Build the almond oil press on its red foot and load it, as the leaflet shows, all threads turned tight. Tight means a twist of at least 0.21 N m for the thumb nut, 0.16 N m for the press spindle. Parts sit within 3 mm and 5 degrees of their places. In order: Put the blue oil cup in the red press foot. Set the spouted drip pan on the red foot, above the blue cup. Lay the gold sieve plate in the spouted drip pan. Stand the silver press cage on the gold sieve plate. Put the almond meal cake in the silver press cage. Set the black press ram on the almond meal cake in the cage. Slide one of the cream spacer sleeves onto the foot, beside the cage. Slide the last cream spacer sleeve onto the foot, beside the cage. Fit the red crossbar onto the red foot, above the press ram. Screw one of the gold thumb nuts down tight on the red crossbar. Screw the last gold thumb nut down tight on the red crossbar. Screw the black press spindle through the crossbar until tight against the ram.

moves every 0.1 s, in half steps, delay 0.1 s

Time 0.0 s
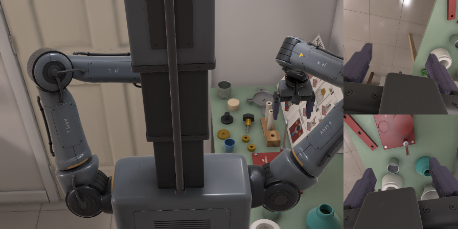C542 R583779555500600500600500500094e610694485 L488767535500600500600500500094e419679496

hold
B500501499
B500503495
B499505490
B499508485
B499511480
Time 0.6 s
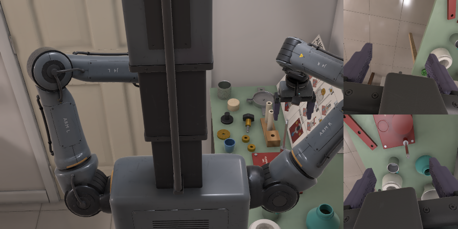C542 R584779554500600500600500499094e610694483 L488767535500600500600500499094e418679497

B498514475
B498516471
B498519467
B498522462
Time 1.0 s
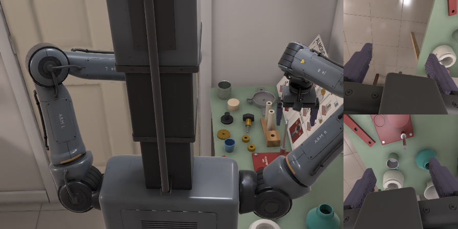C542 R585779546500600500600500491094e606694474 L488767534500600500600500491094e416679502

B498524457
B498526453
B498528449
B497530445
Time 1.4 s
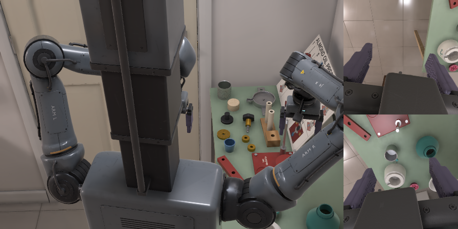C542 R585779533500600500598500478094e597694458 L488767534500600500598500478094e412679511

B497532442
B497534439
B497536435
B498538432
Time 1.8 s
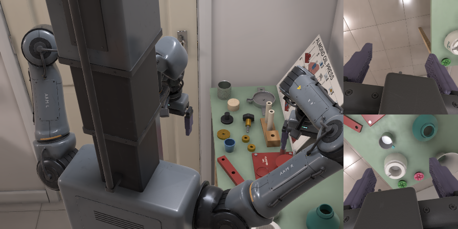C542 R584779514500600500592500461094e581694439 L488767533500600500592500461094e409679524

B498540429
B497541427
B497542425
B497543422
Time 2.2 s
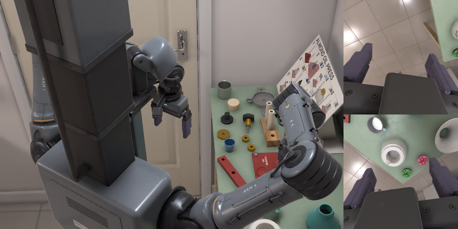C542 R576779491500600500580500440094e551694416 L488767532500600500580500440094e409679545

B498544420
B498545419
B497546418
B497547417
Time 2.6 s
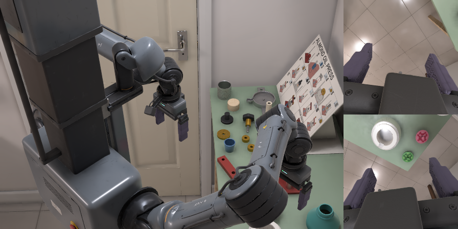C542 R564779472500600500565500424094e528694405 L487767531500600500565500424094e413679559

B497547416
B498547416
B498547416
B497547416
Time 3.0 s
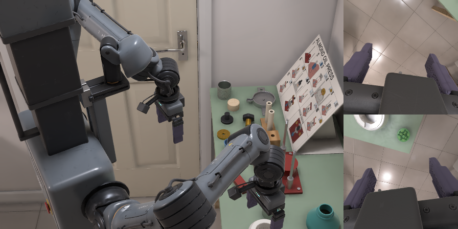C542 R542779451500600500540500408094e484694398 L486767531500600500540500408094e425679581

B497546416
B497546418
B498545419
B498545419
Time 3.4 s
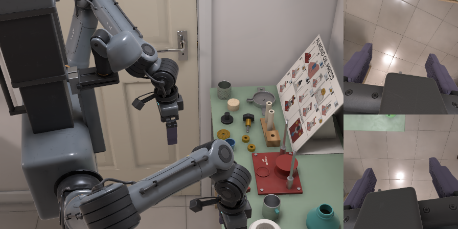C542 R522779440500600500518500402094e458694401 L485767530500600500518500402094e435679591

B497544421
B497543423
B497542425
B498540428
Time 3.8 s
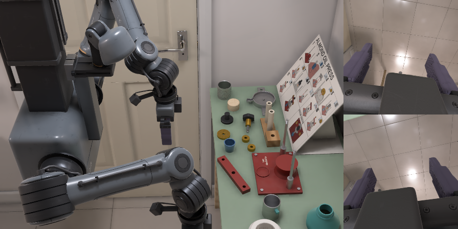C542 R498779434500600500493500400094e426694411 L484767530500600500493500400094e450679602

B498538431
B497537434
B497535437
B497533440
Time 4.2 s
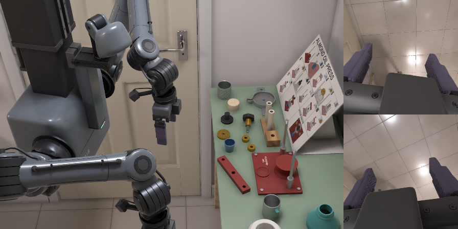C542 R476779433500600500472500404094e401694427 L484767530500600500472500404094e466679607

B498532443
B498530447
B497527451
B497525455
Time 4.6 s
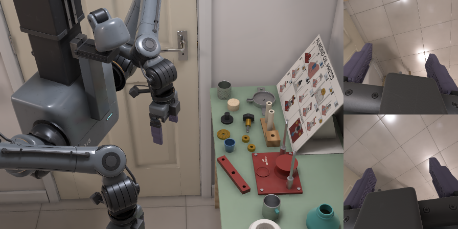C542 R458779436500600500455500411094e383694443 L483767530500600500455500411094e479679609

B498522460
B498520464
B498518468
B499515473
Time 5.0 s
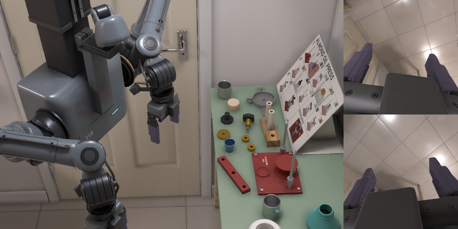C542 R446779440500600500444500417094e372694457 L483767530500600500444500417094e489679609

B499512478
B499509483
B499507487
B499504492
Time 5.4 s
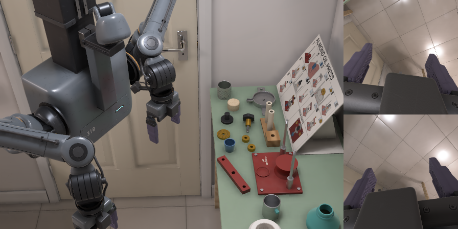C542 R439779443500600500438500422094e367694465 L482767530500600500438500421094e495679609

hold
hold
hold
hold
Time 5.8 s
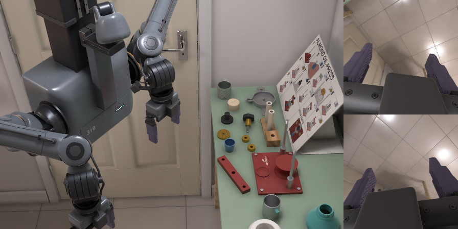C542 R438779444500600500437500422094e366694467 L482767530500600500437500422094e496679609

hold
R500496500 L500496500
R500490500e500490500 L500490500e500490500
R500482500e500480498 L500482500e502480500
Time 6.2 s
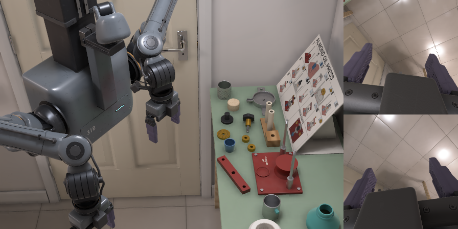C542 R438778444500600500437500422094e366694467 L482766530500600500437500422094e495679609

R500474500e500474498 L500474500e502472498
R500468500e500468500 L500468500e500468500
R500462500e500462502 L500462500e498462500
R500456500e500458502 L500456500e498460500
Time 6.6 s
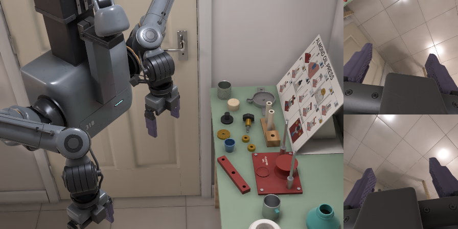C542 R438771444500600500437500422094e366688467 L482760530500600500437500422094e496673609

R500450500e500456504 L500450500e496458502
R500454500e500458502 L500454500e496458502
R500460500e500460500 L500460500e500460500
R500460500e500460500 L500460500e500460500
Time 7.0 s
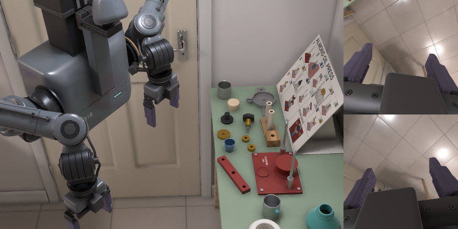C542 R438761444500600500437500422094e366679468 L482749531500600500437500422094e495664609

R500458500e500460500 L500458500e500460500
R500462500e500460500 L500462500e502460500
R500464500e500460500 L500462500e500460498
R500460500e500460500 L500460500e500460500
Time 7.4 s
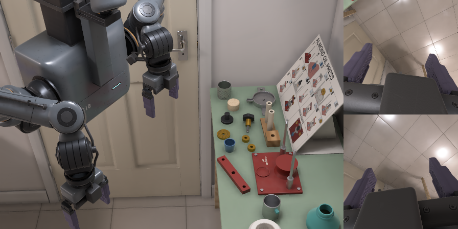C542 R438751444500600500437500422094e366667468 L482739531500600500437500422094e495653609

R500460500e500460500 L500460500e500460500
R500458500e500460500 L500460500e500460500
R500460500e500460500 L500460500e500460500
R500462500e500460498 L500462500e500460500
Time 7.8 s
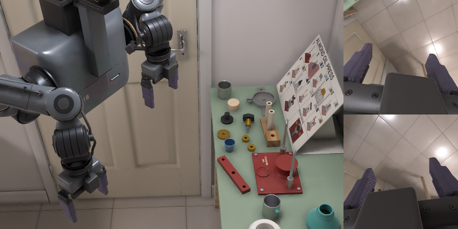C542 R438743444500600500437500422094e366661468 L482731531500600500437500422094e495646609

R500460500e500460500 L500460500e500460500
R500460500e500460500 L500460500e500460500
R500462500e500460500 L500460500e500460500
R500462500e500462498 L502462500e502460498
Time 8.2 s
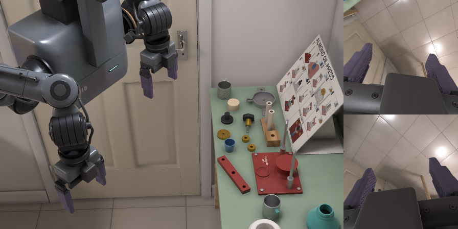C542 R438734444500600500437500422094e366652468 L482722531500600500437500422094e495637609

R500460500e500460500 L500460500e500460500
R500460500e500460500 L500460500e500460500
R500458500e500460500 L500460500e500460500
R500462500e500460500 L500462500e500460498
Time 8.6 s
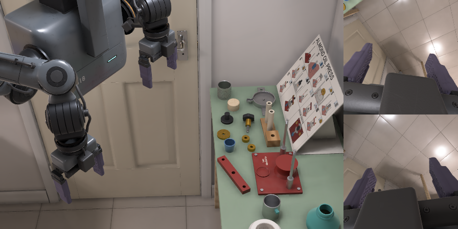C542 R438725444500600500437500422094e366643468 L482713531500600500437500422094e495628609

R500462500e500460500 L500460500e500460500
R500460500e500460500 L500460500e500460500
R500460500e500460500 L500460500e500460500
R500460500e500460500 L500462500e500460500
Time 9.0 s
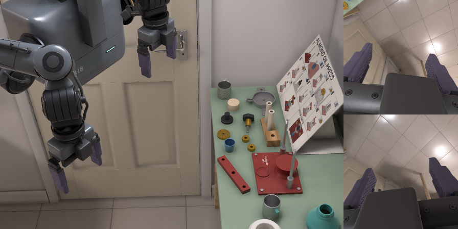C542 R438715444500600500437500422094e366631468 L482703531500600500437500422094e495616609

R500460500e500460500 L500460500e500460500
R500460500e500460500 L500458500e500460500
R500460500e500460500 L500460500e500460500
R500460500e500460500 L500460500e500460500
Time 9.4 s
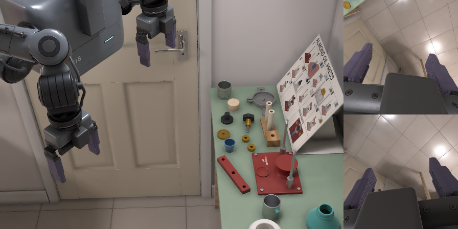C542 R438707444500600500437500422094e366625468 L482695531500600500437500422094e495610609

R500460500e500460500 L500460500e500460500
R500460500e500460500 L500462500e500460498
R500466500e500462498 L500466500e502460498
R500472500e499464494 L500472500e505462495
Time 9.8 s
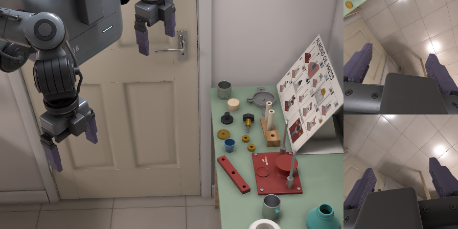C542 R438698444500600500437500422094e366616468 L482687530500600500437500422094e495601609

R500480500e500474496 L500480500e503472496
R500488500e500486498 L500488500e502486498
R500494500 L500494500
hold
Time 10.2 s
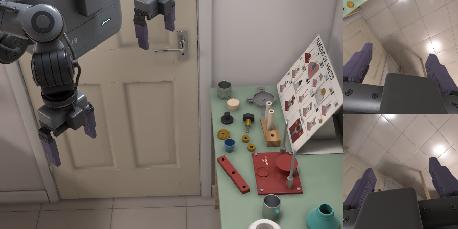C542 R438695444500600500437500422094e366610467 L482683530500600500437500422094e496595609

hold
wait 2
L498500500
L498502498500500502500
L496506497500498504500
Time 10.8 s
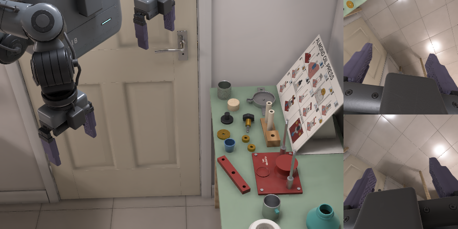C542 R438694444500600500437500422094e366610467 L482683530500600500437500422094e496595609

L494506497500498504500
L489508495500498504500
L487512494499496506500
L485514492499496508500
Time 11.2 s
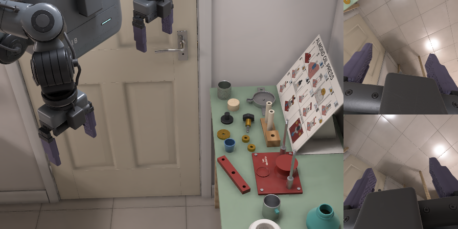C542 R438694444500600500437500422094e366610467 L480685529496600500439498421094e498596607

L483514492501496508500
L481514490501494510500e530518482
L479516491500494512500e536524483
L477518491500494514500e534524484
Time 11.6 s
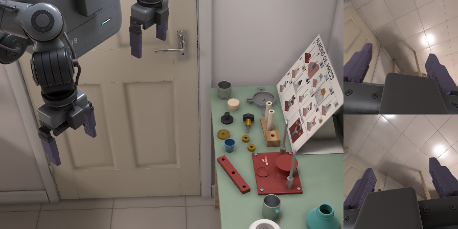C542 R438694444500600500437500422094e366610467 L476688527489599500442494419094e503599604

L474518489502492514500e534526482
L472518487502490516500e535528477
L468520488502490518500e538532479
L466518488502488518500e540536479
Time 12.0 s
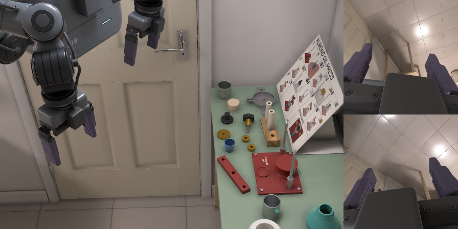C542 R438694444500600500437500422094e366610467 L470692525478597500449488415094e510605600

L464518488502488520500e542542479
L462516489503486522500e542544479
L460514489505484524500e542548479
L460512487505484524500e542554479
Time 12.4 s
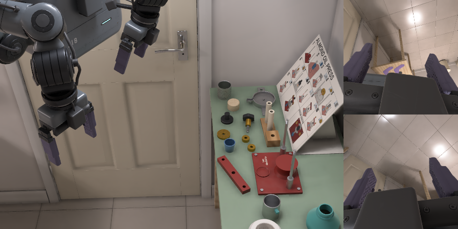C542 R438694444500600500437500422094e366610467 L462696522463593499460483410094e519613595

L460512487505484526500e538558479
L460508487507482527500e538562481
L460504485509478527500e540568483
L460502485512478529500e538572483
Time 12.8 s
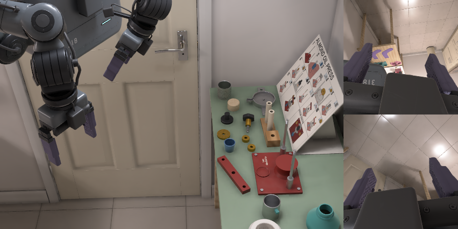C542 R438694444500600500437500422094e366610467 L453698519445584498476482405094e528626590

L462500485512478531500e537576487
L466496484514476532500e533580492
L469494482516474532500e532584494
L471492481516474534500e528590497
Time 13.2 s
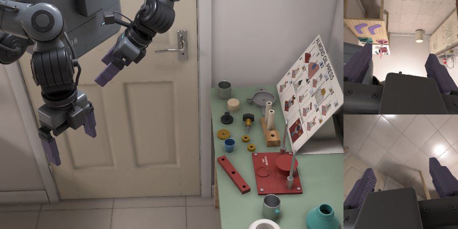C542 R438694444500600500437500422094e366610467 L445698515428569494498489401094e536643587

L475490479519474536500e524594499
L481488478523472535500e518596502
L487486477525472537500e515592508
L493488477525472539500e510592515
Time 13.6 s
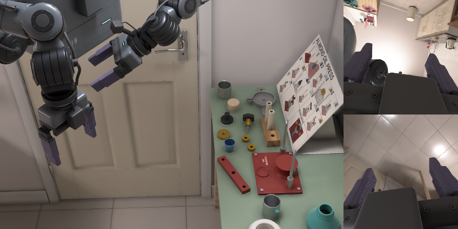C542 R438694444500600500437500422094e366610467 L439695510412546485522511403094e542668587

L499490474527472539500e504596516
L507492473529472541500e499600520
L515494472531470540500e493600527
L519498473534470542500e488598532
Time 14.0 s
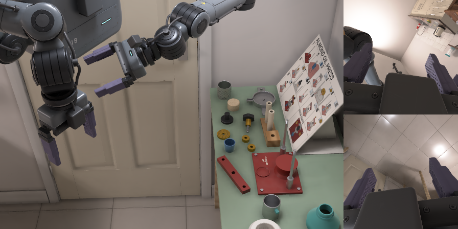C542 R438694444500600500437500422094e366610467 L440693505407525474533536413094e542684590

L525502473536472542500e484592534
L533508474536474544500e479590539
L539516475538474544500e473590544
L543524476540472543500e468586548
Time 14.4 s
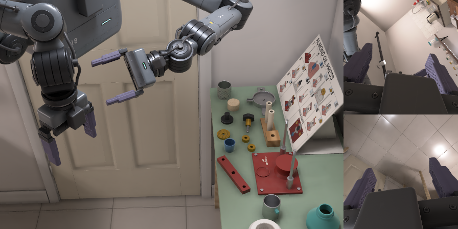C542 R438694444500600500437500422094e366610467 L447695499409503458532569435094e539705598

L548530478540472545500e462580551
L552538481538474548500e459574556
L555548485540476545500e455568558
L555556491540476545500e453562560
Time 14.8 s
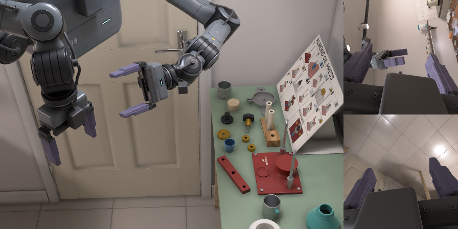C542 R438694444500600500437500422094e366610467 L458702494421489439513593466094e530723609

L556562495540474547500e449558563
L557570503540476547500e446552565
L556578509540476547500e444542566
L554584515540476547500e444536568
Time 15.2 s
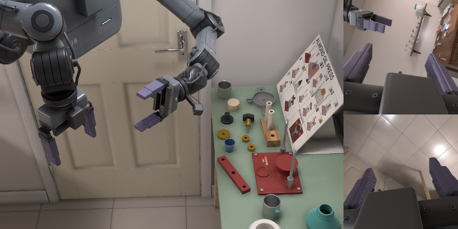C542 R438694444500600500437500422094e366610467 L471717494440485422481598496094e519736623

L551590522540476545500e444530566
L548594528538476546500e442522566
L543596537536476546500e442516566
L538600544536476544500e444510566
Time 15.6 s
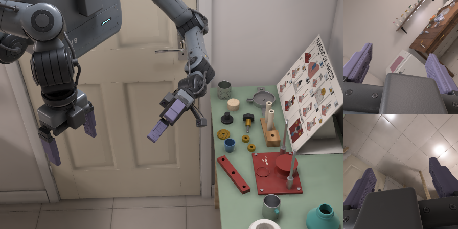C542 R438694444500600500437500422094e366610467 L482737500460492409445582517094e506742638

L535602552537476542500e445504563
L539614558536476532500e445500559
L566644558538474501500e445504543
L610656545540474467500e451514512
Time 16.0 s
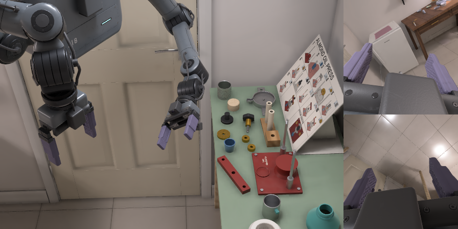C542 R438694444500600500437500422094e366610467 L491763512478511403423559524094e494743652

L653636531543468460500e459524481
L669606531546458480500e464526466
L661588548544448500500e463526464
L643578565540444513500e464524468
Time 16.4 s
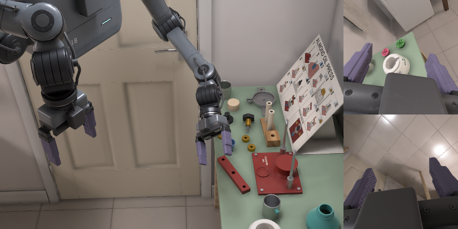C542 R438694444500600500437500422094e366610467 L524791521509544411427564525094e484748650

L621578582537442520500e464520468
L601576594533444522500e462518471
L575576603531448524500e464516470
L554574606530450529500e466514470
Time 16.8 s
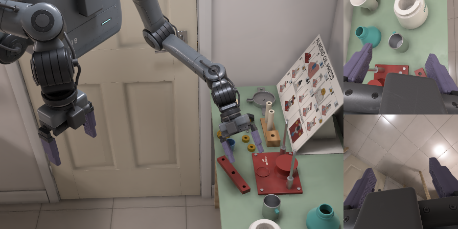C542 R438694444500600500437500422094e366610467 L549809541533569436412547506094e476752643

L533570605528450531500e468512472
L517562601524450531500e470510473
L504554596520450530500e473508475
L493546586518450530500e475506475
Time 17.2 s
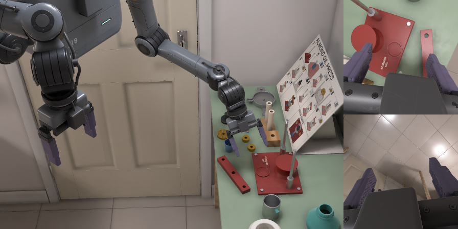C542 R438694444500600500437500422094e366610467 L555824565533587464406526478094e469755637

L485538576516450528500e479506476
L480530567511450527500
L475526560511452525500
L474522552511456523500
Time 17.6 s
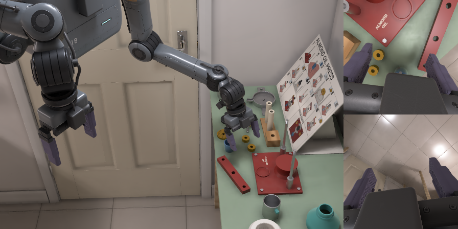C542 R438694444500600500437500422094e366610467 L551833582522596484417510446094e464756632

L473518546509460521500
L473514540506466519500
L472512534506470515500
L475510527508472513500e496500497
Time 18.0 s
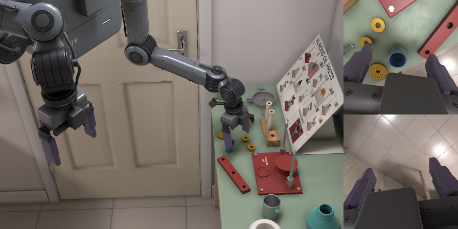C542 R438694444500600500437500422094e366610467 L544837592508600495437502422094e459757627

L476508521505478511500e498500498
L484506516505484509500
L485506512503488508500
L491502507502492504500
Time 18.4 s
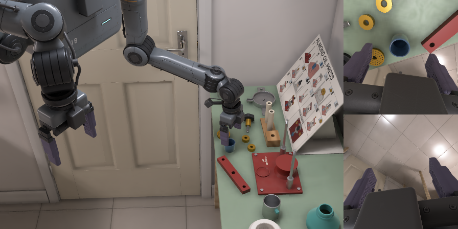C542 R438694444500600500437500422094e366610467 L540839596502600499448500415094e459757626

L495500505502496502500
hold
hold
hold
hold
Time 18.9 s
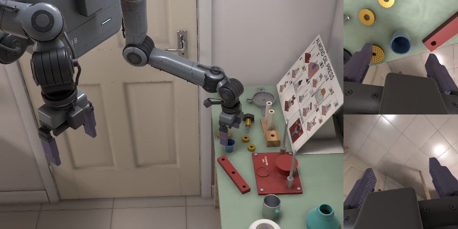C542 R438694444500600500437500422094e366610467 L539839597500600500450500413094e458757626

L498500500 B501501500
L492500503 B504502500
L484500504 B507503500
L480500502 B509504500
L476500505 B511505500
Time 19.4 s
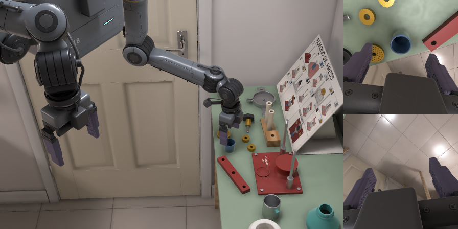C542 R440694443500600500437500422094e368610467 L539839597500600500450500413094e458757626

L475500507 B512506500
L474500505 B512506500
L475500507 B511505500
L478500505 B510505500
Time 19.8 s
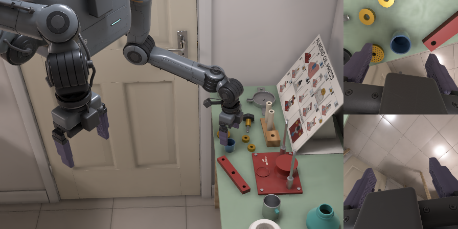C542 R446694442500600500437500422094e373610465 L539839597500600500450501413094e459756627

L482500504 B509504500
L488500503 B506503500
B503501500
hold
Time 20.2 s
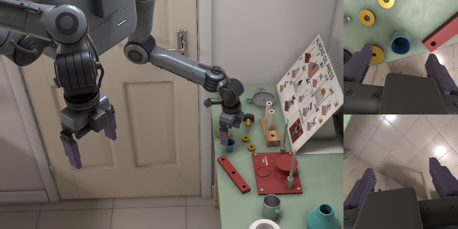C542 R449694441500600500437500422094e378610464 L539839597500600500450501413094e459755627

hold
L500500500
hold
hold
L500508500500500500462
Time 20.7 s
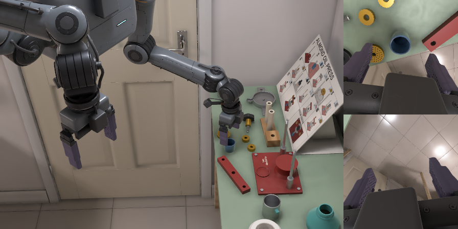C542 R449694441500600500437500422094e378610464 L539839597500600500450500413094e459755627

L500514500
L500510500
hold
hold
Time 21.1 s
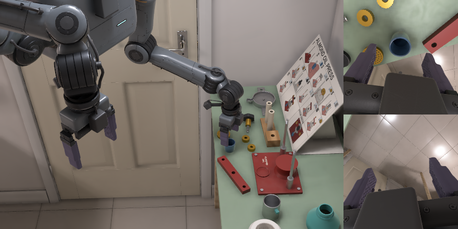C542 R449694441500600500437500422094e378610464 L539841597500600500450500413074e460755628

L500504502
L500522502
L502542500
L502550500
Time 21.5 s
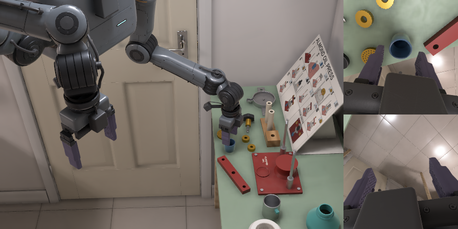C542 R449694441500600500437500422094e378610464 L539844597500600500450501413056e461755628

L500546500500500500483
L500534500
L500522500
L500510500
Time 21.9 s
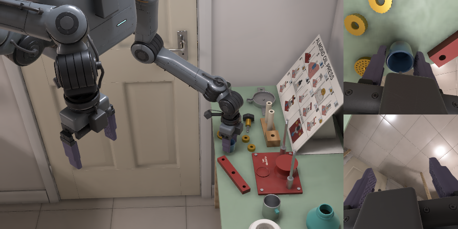C542 R449694441500600500437500422094e378610464 L539853597500600500450500413043e466756629

hold
hold
L500506500500500500495
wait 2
L501496496
L509486489
L527476470
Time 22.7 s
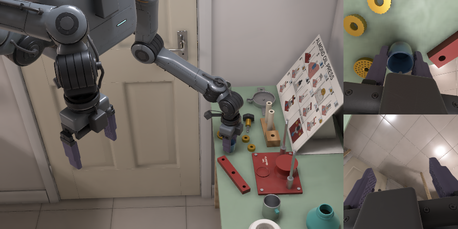C542 R449694441500600500437500422094e378610464 L539853596500600500450500413042e466756628

L542472450
L554476433
L561482426
L565486423
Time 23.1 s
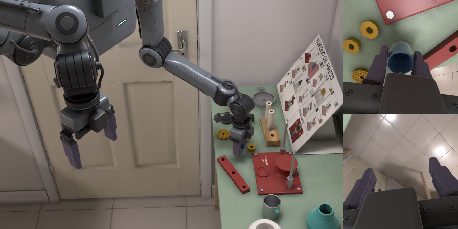C542 R449694441500600500437500422094e378610464 L551847582500600501450501413042e477757620

L563490424
L558494428
L551496439
L535502459498498500500
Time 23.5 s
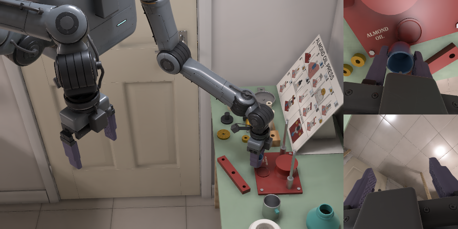C542 R449694441500600500437500422094e378610464 L563846568500600501450501413042e490756612

L519508477
L505508491500500500500
L502502498
hold
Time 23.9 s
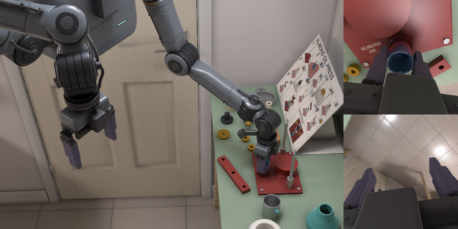C542 R449694441500600500437500422094e378610464 L567847564500600500450500413042e497754606

hold
hold
L498504500
L498510500
L500512502
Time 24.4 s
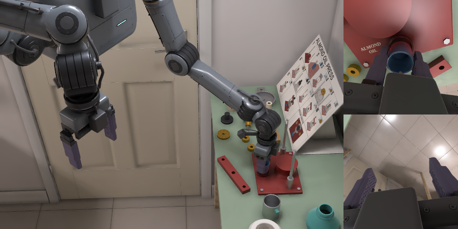C542 R449694441500600500437500422094e378610464 L567847564500600500450500413042e497754607

L500510502
L500508500
L500510498500500500513
L500508500
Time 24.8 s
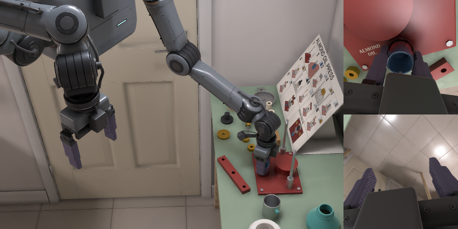C542 R449694441500600500437500422094e378610464 L567850564500600500450500413042e498754606

hold
hold
hold
hold
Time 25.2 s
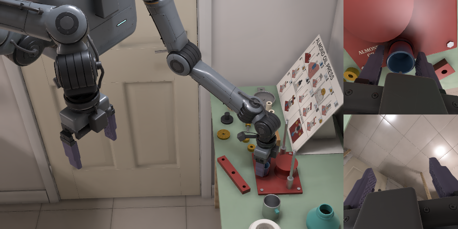C542 R449694441500600500437500422094e378610464 L567850564500600500450500413055e498753606

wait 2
L500486500500496500500
L498468500500490500500
L493446509500480500500
L489428522500472500472
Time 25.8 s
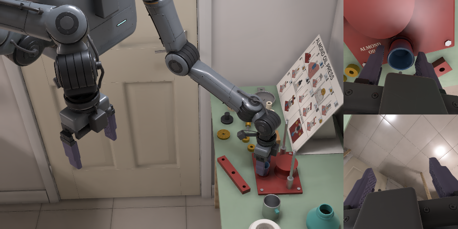C542 R449694441500600500437500422094e378610464 L566847564500600500454500411055e496754606

L472442552500466500500
L459466578500462500500
L464492599500462502500
L481504605500462500500
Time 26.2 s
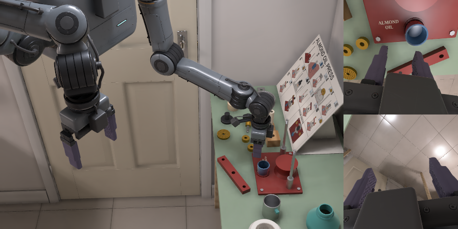C542 R449694441500600500437500422094e378610464 L561835574500600500477500403037e481757612

L494510610500462500500
L502512611502462500500
L511510607502462500500
L517510607500462500500
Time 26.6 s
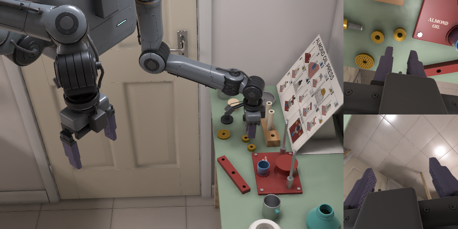C542 R449694441500600500437500422094e378610464 L559837601500600500510500400027e472757616

L519510606500462500500
L521510606502462500500
L522510608502464500500
L522510608500464500500
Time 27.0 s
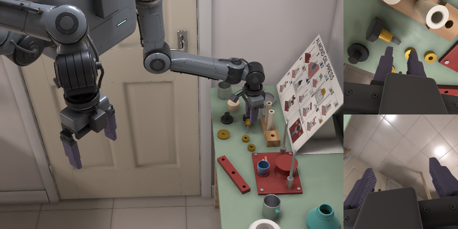C542 R449694441500600500437500422094e378610464 L563839625500600500539500408027e478757616

L521510606500462500500
L521510606502462500500
L521510606502462500500
L521512604500464500500
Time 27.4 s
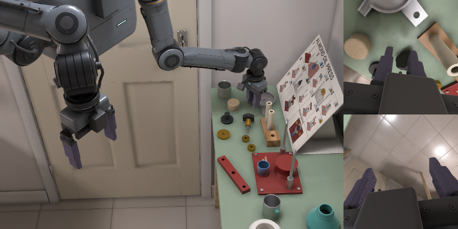C542 R449694441500600500437500422094e378610464 L567841646500600500561500420027e486756619

L520512598500466500500
L517512585502470500500
L509514557502478500500
L506514532500486500500
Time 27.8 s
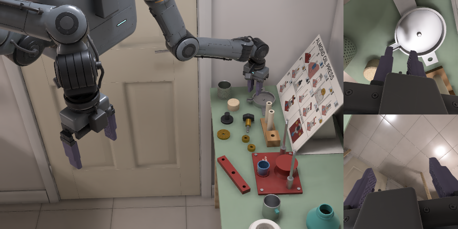C542 R449694441500600500437500422094e378610464 L571845670500600500581500441027e500752629

L504508514500494500500
hold
hold
hold
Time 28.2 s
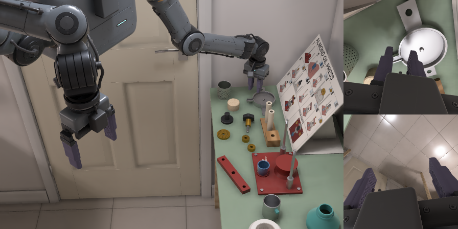C542 R449694441500600500437500422094e378610464 L572846672500600500583500444027e502751631

L500508500
L500518500
L500530500
L500538500500500500472
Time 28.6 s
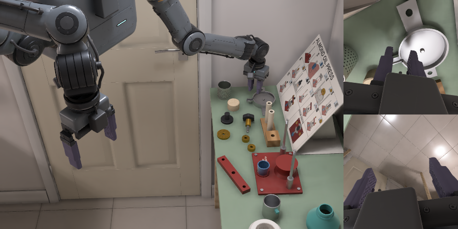C542 R449694441500600500437500422094e378610464 L572848672500600500583500444027e503750631

L500530500
L500520500
L500510500
hold
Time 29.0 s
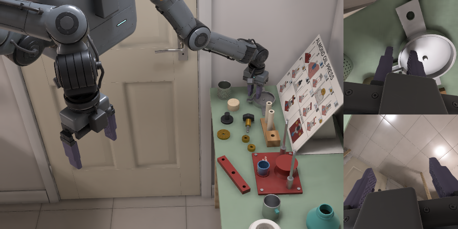C542 R449694441500600500437500422094e378610464 L572855672500600500583500444027e508748634

hold
hold
L500500500
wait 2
L500488500
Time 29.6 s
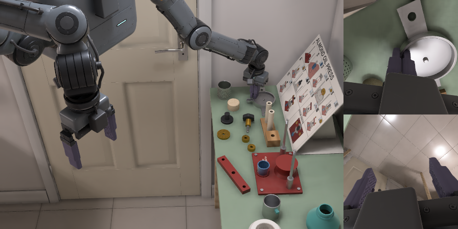C542 R449694441500600500437500422094e378610464 L572855673500600500583500444005e508747634

L500472500
L502444502
L502418500
L501402492
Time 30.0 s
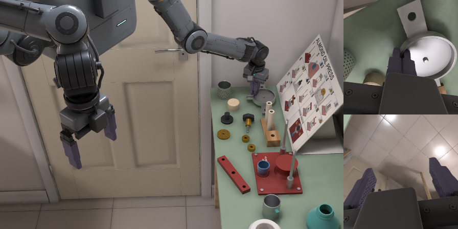C542 R449694441500600500437500422094e378610464 L572849672500600500583500444005e504750631

L502398484
L504400469
L506406455
L506416437
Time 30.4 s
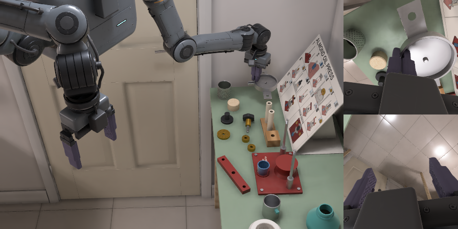C542 R449694441500600500437500422094e378610464 L572827669500600500583500444005e494754625

L505428425
L505444413
L508454404
L507464398
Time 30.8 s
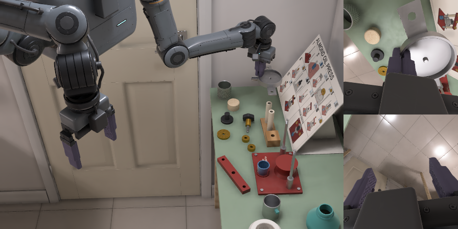C542 R449694441500600500437500422094e378610464 L573811652500600500583500444005e488756620

L507470398
L507474396
L507474398
L507472398
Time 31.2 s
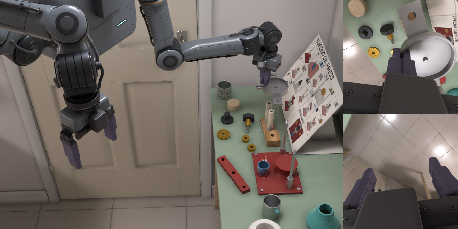C542 R449694441500600500437500422094e378610464 L574804630500600500583501444005e485757618

L507472398
L507472398
L507472398
L509474398e521496477
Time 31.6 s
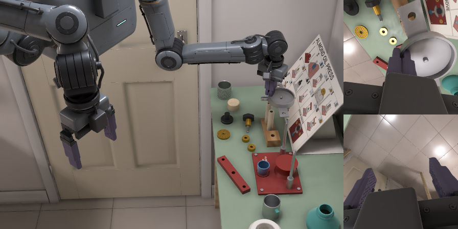C542 R449694441500600500437500422094e378610464 L575799607499600500583501444005e487756617

L507478396
L505484397
L506494403
L506514421
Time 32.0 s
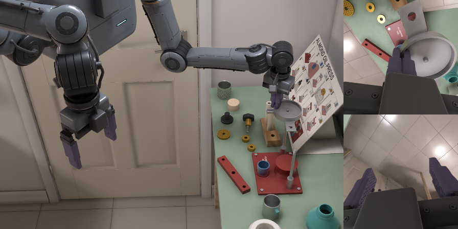C542 R449694441500600500437500422094e378610464 L577795584500600501583501444005e493755612

L504530439
L502534466
L502526488
L502514502
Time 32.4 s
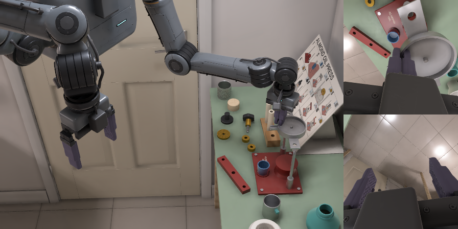C542 R449694441500600500437500422094e378610464 L578800570499600500583501444005e497754607

L502502502
hold
hold
L500498500498498498500
L500502500496496497500
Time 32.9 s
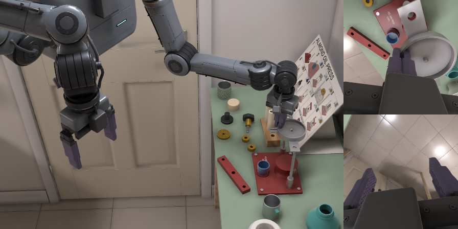C542 R449694441500600500437500422094e378610464 L578802570500600500583500444005e496754607

L500506500
L500506500
L500506500
L500506500
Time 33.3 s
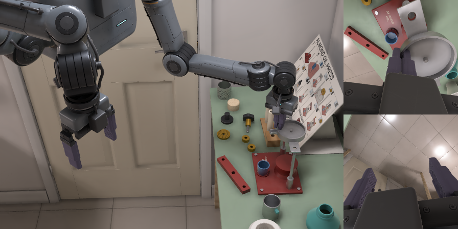C542 R449694441500600500437500422094e378610464 L578804570501600498584499446005e495754606

L502506500
L502504500
L500504500
hold
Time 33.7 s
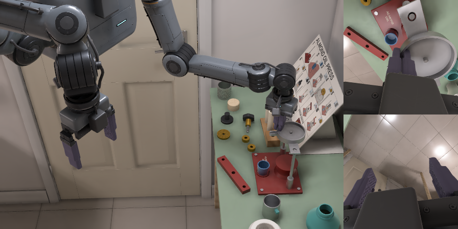C542 R449694441500600500437500422094e378610464 L578806570501600498584499446005e495754606

hold
hold
L502506500
L502516500
L500534498
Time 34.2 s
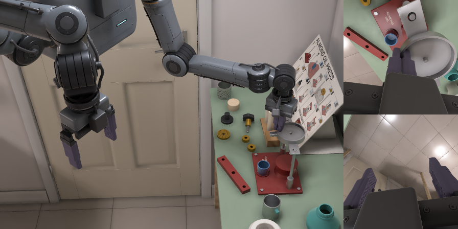C542 R449694441500600500437500422094e378610464 L578807570501600498584499446005e494754606

L500550500
L500562500
L502566500
L502566498
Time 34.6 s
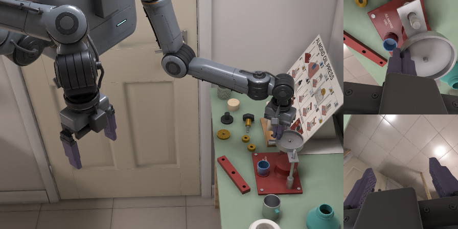C542 R449694441500600500437500422094e378610464 L578818570500600499584499446005e494754604

L502566500
L500562500
L500556500
L500540500
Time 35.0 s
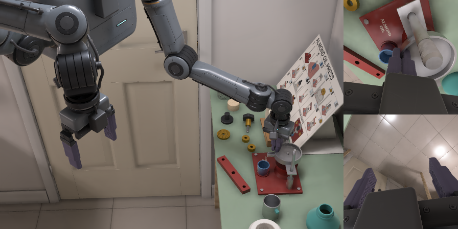C542 R449694441500600500437500422094e378610464 L578833570500600498584499446005e496753600

L500524500500500500517
L502510500
hold
hold
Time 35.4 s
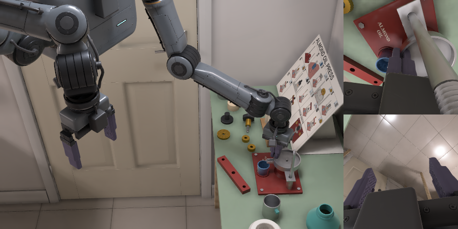C542 R449694441500600500437500422094e378610464 L578840570500600499584499446005e498752599

hold
L498502500
hold
hold
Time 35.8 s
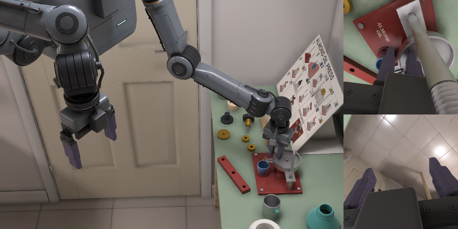C542 R449694441500600500437500422094e378610464 L578840570501600498584499446022e498752599

hold
L498486500500506500500
L496470502500514500540
L491454509500524500540
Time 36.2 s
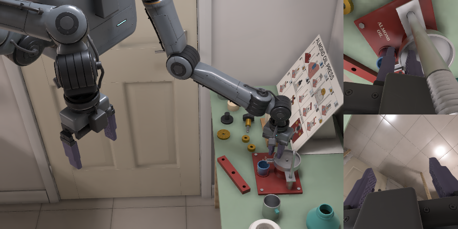C542 R449694441500600500437500422094e378610464 L578837570501600498581499442022e497753600

L484448520500532500540
L468474536500536500540
L456504550502538500540
L448520555502538502528
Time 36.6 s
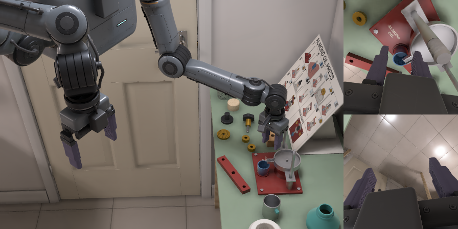C542 R449694441500600500437500422094e378610464 L573830576501600498566498425049e490755605

L450524555500536502500
L450526553500536500500
L448526555500538500500
L450524555500538500500e456502538
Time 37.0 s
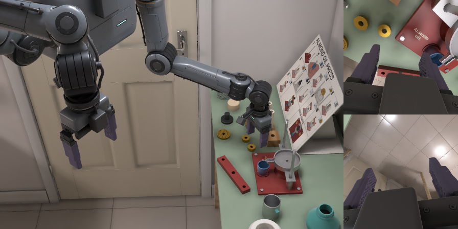C542 R449694441500600500437500422094e378610464 L561835588500600499541499409070e479757613

L452524554500536500500e458500537
L450524555500536500500
L450524553500536500500
L450524555502536500500
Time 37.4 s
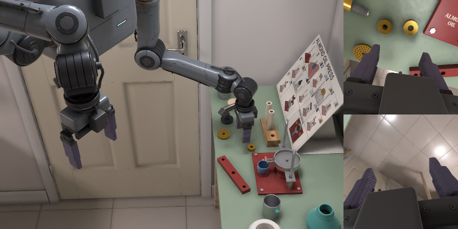C542 R449694441500600500437500422094e378610464 L550841600500600499514499401070e469757621

L452524554502536500500
L452524552500536500500
L456522550500534500500
L465518541500526500500
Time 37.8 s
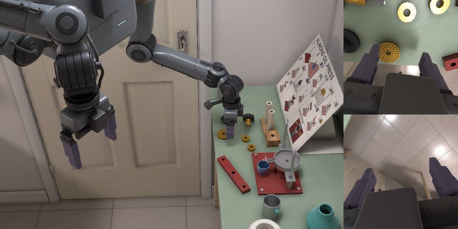C542 R449694441500600500437500422094e378610464 L539846612500600500485500401070e461755629

L477512525500518500500
L489506511
L497502504500502500500
hold
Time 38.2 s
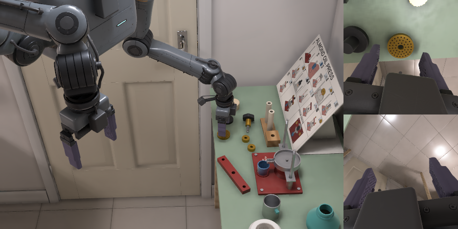C542 R449694441500600500437500422094e378610464 L535848617500600500474500403070e457753635

hold
L500506500
L500516500
L500528500
L502536500500500500477
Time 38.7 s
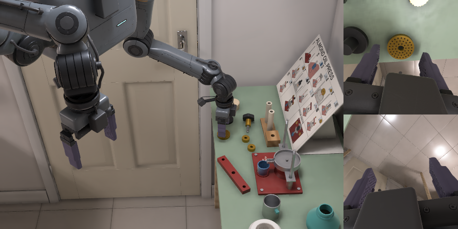C542 R449694441500600500437500422094e378610464 L535850617500600500474500403070e458753635

L500532500
L500520500
hold
L500502500
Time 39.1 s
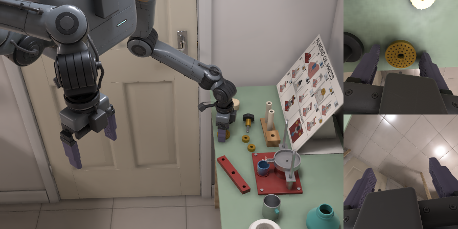C542 R449694441500600500437500422094e378610464 L535857617500600500474500403070e462754636

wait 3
L500500500500500500494
hold
hold
L505496491
L513490478
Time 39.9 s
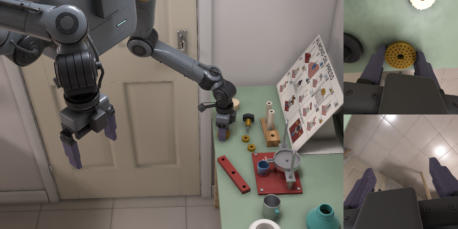C542 R449694441500600500437500422094e378610464 L535857617500600500474500403052e462754636

L527480458
L537470443
L546462430
L551460421
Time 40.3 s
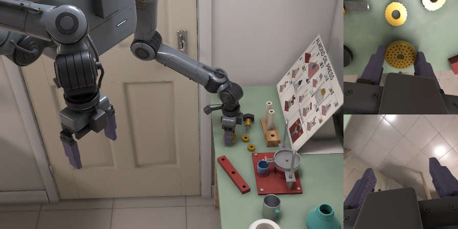C542 R449694441500600500437500422094e378610464 L541852607500600500474500403052e465755632

L550460419
L551458421
L551458423
L555458423
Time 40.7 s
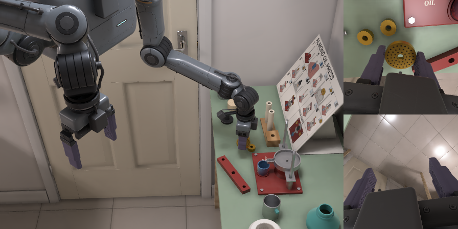C542 R449694441500600500437500422094e378610464 L553842589500600500474500403052e474757624

L557458426
L559458428
L564458433
L569458441
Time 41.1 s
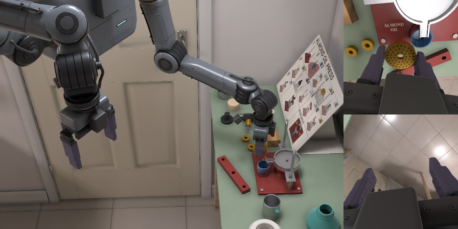C542 R449694441500600500437500422094e378610464 L566833573500600500474500403052e487757614

L579460458
L586472475
L571506487
L545538492
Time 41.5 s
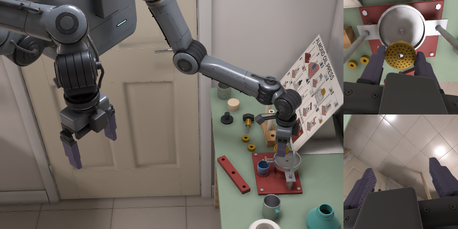C542 R450694441500600500437500422094e378610464 L585828564500600500474500403052e508750604

L518544498
L506530501
L500516500
hold
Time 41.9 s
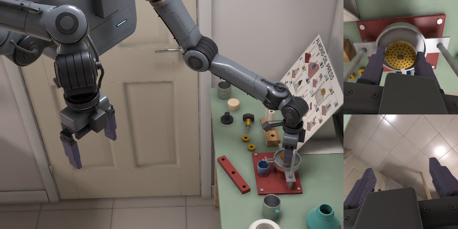C542 R449694441500600500437500422094e378610464 L588835564500600500474500403052e513747602

hold
hold
L498500500
L498504500
L500508500
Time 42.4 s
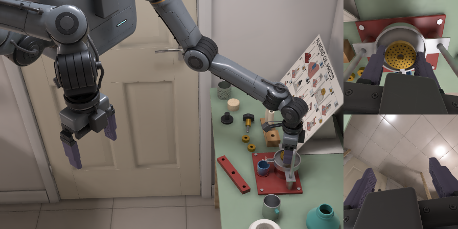C542 R449694441500600500437500422094e378610464 L587835564500600500474500403052e513747602

L502510500
L500510500
L500510500
L500510500
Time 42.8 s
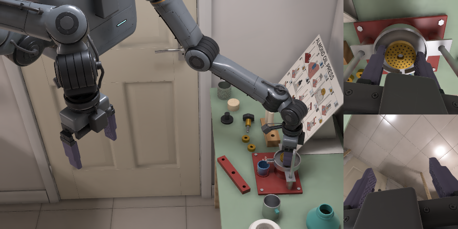C542 R449694441500600500437500422094e378610464 L587837564500600500474500403052e514747602

L502508500
L500508500500500500510
L500506500500500500507
hold
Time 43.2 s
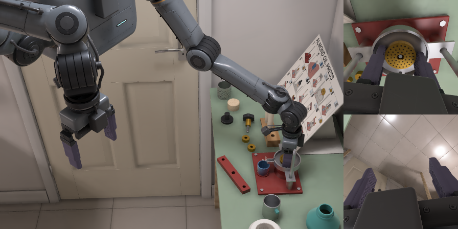C542 R449694441500600500437500422094e378610464 L587839564500600500474500403052e515746601

hold
hold
hold
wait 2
L500486500500498500500
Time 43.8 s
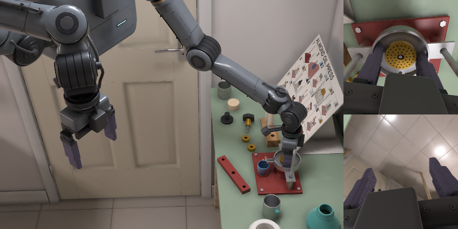C542 R449694441500600500437500422094e378610464 L587840564500600500474500403059e515746601

L494472501500496500521
L466464504500494500500
L437464510500492500500
L419480530500488500500
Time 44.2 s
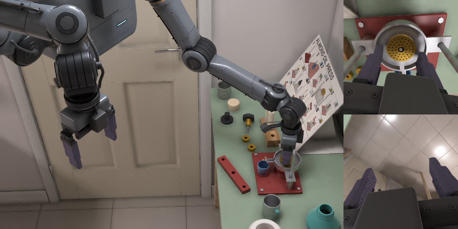C542 R450694441500600500437500422094e378610464 L585834564500600500477500403059e509749603

L418496553500488500500
L429506577500488502500
L447508593500488502500
L462506601500488500500
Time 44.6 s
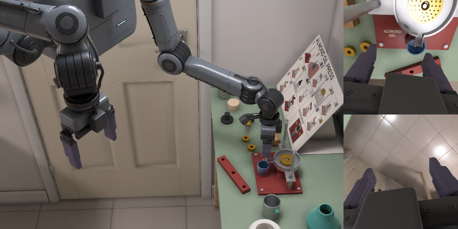C542 R449694441500600500437500422094e378610464 L566832578500600500487500401080e484757614

L467506605500488500500
L469506605500488500500
L473506606500488500500
L475506606500488500500
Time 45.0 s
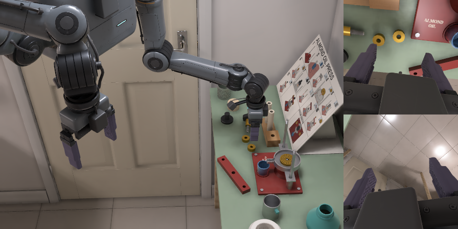C542 R449694441500600500437500422094e378610464 L560833598500600499495500400080e474757618

L475506606502488500500
L475504606502488500500e479498513
L475504606500488502500e487498510
L477504606500488500500
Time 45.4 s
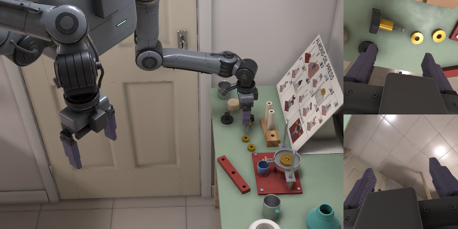C542 R449694441500600500437500422094e378610464 L554834622500600500504500400080e467757620

L477506604500488500500
L475506606500488500500
L475504606502488500500
L475504604502488500500
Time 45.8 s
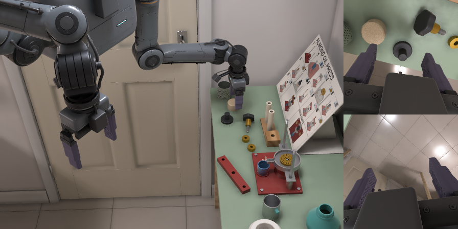C542 R449694441500600500437500422094e378610464 L548836646500600499514499401080e467757621

L475504604500488500500
L478504598500490500500
L481504589502490502500
L484502565502492502500
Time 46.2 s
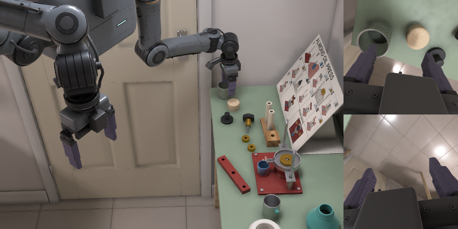C542 R449694441500600500437500422094e378610464 L542836669501600499522499403080e470757626

L491500537500496500500
L496502515
L499500504
hold
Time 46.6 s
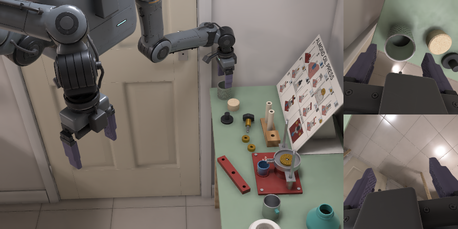C542 R449694441500600500437500422094e378610464 L540837678500600499526499403080e472756630

L500500500
L500502500
L500506500
L500514500
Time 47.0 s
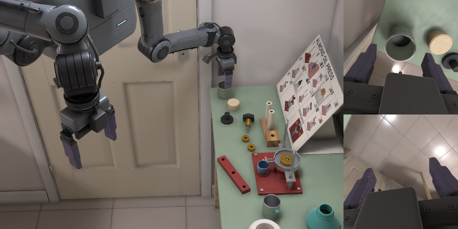C542 R449694441500600500437500422094e378610464 L540837678500600500526500403080e472756630

L500526502
L500536502
L500540500
L500540498500500500475
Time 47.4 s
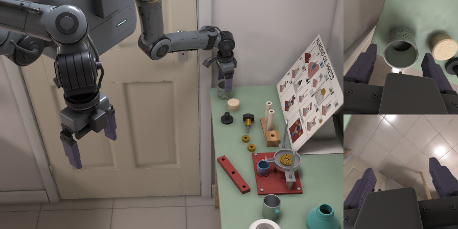C542 R449694441500600500437500422094e378610464 L540844679500600500526500403080e472755633

L500530500
L500516500
L500508500
hold
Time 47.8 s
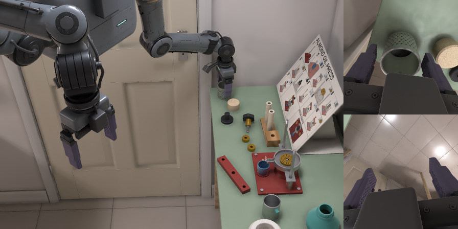C542 R449694441500600500437500422094e378610464 L540849679500600500526500403071e474755636

hold
hold
hold
L500498500500500500493
L500498500500500500504
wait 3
L502488500
L502472498
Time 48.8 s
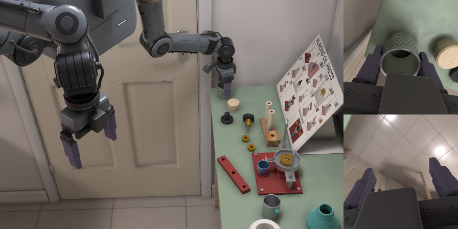C542 R449694441500600500437500422094e378610464 L540849679500600500526500403060e474755636

L506452485
L508436469
L515436446
L523446425
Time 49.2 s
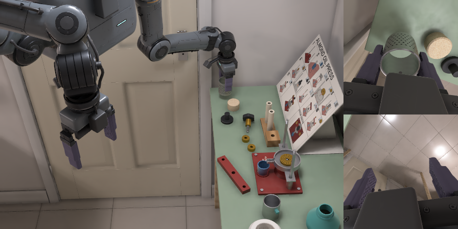C542 R449694441500600500437500422094e378610464 L541840675500600500526500403060e471756630

L527462410
L528474406
L528484406
L530490403
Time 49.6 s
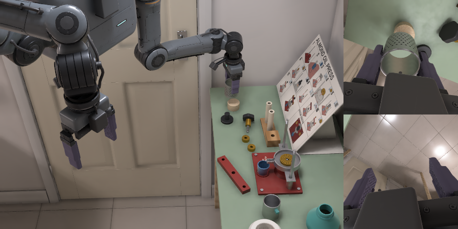C542 R449694441500600500437500422094e378610464 L546830656500600500526500403060e469757619

L530492401
L528492402
L528492402
L530492403
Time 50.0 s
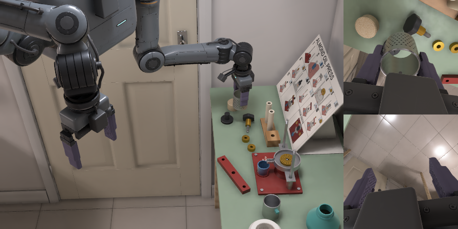C542 R449694441500600500437500422094e378610464 L553828634500600500526500403060e468757617

L530492401
L530492401
L528490404
L530490403
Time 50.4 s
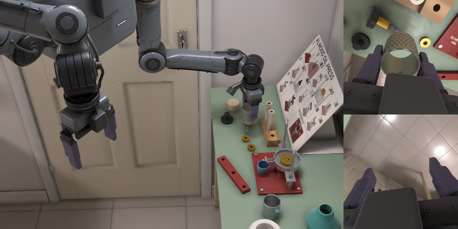C542 R449694441500600500437500422094e378610464 L560827612500600500526500403060e472757617

L534490403
L534492405
L539490406
L545490408
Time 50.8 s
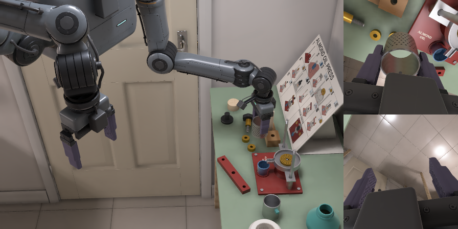C542 R449694441500600500437500422094e378610464 L567825591500600500526500404060e481757614

L554490415
L561492422
L562500434
L558508444
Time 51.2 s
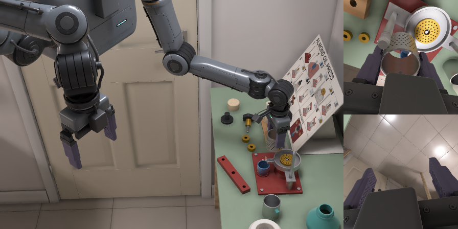C542 R449694441500600500437500422094e378610464 L579824572500600500526500403060e497754607

L536516467
L516518486
L502514500
hold
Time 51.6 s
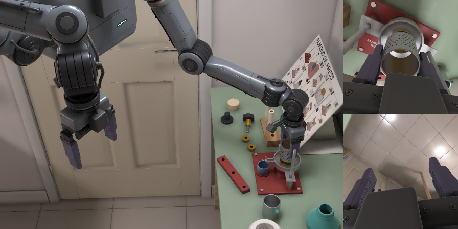C542 R449694441500600500437500422094e378610464 L587827564500600500526500403060e508749601

L500498500
hold
hold
L500502500
L500508500
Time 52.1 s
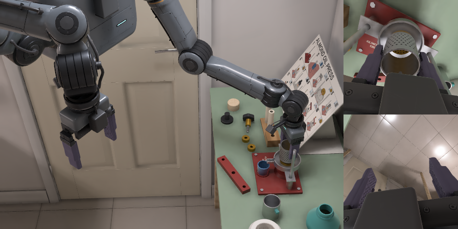C542 R449694441500600500437500422094e378610464 L587828564500600500526500403060e508749601

L502510500
L502508500
L502508500
L500510500
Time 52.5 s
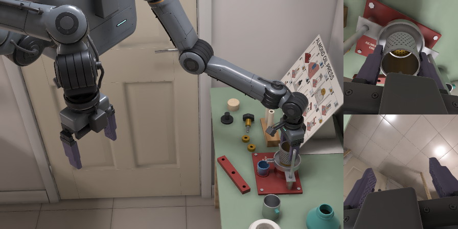C542 R449694441500600500437500422094e378610464 L587830564500600500526500403060e509749601

L500510500
L500510500500500500512
hold
hold
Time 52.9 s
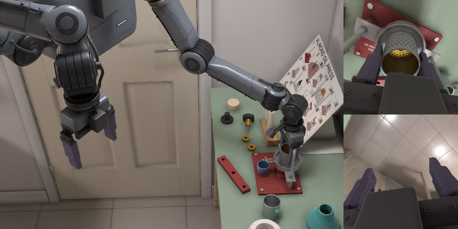C542 R449694441500600500437500422094e378610464 L587832564500600500526500403060e510748600

hold
hold
hold
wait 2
L500488500
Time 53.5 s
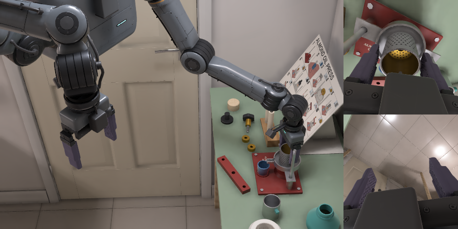C542 R449694441500600500437500422094e378610464 L587832564500600500526500403072e510748600

L498470500500502500500
L497444504500504500500
L489426509500504500496
L469430526500506500500
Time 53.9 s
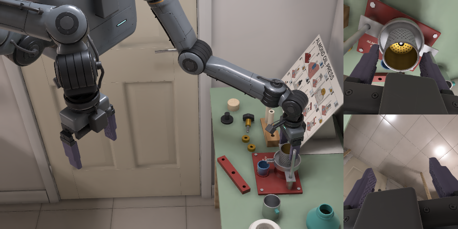C542 R449694441500600500437500422094e378610464 L587825564500600500525500403072e507750601

L445448547500508500500
L436486567500506502500
L437520578500506502500
L444534588502508500500
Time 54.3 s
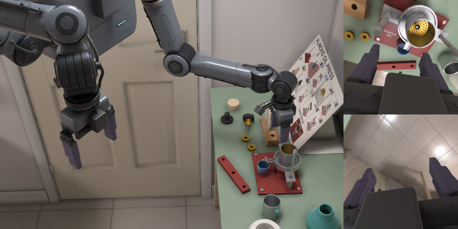C542 R449694441500600500437500422094e378610464 L577814574500600499520499402068e493755607

L453536593502506500500
L464534595500506500500
L468534597500506502500
L470534599500508502500
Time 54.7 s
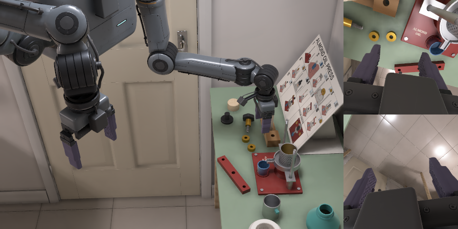C542 R449694441500600500437500422094e378610464 L566822594500600500515500401068e479757614

L472532598500508500500e473500524
L470532599500506500500
L474532600500506500500
L474532598500506500500
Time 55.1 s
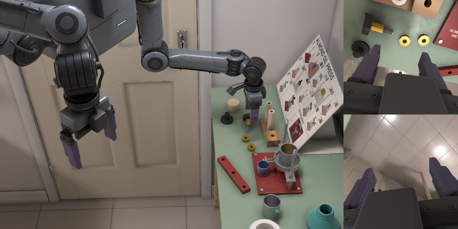C542 R449694441500600500437500422094e378610464 L560829616500600500510500400068e472757618

L472532600502506500500
L475532602502506500500
L474532600500506500500
L475530592500506500500
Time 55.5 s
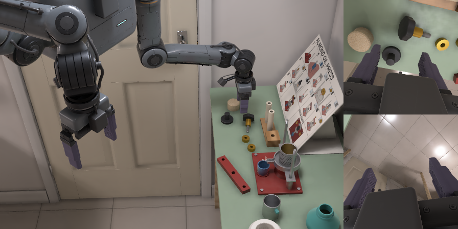C542 R449694441500600500437500422094e378610464 L553837638500600500505500400068e470757624

L478526579500506500500
L485518558
L491512537502502500500
L496506515
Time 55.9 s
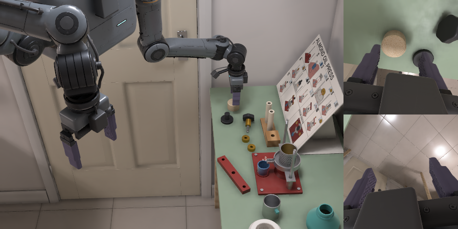C542 R449694441500600500437500422094e378610464 L549842656500600499501499400068e471756631

L499500504500500500500
hold
hold
L500508498
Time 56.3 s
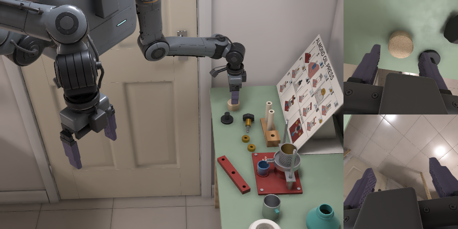C542 R449694441500600500437500422094e378610464 L548843658500600500500500400068e471756632

L500518500
L500530502
L500536500500500500478
L500530500
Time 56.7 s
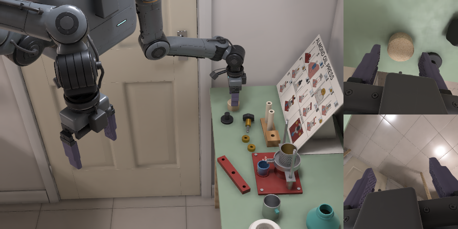C542 R449694441500600500437500422094e378610464 L548847658500600500500500400068e472755633

L500520500
L498510502
hold
L500500500
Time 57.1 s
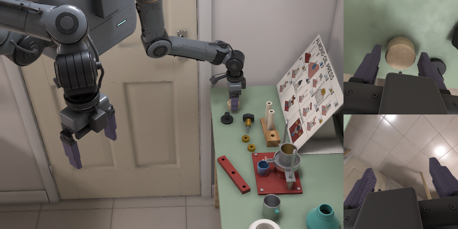C542 R449694441500600500437500422094e378610464 L548852658500600500500500400058e474755635

hold
hold
hold
L500488498
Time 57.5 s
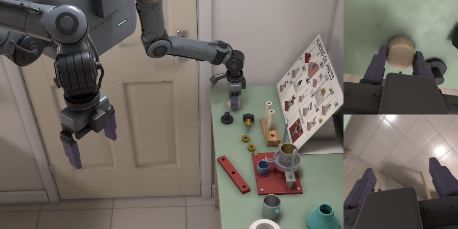C542 R449694441500600500437500422094e378610464 L548852658500600500500500400046e474755635

L501474494500500500497
L505456479500500500496
L511442460500500500490
L518442435
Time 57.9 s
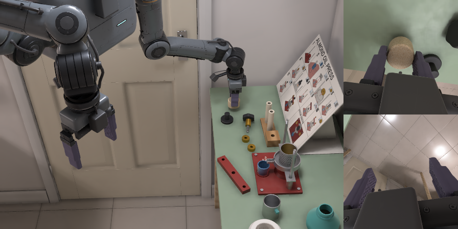C542 R449694441500600500437500422094e378610464 L548846656500600500500500400046e472755632

L524450418500500500503
L520468431
L508488469
hold
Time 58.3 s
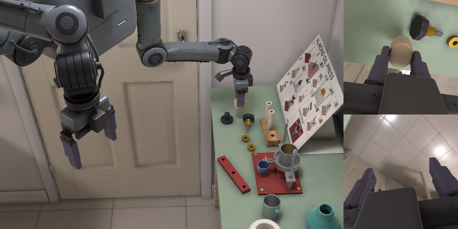C542 R449694441500600500437500422094e378610464 L553835641500600500500500400038e470757624

hold
hold
hold
hold
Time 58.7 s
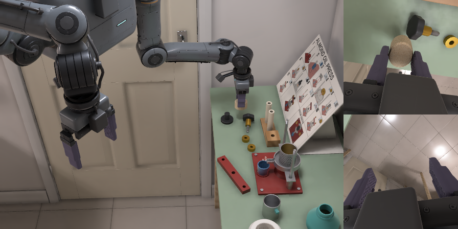C542 R449694441500600500437500422094e378610464 L553835640500600500500500400046e470757624

hold
hold
hold
hold
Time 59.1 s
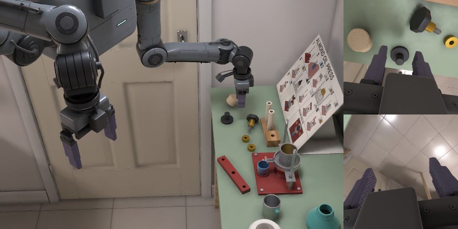C542 R449694441500600500437500422094e378610464 L553835640500600500500500400046e470757624

hold
hold
hold
L495502509500502500500
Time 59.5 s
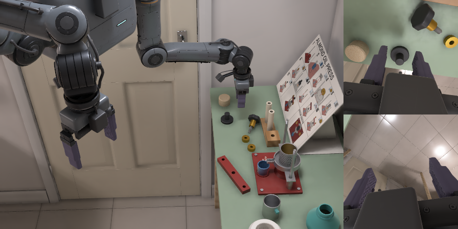C542 R449694441500600500437500422094e378610464 L553835640500600500500500400046e470757624

L490506519500506500522
L480510537500510500500
L474514550500516500500
L466520567500520500500
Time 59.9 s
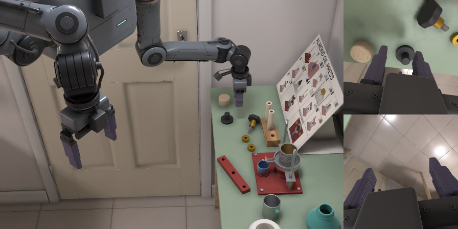C542 R449694441500600500437500422094e378610464 L551836645500600500496500400048e469757625

L461522573500520500500
L462520569500520500500
L469518558500518500500
L479512541500512500500
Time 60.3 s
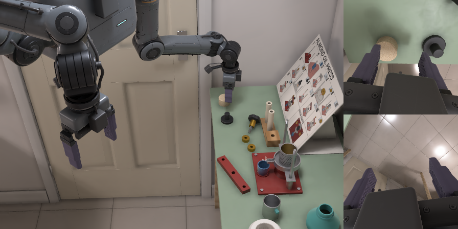C542 R449694441500600500437500422094e378610464 L542841660500600500480500402068e467755633

L489506524500506500500
L495504511
hold
hold
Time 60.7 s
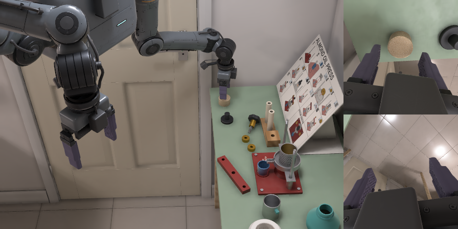C542 R449694441500600500437500422094e378610464 L539843666500600500475500403068e466754637

hold
L500508498
L500516498
L500528500
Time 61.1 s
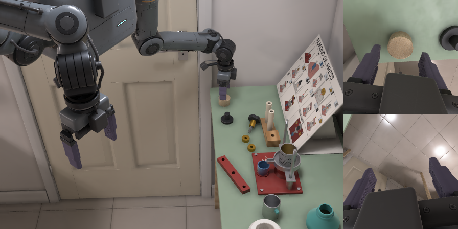C542 R449694441500600500437500422094e378610464 L539844666500600500475500403068e466754637

L500536502500502500475
L500532500
L500520500
L500508500
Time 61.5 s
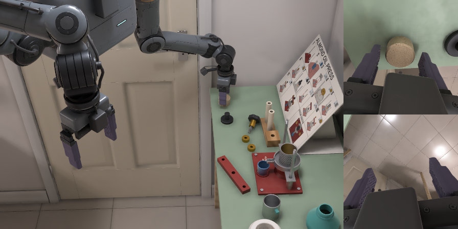C542 R449694441500600500437500422094e378610464 L539851666500600500474500403062e468753640

hold
hold
L500502500
hold
hold
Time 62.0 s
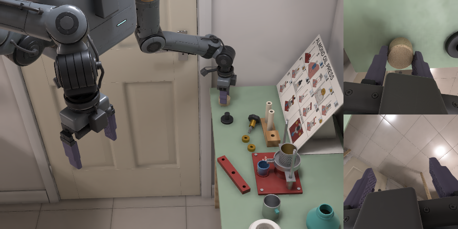C542 R449694441500600500437500422094e378610464 L539851666500600500474500403043e468753640

L500490498
L503476492
L511460472
L518450449
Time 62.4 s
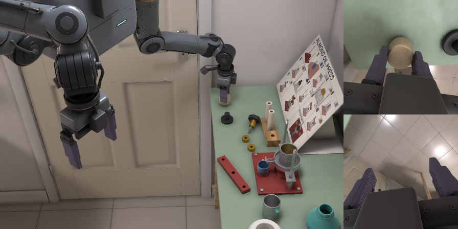C542 R449694441500600500437500422094e378610464 L540848665500600500474500403043e467753639

L525452426
L529456414
L533462409
L533466407
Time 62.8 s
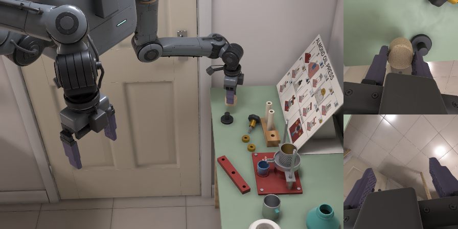C542 R449694441500600500437500422094e378610464 L546837648500600500474500403043e466756630

L533468407
L531470407
L533470407500498500500
L533470407
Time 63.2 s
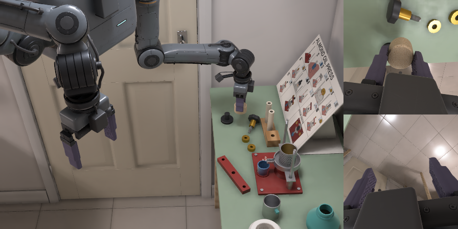C542 R449694441500600500437500422094e378610464 L554829625500600500475500403043e469757621

L532470405
L533470407
L533470407
L535470407
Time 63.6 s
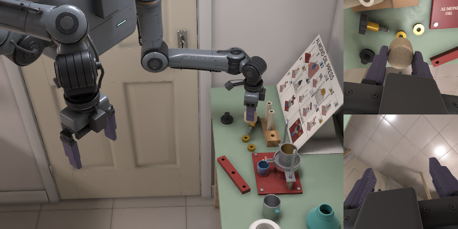C542 R449694441500600500437500422094e378610464 L561823603500600500475500403043e475757616

L537470409
L539468410
L543468412
L548470413
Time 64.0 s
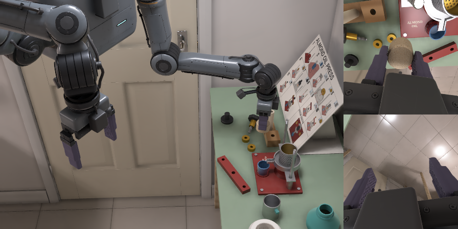C542 R449694441500600500437500422094e378610464 L569817586500600500475500403043e483757612

L557470420
L564474430
L563492440
L553514453
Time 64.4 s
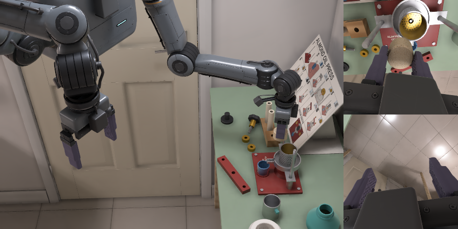C542 R449694441500600500437500422094e378610464 L582811569500600500475500403043e498753605

L529526474
L509526491
L498518500
hold
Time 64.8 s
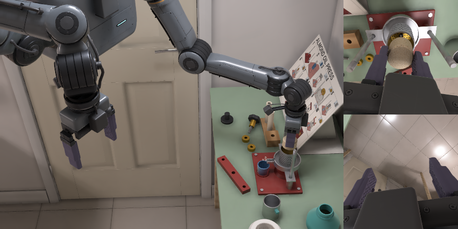C542 R449694441500600500437500422094e378610464 L587816564500600500475500403043e508749602

hold
L500500500
hold
L500504500
L500508500
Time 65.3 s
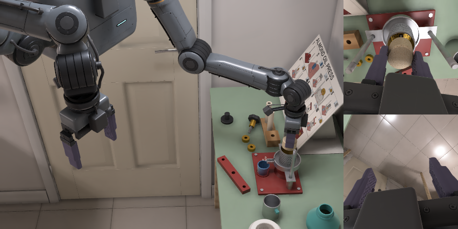C542 R449694441500600500437500422094e378610464 L587817564500600500475500403043e508749603

L498508500
L500508498
L500510498
L500510500
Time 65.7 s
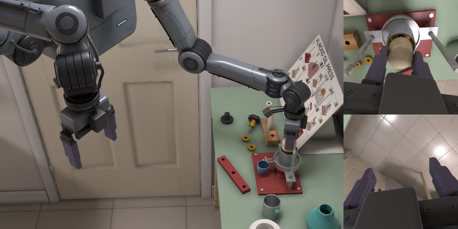C542 R449694441500600500437500422094e378610464 L587818564500600500475500403043e508749603

L500510500
L500510500
L500508500
L500510500
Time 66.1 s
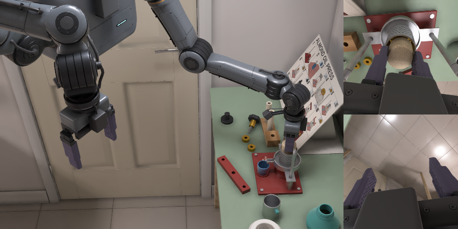C542 R449694441500600500437500422094e378610464 L587821564500600500475500403043e509749603

L500510500
L500508500
L500508500
L500510500500500500516
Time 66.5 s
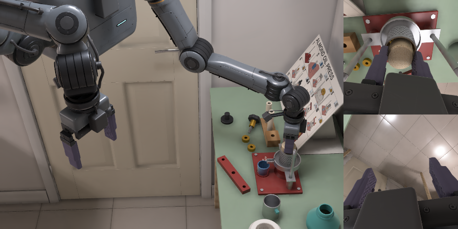C542 R449694441500600500437500422094e378610464 L587823564500600500475500403043e509749603

hold
hold
hold
hold
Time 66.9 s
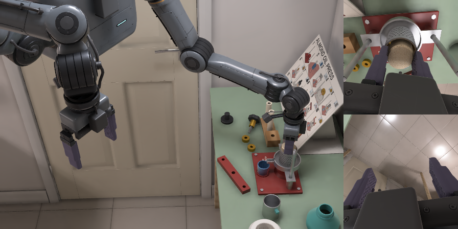C542 R449694441500600500437500422094e378610464 L587824564500600500475500403047e510749603

hold
hold
hold
L496490502500502500500
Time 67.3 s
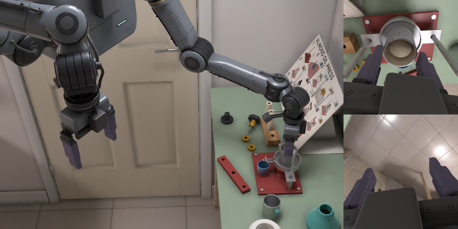C542 R449694441500600500437500422094e378610464 L587824564500600500475500403059e510749603

L487482510500504500483
L461490525500508500500
L435502540500512500500
L420514552500516500500
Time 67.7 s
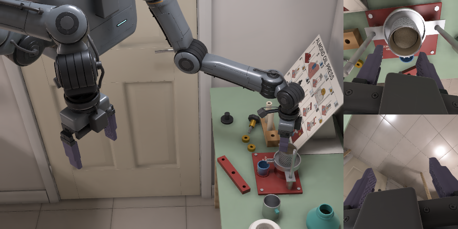C542 R450694441500600500437500422094e378610464 L581821567500600500470500405059e504751605

L421520560500516500500
L428524571500516502500
L436524581500518502500
L444524588500518500500
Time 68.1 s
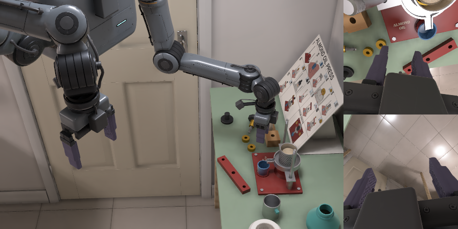C542 R449694441500600500437500422094e378610464 L565826582500600500458500409042e486757614

L451526591500516500500e451500542
L457526592500516500500
L464524595500516500500
L462524596500516502500
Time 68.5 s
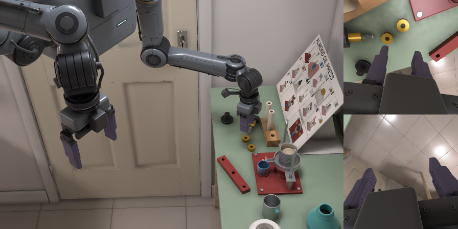C542 R449694441500600500437500422094e378610464 L554831602500600500447500415042e473757623

L464522595500516500500
L466524595500516500500
L464526595502516500500
L469524587502516500500
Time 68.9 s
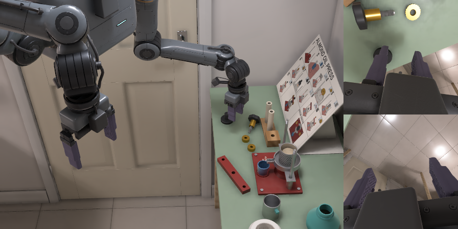C542 R449694441500600500437500422094e378610464 L545837624500600500437500423042e466755632

L473524574500514500500
L484522548500510500500
L489518528
L495508511500502500500
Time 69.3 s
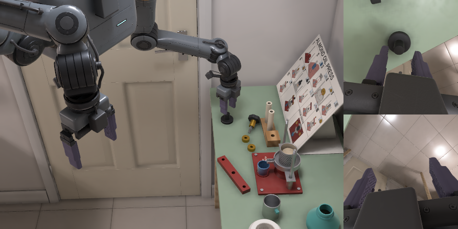C542 R449694441500600500437500422094e378610464 L540842638500600500430500429042e463752643

hold
L500500500
hold
L500502500
L500510500
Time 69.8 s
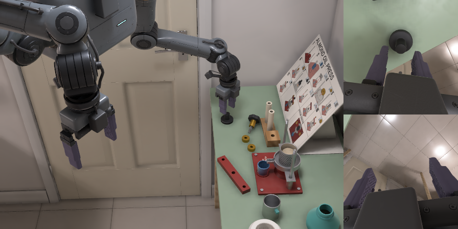C542 R449694441500600500437500422094e378610464 L540842639500600500429500429042e463751644

L500518500
L500530500
L500540500500500500474
L502536500
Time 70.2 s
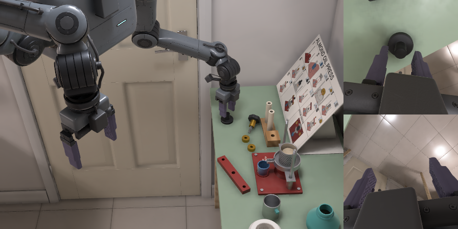C542 R449694441500600500437500422094e378610464 L540848639500600500429500429042e464751645

L500524500
L500510500
hold
L500500500
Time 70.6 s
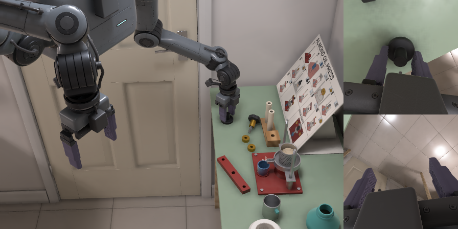C542 R449694441500600500437500422094e378610464 L540852638500600500429500429042e467751646

hold
hold
hold
L505494489
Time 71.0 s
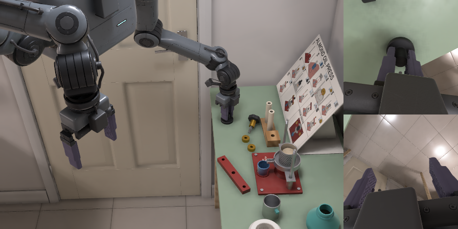C542 R449694441500600500437500422094e378610464 L540852639500600500429500429021e467751646

L513486474500500500494
L526474450
L534462433
L538456421
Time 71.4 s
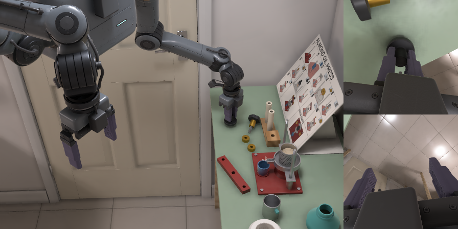C542 R449694441500600500437500422094e378610464 L544848631500600500429500429021e468752643

L542454414
L545452412
L548450413
L548452413
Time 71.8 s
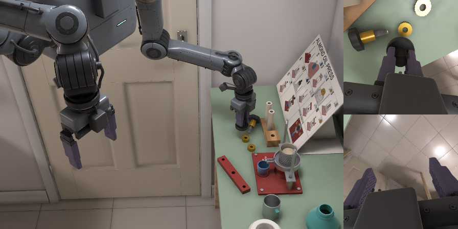C542 R449694441500600500437500422094e378610464 L553837612500600500429500429020e473755633

L550452415
L552452417
L554452419
L557450420
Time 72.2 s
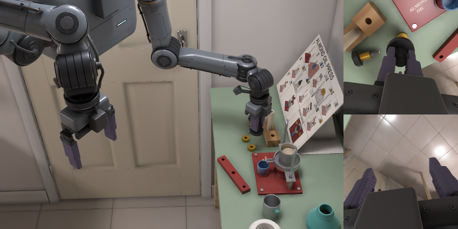C542 R449694441500600500437500422094e378610464 L565827593500600500429500429020e483757620

L559452422
L561454422
L561460422
L557474426
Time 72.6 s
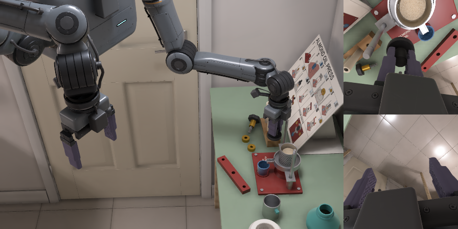C542 R449694441500600500437500422094e378610464 L578816575500600500429500429020e496754609

L550490435
L531510462
L512522486
L500518498
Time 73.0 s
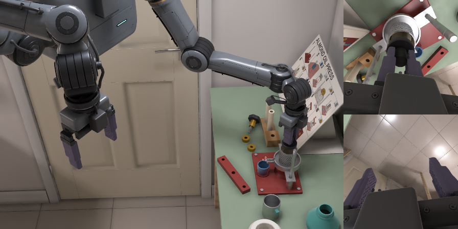C542 R450694441500600500437500422094e378610464 L588816564500600500429500429020e510749604

hold
hold
hold
L500502500
L500506498
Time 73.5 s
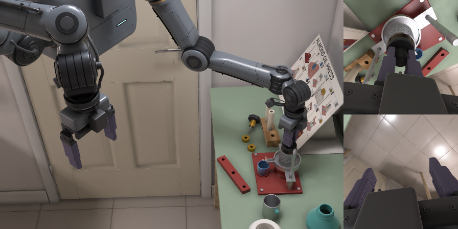C542 R449694441500600500437500422094e378610464 L587817564500600500429500429020e511748604

L500508498
L500510500
L502510500
L502508500
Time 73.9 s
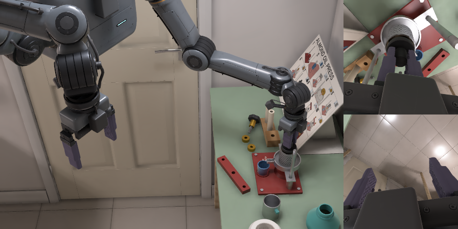C542 R449694441500600500437500422094e378610464 L587819564500600500429500429020e511748605

L500508500
L498508502
L500508500
L500508500
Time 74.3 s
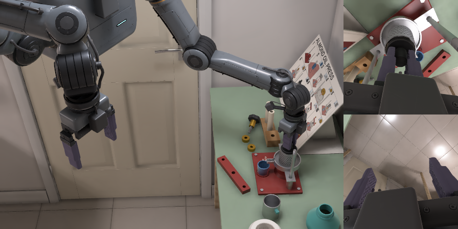C542 R449694441500600500437500422094e378610464 L587821564500600500429500429020e512748605

L500508500
L500510502
L500510500
L500508500
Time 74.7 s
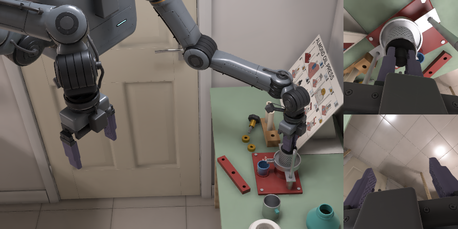C542 R449694441500600500437500422094e378610464 L587823564500600500429500429020e513748605

L500506500500498500513
hold
hold
L500500498
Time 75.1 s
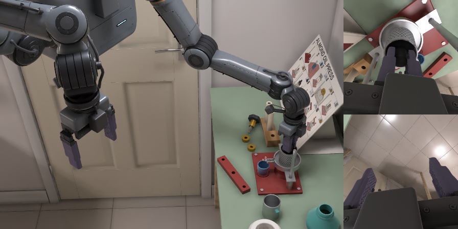C542 R449694441500600500437500422094e378610464 L588824564500600500430500429021e513747605

hold
hold
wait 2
L496492502500492500500
L493482507500482500506
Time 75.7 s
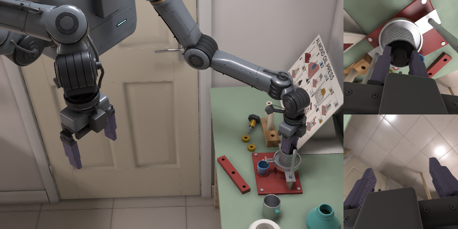C542 R449694441500600500437500422094e378610464 L588824564500600500430500429033e513747605

L484482514500474500500
L475484523500468500500
L467492528500464500500
L468498530500464500500
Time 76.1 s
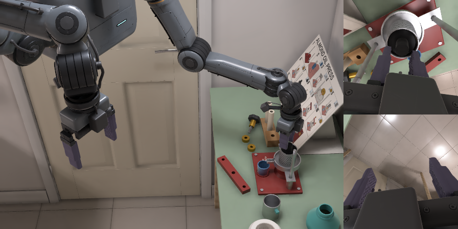C542 R449694441500600500437500422094e378610464 L584820567500600500444500417036e506751606

L470502530500464500500
L472504532500464500500
L476506535500464502500
L483506540500464500500
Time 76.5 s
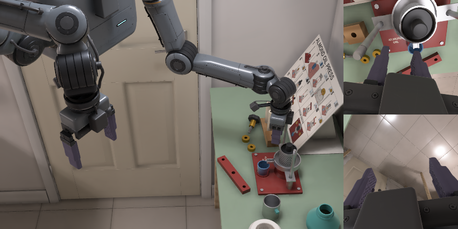C542 R449694441500600500437500422094e378610464 L577820573500600500470500405039e496754609

L489504542500464500500
L493504543500464500500
L499504542502466500500
L501504542502464500500
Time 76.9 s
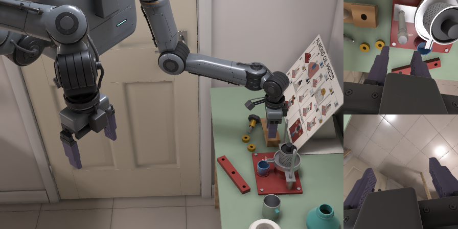C542 R449694441500600500437500422094e378610464 L574822583500600499498499400039e489756611

L504504544500464500500
L504504544500466500500
L505504542500464500500
L507504541500464500500
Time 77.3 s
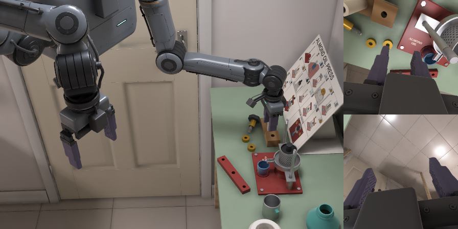C542 R449694441500600500437500422094e378610464 L575823594500600500528500404039e487756613

L507504543500464500500
L509504543500464500500
L509504541500466500500
L511504541502466500500
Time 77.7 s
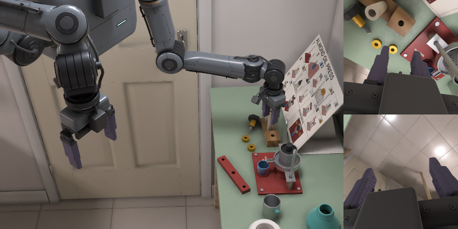C542 R449694441500600500437500422094e378610464 L576823602500600499551500414039e487756613

L511504543502464500500
L513502543500464500500
L511504541500464500500
L511504541500466500500
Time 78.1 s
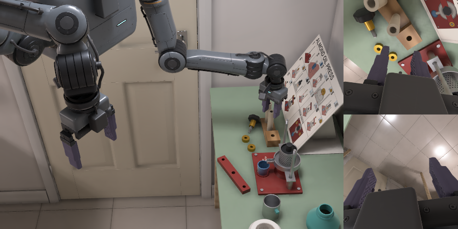C542 R449694441500600500437500422094e378610464 L579824611500600500573500431039e489756614

L508502535500472500500
L507502523500478500500
L503502512
hold
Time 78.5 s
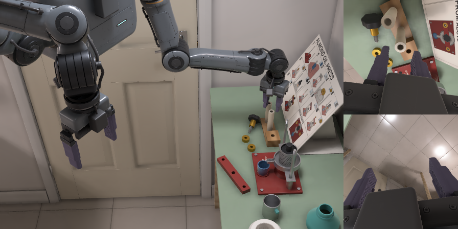C542 R449694441500600500437500422094e378610464 L581825619500600499586500449039e491756614

L500500500502500500500
hold
hold
L500506500
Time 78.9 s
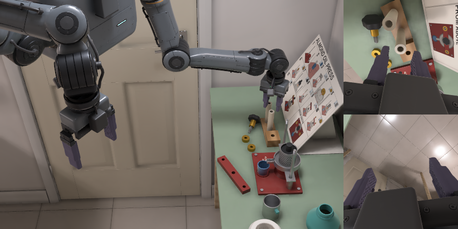C542 R449694441500600500437500422094e378610464 L581825619500600500587500450039e491756615

L500516500
L500528500
L500538500
L500544500
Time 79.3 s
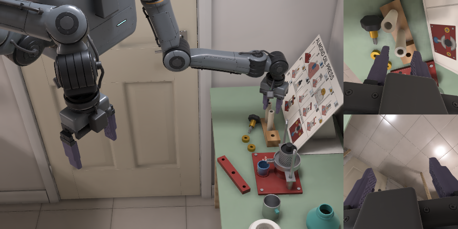C542 R449694441500600500437500422094e378610464 L581830619500600500587500450039e493755614

L500544500500500500476
L500532500
L500520500
hold
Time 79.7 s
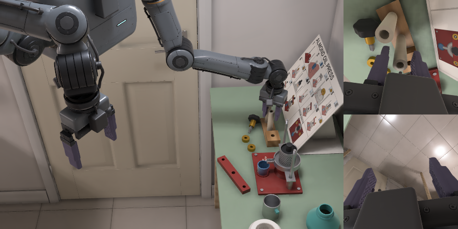C542 R449694441500600500437500422094e378610464 L581838619500600500587500450033e495755614

L498504500
hold
L498504500500500500493
L498504500500500500504
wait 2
L498490500
L498472498
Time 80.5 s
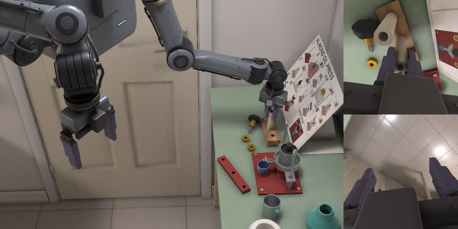C542 R449694441500600500437500422094e378610464 L581838620500600500587500450021e495755614

L500444496
L499424490
L489424461
L479434428
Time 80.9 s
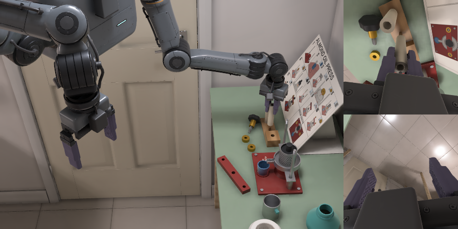C542 R449694441500600500437500422094e378610464 L580825618500600500587500450021e490756614

L474444408
L476448406
L480450404
L484452403
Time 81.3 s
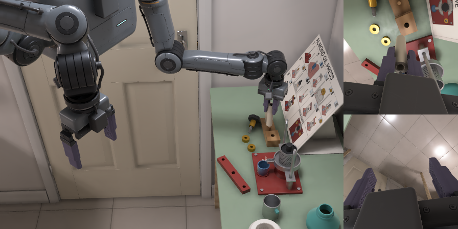C542 R449694441500600500437500422094e378610464 L576814600500600500587500450021e486757613

L492452404
L502452403
L514452403e540490465
L524452404
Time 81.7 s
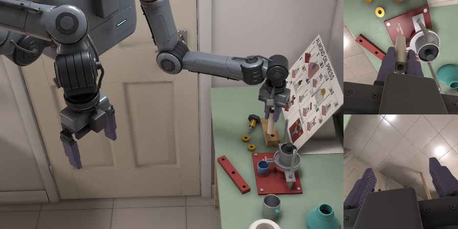C542 R449694441500600500437500422094e378610464 L574802576500600501587500450021e493755609

L535452407
L541454412
L542458418
L539466425
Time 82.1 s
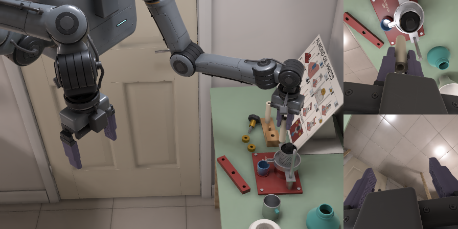C542 R449694441500600500437500422094e378610464 L581792558500600500587501450021e503751601

L527482446
L516494470
L505502489
L501500496
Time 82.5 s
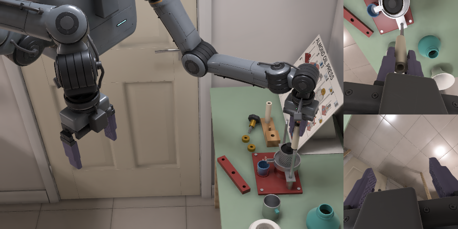C542 R449694441500600500437500422094e378610464 L587788546500600500587501450021e512745593

hold
hold
L500500500
L500504500
L500508500
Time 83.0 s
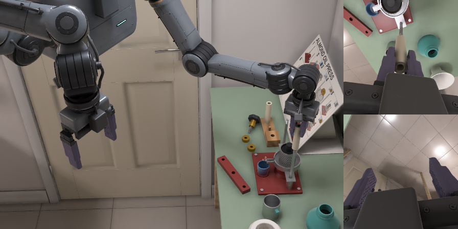C542 R449694441500600500437500422094e378610464 L588788545500600500587500450021e512745593

L500510500
L500510500
L500508500
L500508500
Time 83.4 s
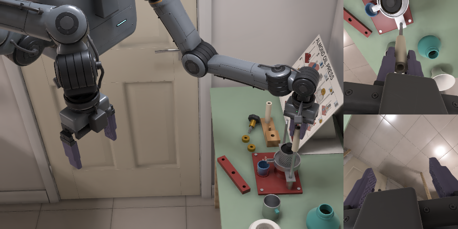C542 R449694441500600500437500422094e378610464 L587790545500600500587500450021e511745592

L500508500
L500506500
hold
hold
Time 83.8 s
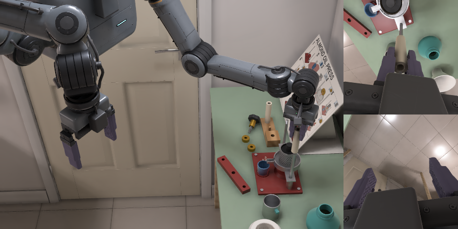C542 R449694441500600500437500422094e378610464 L587792545500600500587500450021e511746592

hold
L500508500
L500520500
L500536500
L500550500
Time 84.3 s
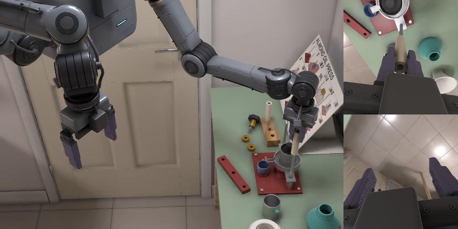C542 R449694441500600500437500422094e378610464 L587795545500600500587500450021e511746592

L500562500
L500566500
L500568500
L500568500
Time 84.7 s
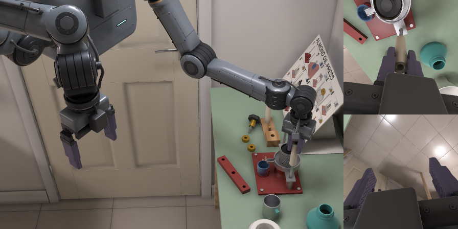C542 R449694441500600500437500422094e378610464 L588809545499600500587501450021e510746591

L500562500
L500554500
L500540500
L500524500500500498515
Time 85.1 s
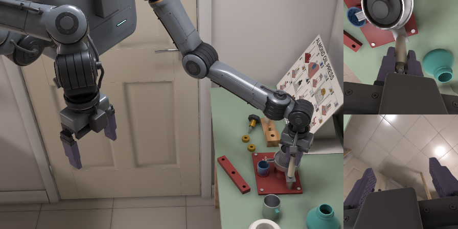C542 R449694441500600500437500422094e378610464 L587823545500600500587500450021e512744589

L500510500
L500502500
hold
hold
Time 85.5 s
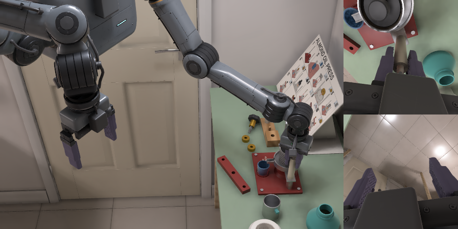C542 R449694441500600500437500422094e378610464 L588825545500600500587500450032e512744588

hold
hold
hold
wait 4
L500488500
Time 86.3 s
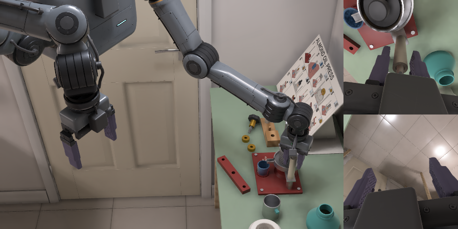C542 R449694441500600500437500422094e378610464 L588825545500600500587500450036e512744588

L500472500
L500450500
L498428502
L497412508
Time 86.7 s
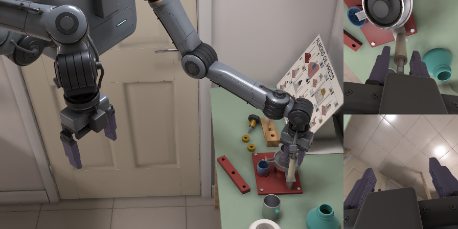C542 R449694441500600500437500422094e378610464 L587818545501600500587500450036e511745589

L489414522500500502504
L476444549
L461484575
L453514591
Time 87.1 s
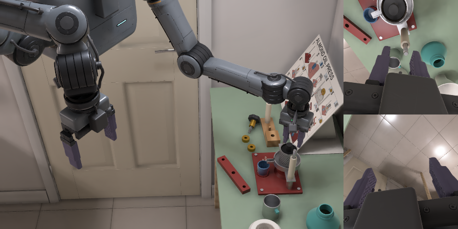C542 R450694441500600500437500422094e378610464 L585801550500600500587499450036e506749596

L455526590
L459530590
L465532591
L479532593
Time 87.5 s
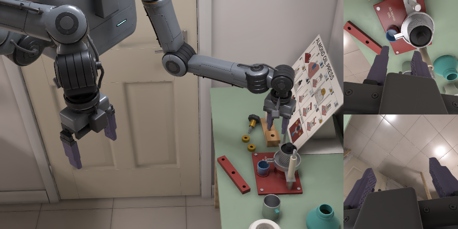C542 R449694441500600500437500422094e378610464 L575806570500600500587500450040e492755607

L494532597
L506530598
L514530597
L520530594
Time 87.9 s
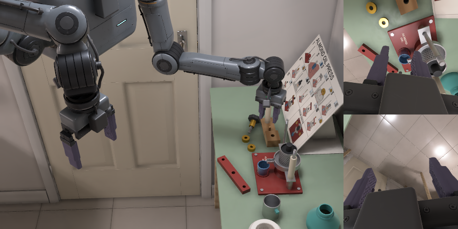C542 R449694441500600500437500422094e378610464 L572813592500600500587500450040e485757612

L522530596
L520528596
L518528595
L517526587
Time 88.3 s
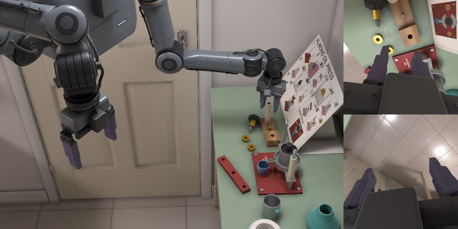C542 R449694441500600500437500422094e378610464 L577820616500600500587500450040e488756614

L516522577
L513516555
L506510532
L504504514
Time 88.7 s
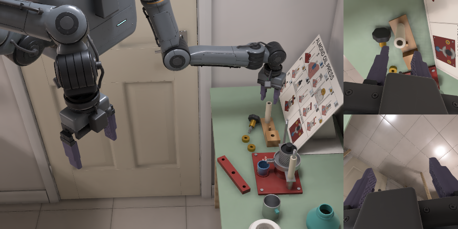C542 R449694441500600500437500422094e378610464 L580824630500600500587500450040e492755616

hold
hold
hold
L500506500
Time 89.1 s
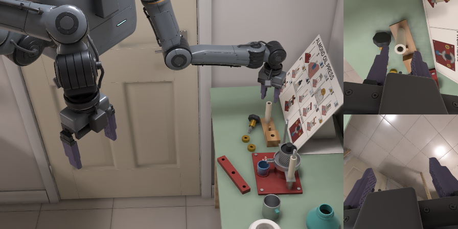C542 R449694441500600500437500422094e378610464 L580825632500600500587500450040e492755617

L500516500e501500506
L498530500e503500508
L498540502
L500544500
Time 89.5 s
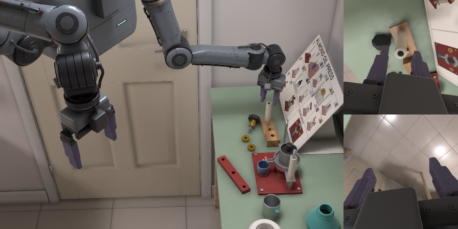C542 R449694441500600500437500422094e378610464 L580830632500600500587500450040e493755618

L502542500500500498476
L500532500
L498520500500500500500
L500508500
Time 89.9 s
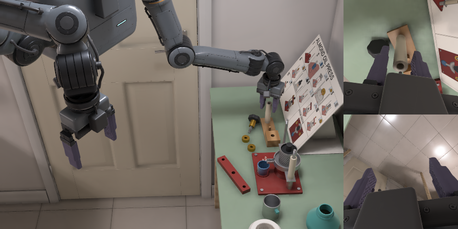C542 R449694441500600500437500422094e378610464 L580838632500600500587500450036e495755618

hold
hold
L500500500
L500500500500500500493
L500500500500500500504
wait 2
L500490500
L500476500
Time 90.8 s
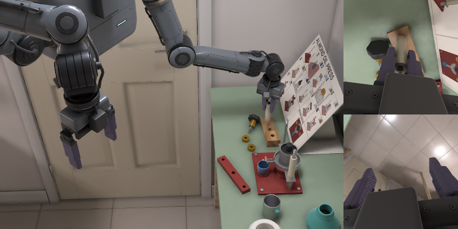C542 R449694441500600500437500422094e378610464 L580839632500600500587500450021e495755618

L500454498
L501436492
L506430469
L509430444
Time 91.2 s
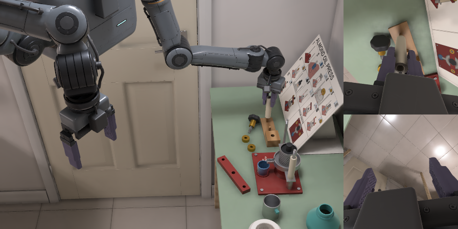C542 R449694441500600500437500422094e378610464 L580827630501600500587500450021e492756617

L509432430
L511434430
L511436428
L511436426
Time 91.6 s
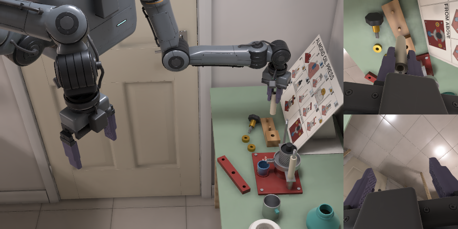C542 R449694441500600500437500422094e378610464 L582814617500600500587500450021e491756615

L511436426
L511436428
L511436426
L511440426
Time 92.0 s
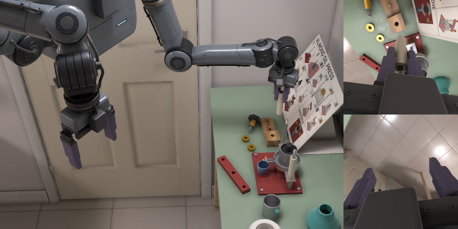C542 R449694441500600500437500422094e378610464 L585799601500600500587500450021e495755613

L512450432
L509462440
L505482457
L503500477
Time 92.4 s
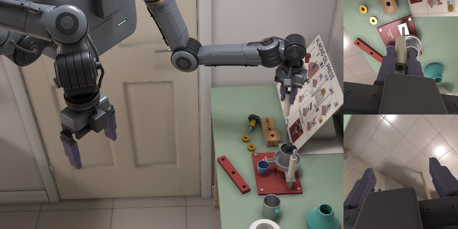C542 R449694441500600500437500422094e378610464 L587788586500600500587500450021e502753610

L501506492
hold
hold
hold
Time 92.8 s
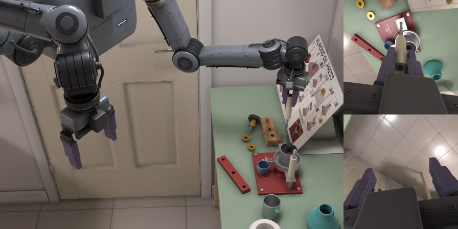C542 R449694441500600500437500422094e378610464 L587788583500600500587500450021e503752608

L500502500
L500506500
L500508500
L500510500
L500510500
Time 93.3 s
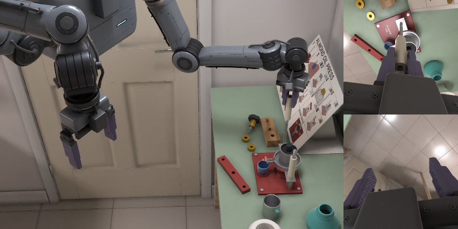C542 R449694441500600500437500422094e378610464 L587790583500600500587500450021e502752608

L500508500
L500506500
L500508500
hold
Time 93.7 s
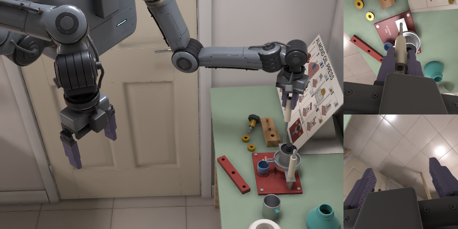C542 R449694441500600500437500422094e378610464 L587792583500600500587500450021e502752608

hold
hold
L500508500
L500520500
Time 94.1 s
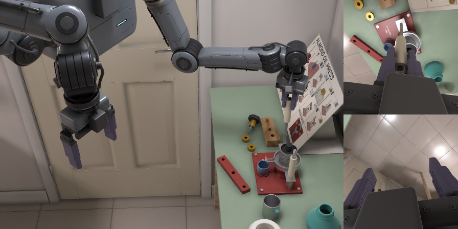C542 R449694441500600500437500422094e378610464 L587792583500600500587500450021e502753608

L500536500
L500550500
L500560500
L500566502
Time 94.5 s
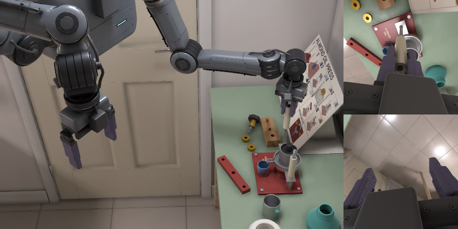C542 R449694441500600500437500422094e378610464 L587802583500600500587500450021e501753608

L500568500
L500568500
L500562500
L500554500
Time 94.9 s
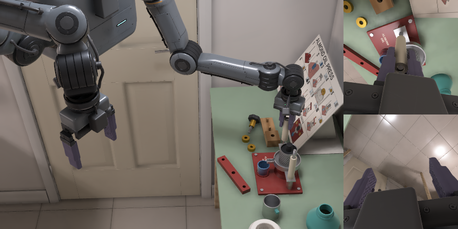C542 R449694441500600500437500422094e378610464 L587817583500600500587500450021e500753606

L500540500
L500524500500500500515
L500510500
hold
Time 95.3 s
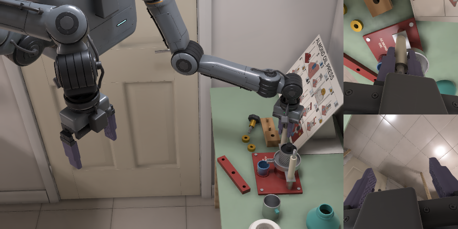C542 R449694441500600500437500422094e378610464 L587825583500600500587500450021e501752605

hold
hold
hold
L500488500500510500500
L498470500500526500517
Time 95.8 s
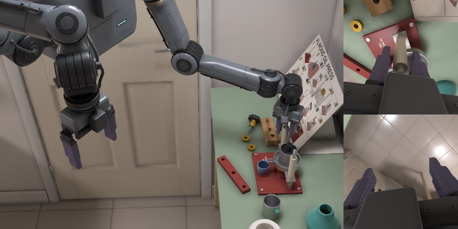C542 R449694441500600500437500422094e378610464 L587825583500600500587500450036e501752605

L490446497500548500500
L473436493500566500500
L444474487500580500500
L417522482500588502500
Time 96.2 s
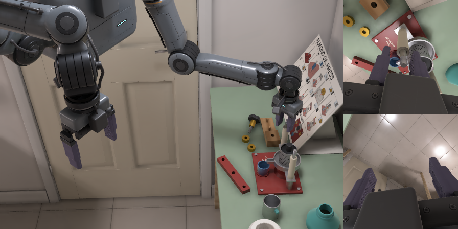C542 R449694441500600500437500422094e378610464 L585814582501600500565500424036e497754607

L408552473500590502500
L415560468500590500500
L417562464500590500500e466504533
L417562462500590500500e483502538
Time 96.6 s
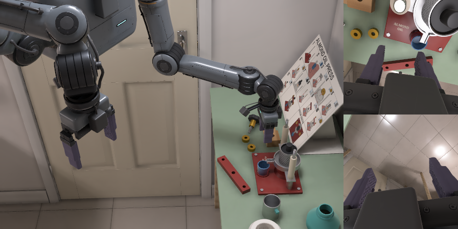C542 R449694441500600500437500422094e378610464 L566823576500600500501500400053e484757612

L421564462498590502500
L425564461498588502500
L433562464498582500500
L444560473500572500500
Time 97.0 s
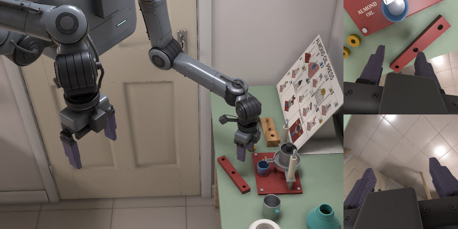C542 R449694441500600500437500422094e378610464 L548837567500600500437500423053e483757621

L466546484500550500500
L487530494500530500500
L496516499500516500500
hold
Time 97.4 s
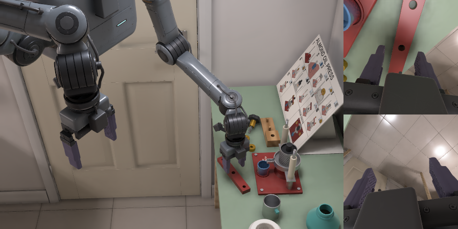C542 R449694441500600500437500422094e378610464 L540848563500600501410501456053e490755625

hold
hold
L502508500
L500518500
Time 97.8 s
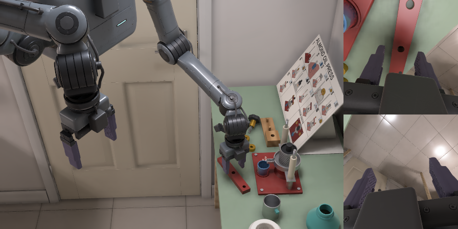C542 R449694441500600500437500422094e378610464 L540848563500600500410500457053e490755625

L500530498
L500538500500498500470
L502530500
L500520500
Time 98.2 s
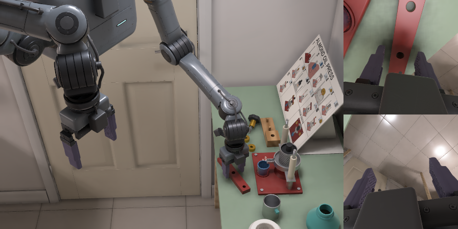C542 R449694441500600500437500422094e378610464 L540854563500600500410500456053e492755623

L500510500
hold
hold
hold
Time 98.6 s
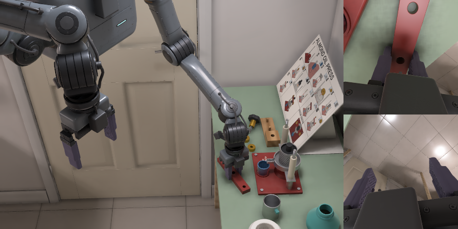C542 R449694441500600500437500422094e378610464 L540857563500600500410500456032e493755622

hold
L502490500500502500500
L504476500500506500500
L518454500500508500500
L530434500500510500500
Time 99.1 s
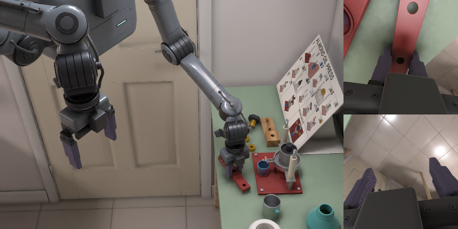C542 R449694441500600500437500422094e378610464 L540853563500600500409500459032e493755623

L544422500500514500500
L552420499500516502500
L562422498500516502500
L564424498500516500500
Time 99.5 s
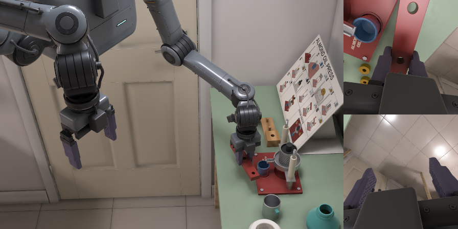C542 R449694441500600500437500422094e378610464 L551836563500600500405500469032e493755622

L564424500500518500500
L566424500500516500500
L568426499500516500500
L568428499500516500500
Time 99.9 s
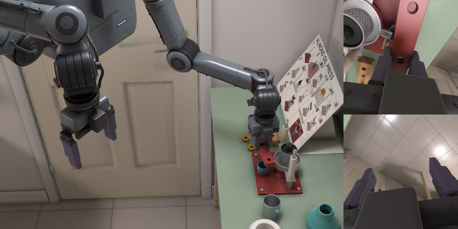C542 R449694441500600500437500422094e378610464 L565820564500600500402500481032e498754611

L568428499500516500500e534480437
L568432499502516500500e534478447
L566446500502514500500e544476468
L561464500500512500500
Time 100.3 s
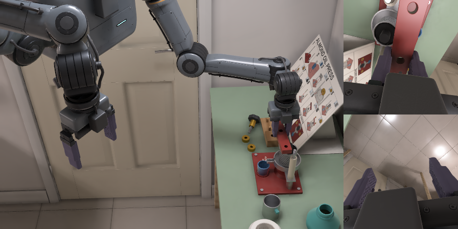C542 R449694441500600500437500422094e378610464 L580805564500600500400500494032e506749598

L540490501500510500500
L516510500
L502512500500502500500
hold
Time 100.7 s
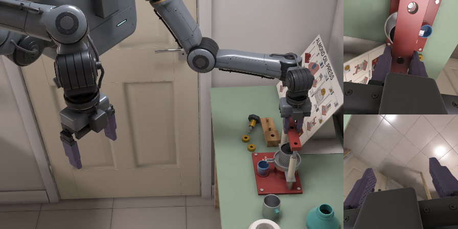C542 R449694441500600500437500422094e378610464 L587804564499600500400499500032e514745598

hold
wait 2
L502502500
L502508500500498500500
L502508500
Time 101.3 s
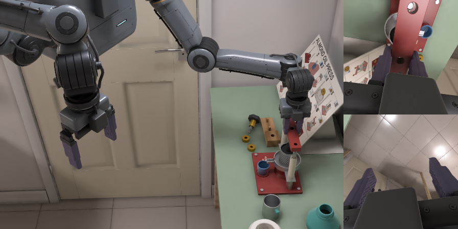C542 R449694441500600500437500422094e378610464 L588805564500600500400500500032e515745600

L500508500
L500506500
L500506500
L502506500
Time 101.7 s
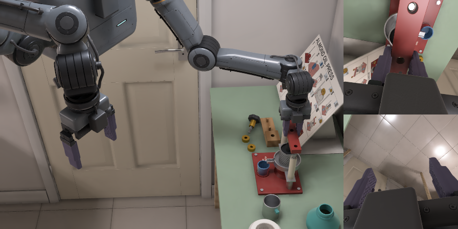C542 R449694441500600500437500422094e378610464 L587807564499600500400499499032e515745601

L502506500
L500504500
hold
hold
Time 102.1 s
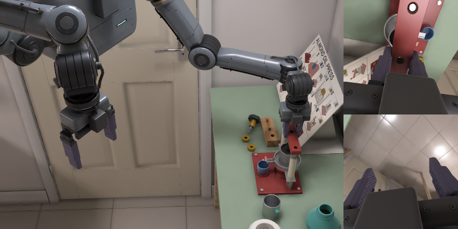C542 R449694441500600500437500422094e378610464 L588808564499600500400499499032e516745602

hold
L500504500
L500512500
L500524500
L502530500
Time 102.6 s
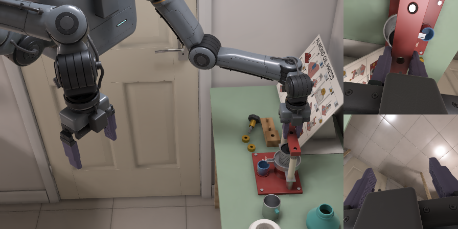C542 R449694441500600500437500422094e378610464 L588810564499600500400499499032e517745604

L500526500
L500516502500500498513
L500508500
hold
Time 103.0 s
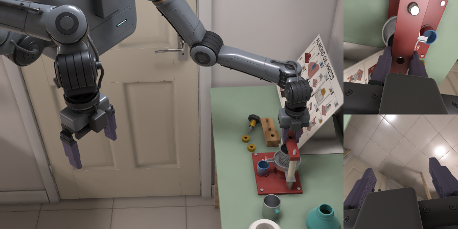C542 R449694441500600500437500422094e378610464 L587815564500600500400500499032e518745606

hold
hold
hold
hold
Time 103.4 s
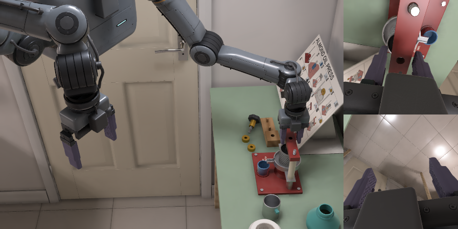C542 R449694441500600500437500422094e378610464 L588816564500600500400500499045e518745606

hold
L500488500500498500500
L498472500500494500505
L486452500498490500500
L468444502500488500500
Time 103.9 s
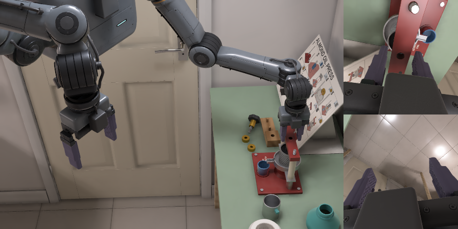C542 R449694441500600500437500422094e378610464 L587811564500600500400500496045e517745605

L437476510500486502500
L411514517500482502500
L412532541502482502500
L432534565502482500500
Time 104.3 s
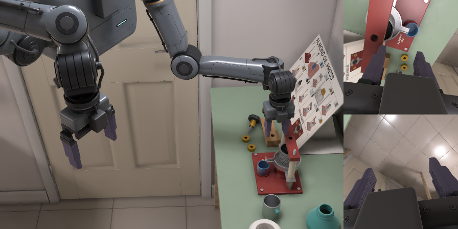C542 R449694441500600500437500422094e378610464 L570809568500600500402500482050e496753599

L456532584500482500500
L470532595500484500500
L479534593500484500500
L481542587500482500500
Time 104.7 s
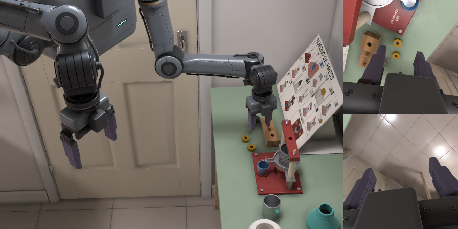C542 R449694441500600500437500422094e378610464 L563815586500600500404500471050e486756606

L487554556500484500500
L493568525500486502500
L499576508500488500500
L500578502500488500500
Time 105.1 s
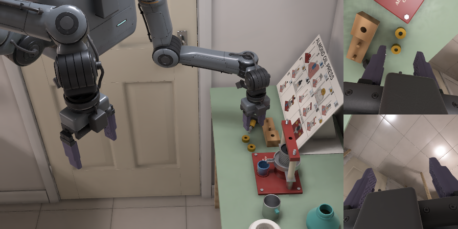C542 R449694441500600500437500422094e378610464 L560829596499600500408499460050e484757622

L498578500500488500500
L500572498500488498500
L500554500500490498500
L500534500
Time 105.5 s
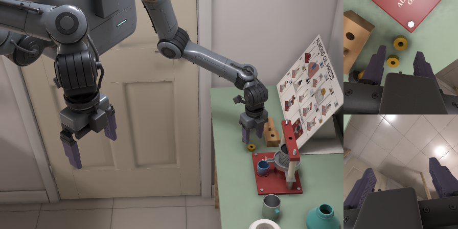C542 R449694441500600500437500422094e378610464 L560845597500600500413500452050e489754631

L502516498500498500500
L500504500500498500500
hold
hold
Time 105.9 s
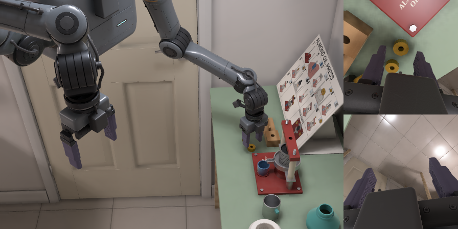C542 R449694441500600500437500422094e378610464 L560848597500600500414500450050e491754632

L500506500
L500516500
L500528500
L500536500500500500472
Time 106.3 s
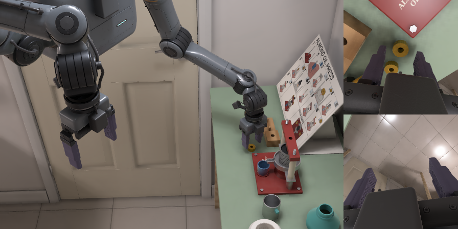C542 R449694441500600500437500422094e378610464 L560852596500600500414500450050e492754631

L500532500
L500520500
L500510500
hold
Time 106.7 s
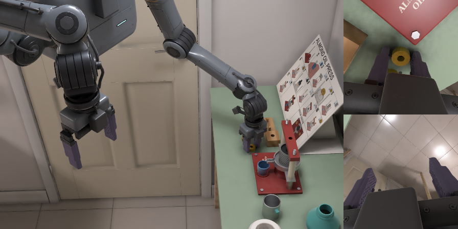C542 R449694441500600500437500422094e378610464 L560857597500600500414500450031e495753630

L500500500
hold
L500500500500500500493
L500500500500500500504
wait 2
L500488498500486500500
L500472498500466500500
L500452498500440500500
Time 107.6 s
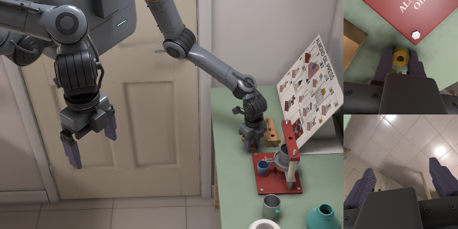C542 R449694441500600500437500422094e378610464 L560856596500600500416500446028e494754630

L502434498500418500500
L501426494500408500500
L503426490500406500500
L504426483502406500500
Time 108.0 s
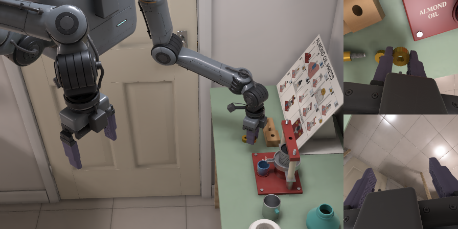C542 R449694441500600500437500422094e378610464 L560843596500600499458499409028e482757624

L507428477502406500500
L510432467500404500500
L511438456500406500500
L513450446500406500500
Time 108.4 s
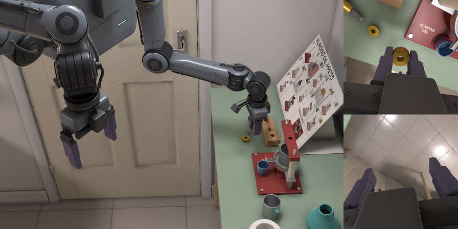C542 R449694441500600500437500422094e378610464 L562827591500600500531500405028e476757615

L514460438500406500500
L518466433500406500500
L524470433500406500500
L528472434500406500500
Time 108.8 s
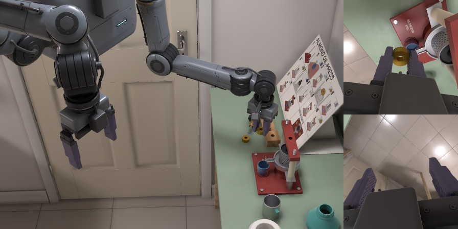C542 R449694441500600500437500422094e378610464 L565817577500600500586500449028e481757611

L530472436500406500500
L535472439500404500500
L541472440500404500500
L545472444500406500500
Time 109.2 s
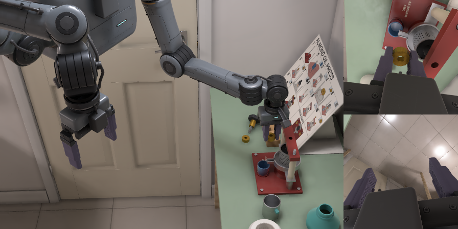C542 R449694441500600500437500422094e378610464 L572811563500600500598500520028e494754604

L548472446500406500500
L548476448500408500500
L546480450500412500500e548456435
L534490464500434500500
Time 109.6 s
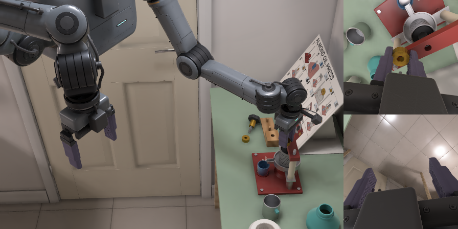C542 R449694441500600500437500422094e378610464 L584805549500600500553501585028e511744588

L519500477500458500500
L507504489502478498500
hold
L500500502500500500500
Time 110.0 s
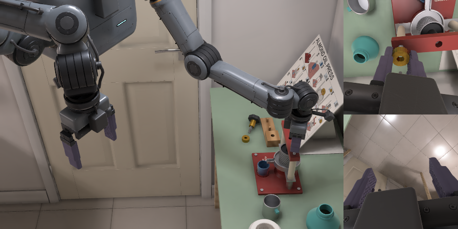C542 R449694441500600500437500422094e378610464 L587804545500600500527500596028e513741582

hold
L500500500
L500504498
L500508498
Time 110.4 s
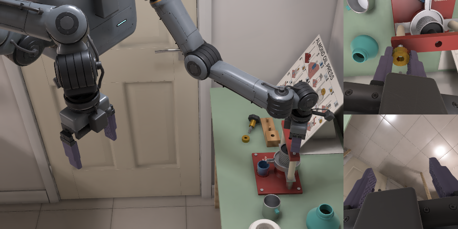C542 R449694441500600500437500422094e378610464 L588804545500600500526500596028e513741582

L502508500
L502508500
L500508500
L500508500
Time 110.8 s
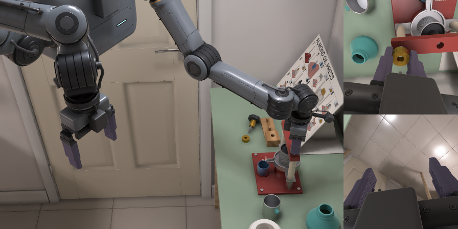C542 R449694441500600500437500422094e378610464 L588806545500600500527500596028e513740581

L500508500
L500508500
L500510500
L500508500
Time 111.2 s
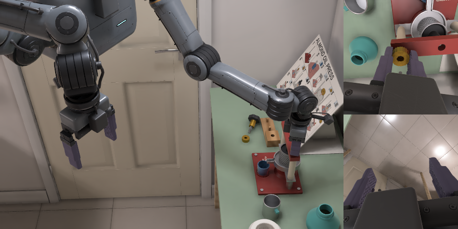C542 R449694441500600500437500422094e378610464 L588808545500600500527500596028e513740581

L500508500
L500508500
hold
hold
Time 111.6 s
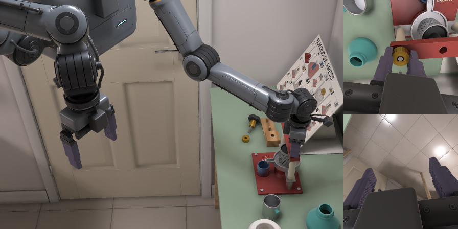C542 R449694441500600500437500422094e378610464 L588810545500600500526500596028e512740580

L500502500500526500500
L500502500500554500500
L500502500500580500500
L500502498500600500500
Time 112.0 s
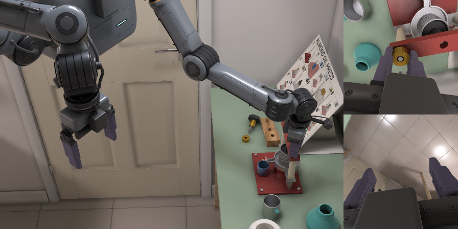C542 R449694441500600500437500422094e378610464 L588810545500600500545500589028e512741582

L500502498500608500500
L500502500500610500500
L500502500500610500500
L500502500500610500500
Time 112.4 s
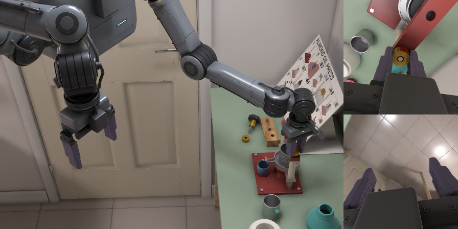C542 R449694441500600500437500422094e378610464 L587810545500600500595500531028e510744587

L500502500500610500500
L500502500500610500500
L500502500500610500500
L500502500500610500500
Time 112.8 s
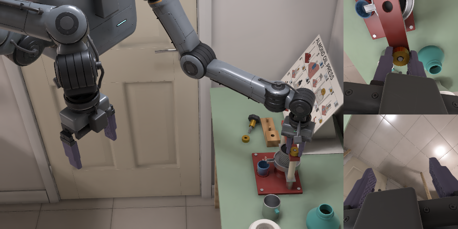C542 R449694441500600500437500422094e378610464 L587810545500600500586500450028e510746591

L500502500500610500500
L500502500500608500500e520494512
L500502500500610500500
L500502500500610500500
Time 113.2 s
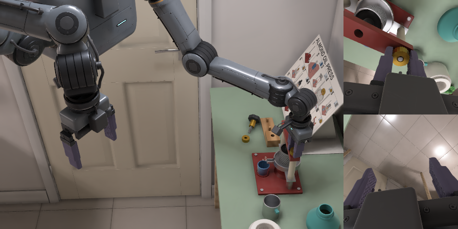C542 R449694441500600500437500422094e378610464 L587810545500600500521500402028e512745593

L502502500500610500500
L502502500500610500500
L502502500500610498500
L502502500500610498500
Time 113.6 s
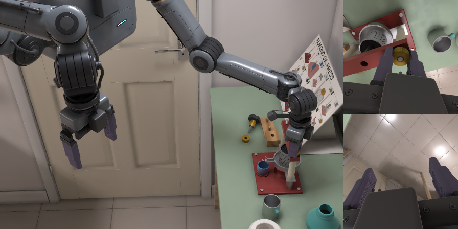C542 R449694441500600500437500422094e378610464 L587810545500600500441500419028e518743595

L502502500500610500500
L502502498500608500500
L502502498500608498500
L502502498500610498500
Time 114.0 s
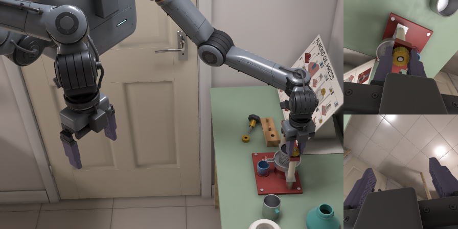C542 R449694441500600500437500422094e378610464 L587810545499600500401499489028e526737597

L502502500500610500500
L502502498500610500500
L502502498500610498500
L502502498500608500500
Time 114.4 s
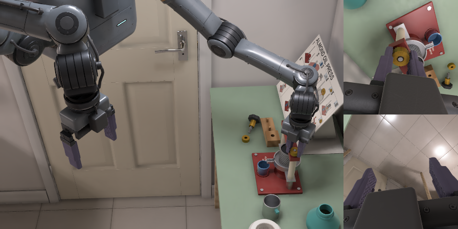C542 R449694441500600500437500422094e378610464 L587810545500600500426499567028e533731598

L500502498500608500500
L500502498498610500500
L500502498500610500500
L500502498500604500500
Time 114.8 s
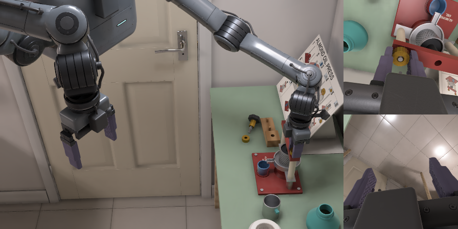C542 R449694441500600500437500422094e378610464 L588810545500600500500500600028e538726599

L500502498498584500500
L500502500500558500514
L500502500500532500500
hold
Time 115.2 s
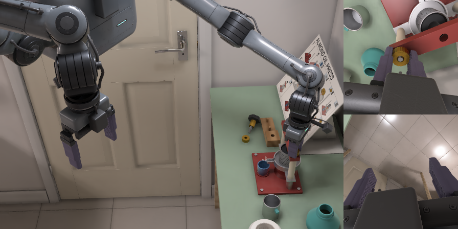C542 R449694441500600500437500422094e378610464 L588810545500600501560499580028e541722599

hold
hold
hold
hold
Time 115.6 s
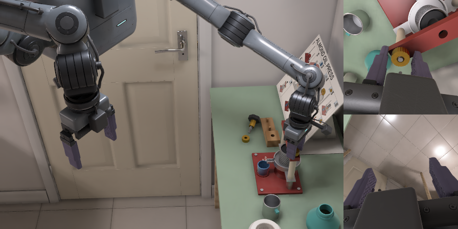C542 R449694441500600500437500422094e378610464 L587811545500600500563500577042e541722599

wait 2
L500500500500474500500
L500500500500446500500e488514501
L500500500500420500500
L498500500500402500500
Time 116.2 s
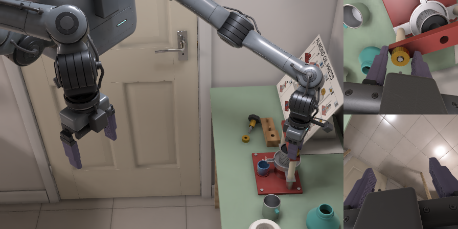C542 R449694441500600500437500422094e378610464 L588811545500600500546500589042e540724599

L500500498500394500500
L500502500500392500500
L500500500500392500500
L500500500500392500500e475526497
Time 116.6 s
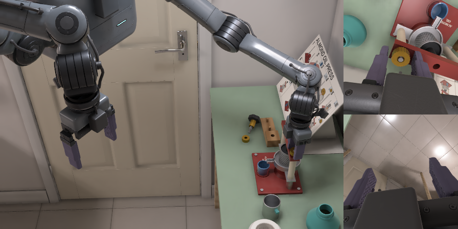C542 R449694441500600500437500422094e378610464 L588811545500600500469500595042e537727599

L500500500500392500500
L498502500500392500500
L500500500502392500500
L500500500502392500500
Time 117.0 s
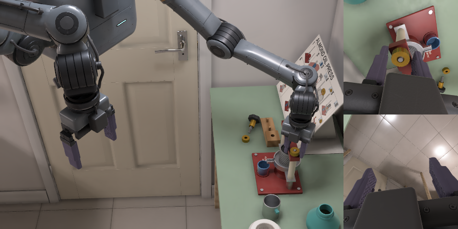C542 R449694441500600500437500422094e378610464 L587811545500600499409500541042e531733598

L500500498500392500500
L500500500500392500500
L500500500500392498500
L500502500500392498500
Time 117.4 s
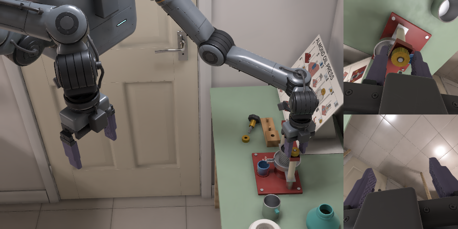C542 R449694441500600500437500422094e378610464 L588811545499600500409499460042e524738596

L500502500500392500500
L502500500500392500500
L500500500500394500500
L500500500500394500500
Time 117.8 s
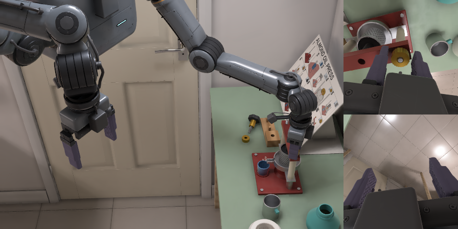C542 R449694441500600500437500422094e378610464 L588811545500600500469500405042e516743595

L500498500502392500500
L500500498502392500500
L500502500500394498500
L500500500500392498500
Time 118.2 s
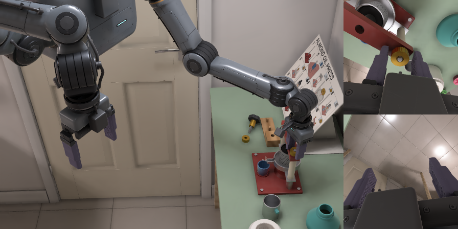C542 R449694441500600500437500422094e378610464 L587811545499600500550500413042e512745593

L500500500500392500500
L502498500500392500500
L502498500502394500500
L500500500502394500500
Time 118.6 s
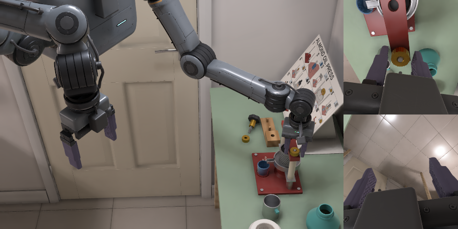C542 R449694441500600500437500422094e378610464 L588811545500600499598500479042e510746590

L500500500500392500500
L500500500500396500500e504492481
L500500500502418500500
L500500500502444500480
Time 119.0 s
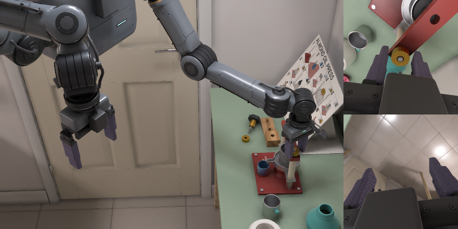C542 R449694441500600500437500422094e378610464 L588811545500600499582501558042e511744586

L500500500500470500500
L500500500500490500500
hold
L500500500500500500500
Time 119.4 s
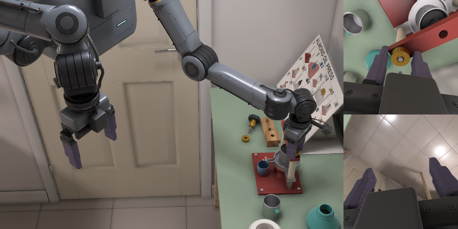C542 R449694441500600500437500422094e378610464 L587811545500600500563500578042e511743584

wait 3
L500500500500500500493
L500500500500500500504
hold
hold
L500500500500526500500
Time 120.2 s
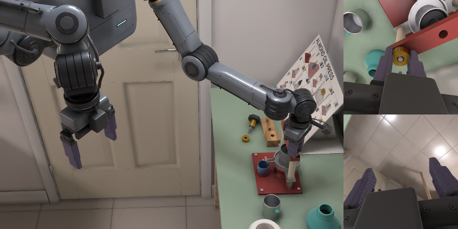C542 R449694441500600500437500422094e378610464 L588811545500600500563500578028e511742584

L500500500500554500500
L500500500500580500500
L500500500500600500500
L500500500500608500500
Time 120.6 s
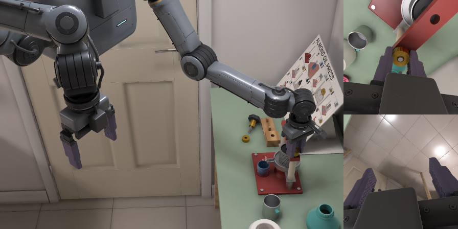C542 R449694441500600500437500422094e378610464 L588811545500600500591500541028e511744586

L500500500500610500500
L500500500500608500500
L500500500500608500500
L502500500500610500500
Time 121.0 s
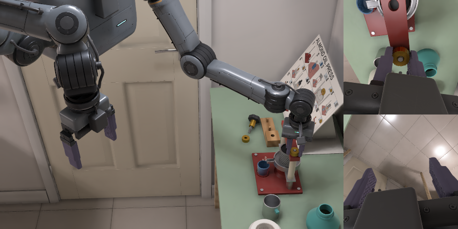C542 R449694441500600500437500422094e378610464 L587811545500600500592500460028e510746590

L502500500500610500500
L502500500500610500500
L502500500500608500500e520492512
L502500500500608500500
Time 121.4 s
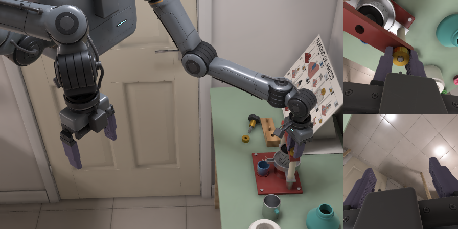C542 R449694441500600500437500422094e378610464 L587811545500600500531500405028e511746593

L502500500500610500500
L502500500500608500500
L502500498500608500500
L502500498500610500500
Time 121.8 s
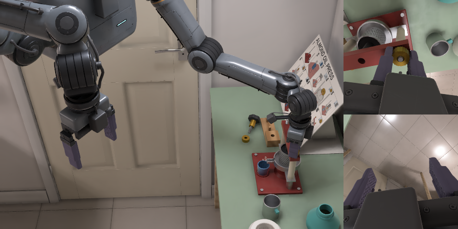C542 R449694441500600500437500422094e378610464 L587811545500600500451500413028e516743595

L502500498500610500500
L502500498500610500500
L502500498500608500500
L502500498500608500500
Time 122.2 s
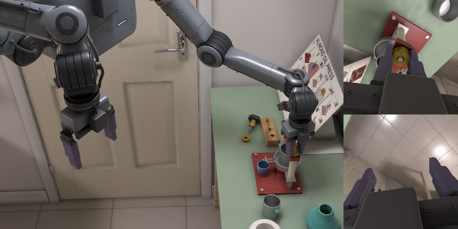C542 R449694441500600500437500422094e378610464 L587811545500600500402500479028e524739596

L502500498500610500500
L500500498500610500500
L500500498500610500500
L500500498500608500500
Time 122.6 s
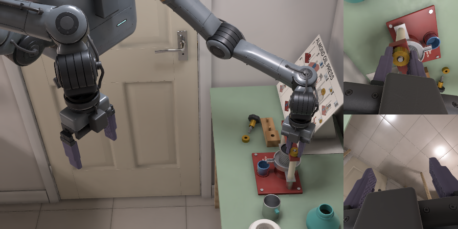C542 R449694441500600500437500422094e378610464 L588811545500600500419500559028e532733598

L500500498500608500500
L500500498500608500500
L500500498500608500500
L500500498500608500500
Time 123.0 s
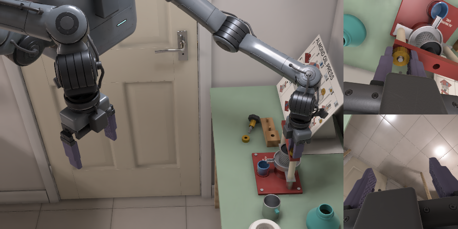C542 R449694441500600500437500422094e378610464 L588811545500600500489500599028e537727599

L500500500500604500500
L500500500500582500500
L500500500500556500514
L500500500500530500500
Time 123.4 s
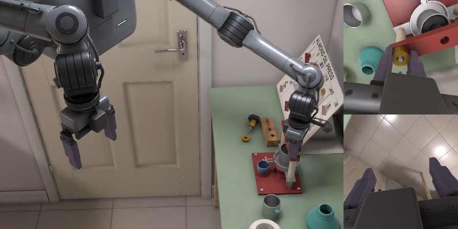C542 R449694441500600500437500422094e378610464 L588811545500600500556500583028e541723600

L500500500500510500500
L500500500500502500500
hold
hold
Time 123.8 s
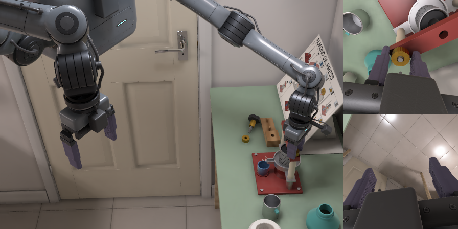C542 R449694441500600500437500422094e378610464 L588811545500600500563500578042e541722600

L500500500
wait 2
L500500500500474500500
L500500500500446500500
L500500500500420500500e488516498
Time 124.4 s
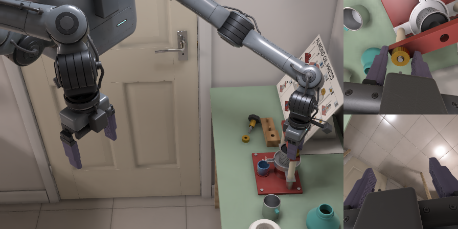C542 R449694441500600500437500422094e378610464 L588811545500600500551500586042e541723600

L500500500500400500500
L498502500500394500500
L500500500500392500500
L500500500500392500500
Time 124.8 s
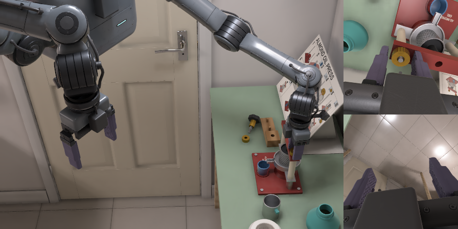C542 R449694441500600500437500422094e378610464 L588811545500600500479500598042e538726599

L500502500500392500500e475524495
L500500500500392500500
L498500500500392500500
L500500500500392500500
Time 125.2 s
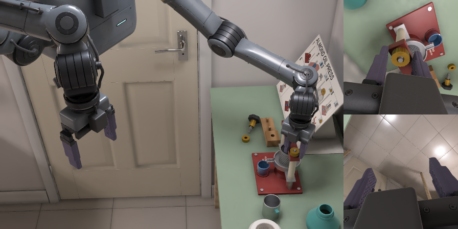C542 R449694441500600500437500422094e378610464 L588811545500600500408500540042e532733598

L500502500500392500500
L500500498500392500500
L500500500500392500500
L500500500500392500500
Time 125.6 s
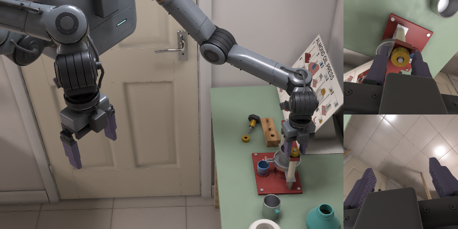C542 R449694441500600500437500422094e378610464 L588811545500600500405500468042e526737597

L500500500502392500500
L500500498502394500500
L500500500500394498500
L500500500500392498500
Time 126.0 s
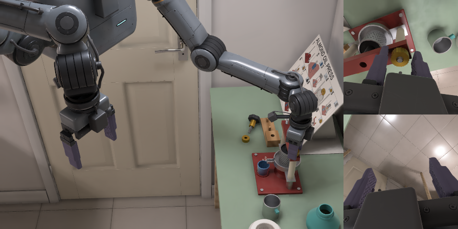C542 R449694441500600500437500422094e378610464 L588811545499600500460500408042e519742595

L500500500500392500500
L502500500500394500500
L500500500502394500500
L500500500502392498500
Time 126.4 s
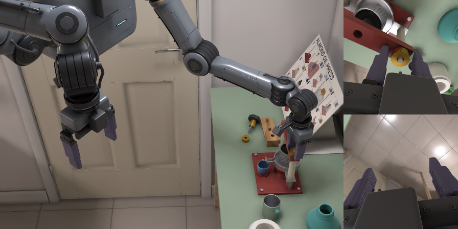C542 R449694441500600500437500422094e378610464 L587811545499600500541500409042e513745593

L500500500500392498500
L500500500500394500500
L502500498500394500500
L502500500502392500500
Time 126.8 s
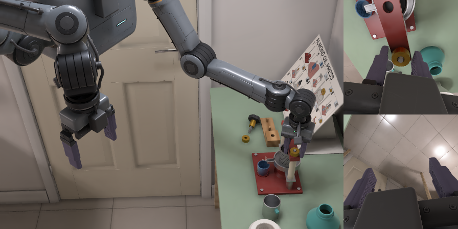C542 R449694441500600500437500422094e378610464 L588811545500600499598500479042e510745590

L498500500502392500500
L500500500500392498500e502496484
L500500500500396500500
L500500502502418500500
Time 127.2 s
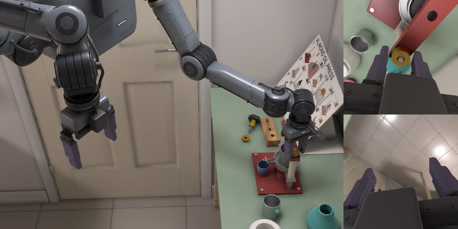C542 R449694441500600500437500422094e378610464 L587811545500600500587500550042e510744587

L502498498502444500480
L500500500500470500500
L500500502500490500500
hold
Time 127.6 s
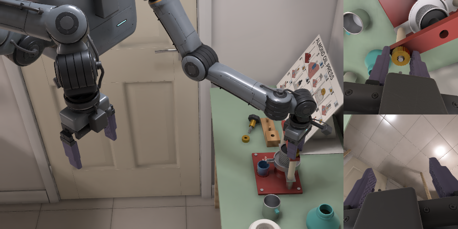C542 R449694441500600500437500422094e378610464 L588811545500600500562500578029e511742583

L500502500500500500500
hold
L500502500500500500493
hold
L500502500500500500504
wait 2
L500502500500526500500
L500502500500554500500
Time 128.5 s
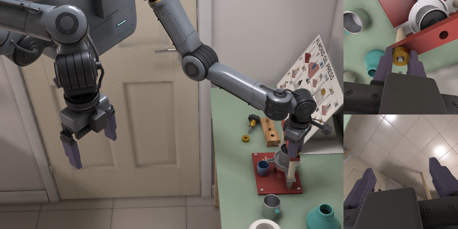C542 R449694441500600500437500422094e378610464 L588811545500600500562500579028e511742583

L500502500500578500500
L500502500500596500500
L500502500500604500500
L500502500500608500500
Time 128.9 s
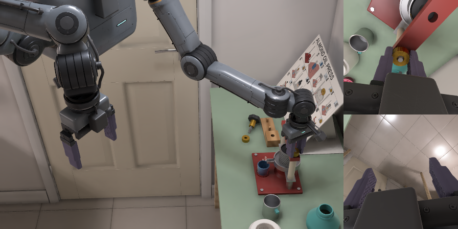C542 R449694441500600500437500422094e378610464 L587811545500600500597500525028e510745588

L500502500500608500500
L500502500500606500500
L502502500500606500500
L502502500500608500500
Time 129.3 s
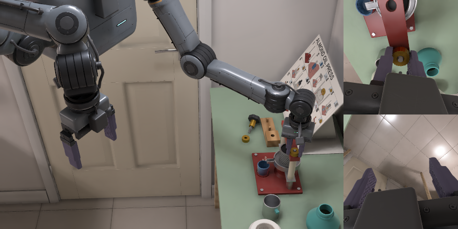C542 R449694441500600500437500422094e378610464 L587811545500600500590500456028e510746591

L502502500500608500500
L502502500500606500500e520494514
L502502500500606500500
L502502500500608500500
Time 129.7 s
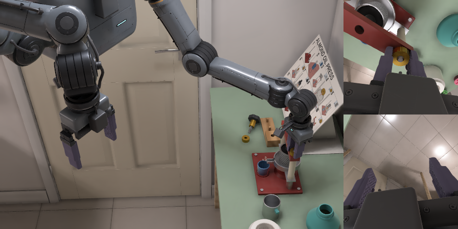C542 R449694441500600500437500422094e378610464 L587811545500600500521500402028e514745594

L502502500500606500500
L502502500500606500500
L502502498500606500500
L502502498500606500500
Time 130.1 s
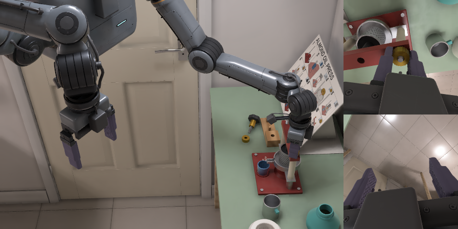C542 R449694441500600500437500422094e378610464 L587811545500600500444500417028e519742595

L502502498500608500500
L502502498500608500500
L502502498500606500500
L502502498498606500500
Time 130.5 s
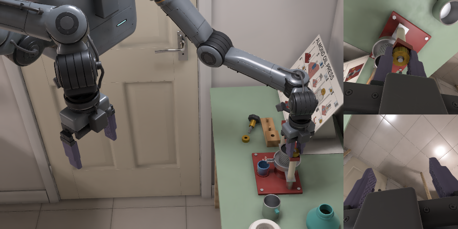C542 R449694441500600500437500422094e378610464 L587811545500600500404500473028e525738597

L502502498498608500500
L500502498500606500500
L500502498500606500500
L500502498500608500500
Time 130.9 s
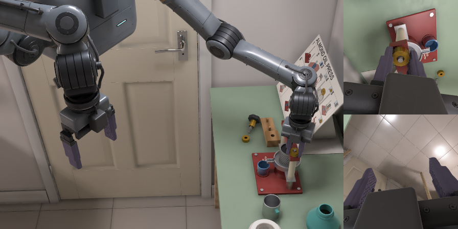C542 R449694441500600500437500422094e378610464 L588811545500600500414500550028e532732598

L500502498500606500500
L500502498500606500500
L500502498500606500500
L500502498500602500500
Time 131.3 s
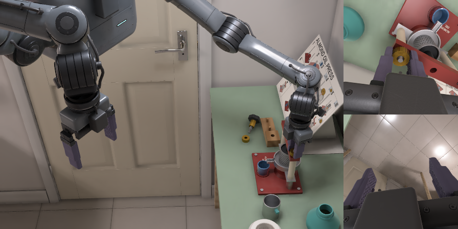C542 R449694441500600500437500422094e378610464 L588811545500600500477500597028e537727599

L500502500500582500500
L500502500500562500500
L500500500500558500500
L500502500500562500500
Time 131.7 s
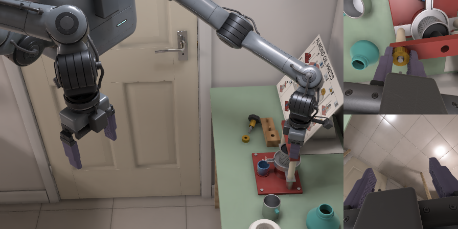C542 R449694441500600500437500422094e378610464 L588811545500600500538500593028e540724599

L500500500500562500500
L500500500500560500500
L498500500500554500500
L498500500500546500490
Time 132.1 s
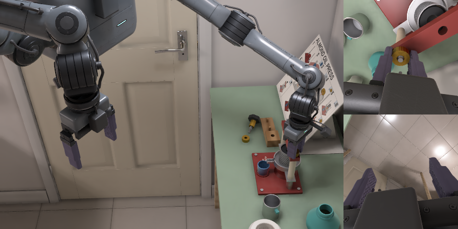C542 R449694441500600500437500422094e378610464 L588811545500600500574500568029e542721599

L500500500500530500500
hold
hold
hold
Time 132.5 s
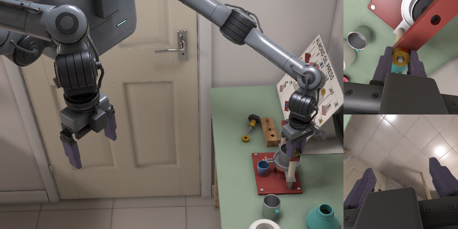C542 R449694441500600500437500422094e378610464 L588811545500600500587500550029e543720599

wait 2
L500500500500508500500
L500500500500516500500
L500500500500518500500
L500500500500516500500
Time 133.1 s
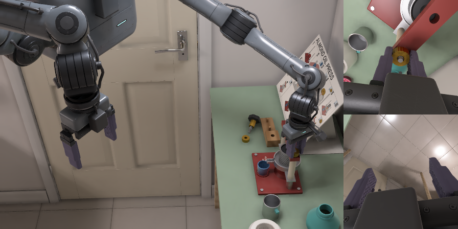C542 R449694441500600500437500422094e378610464 L588811545500600500589500545029e543720599

L500500502500510500500
hold
hold
hold
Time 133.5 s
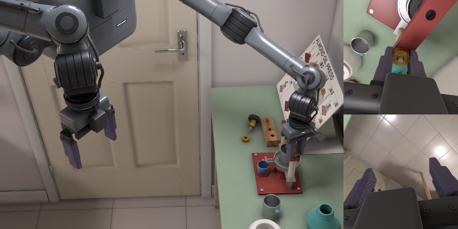C542 R449694441500600500437500422094e378610464 L588811545500600500593500538028e543720600

hold
hold
hold
L500500502502500500514
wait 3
L500500502
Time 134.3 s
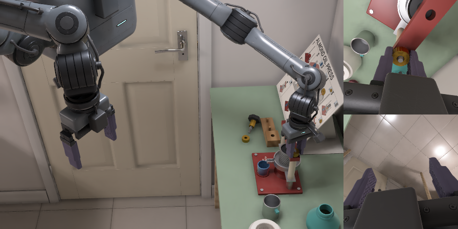C542 R449694441500600500437500422094e378610464 L588811545500600500593500537030e543720599

hold
L500500500500486500500
L500500500500462500500e492512501
L500500500500434500500
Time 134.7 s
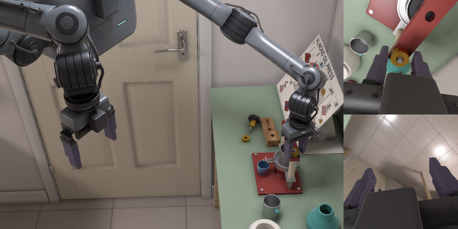C542 R449694441500600500437500422094e378610464 L588811545500600500591500542042e543720599

L498500500500410500500
L500500498500396500500
L500500498500392500500
L500500500500392500500
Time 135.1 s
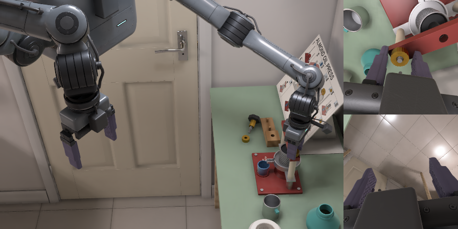C542 R449694441500600500437500422094e378610464 L587811545500600500548500588042e541723599

L500500500500392500500
L500500500500392498500e478524501
L500500500500392498500
L498502500500392500500
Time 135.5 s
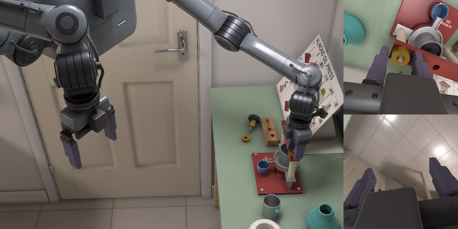C542 R449694441500600500437500422094e378610464 L588811545500600500467500595042e537727599

L502500500500392500500
L500500500500392500500
L500500500500392500500
L500500498500392500500e467530492
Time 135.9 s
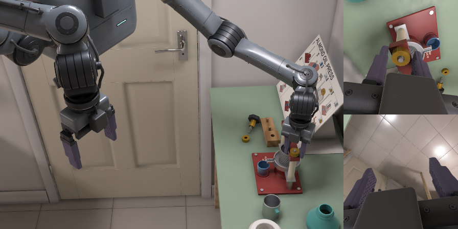C542 R449694441500600500437500422094e378610464 L588811545500600500408500539042e532732599

L500500500500392500500
L498500500500392500500
L502494500500394500500
L500486500500394500500
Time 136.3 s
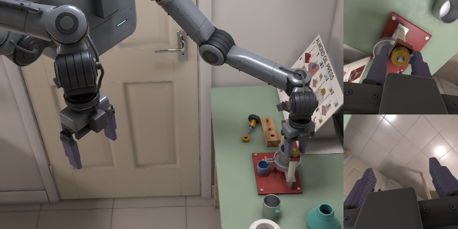C542 R449694441500600500437500422094e378610464 L588811545500600500410500457042e525739597

L500480500502394500500
L500476498502392500500
L500472500500392498500
L500474500500408498500
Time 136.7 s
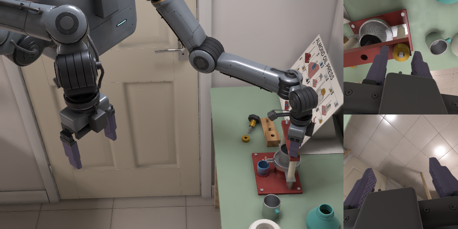C542 R449694441500600500437500422094e378610464 L588807545499600500471500404042e516743594

L500482500500432500500
L502488500500458500500
L500494500
L500498498500498500500
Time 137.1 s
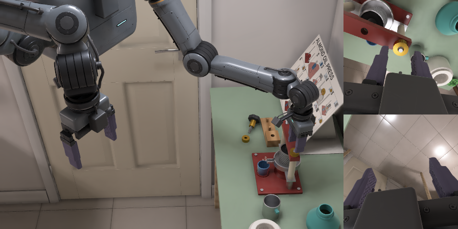C542 R449694441500600500437500422094e378610464 L588803545500600500525500403042e512745593

hold
hold
hold
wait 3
L498490500
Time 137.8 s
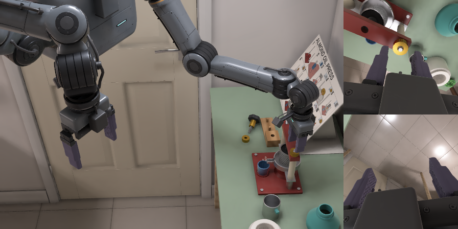C542 R449694441500600500437500422094e378610464 L588802545500600500526500403042e512745592

L495480505500498500508
L477488523500496500500
L459506545500494500500
L447532559502492500500
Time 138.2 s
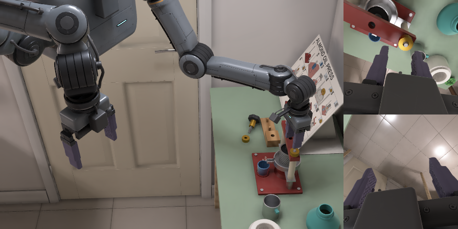C542 R449694441500600500437500422094e378610464 L583800550500600499529500404047e505749595

L447550559502492500500
L449560563500492500500
L454562568500492500500
L461562571500492500500
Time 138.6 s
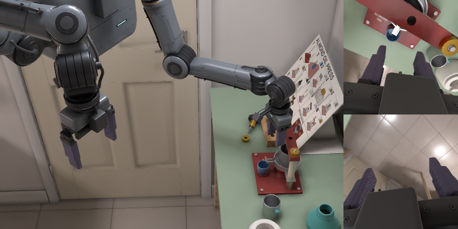C542 R449694441500600500437500422094e378610464 L572811562500600500534500406050e495754602

L465562573500492500500
L469560572500492500500
L471562574500492500500
L475560576500492500500
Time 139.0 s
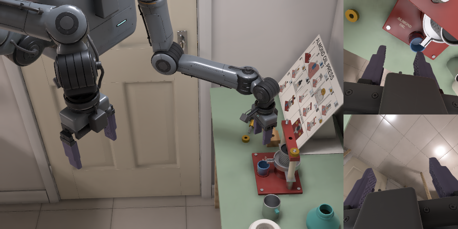C542 R449694441500600500437500422094e378610464 L565825579500600500540500408050e484757612

L477560577500492500500
L480560579500490500500e485498540
L479560577500492500500
L483554573500494500500
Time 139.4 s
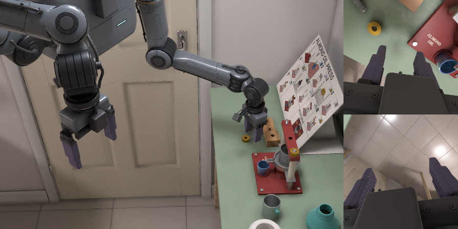C542 R449694441500600500437500422094e378610464 L560838596500600500546500411050e479757621

L481548561500494500500
L487532544500494500500
L493518527
L499510510
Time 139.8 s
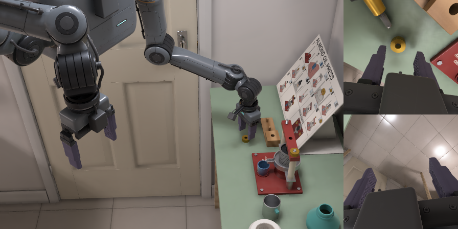C542 R449694441500600500437500422094e378610464 L556848608500600500550500413050e477756626

hold
L500500500
hold
hold
L500506500
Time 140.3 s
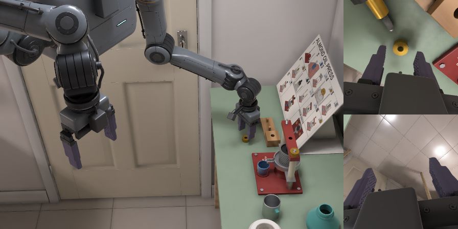C542 R449694441500600500437500422094e378610464 L556848609500600500550500413050e477756627

L500516500
L500528500
L500536500500500500472
L502532500
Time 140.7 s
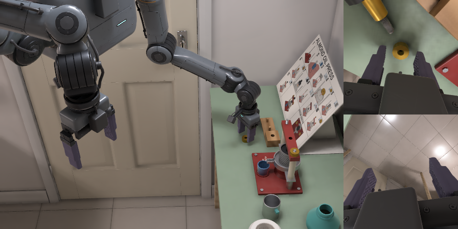C542 R449694441500600500437500422094e378610464 L556853609500600500550500413050e479756627

L502520500
L500510500
hold
hold
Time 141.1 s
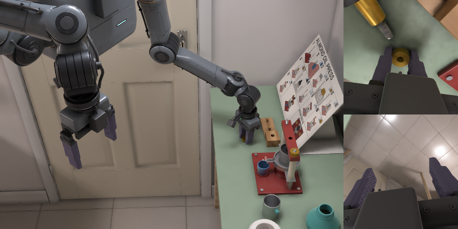C542 R449694441500600500437500422094e378610464 L556857609500600500550500413029e482756627

hold
hold
L500488500500486500492
L500472500500472500500
L501450496500450500500
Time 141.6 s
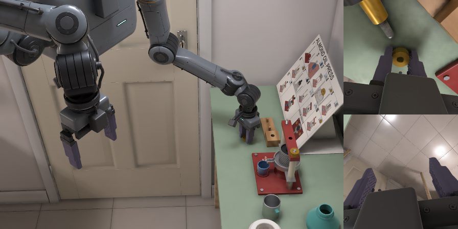C542 R449694441500600500437500422094e378610464 L556855609500600500556500417029e481756626

L507432493502428500500
L514422486502416500500
L522420481500410500500
L529420476500408500500
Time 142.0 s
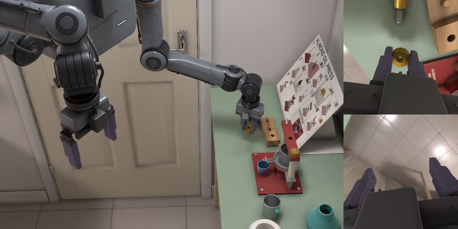C542 R449694441500600500437500422094e378610464 L558840607500600500592500460029e473757619

L536424469500410500500
L542430464500408500500
L546434462502408500500
L547438460502410502500
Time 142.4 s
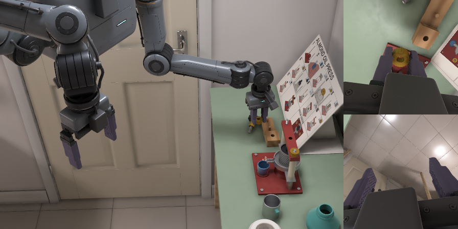C542 R449694441500600500437500422094e378610464 L567824600500600500595500530029e476757612

L551440457500408500500
L553442457500408500500
L551446457500408500500e570486493
L551452457500414500500e567482488
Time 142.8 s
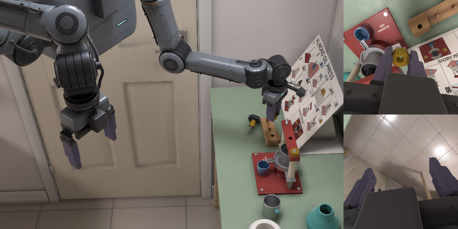C542 R449694441500600500437500422094e378610464 L578810590500600500553500585029e491756612

L547460458500422500500e568478481
L535480471500442500500e552480479
L518500486500464500500e532488480
L505506493500484500500
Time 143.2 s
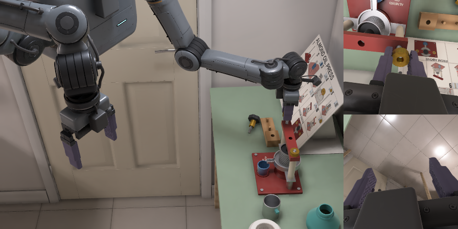C542 R450694441500600500437500422094e378610464 L587804583500600500504500600029e505751609

L502502498
L500500500500500500500
L500500500
hold
L500504500
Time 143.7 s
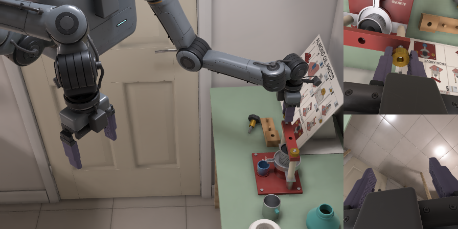C542 R449694441500600500437500422094e378610464 L587804583500600500499500600029e507751607

L500508500
L500508500
L500508500e505498491
L500508500
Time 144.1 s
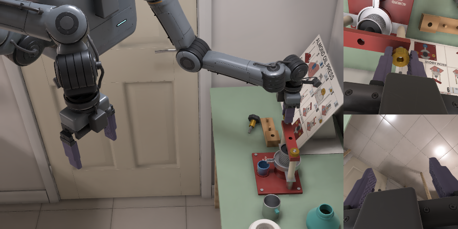C542 R449694441500600500437500422094e378610464 L587806583500600500499500600029e506751606

L500508500
L500510502
L500508500
L500508500
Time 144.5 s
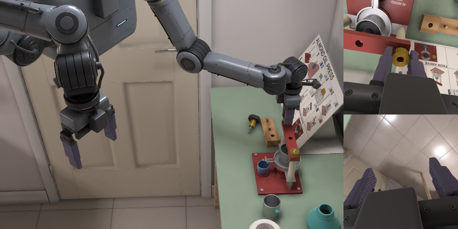C542 R449694441500600500437500422094e378610464 L587808583500600500499500600029e507750604

L500508500
L500508500
L502508500
hold
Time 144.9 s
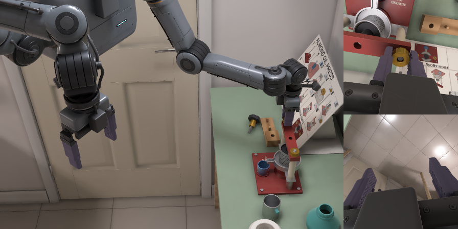C542 R449694441500600500437500422094e378610464 L587810583500600500499500600029e506750603

L500500500
hold
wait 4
L500500500500504500500
L500500500500524500500
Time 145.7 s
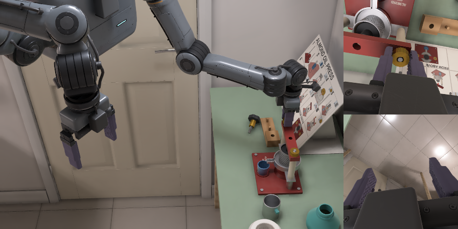C542 R449694441500600500437500422094e378610464 L587810583500600500500500600029e506750603

L500500500500550500500
L500500500500578500500
L500500500500600500500
L500500500500608500500
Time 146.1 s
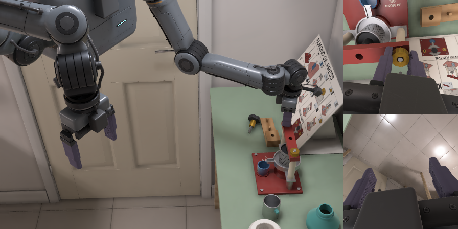C542 R449694441500600500437500422094e378610464 L587810583500600500536500593029e504751604

L500500500500608500500
L500500500500608500500
L500500500500608500500
L500500500500606500500
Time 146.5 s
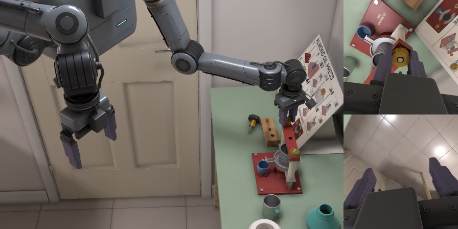C542 R449694441500600500437500422094e378610464 L587810583500600500597500526029e501753606

L500500500500608500500
L500500500500608500500
L500500500500608500500
L500500500500608500500
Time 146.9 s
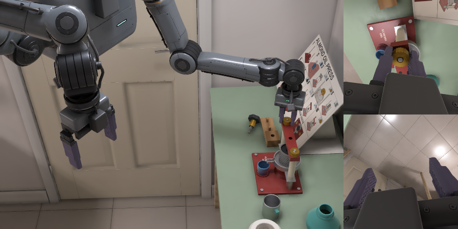C542 R449694441500600500437500422094e378610464 L587810583500600500589500455029e500753607

L500500500500608500500
L500500500500608500500
L500500500500608500500
L500500500500608500500
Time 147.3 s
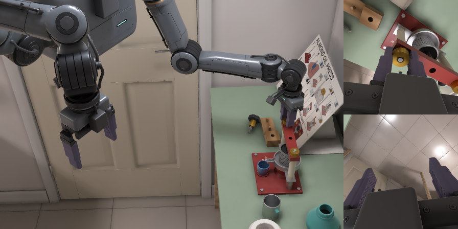C542 R449694441500600500437500422094e378610464 L588810583500600500526500404029e501753607

L500500500500608500500e522492501
L500500500500608500500
L500500500500608500500
L500500500500608500500
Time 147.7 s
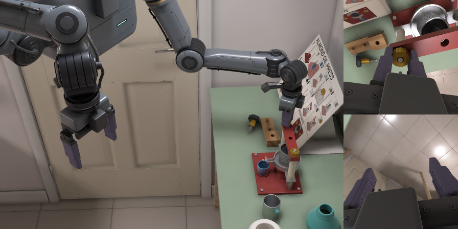C542 R449694441500600500437500422094e378610464 L587811583500600500446500416029e505751607

L500500500500608500500
L500500500500606500500
L500500500500608500500e521490507
L500500502500608500500e511496505
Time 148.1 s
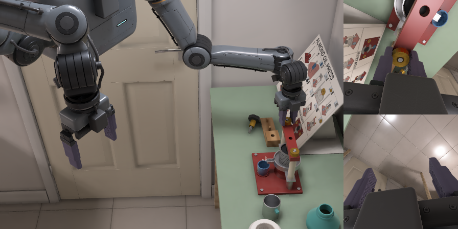C542 R449694441500600500437500422094e378610464 L587811583500600500401500483029e511749609

L500500502500608500500e506498503
L500500502500608500500e502500502
L500500500500608500500e498500500
L500500500500608500500e498502500
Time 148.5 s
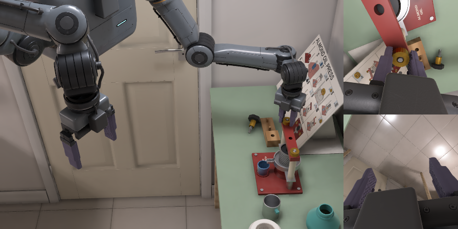C542 R449694441500600500437500422094e378610464 L587811583500600500422500562029e513748609

L500500500500608500500e498502500
L500500500500610500500e498502500
L500500500500604500500e502498504
L500500500500582500500e502500504
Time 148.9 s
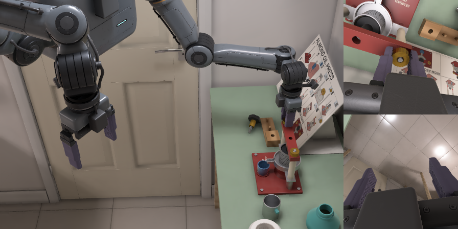C542 R449694441500600500437500422094e378610464 L587811583500600500494500600029e512748609

L500500500500558500513e500500500
L500500500500532500500
hold
hold
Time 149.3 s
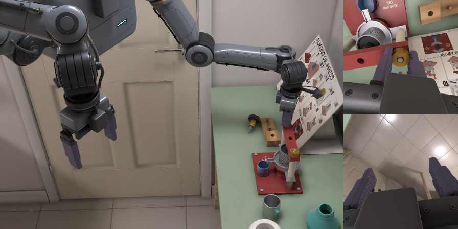C542 R449694441500600500437500422094e378610464 L587811583500600500539500592033e513748610

hold
hold
hold
L500500500500476500500
L500500500500446500500
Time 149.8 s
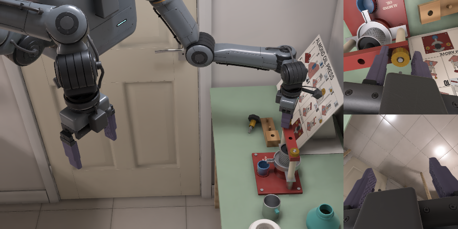C542 R449694441500600500437500422094e378610464 L587811583500600500537500593042e513748610

L500500500500420500500
L500500500500400500500
L500500500500394500500
L500500500500392500500
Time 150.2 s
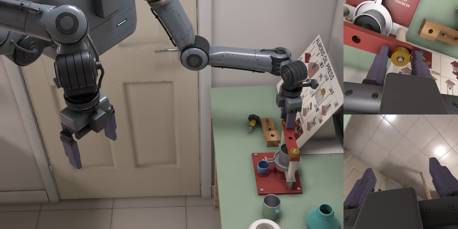C542 R449694441500600500437500422094e378610464 L587811583499600500472500596042e508750608

L500500500502392500500
L500500500502392500500
L500500500500394498500
L500500500500394498500
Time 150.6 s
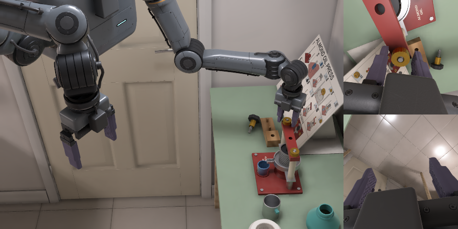C542 R449694441500600500437500422094e378610464 L587811583500600500410500544042e503752607

L500500500500392500500
L500500500500392500500
L498500500502392500500
L500500500500392500500
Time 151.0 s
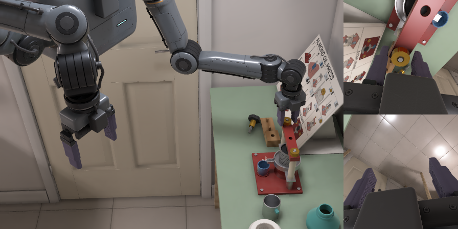C542 R449694441500600500437500422094e378610464 L587811583500600500407500463042e500753607

L502500500500392500500
L500500500500394500500
L500500500500392500500
L500500500500392500500
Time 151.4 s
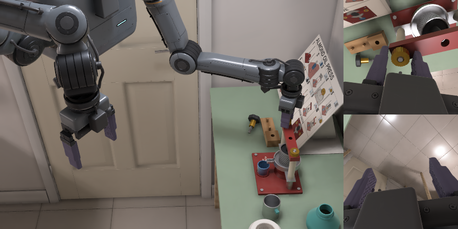C542 R449694441500600500437500422094e378610464 L587811583500600500465500406042e500753607

L502500500500392500500
L500500500500392500500
L500500500500392500500
L500500500500392500500
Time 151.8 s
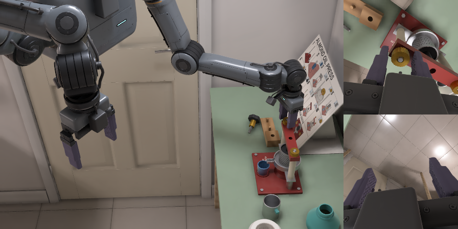C542 R449694441500600500437500422094e378610464 L587811583500600500547499412042e502752605

L500500500500394502500e526488483
L500500500500394502500
L502498500500392500500
L500500500502392500500
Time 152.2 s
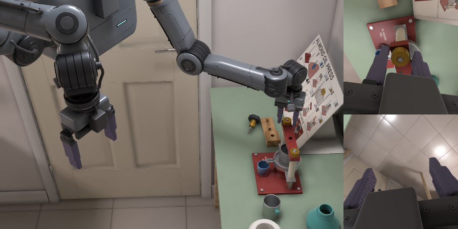C542 R449694441500600500437500422094e378610464 L587811583500600499599500486042e508749600

L500500500502392500500e511492489
L500500500500394500500e500500502
L498502502500392500500e502500500
L500500500500396500500e502498498
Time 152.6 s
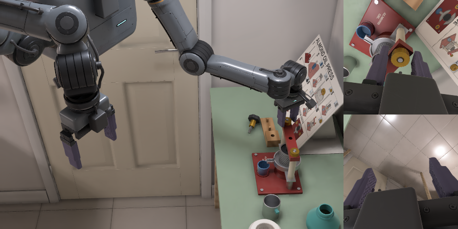C542 R449694441500600500437500422094e378610464 L587811583500600500583500555042e509748599

L500498498500418500500e500500500
L500500500500444500480e498500502
L500500500500470500500
L500500502500488500500
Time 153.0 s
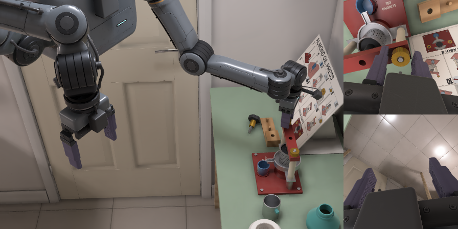C542 R449694441500600500437500422094e378610464 L587811583500600500542500591042e509748598

hold
hold
L500500500
hold
L500500500500500500492
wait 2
L500500500500526500500
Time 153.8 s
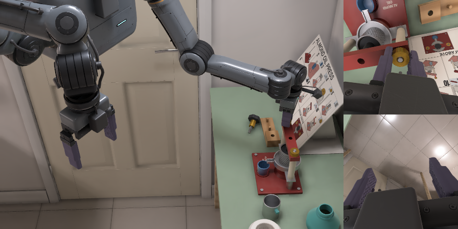C542 R449694441500600500437500422094e378610464 L587811583500600500539500592029e509748598

L500500500500554500500
L500500500500580500500
L500500500500600500500
L500500500500608500500
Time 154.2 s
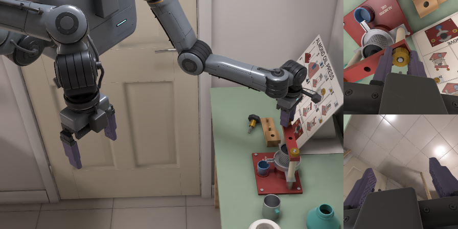C542 R449694441500600500437500422094e378610464 L587811583500600500570500571029e507749601

L500500500500608500500
L500500500500608500500
L500500500500608500500
L500500500500608500500
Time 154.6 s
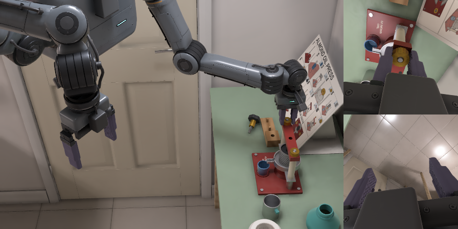C542 R449694441500600500437500422094e378610464 L587811583500600500600500496029e503752605

L500500500500608500500
L500500500500606500500
L500500500500608500500
L500500500500608500500
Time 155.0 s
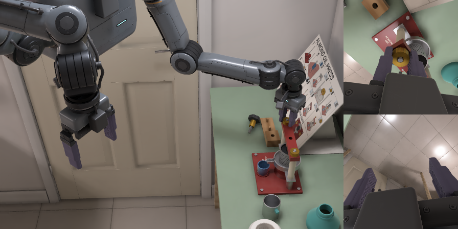C542 R449694441500600500437500422094e378610464 L587811583500600500564500423029e501753606

L500500500500608500500
L500500500500608500500
L500500500500608500500
L500500500500608500500
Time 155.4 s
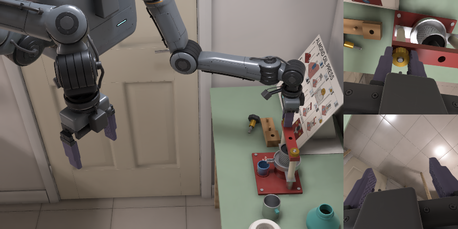C542 R449694441500600500437500422094e378610464 L587811583500600500486500401029e500753607

L500500500500608500500
L500500500500608500500
L500500500500608500500
L500500500500608500500
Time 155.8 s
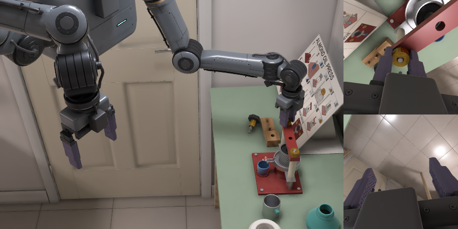C542 R449694441500600500437500422094e378610464 L587811583500600500417500444029e502752607

L500500500500608500500
L500500500500608500500
L500500500500608500500
L500500500500608500500e537486509
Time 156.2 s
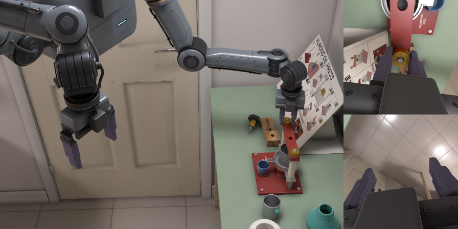C542 R449694441500600500437500422094e378610464 L587811583500600500406500535029e508750608

L500500500500606500500
L500500500500608500500e517492508
L500500500500608500500e498500502
L500500500500608500500e500500502
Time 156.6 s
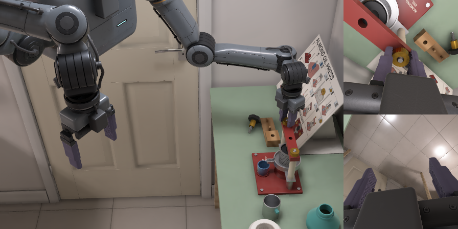C542 R449694441500600500437500422094e378610464 L587811583500600500453500588029e513748610

L500500500500604500500e502500502
L500500500500582500500e500500500
L500500500500558500513e498502500
L500500500500530500500
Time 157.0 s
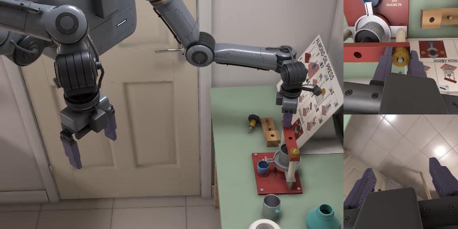C542 R449694441500600500437500422094e378610464 L587811583500600500526500597029e513748610

L500500500500510500500
hold
hold
hold
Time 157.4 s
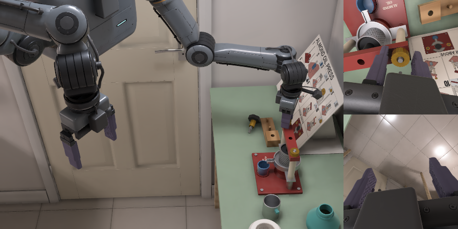C542 R449694441500600500437500422094e378610464 L587811583500600500539500592042e513748610

hold
L500500500500474500500
L500500500500446500500
L500500500500420500500
L500500500500400500500
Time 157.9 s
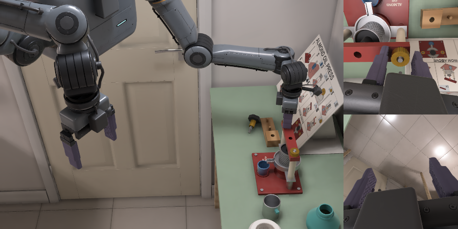C542 R449694441500600500437500422094e378610464 L587811583500600500512500599042e511749609

L500500500500394500500
L500500498500394500500
L500500500502392500500
L500500500502392500500
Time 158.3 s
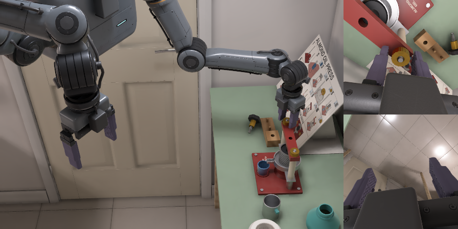C542 R449694441500600500437500422094e378610464 L587811583499600500427500569042e504751607

L500500500500392500500
L500500500500392498500
L500500500502394500500
L500500500500394500500
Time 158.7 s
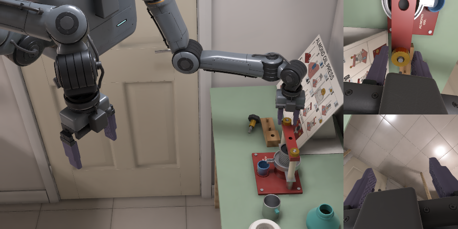C542 R449694441500600500437500422094e378610464 L587811583500600500400500503042e502753607

L500500500500392500500
L498502500500392500500
L500500500502394500500
L500500500500392500500
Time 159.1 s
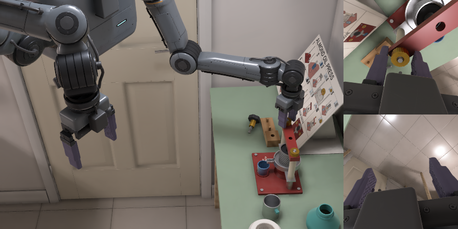C542 R449694441500600500437500422094e378610464 L587811583500600500431500428042e500753607

L502498500500392500500
L500500500500392500500
L500500502500392500500
L498500500500392500500
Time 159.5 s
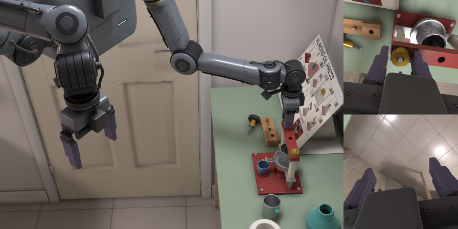C542 R449694441500600500437500422094e378610464 L587811583500600500508500400042e501753606

L500500500500392500500
L502500500500392500500e524488483
L502500500500394502500
L502500500500394500500
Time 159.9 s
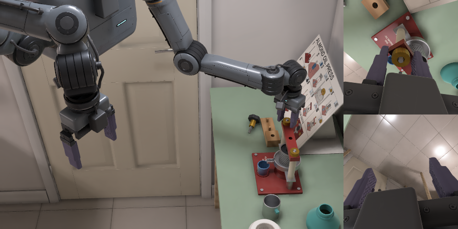C542 R449694441500600500437500422094e378610464 L588811583500600499585500447042e506750602

L498500500502392500500
L498500498500392502500e520488479
L502500500500392500500e511492489
L500500502502392500500e504498500
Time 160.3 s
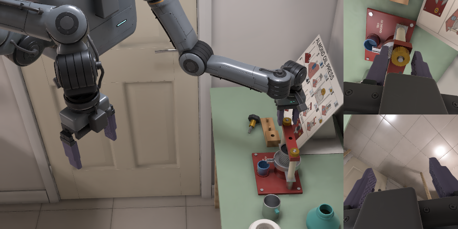C542 R449694441500600500437500422094e378610464 L588811582500600500598500518042e509748598

L498500500500392500500e502500502
L500500500500396500500e502498498
L500500500500418500500e502498498
L500500500500444500480e500500500
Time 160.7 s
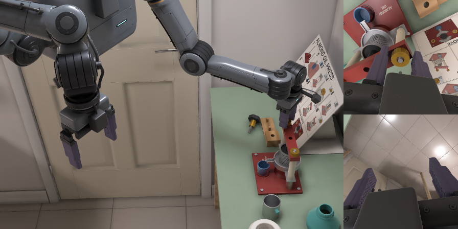C542 R449694441500600500437500422094e378610464 L587811583500600500556500583042e509748598

L500500500500468500500
L500500500500488500500
hold
hold
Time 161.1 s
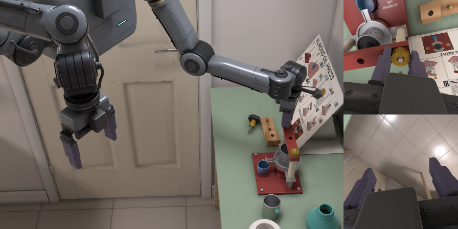C542 R449694441500600500437500422094e378610464 L587811583500600500538500592029e510748597

hold
hold
L500500500500500500492
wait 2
L500500500500526500500
L500500500500552500500
L500500500500576500500
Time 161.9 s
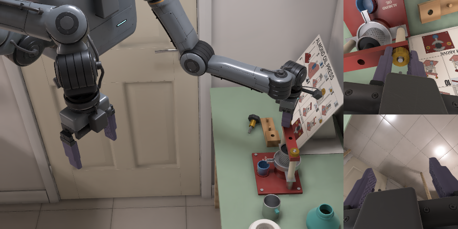C542 R449694441500600500437500422094e378610464 L587811583500600500545500589029e509748598

L500500500500596500500
L500500500500604500500
L500500500500604500500
L500500500500604500500
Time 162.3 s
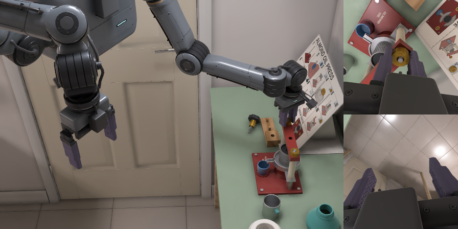C542 R449694441500600500437500422094e378610464 L587811583500600500591500541029e505751602

L500500500500606500500
L500500500500604500500
L500500500500604500500
L500500500500604500500
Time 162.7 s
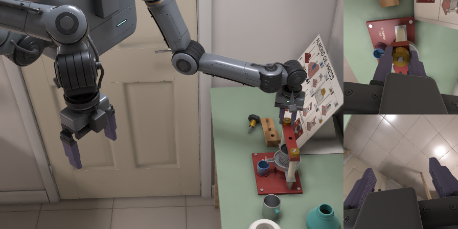C542 R449694441500600500437500422094e378610464 L587811583500600500593500462029e502752605

L500500500500604500500
L500500500500604500500
L500500500500604500500
L500500500500602500500
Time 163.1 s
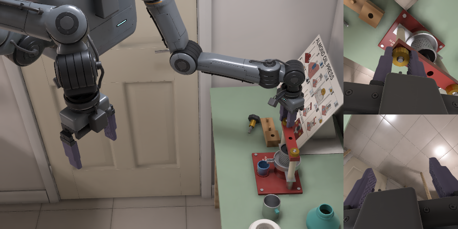C542 R449694441500600500437500422094e378610464 L587811583500600500536500407029e500753606

L500500500500604500500
L500500500500604500500
L500500500500602500500
L500500500500604500500
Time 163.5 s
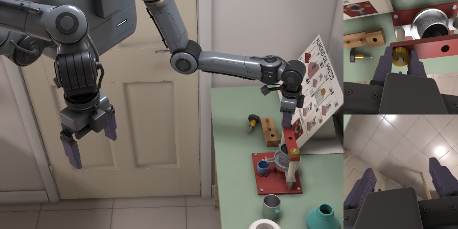C542 R449694441500600500437500422094e378610464 L587811583500600500458500409029e501753607

L500500500500604500500
L500500500500604500500
L500500500500604500500
L500500500500604500500e527490505
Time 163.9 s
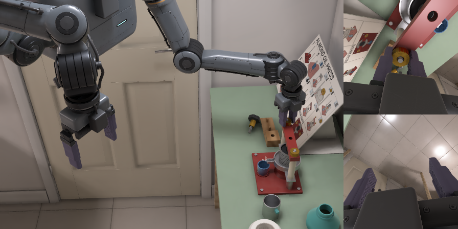C542 R449694441500600500437500422094e378610464 L587811583500600500406500467029e503752607

L500500500500602500500
L500500500500604500500
L500500500500604500500
L500500500500604500500
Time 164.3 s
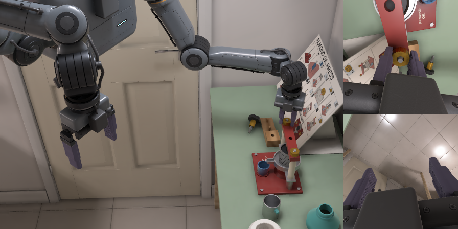C542 R449694441500600500437500422094e378610464 L587811583500600500411500545029e509750609

L500500500500604500500e519490510
L500500500500602500500e502498502
L500500500500600500500e498502498
L500500500500580500500e500500500
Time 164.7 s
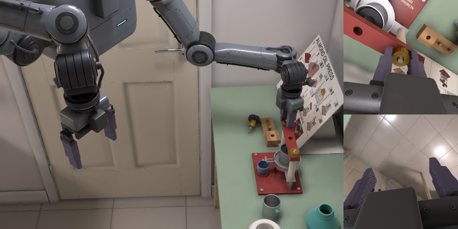C542 R449694441500600500437500422094e378610464 L587811583500600500470500595029e513748610

L500500500500558500500e500500502
L500500500500556500500e498500500
L500500500500560500500e498502498
L500500500500560500500e502500500
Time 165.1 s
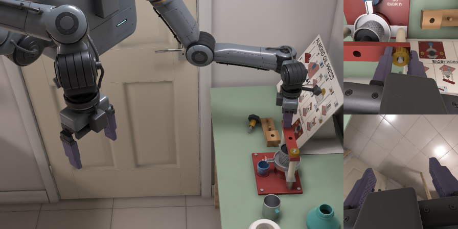C542 R449694441500600500437500422094e378610464 L587811583500600500522500597029e513748610

L500500500500558500500e504498501
L500500500500552500500
L500500500500544500500e509494505
L500500500500526500500
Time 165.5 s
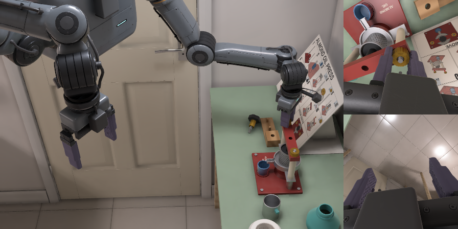C542 R449694441500600500437500422094e378610464 L587811583500600500561500579028e514748611

L500500500500512500500
hold
hold
L500500500500504500514
hold
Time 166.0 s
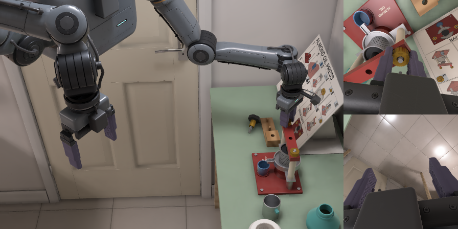C542 R449694441500600500437500422094e378610464 L587811583500600500569500573028e514747611

hold
hold
hold
hold
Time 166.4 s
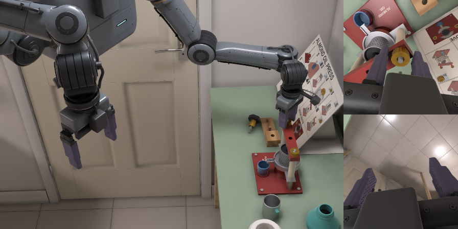C542 R449694441500600500437500422094e378610464 L587811583500600500570500571042e514747611

hold
hold
L500488500500478500500e481510480
L502474502500454498500e467514464
L502464502498432496500
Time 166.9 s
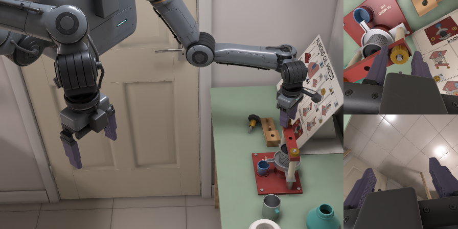C542 R449694441500600500437500422094e378610464 L588809583500600500561500579042e513748610

L509458509498416496524
L517472522500408496500
L524492531501406496500
L517512540501408496500
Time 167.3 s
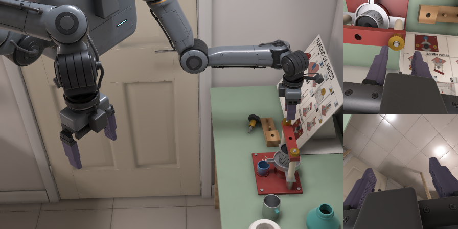C542 R449694441500600500437500422094e378610464 L590803586504600500500500600047e507750604

L507524541501408494500
L493530543503408494500
L487528544503408496500
L483528542503406496500
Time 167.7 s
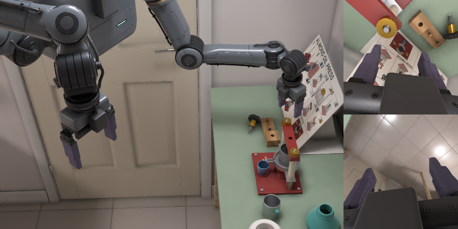C542 R449694441500600500437500422094e378610464 L591808595506600505434500575066e504752613

L479528541504408498500
L477526541504408498500
L477526541506408499500
L475526539506408501500
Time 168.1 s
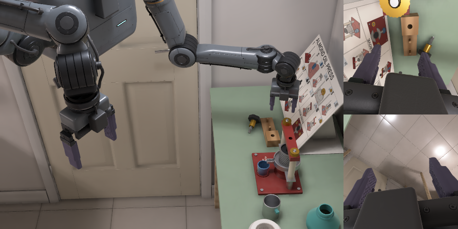C542 R449694441500600500437500422094e378610464 L586814605502599511401500513066e498754618

L474524537506408501500
L471526538506406501500
L471526538504408501500
L472526536504408501500
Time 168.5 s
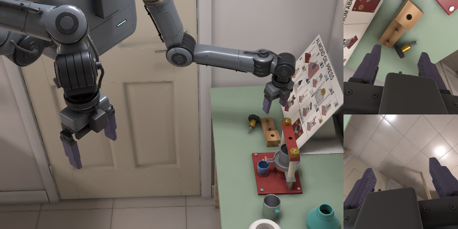C542 R449694441500600500437500422094e378610464 L580820613491599513417500444066e496754620

L472526534504408503500
L472528532503408506500
L474528532501408506500
L476528531500408504500
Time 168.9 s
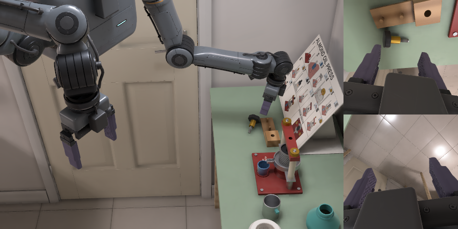C542 R449694441500600500437500422094e378610464 L574826621482598505475500403066e495755618

L475530529500408504500
L477532527501408506500
L481534527499408504500
L483538522499408504500e524490465
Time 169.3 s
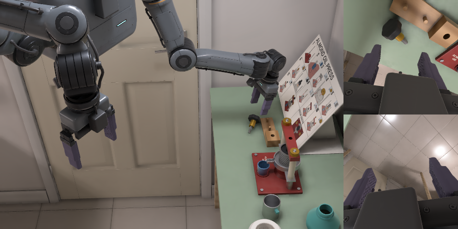C542 R449694441500600500437500422094e378610464 L569833627480597490545500411066e497755614

L484540518499412504500
L495534511498426502500
L499528504498448502500
L500516500500472500500
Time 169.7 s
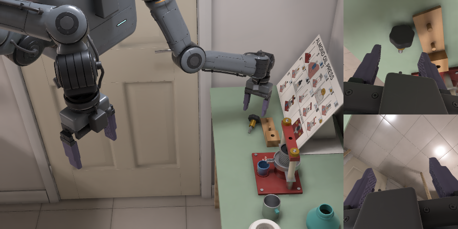C542 R449694441500600500437500422094e378610464 L566841631488597477589500454066e502752606

L502504500500492500500
L500500500
hold
hold
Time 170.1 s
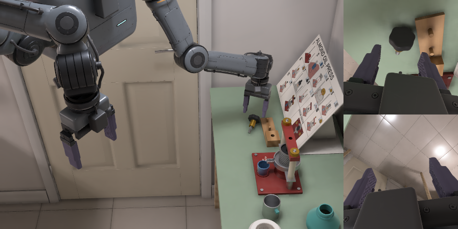C542 R449694441500600500437500422094e378610464 L566842630489596476592500461066e504751605

hold
L500508502
L500518502500502500500
L500530500
L500538500500502500478
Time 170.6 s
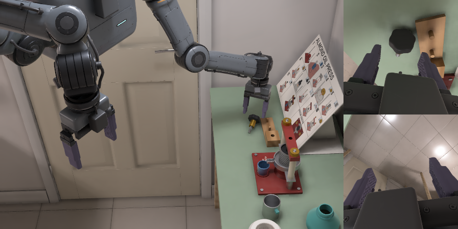C542 R449694441500600500437500422094e378610464 L566844631489596476592500460066e505751605

L500532500
L500520500
L500512498
hold
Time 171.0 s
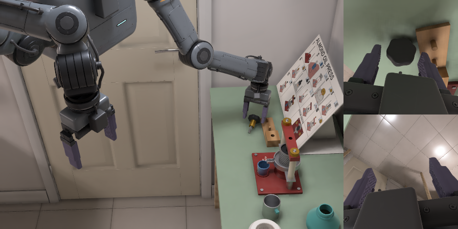C542 R449694441500600500437500422094e378610464 L566851631489596476591500459065e509750607

hold
hold
hold
L500486502506504497490
L500470504511508495490
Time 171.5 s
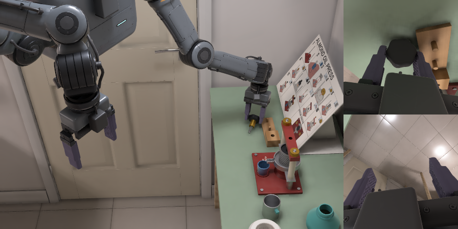C542 R449694441500600500437500422094e378610464 L566852631489596476591500459048e509749607

L500450498515512492490
L503432494521518489500
L505426479524520485500
L506428467524522485500
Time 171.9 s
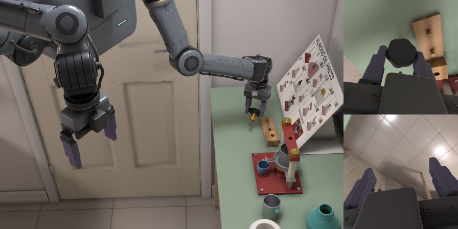C542 R449694441500600500437500422094e378610464 L566841631493599489587500451048e498753602

L506432455524522483500
L510436448524522481500
L508444438524522481500
L510450436522522481500e476504521
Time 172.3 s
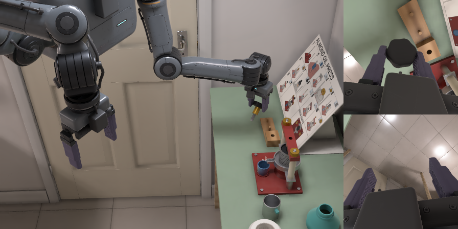C542 R449694441500600500437500422094e378610464 L568825621507599508578500437048e483756605

L510456432520520479500e485502510
L509458428520520479500
L511460428519522477500
L515460430519522475500
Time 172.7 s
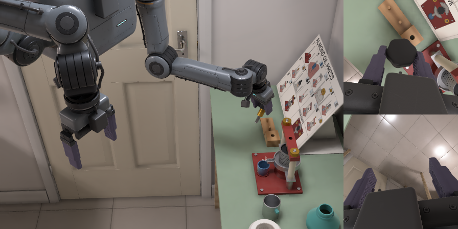C542 R449694441500600500437500422094e378610464 L571814604527593523564500424048e478757608

L515460428517522476500e486498468
L519458425517520476500e480496456
L521456425515522474500e486496468
L525456426515522474500e494498485
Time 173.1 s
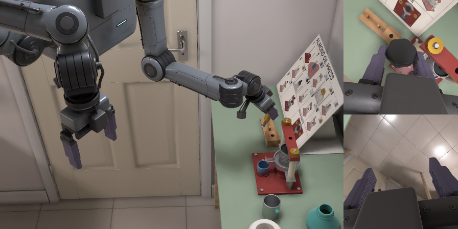C542 R449694441500600500437500422094e378610464 L574806590546584528553500415048e476757602

L531456430513522472500
L537456429511522472500
L542464432511520472500
L545474440509520475500
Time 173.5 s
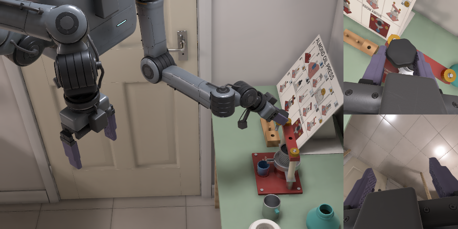C542 R449694441500600500437500422094e378610464 L581796573566570527537500407048e476756599

L533492460506516481500
L518510482502510488500
L505512493501504494500
hold
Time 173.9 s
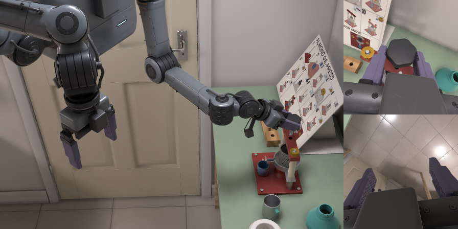C542 R449694441500600500437500422094e378610464 L588794564579558522527500404048e479756599

hold
L500500500500500500500
L498502500
L496504500500500504500
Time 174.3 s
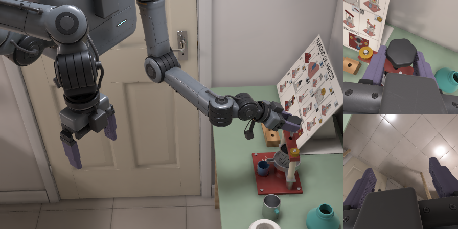C542 R449694441500600500437500422094e378610464 L588794564579557522526500404048e479756599

L494508499501500506500
L498508498499500504500
L500510500
L500510500
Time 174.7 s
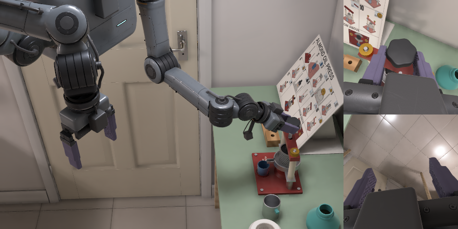C542 R449694441500600500437500422094e378610464 L587796564578559521526500403048e479756599

L500510500
L500512500
L498500500
hold
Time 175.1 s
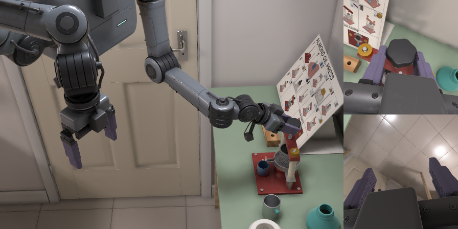C542 R450694441500600500437500422094e378610464 L588797564578559522526501404048e479756599

hold
hold
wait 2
L500490502502500500500
L500482502
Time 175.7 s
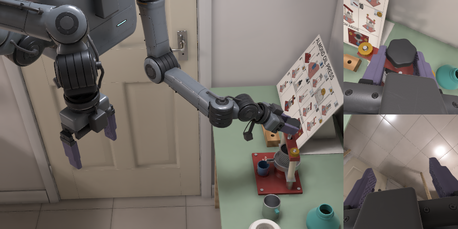C542 R449694441500600500437500422094e378610464 L587797564577559521526501403048e479756599

L500484500
hold
hold
hold
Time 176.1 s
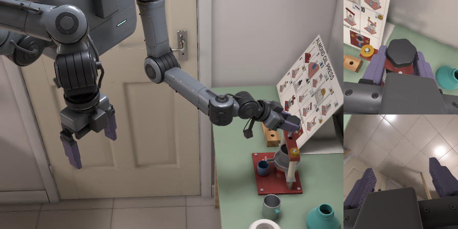C542 R449694441500600500437500422094e378610464 L587794564578559522526501404048e479756599

hold
L502504498
L502508498
L502510498
L500510498
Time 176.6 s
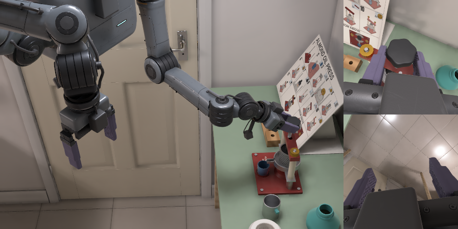C542 R449694441500600500437500422094e378610464 L587795564578559522526501404048e479756599

L500510500
L500510500
L500512502
L498500500
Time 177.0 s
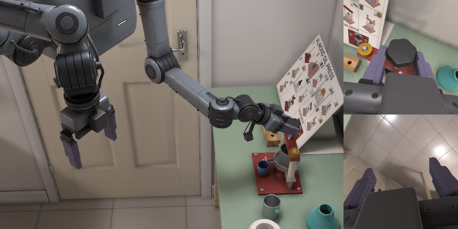C542 R449694441500600500437500422094e378610464 L588797563578559522526501404048e479756598

hold
hold
hold
hold
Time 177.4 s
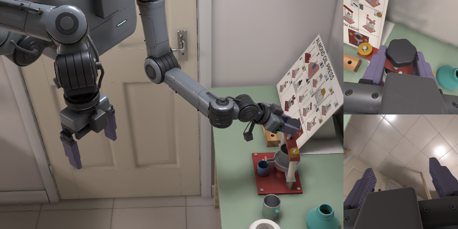C542 R449694441500600500437500422094e378610464 L587797563578559522526501403048e479756598

hold
L500490500
L498482500500502500500
L500486500
hold
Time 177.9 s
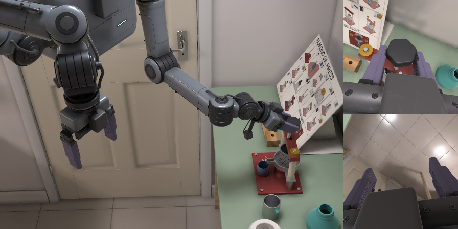C542 R449694441500600500437500422094e378610464 L587795563578559521525501403048e479756599

L500498500
hold
L500500500
L500504500
L500508500
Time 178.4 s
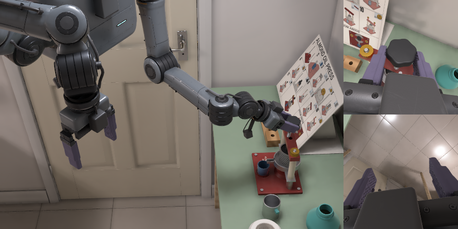C542 R449694441500600500437500422094e378610464 L587795563578559521525501403048e479756599

L500510500
L500510500
L500508500
L500510500
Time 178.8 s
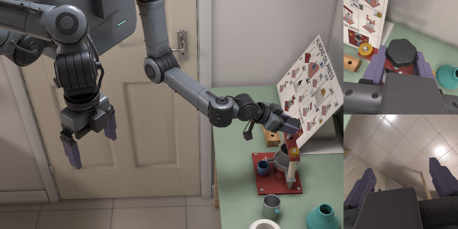C542 R449694441500600500437500422094e378610464 L587797563578559521525501403048e479756599

L500510500
L498500500
hold
hold
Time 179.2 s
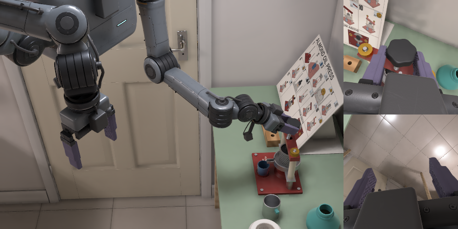C542 R449694441500600500437500422094e378610464 L587797563578559521525501403048e479756599

hold
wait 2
L500490498
L500482498
L502484498500498498500
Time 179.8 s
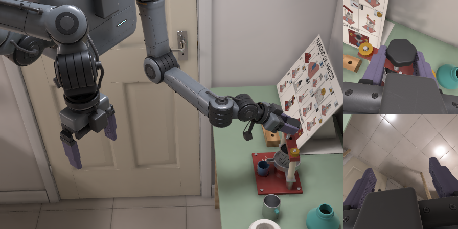C542 R449694441500600500437500422094e378610464 L587796563578559521525501403048e479756599

hold
hold
hold
L500502502
L500506502
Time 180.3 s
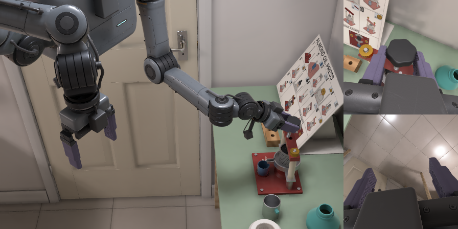C542 R449694441500600500437500422094e378610464 L587795563578559522526501403048e479756598

L500508502
L500510500
L498510500
L498510500
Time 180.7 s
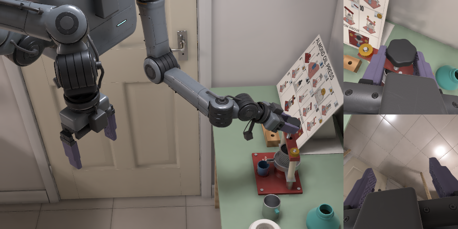C542 R449694441500600500437500422094e378610464 L587796563578559522526501403048e479756598

L500510500
L500500500500500500500
hold
hold
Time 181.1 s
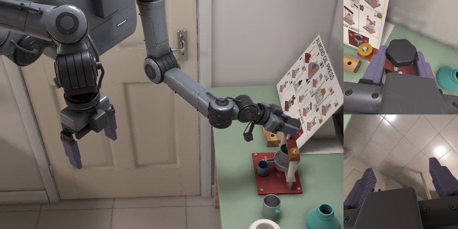C542 R449694441500600500437500422094e378610464 L587797563578558522526501404048e478756598

hold
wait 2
L500498500500500502500
L500490500
L500482502500502502500
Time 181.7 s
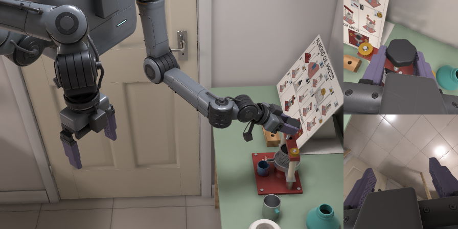C542 R449694441500600500437500422094e378610464 L587797563578559522526501403048e478756598

L500486502
hold
hold
L500500498501500494500
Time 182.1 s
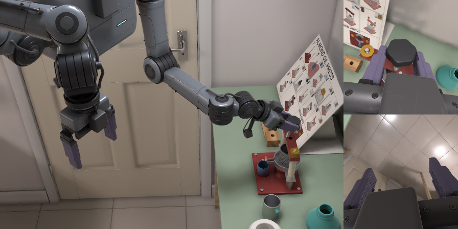C542 R449694441500600500437500422094e378610464 L587795564577560521525501403048e478756599

L500500498502500488500
L500504500503500479500
L502502498505500475500
L500502498503500477500
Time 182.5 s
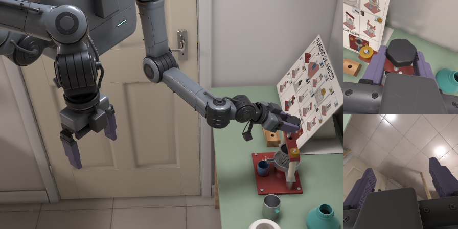C542 R449694441500600500437500422094e378610464 L587795564584550523526501403048e477756600

L500502500502500484500
hold
hold
hold
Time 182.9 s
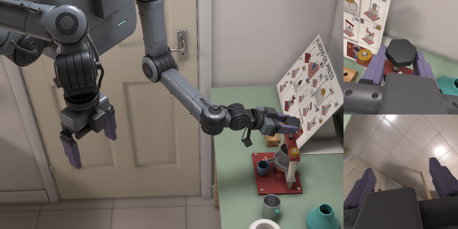C542 R449694441500600500437500422094e378610464 L587796563588541523526500403048e477756601

L500500500
L502504500
L502508500
L500510500
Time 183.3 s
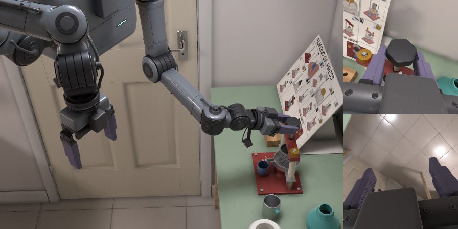C542 R449694441500600500437500422094e378610464 L588796563588541523526500403048e477756601

L500510500
L500508500
L500508500
L500508500
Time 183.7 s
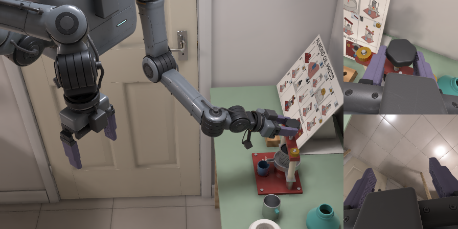C542 R449694441500600500437500422094e378610464 L588798564588541523526500403048e477756600

L500508500
L500508500
L500508500
L500508500
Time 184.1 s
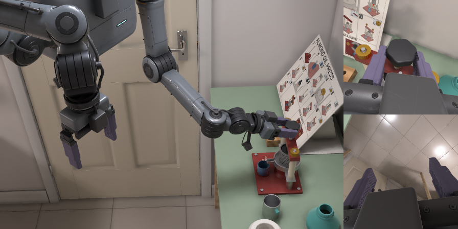C542 R449694441500600500437500422094e378610464 L587800564588541523526500403048e477756600

L500506500
hold
L500500498
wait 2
L500500498500500500512
hold
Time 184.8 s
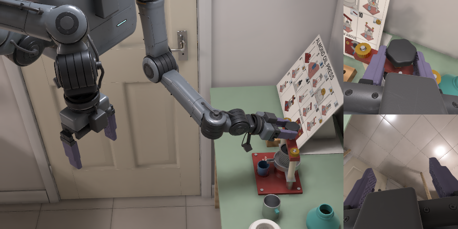C542 R449694441500600500437500422094e378610464 L587801564588541523526500403048e477756600

hold
hold
hold
hold
L502500502499500504500
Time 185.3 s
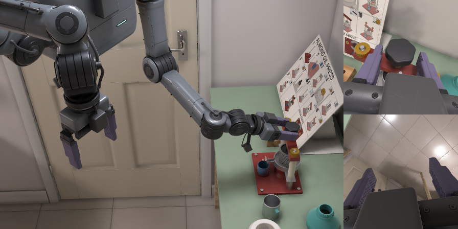C542 R449694441500600500437500422094e378610464 L587801563588541523526500403060e477756600

L502502502497500510500
L502502502497500521500
L502502500494500529500
L502502500490500533500
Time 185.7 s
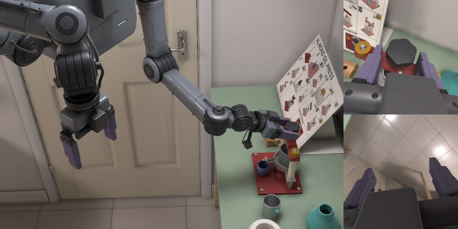C542 R449694441500600500437500422094e378610464 L588802564583552522526500403060e478756600

L502502500490500535500
L502502500491500537500
L500502500491500537500
L500502502491500537500
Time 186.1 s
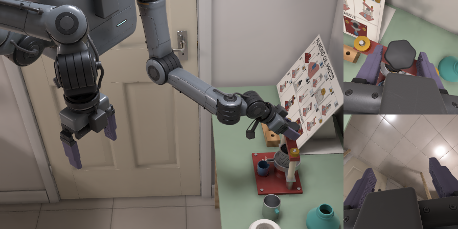C542 R449694441500600500437500422094e378610464 L588802563565574517526500403060e481755596

L500500502491500537500
L500498500492500535500e557486485
L500500500492500535500
L500500500491500537500
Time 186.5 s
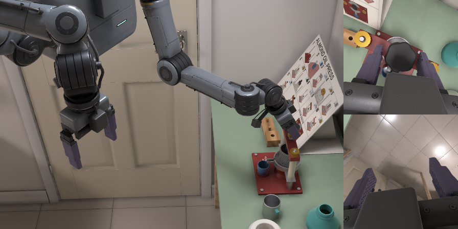C542 R449694441500600500437500422094e378610464 L588802564542590511525500403060e490753592

L500496498491500537500e577478506
L498496498491500537500e578478528
L498498502491500537500e567480532
L498498502492500533500
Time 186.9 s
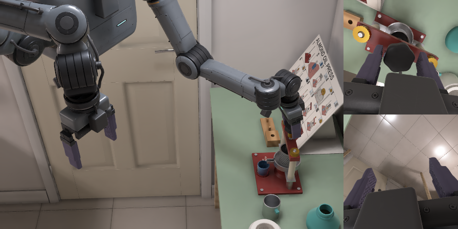C542 R449694441500600500437500422094e378610464 L588802563516599504525500403060e506748594

L498498500495500525500
L498498500496500515500
L498500500497500506500
hold
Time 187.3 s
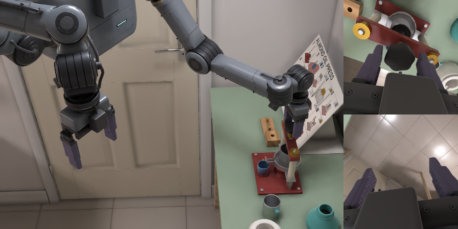C542 R449694441500600500437500422094e378610464 L588801564500600500525500403060e515745596

hold
hold
L500500502500478500500e499502504
L500500500500452500500e499502504
L500500500500430500500e498502502
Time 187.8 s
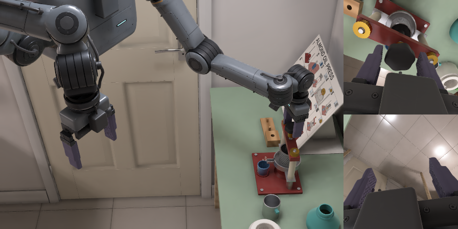C542 R449694441500600500437500422094e378610464 L587801563499600500532500405060e514745596

L500500500500414500500e498500502
L500500500500406500500e498500500
L500500500500404500500e498500500
L500500500500404500500e500500500
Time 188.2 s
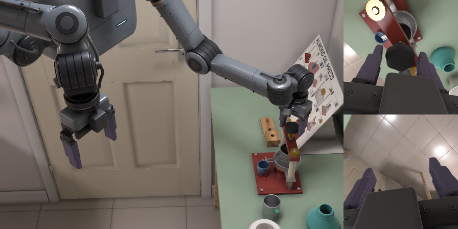C542 R449694441500600500437500422094e378610464 L587801564500600499581500441060e514745596

L500500500500406500500e500500500
L500500500500406500500e500500500
L500500500500406500500e498500500
L500500500500404500500e498500500
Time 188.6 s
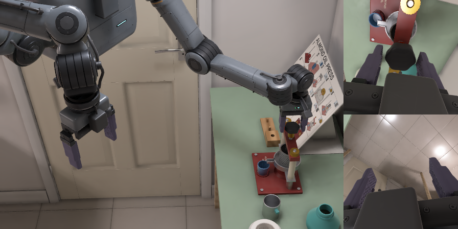C542 R449694441500600500437500422094e378610464 L587801564500600499599500511060e514745596

L500500500500404500500e498502500
L500500500500406500500e498502502
L500500500500406500500e498500502
L500500500500404500500e500500500
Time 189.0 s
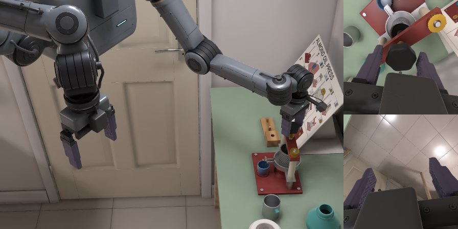C542 R449694441500600500437500422094e378610464 L587801564500600500567500574060e514745596

L500500500500408500500e504498498
L500500500500428500500e502498498
L502500500500450500500
L500502500500474500500
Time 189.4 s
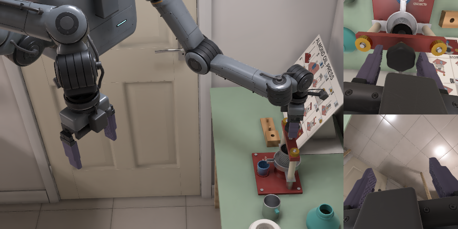C542 R449694441500600500437500422094e378610464 L588801564501600500507500600060e514745596

L500502500
hold
L500502500
L500500500500500500484
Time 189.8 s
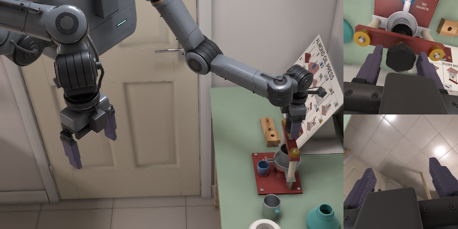C542 R449694441500600500437500422094e378610464 L588802564501600500495500600060e514745595

L500500500
hold
hold
hold
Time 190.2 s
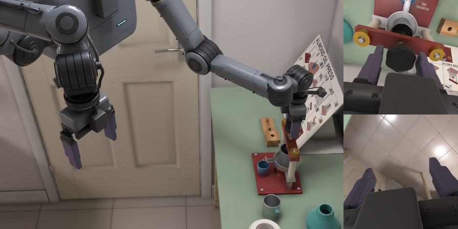C542 R449694441500600500437500422094e378610464 L588802564501600500495500600050e514745595

hold
hold
L500500498500500500494
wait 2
L500500498500526500500
L500500498500556500500
L500500498500580500500
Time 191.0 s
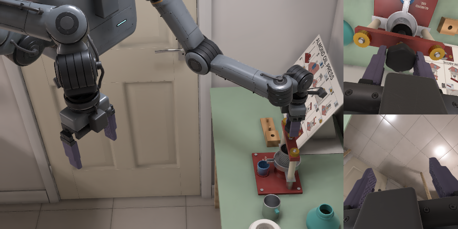C542 R449694441500600500437500422094e378610464 L588802564501600500503500600048e514745595

L500500498500598500500
L500500498500606500500
L500500498500608500500
L500500498500608500500
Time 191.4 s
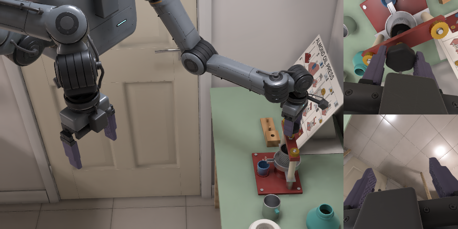C542 R449694441500600500437500422094e378610464 L588802564500600499575500566048e509748599

L500500498500608500500
L500500498500608500500
L500500498500608500500
L500500498500608500500
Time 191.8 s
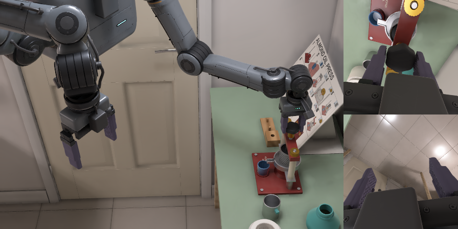C542 R449694441500600500437500422094e378610464 L588802564500600500600500499048e507749600

L500500498500608500500
L500500498500608500500
L500500498500608500500
L500500498500608500500
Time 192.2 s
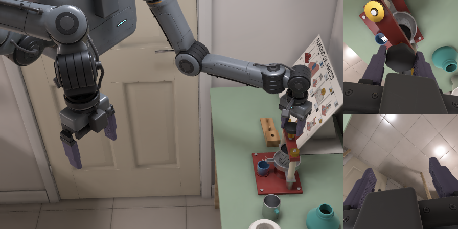C542 R449694441500600500437500422094e378610464 L588802564500600500566500425048e505750601

L500500498500608500500
L500500498500608502500
L500500498500608502500
L500500498500608500500
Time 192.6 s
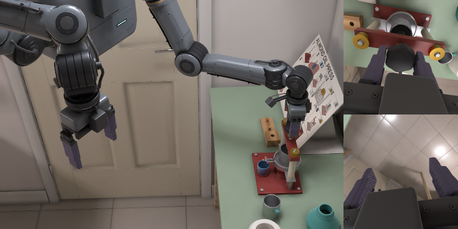C542 R449694441500600500437500422094e378610464 L587802564499600500488500401048e505750600

L500500498500608500500
L500500498500608500500e517492492
L500500498500608500500
L500500498500608500500
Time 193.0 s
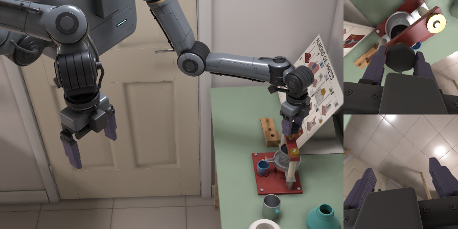C542 R449694441500600500437500422094e378610464 L588802564500600501413500451048e509749598

L500500498500608500500
L500500498500608500500
L500500498500608500500
L500500498500608500500
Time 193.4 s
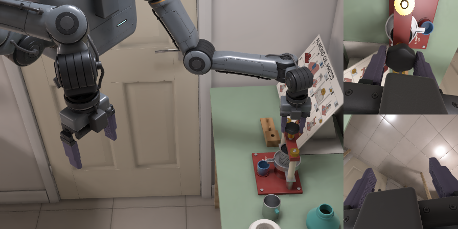C542 R449694441500600500437500422094e378610464 L588802564500600501405500532048e513746598

L500500498500608500500e508494501
L500500498500608500500e498500500
L500500498500604500500e500500498
L500500498500582500500e498502498
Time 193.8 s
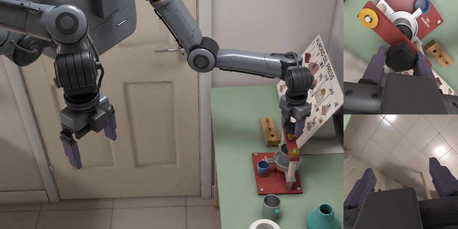C542 R449694441500600500437500422094e378610464 L588803564501600500451500587048e515745598

L500500498500556500511
L500500498500530500500
Le496502499
hold
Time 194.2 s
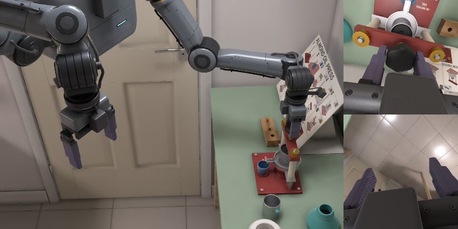C542 R449694441500600500437500422094e378610464 L588803564501600500496500600049e516745598

hold
hold
L500500502500500500500
hold
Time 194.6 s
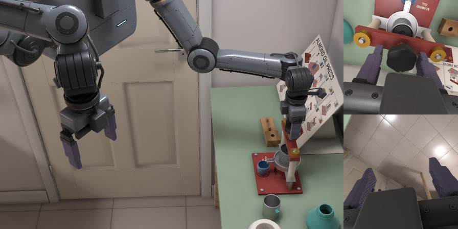C542 R449694441500600500437500422094e378610464 L588803563501600500496500600059e515745598

hold
hold
L500500500500474500500
L500500500500446500500
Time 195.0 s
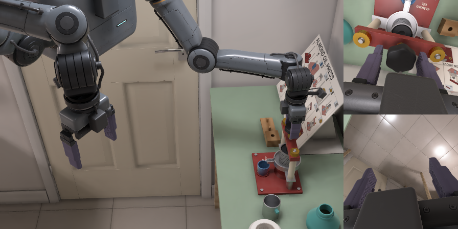C542 R449694441500600500437500422094e378610464 L588803564501600500493500600059e515745598

L500500500500420500500
L500500500500400500500
L498500500500394500500
L500500500500392500500
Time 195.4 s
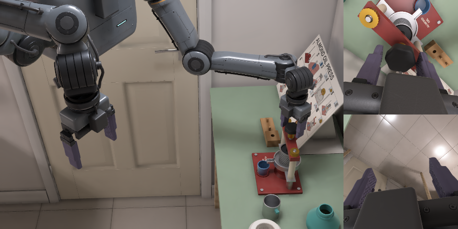C542 R449694441500600500437500422094e378610464 L587803564500600500433500574059e511748598

L500500500500392500500
L500500500500392500500
L500500500500392500500
L500500500500392500500
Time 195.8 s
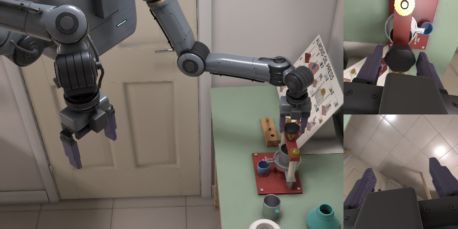C542 R449694441500600500437500422094e378610464 L587803564500600500400500500059e507750599

L500500498502392500500
L500500500502392500500
L500500500500392500500
L500500500500392500500
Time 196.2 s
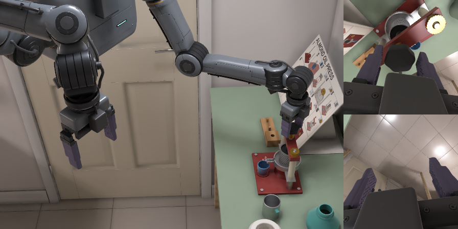C542 R449694441500600500437500422094e378610464 L587803564499600501433500426059e505750600

L500500500500394500500
L502500502500394500500
L500500500500392500500
L500500498502392500500
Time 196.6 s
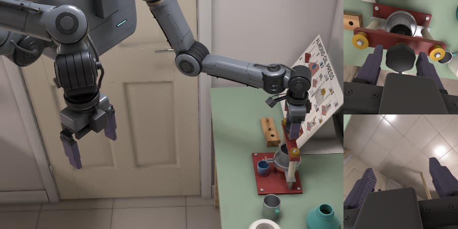C542 R449694441500600500437500422094e378610464 L587803564499600500510500400059e506750600

L500500500502392500500
L500500500500392500500
L500500500500392500500
L500500500500392500500
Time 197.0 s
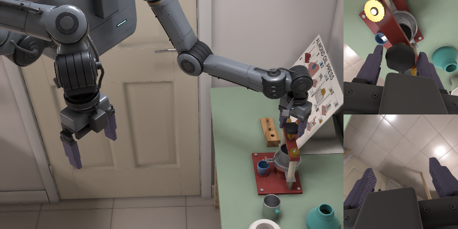C542 R449694441500600500437500422094e378610464 L587803563499600499581500441059e508749600

L500500500500394500500
L500500500500392500500
L502498500502392500500
L502500500502394500500
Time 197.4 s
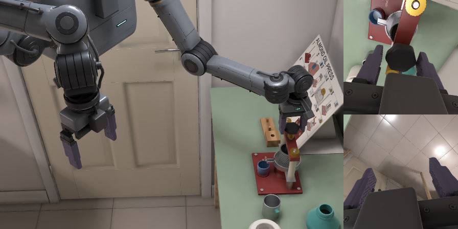C542 R449694441500600500437500422094e378610464 L587803563500600499598500521059e511747597

L500500500500392500500e512490486
L498500500500392500500e501496496
L500500502500392500500e498500502
L500500500500396500500e500500500
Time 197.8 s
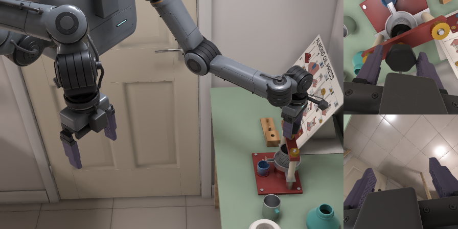C542 R449694441500600500437500422094e378610464 L587803564501600500551500586059e513745595

L500500500500418500500
L500500500500444500484e505496495
L500500498500468500500
hold
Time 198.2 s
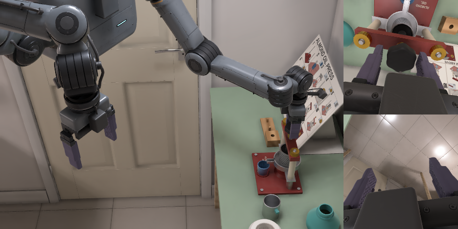C542 R449694441500600500437500422094e378610464 L587803563501600500497500600059e514745594

L502500500500498500500
hold
hold
L500500498500500500494
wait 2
L500500498500528500500
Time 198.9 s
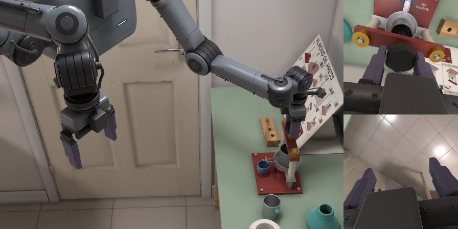C542 R449694441500600500437500422094e378610464 L587803564501600500494500600048e514744594

L500500498500556500500
L500500498500580500500
L500500498500600500500
L500500498500608500500
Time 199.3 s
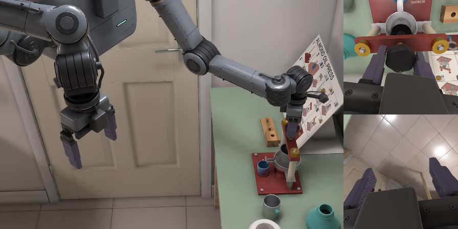C542 R449694441500600500437500422094e378610464 L587803564501600500532500595048e512746596

L500500498500608502500
L500500498500608500500
L500500498500608500500
L500500498500608500500
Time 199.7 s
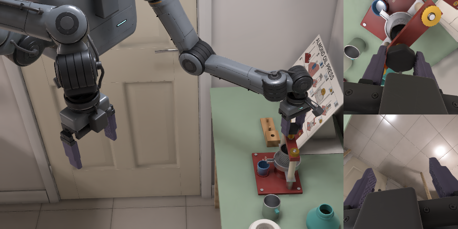C542 R449694441500600500437500422094e378610464 L587803564500600500592500540048e508749599

L500500498500608500500
L500500498498608500500
L500500498500608500500
L500500498500608500500
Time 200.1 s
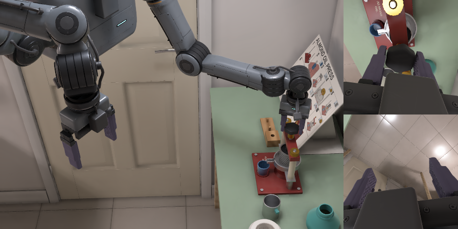C542 R449694441500600500437500422094e378610464 L588803564500600499591500459048e506750600

L500500498500606502500
L498500498500608502500
L498500498500608500500
L498500498500608500500
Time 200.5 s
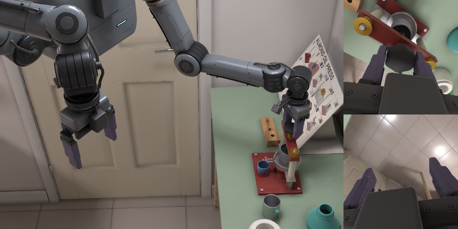C542 R449694441500600500437500422094e378610464 L588803564500600500520500402048e505751600

L498500498500608502500
L498500498500608502500
L498500498500608500500
L500500500500608500500
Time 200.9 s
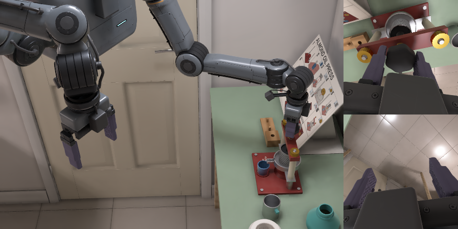C542 R449694441500600500437500422094e378610464 L588803564500600500450500414048e506750600

L500500500502608500500e521488493
L500500500502608500500
L500500500502608500500
L500500500500608500500
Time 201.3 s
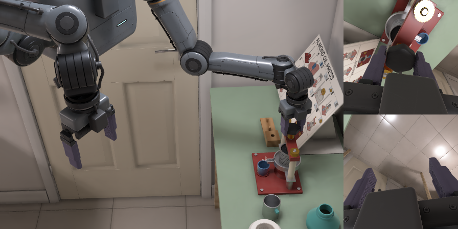C542 R449694441500600500437500422094e378610464 L588803564500600500402500480048e510748598

L500500500500608500500
L500500500500608500500
L500500500500606500500e512492502
L500500500500606500500e502500504
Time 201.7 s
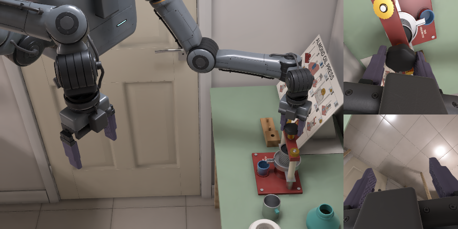C542 R449694441500600500437500422094e378610464 L587803564500600500420500559048e515745598

L500500500500604500500e500502502
L500500498500584500500e498502500
L500500498500558500511
L500500498500530500500e498502500
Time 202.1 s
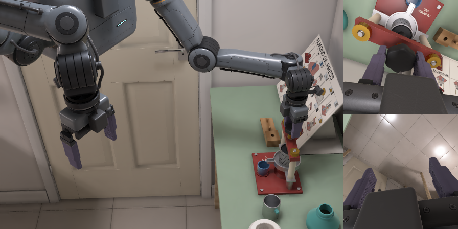C542 R449694441500600500437500422094e378610464 L587803564500600500481500598048e515745599

L500500498500510500500
hold
hold
hold
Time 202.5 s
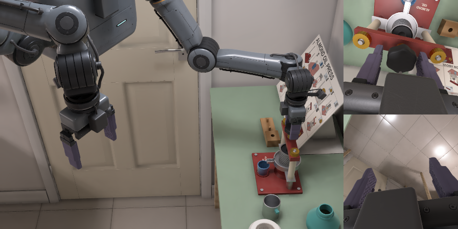C542 R449694441500600500437500422094e378610464 L587803563500600500495500600059e515745599

hold
L502500502500474500500
L500500502500446500500
L498500500500420500500
L500500500500400500500
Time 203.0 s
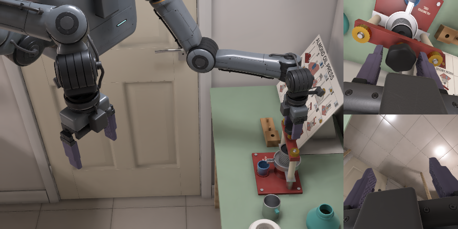C542 R449694441500600500437500422094e378610464 L588803564500600500475500597059e513746599

L500500500500392500500
L500500500500392498500
L500500500502394500500
L500500500500394500500
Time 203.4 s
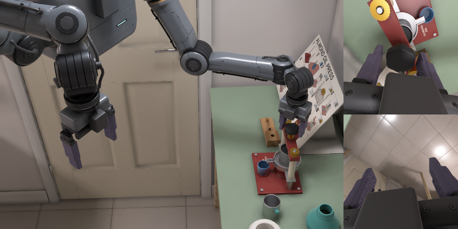C542 R449694441500600500437500422094e378610464 L588803564500600500413500549059e508749599

L500500500500392498500
L498502500500392500500
L500498500500392500500
L500500500500392500500
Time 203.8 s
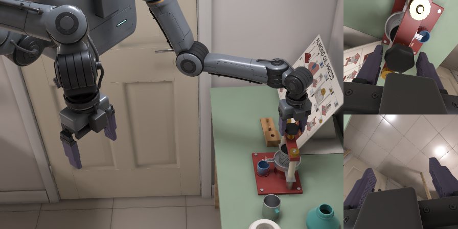C542 R449694441500600500437500422094e378610464 L587803564500600500405500469059e506750600

L500502500500392500500
L502500500500392500500
L500498500500392500500
L500498500500392500500
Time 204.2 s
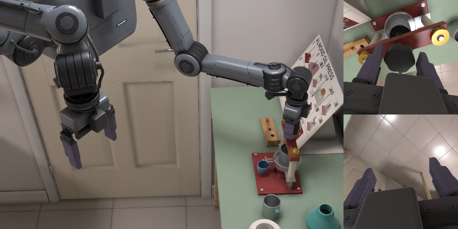C542 R449694441500600500437500422094e378610464 L588804564500600500460500408059e505750600

L500500500500394500500
L500500500500394500500
L500500500500392502500
L500500500500392502500
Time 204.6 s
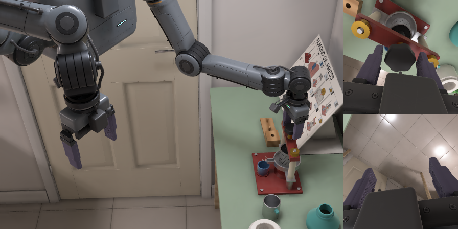C542 R449694441500600500437500422094e378610464 L587803564500600499541500409059e506750600

L500500500502392500500
L500500500502392500500
L500500500500392500500
L502500500500392500500
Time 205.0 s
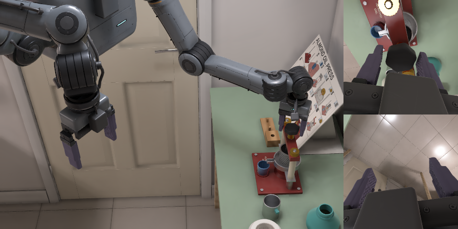C542 R449694441500600500437500422094e378610464 L587803564500600500595500470059e509748598

L500500500500394500500
L500500500500394500500
L500500500500392500500e511492489
L500500498502392500500e504498500
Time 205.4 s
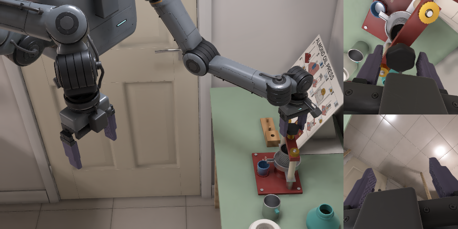C542 R449694441500600500437500422094e378610464 L587803564500600499587500550059e513745594

L498500502502392500500e500502504
L500500502500396500500e498500502
L502500500500418500500
L500500500500444500484e503496496
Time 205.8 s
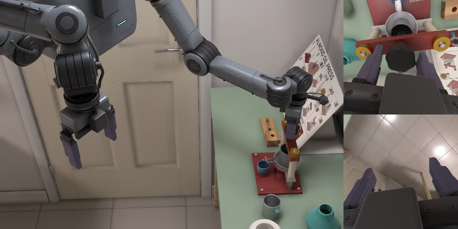C542 R449694441500600500437500422094e378610464 L587803564501600500522500598059e513745594

L500500498500470500500
L500500500500488500500
hold
L500500498
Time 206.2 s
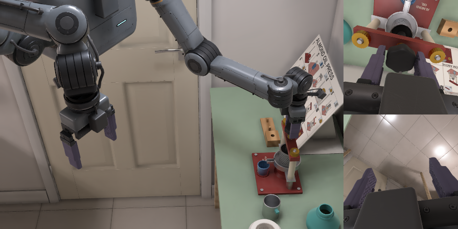C542 R449694441500600500437500422094e378610464 L587803564501600500494500600049e514744593

hold
L500500498500500500494
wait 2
L500500498500526500500
L500500498500556500500
L500500498500580500500
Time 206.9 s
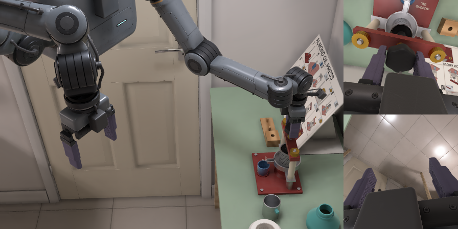C542 R449694441500600500437500422094e378610464 L587803564501600500502500600048e513745593

L500500498500598500500
L500500498500608500500
L500500498500608502500
L500500498500608502500
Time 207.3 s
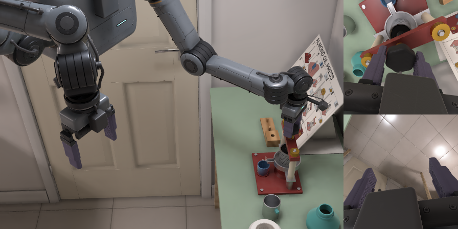C542 R449694441500600500437500422094e378610464 L588804564501600500567500574048e510748597

L500500498500608500500
L500500498498608500500
L500500498498608500500
L500500498500608500500
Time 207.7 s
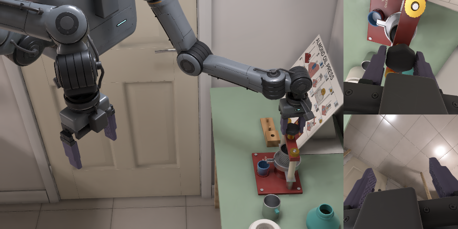C542 R449694441500600500437500422094e378610464 L588804564500600500600500500048e507749600

L500500498500608500500
L500500498500608500500
L500500498500608502500
L500500498500608502500
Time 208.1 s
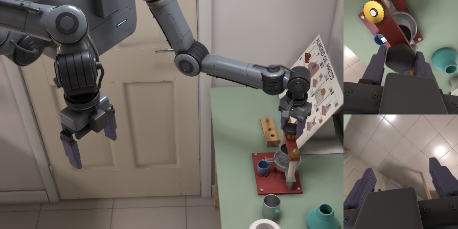C542 R449694441500600500437500422094e378610464 L588804564500600500559500419048e505750600

L500500498500608500500
L500500498500608500500
L500500498500608500500
L500500498500608500500
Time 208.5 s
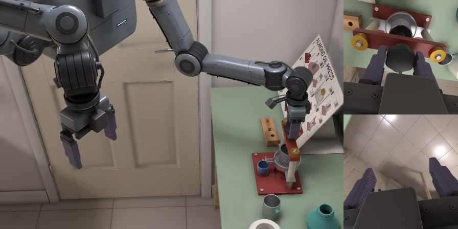C542 R449694441500600500437500422094e378610464 L588804564500600500489500401048e505750600

L500500498500608500500
L500500498500606500500
L500500500500606500500e522490495
L500500500500608500500
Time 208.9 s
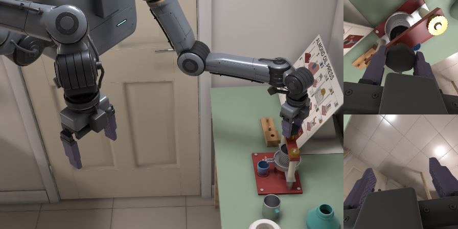C542 R449694441500600500437500422094e378610464 L588804564500600500419500441048e507749599

L500500498500608500500
L500500498500608500500
L500500498500608500500
L500500500500610500500e523488503
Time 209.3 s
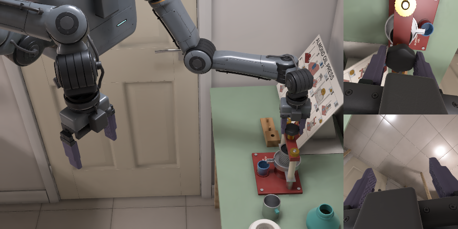C542 R449694441500600500437500422094e378610464 L588804564500600500402500520048e513747599

L500500500500608500500e512494502
L500500498500608500500e504498501
L500500498500604498500e500502502
L500500498500582500500e498502500
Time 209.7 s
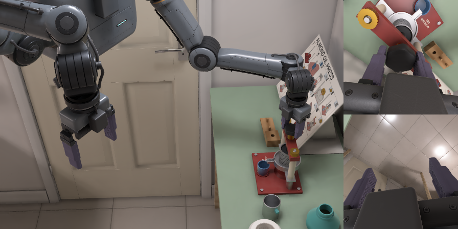C542 R449694441500600500437500422094e378610464 L588804564500600500450500586048e516745599

L500500498500556500511
L500500498500530500500
L500500498500510500500e496502499
hold
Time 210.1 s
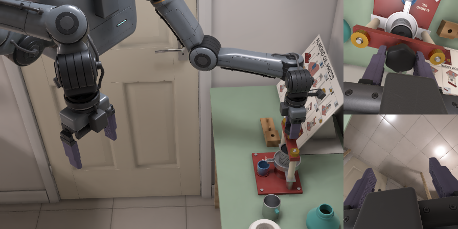C542 R449694441500600500437500422094e378610464 L587804564501600500494500600048e516745600

hold
hold
L500500502
hold
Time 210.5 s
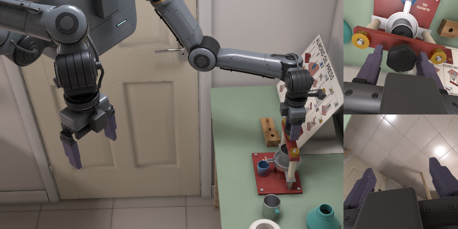C542 R449694441500600500437500422094e378610464 L587804563501600500494500600059e516745599

hold
hold
L500500500500474500500
L500500500500446500500
L500500500500420500500
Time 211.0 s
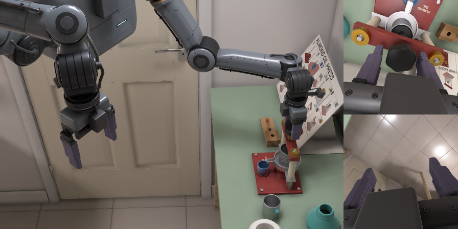C542 R449694441500600500437500422094e378610464 L588804564501600500480500598059e515745599

L500500500500402500500
L498500500500394500500
L500500500500392498500
L500500500500392498500
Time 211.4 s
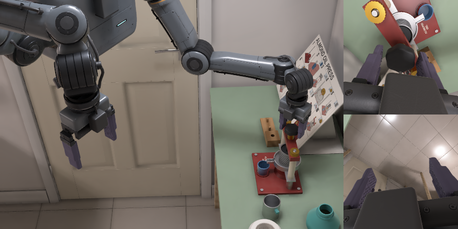C542 R449694441500600500437500422094e378610464 L587804564500600500418500558059e510748599

L500500500500392500500
L500500500500392500500
L500500500500394500500
L500500500500394500500
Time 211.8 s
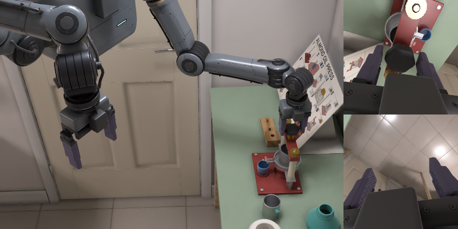C542 R449694441500600500437500422094e378610464 L587804564500600500402500478059e506750600

L500500500500392500500
L500500500500392500500
L500500500500392500500
L500500500502392500500
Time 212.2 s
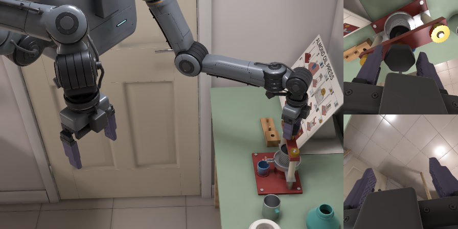C542 R449694441500600500437500422094e378610464 L587804563499600500460500408059e505750600

L500500500502392500500
L500500500500392500500
L500500500500394500500
L500500500500394500500
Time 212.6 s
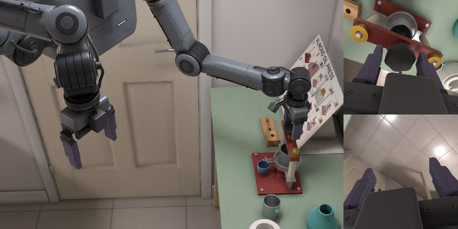C542 R449694441500600500437500422094e378610464 L587804564499600500532500405059e506750600

L500500500500392500500
L500500500500392500500
L502498500500392500500
L502500500500392500500
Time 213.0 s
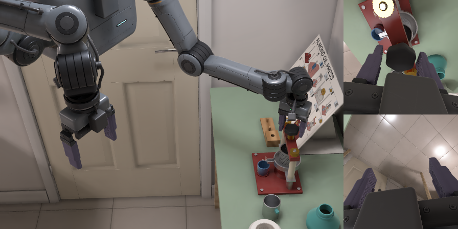C542 R449694441500600500437500422094e378610464 L587804564500600499592500460059e508749598

L500500500500392500500
L500500500500392500500
L500500500502394500500
L500500498502394502500e512490486
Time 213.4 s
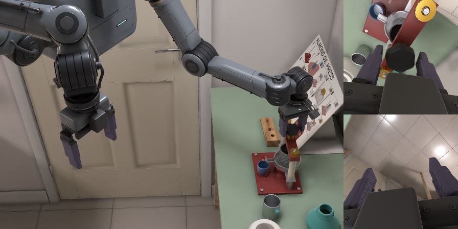C542 R449694441500600500437500422094e378610464 L588804564500600499591500542059e511746595

L500500500500392500500e504498498
L498500502500392500500e498502502
L500500500500396500500e500502502
L502500500500418500500
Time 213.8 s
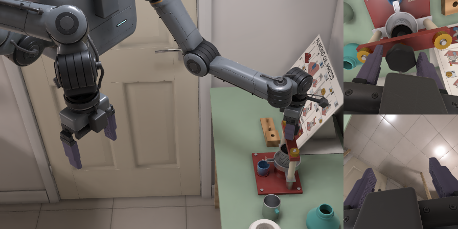C542 R449694441500600500437500422094e378610464 L588804564501600500521500598059e513745593

L500500500500444500484e503496494
L500498498500470500500
L500500502500488500500
hold
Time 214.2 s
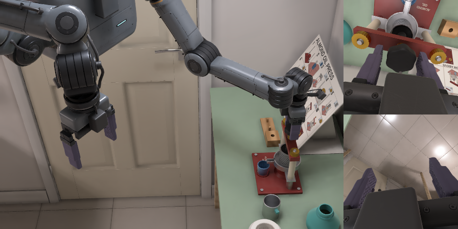C542 R449694441500600500437500422094e378610464 L588804564501600500494500600059e513744592

L500500500
hold
hold
L500500498500500500494
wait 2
L500500498500524500500
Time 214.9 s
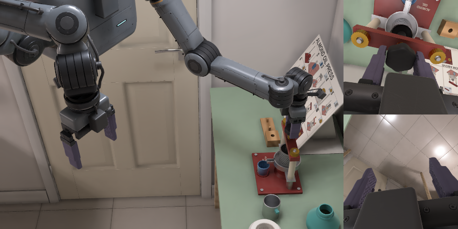C542 R449694441500600500437500422094e378610464 L588804564501600500493500600048e514744592

L500502498500552500500
L500502498500576500500
L498502498500592500500
L498502498500600500500
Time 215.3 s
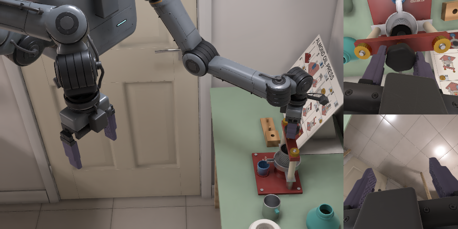C542 R449694441500600500437500422094e378610464 L588804564501600499537500593048e512746594

L498502498500602500500
L500502498500602500500
L500502498500602500500
L500502498500602500500
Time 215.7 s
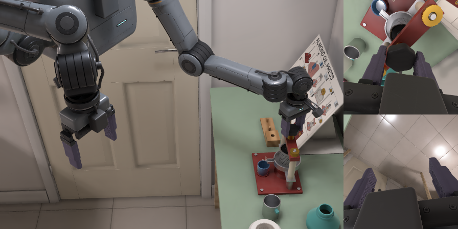C542 R449694441500600500437500422094e378610464 L588804564500600499595500530048e508749598

L500502500500600500500
L500502500500600500500
L500502500500600500500
L500502498500600500500
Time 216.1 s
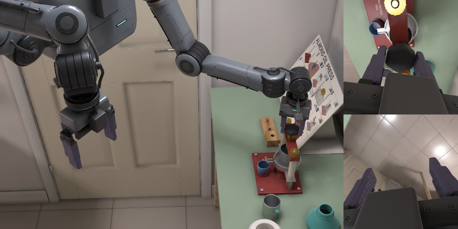C542 R449694441500600500437500422094e378610464 L587804564499600499589500455048e506750600

L500502498500602500500
L500502500500602500500
L500502500500600500500
L500502500500600500500
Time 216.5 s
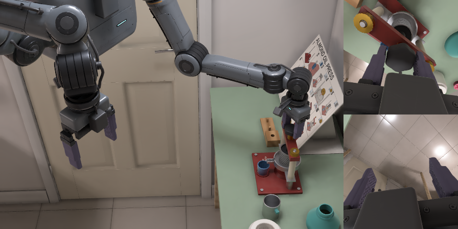C542 R449694441500600500437500422094e378610464 L587804564499600500540500408048e505750600

L500502498500600500500
L500502498500600500500
L500502498500602500500
L500502498500602500500
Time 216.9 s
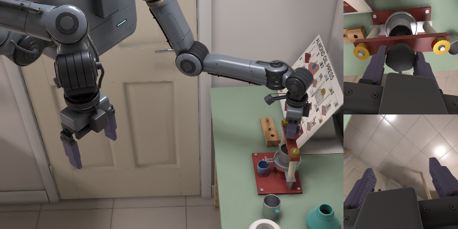C542 R449694441500600500437500422094e378610464 L587804564499600501464500407048e506750600

L500502498500600500500
L500502498500600500500e520490496
L500502498500600500500
L500502498500602500500
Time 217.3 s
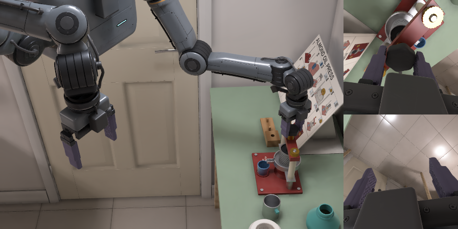C542 R449694441500600500437500422094e378610464 L587805564500600501409500459048e508749600

L500502498500602500500
L500502498500600500500
L500502498500600500500
L500502498500600500500e523488503
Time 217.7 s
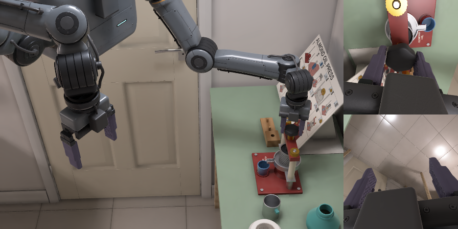C542 R449694441500600500437500422094e378610464 L588805564501600501410500545048e515746600

L500502498500596500500e508496501
L500502498500576500500
L500502498500558500500e500498500
L500502498500554500500e494502499
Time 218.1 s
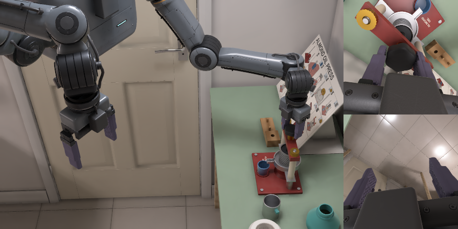C542 R449694441500600500437500422094e378610464 L588805564501600500448500585048e517745600

L500502498500558500500
L498500498500558502500e502498500
L498500498500556500500e496500499
L500500498500552500500e496502499
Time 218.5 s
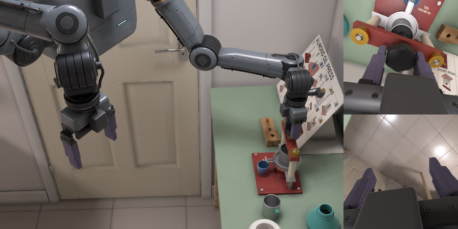C542 R449694441500600500437500422094e378610464 L588805564501600500488500599048e516745600

L500500498500544502500
L500500498500528500500e498500500
hold
hold
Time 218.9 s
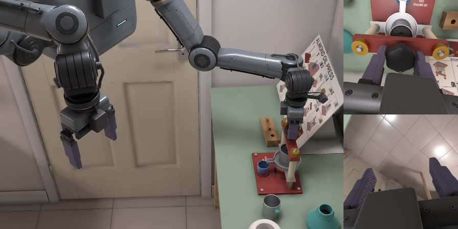C542 R449694441500600500437500422094e378610464 L587805564500600500513500599049e516745600

hold
L502500498500504500511
hold
hold
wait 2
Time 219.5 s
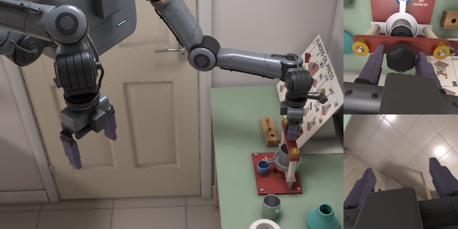C542 R449694441500600500437500422094e378610464 L587805563500600500514500599060e516745600

hold
hold
hold
L500486502
L502470504500496500534
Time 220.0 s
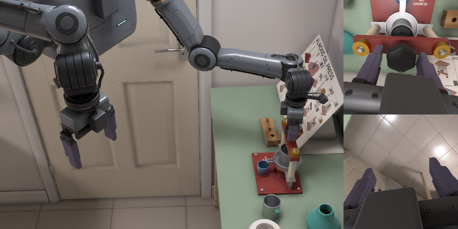C542 R449694441500600500437500422094e378610464 L588805563500600500515500599060e516745600

L512454515500492500500e485500464
L523446535500490500500e488500467
L530468563500488500500e501498496
L529498585500488500500
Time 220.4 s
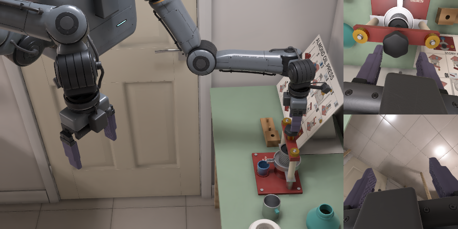C542 R449694441500600500437500422094e378610464 L590795567501600500510500600060e513745593

L505514600502488500500
L474518598500486500500
L453518593500486500500e439530512
L445518592502486500500
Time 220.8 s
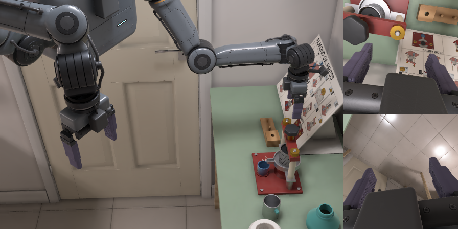C542 R449694441500600500437500422094e378610464 L591797588501600499500501600094e511747598

L441518588502488500500
L440518584500488500500
L443518578500488500500
L452520569500490502500
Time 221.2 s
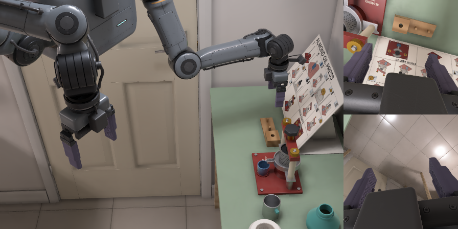C542 R449694441500600500437500422094e378610464 L576801610501600499488501599094e495753598

L468518546500492502500e468512518
L483514526502494500500e474510521
L491510511e487504512
Le497502504
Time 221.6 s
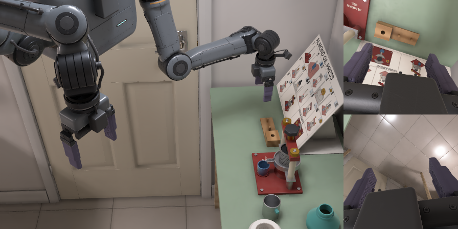C542 R449694441500600500437500422094e378610464 L570805619500600500483500599094e490755601

hold
hold
hold
hold
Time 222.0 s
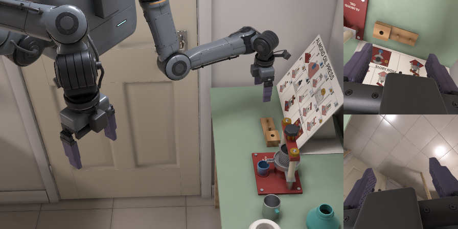C542 R449694441500600500437500422094e378610464 L570805619501600500483500599094e490755602

hold
hold
hold
hold
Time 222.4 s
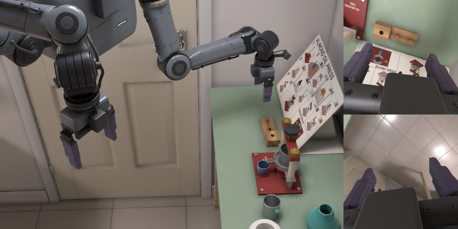C542 R449694441500600500437500422094e378610464 L570805619501600500483500599094e490755602

hold
hold
hold
hold
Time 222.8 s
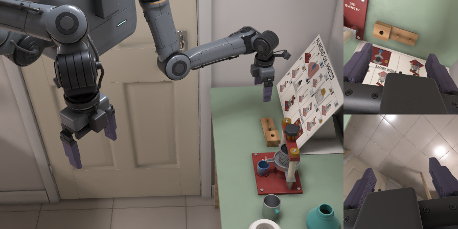C542 R449694441500600500437500422094e378610464 L570805619501600500483500599094e490755602

done
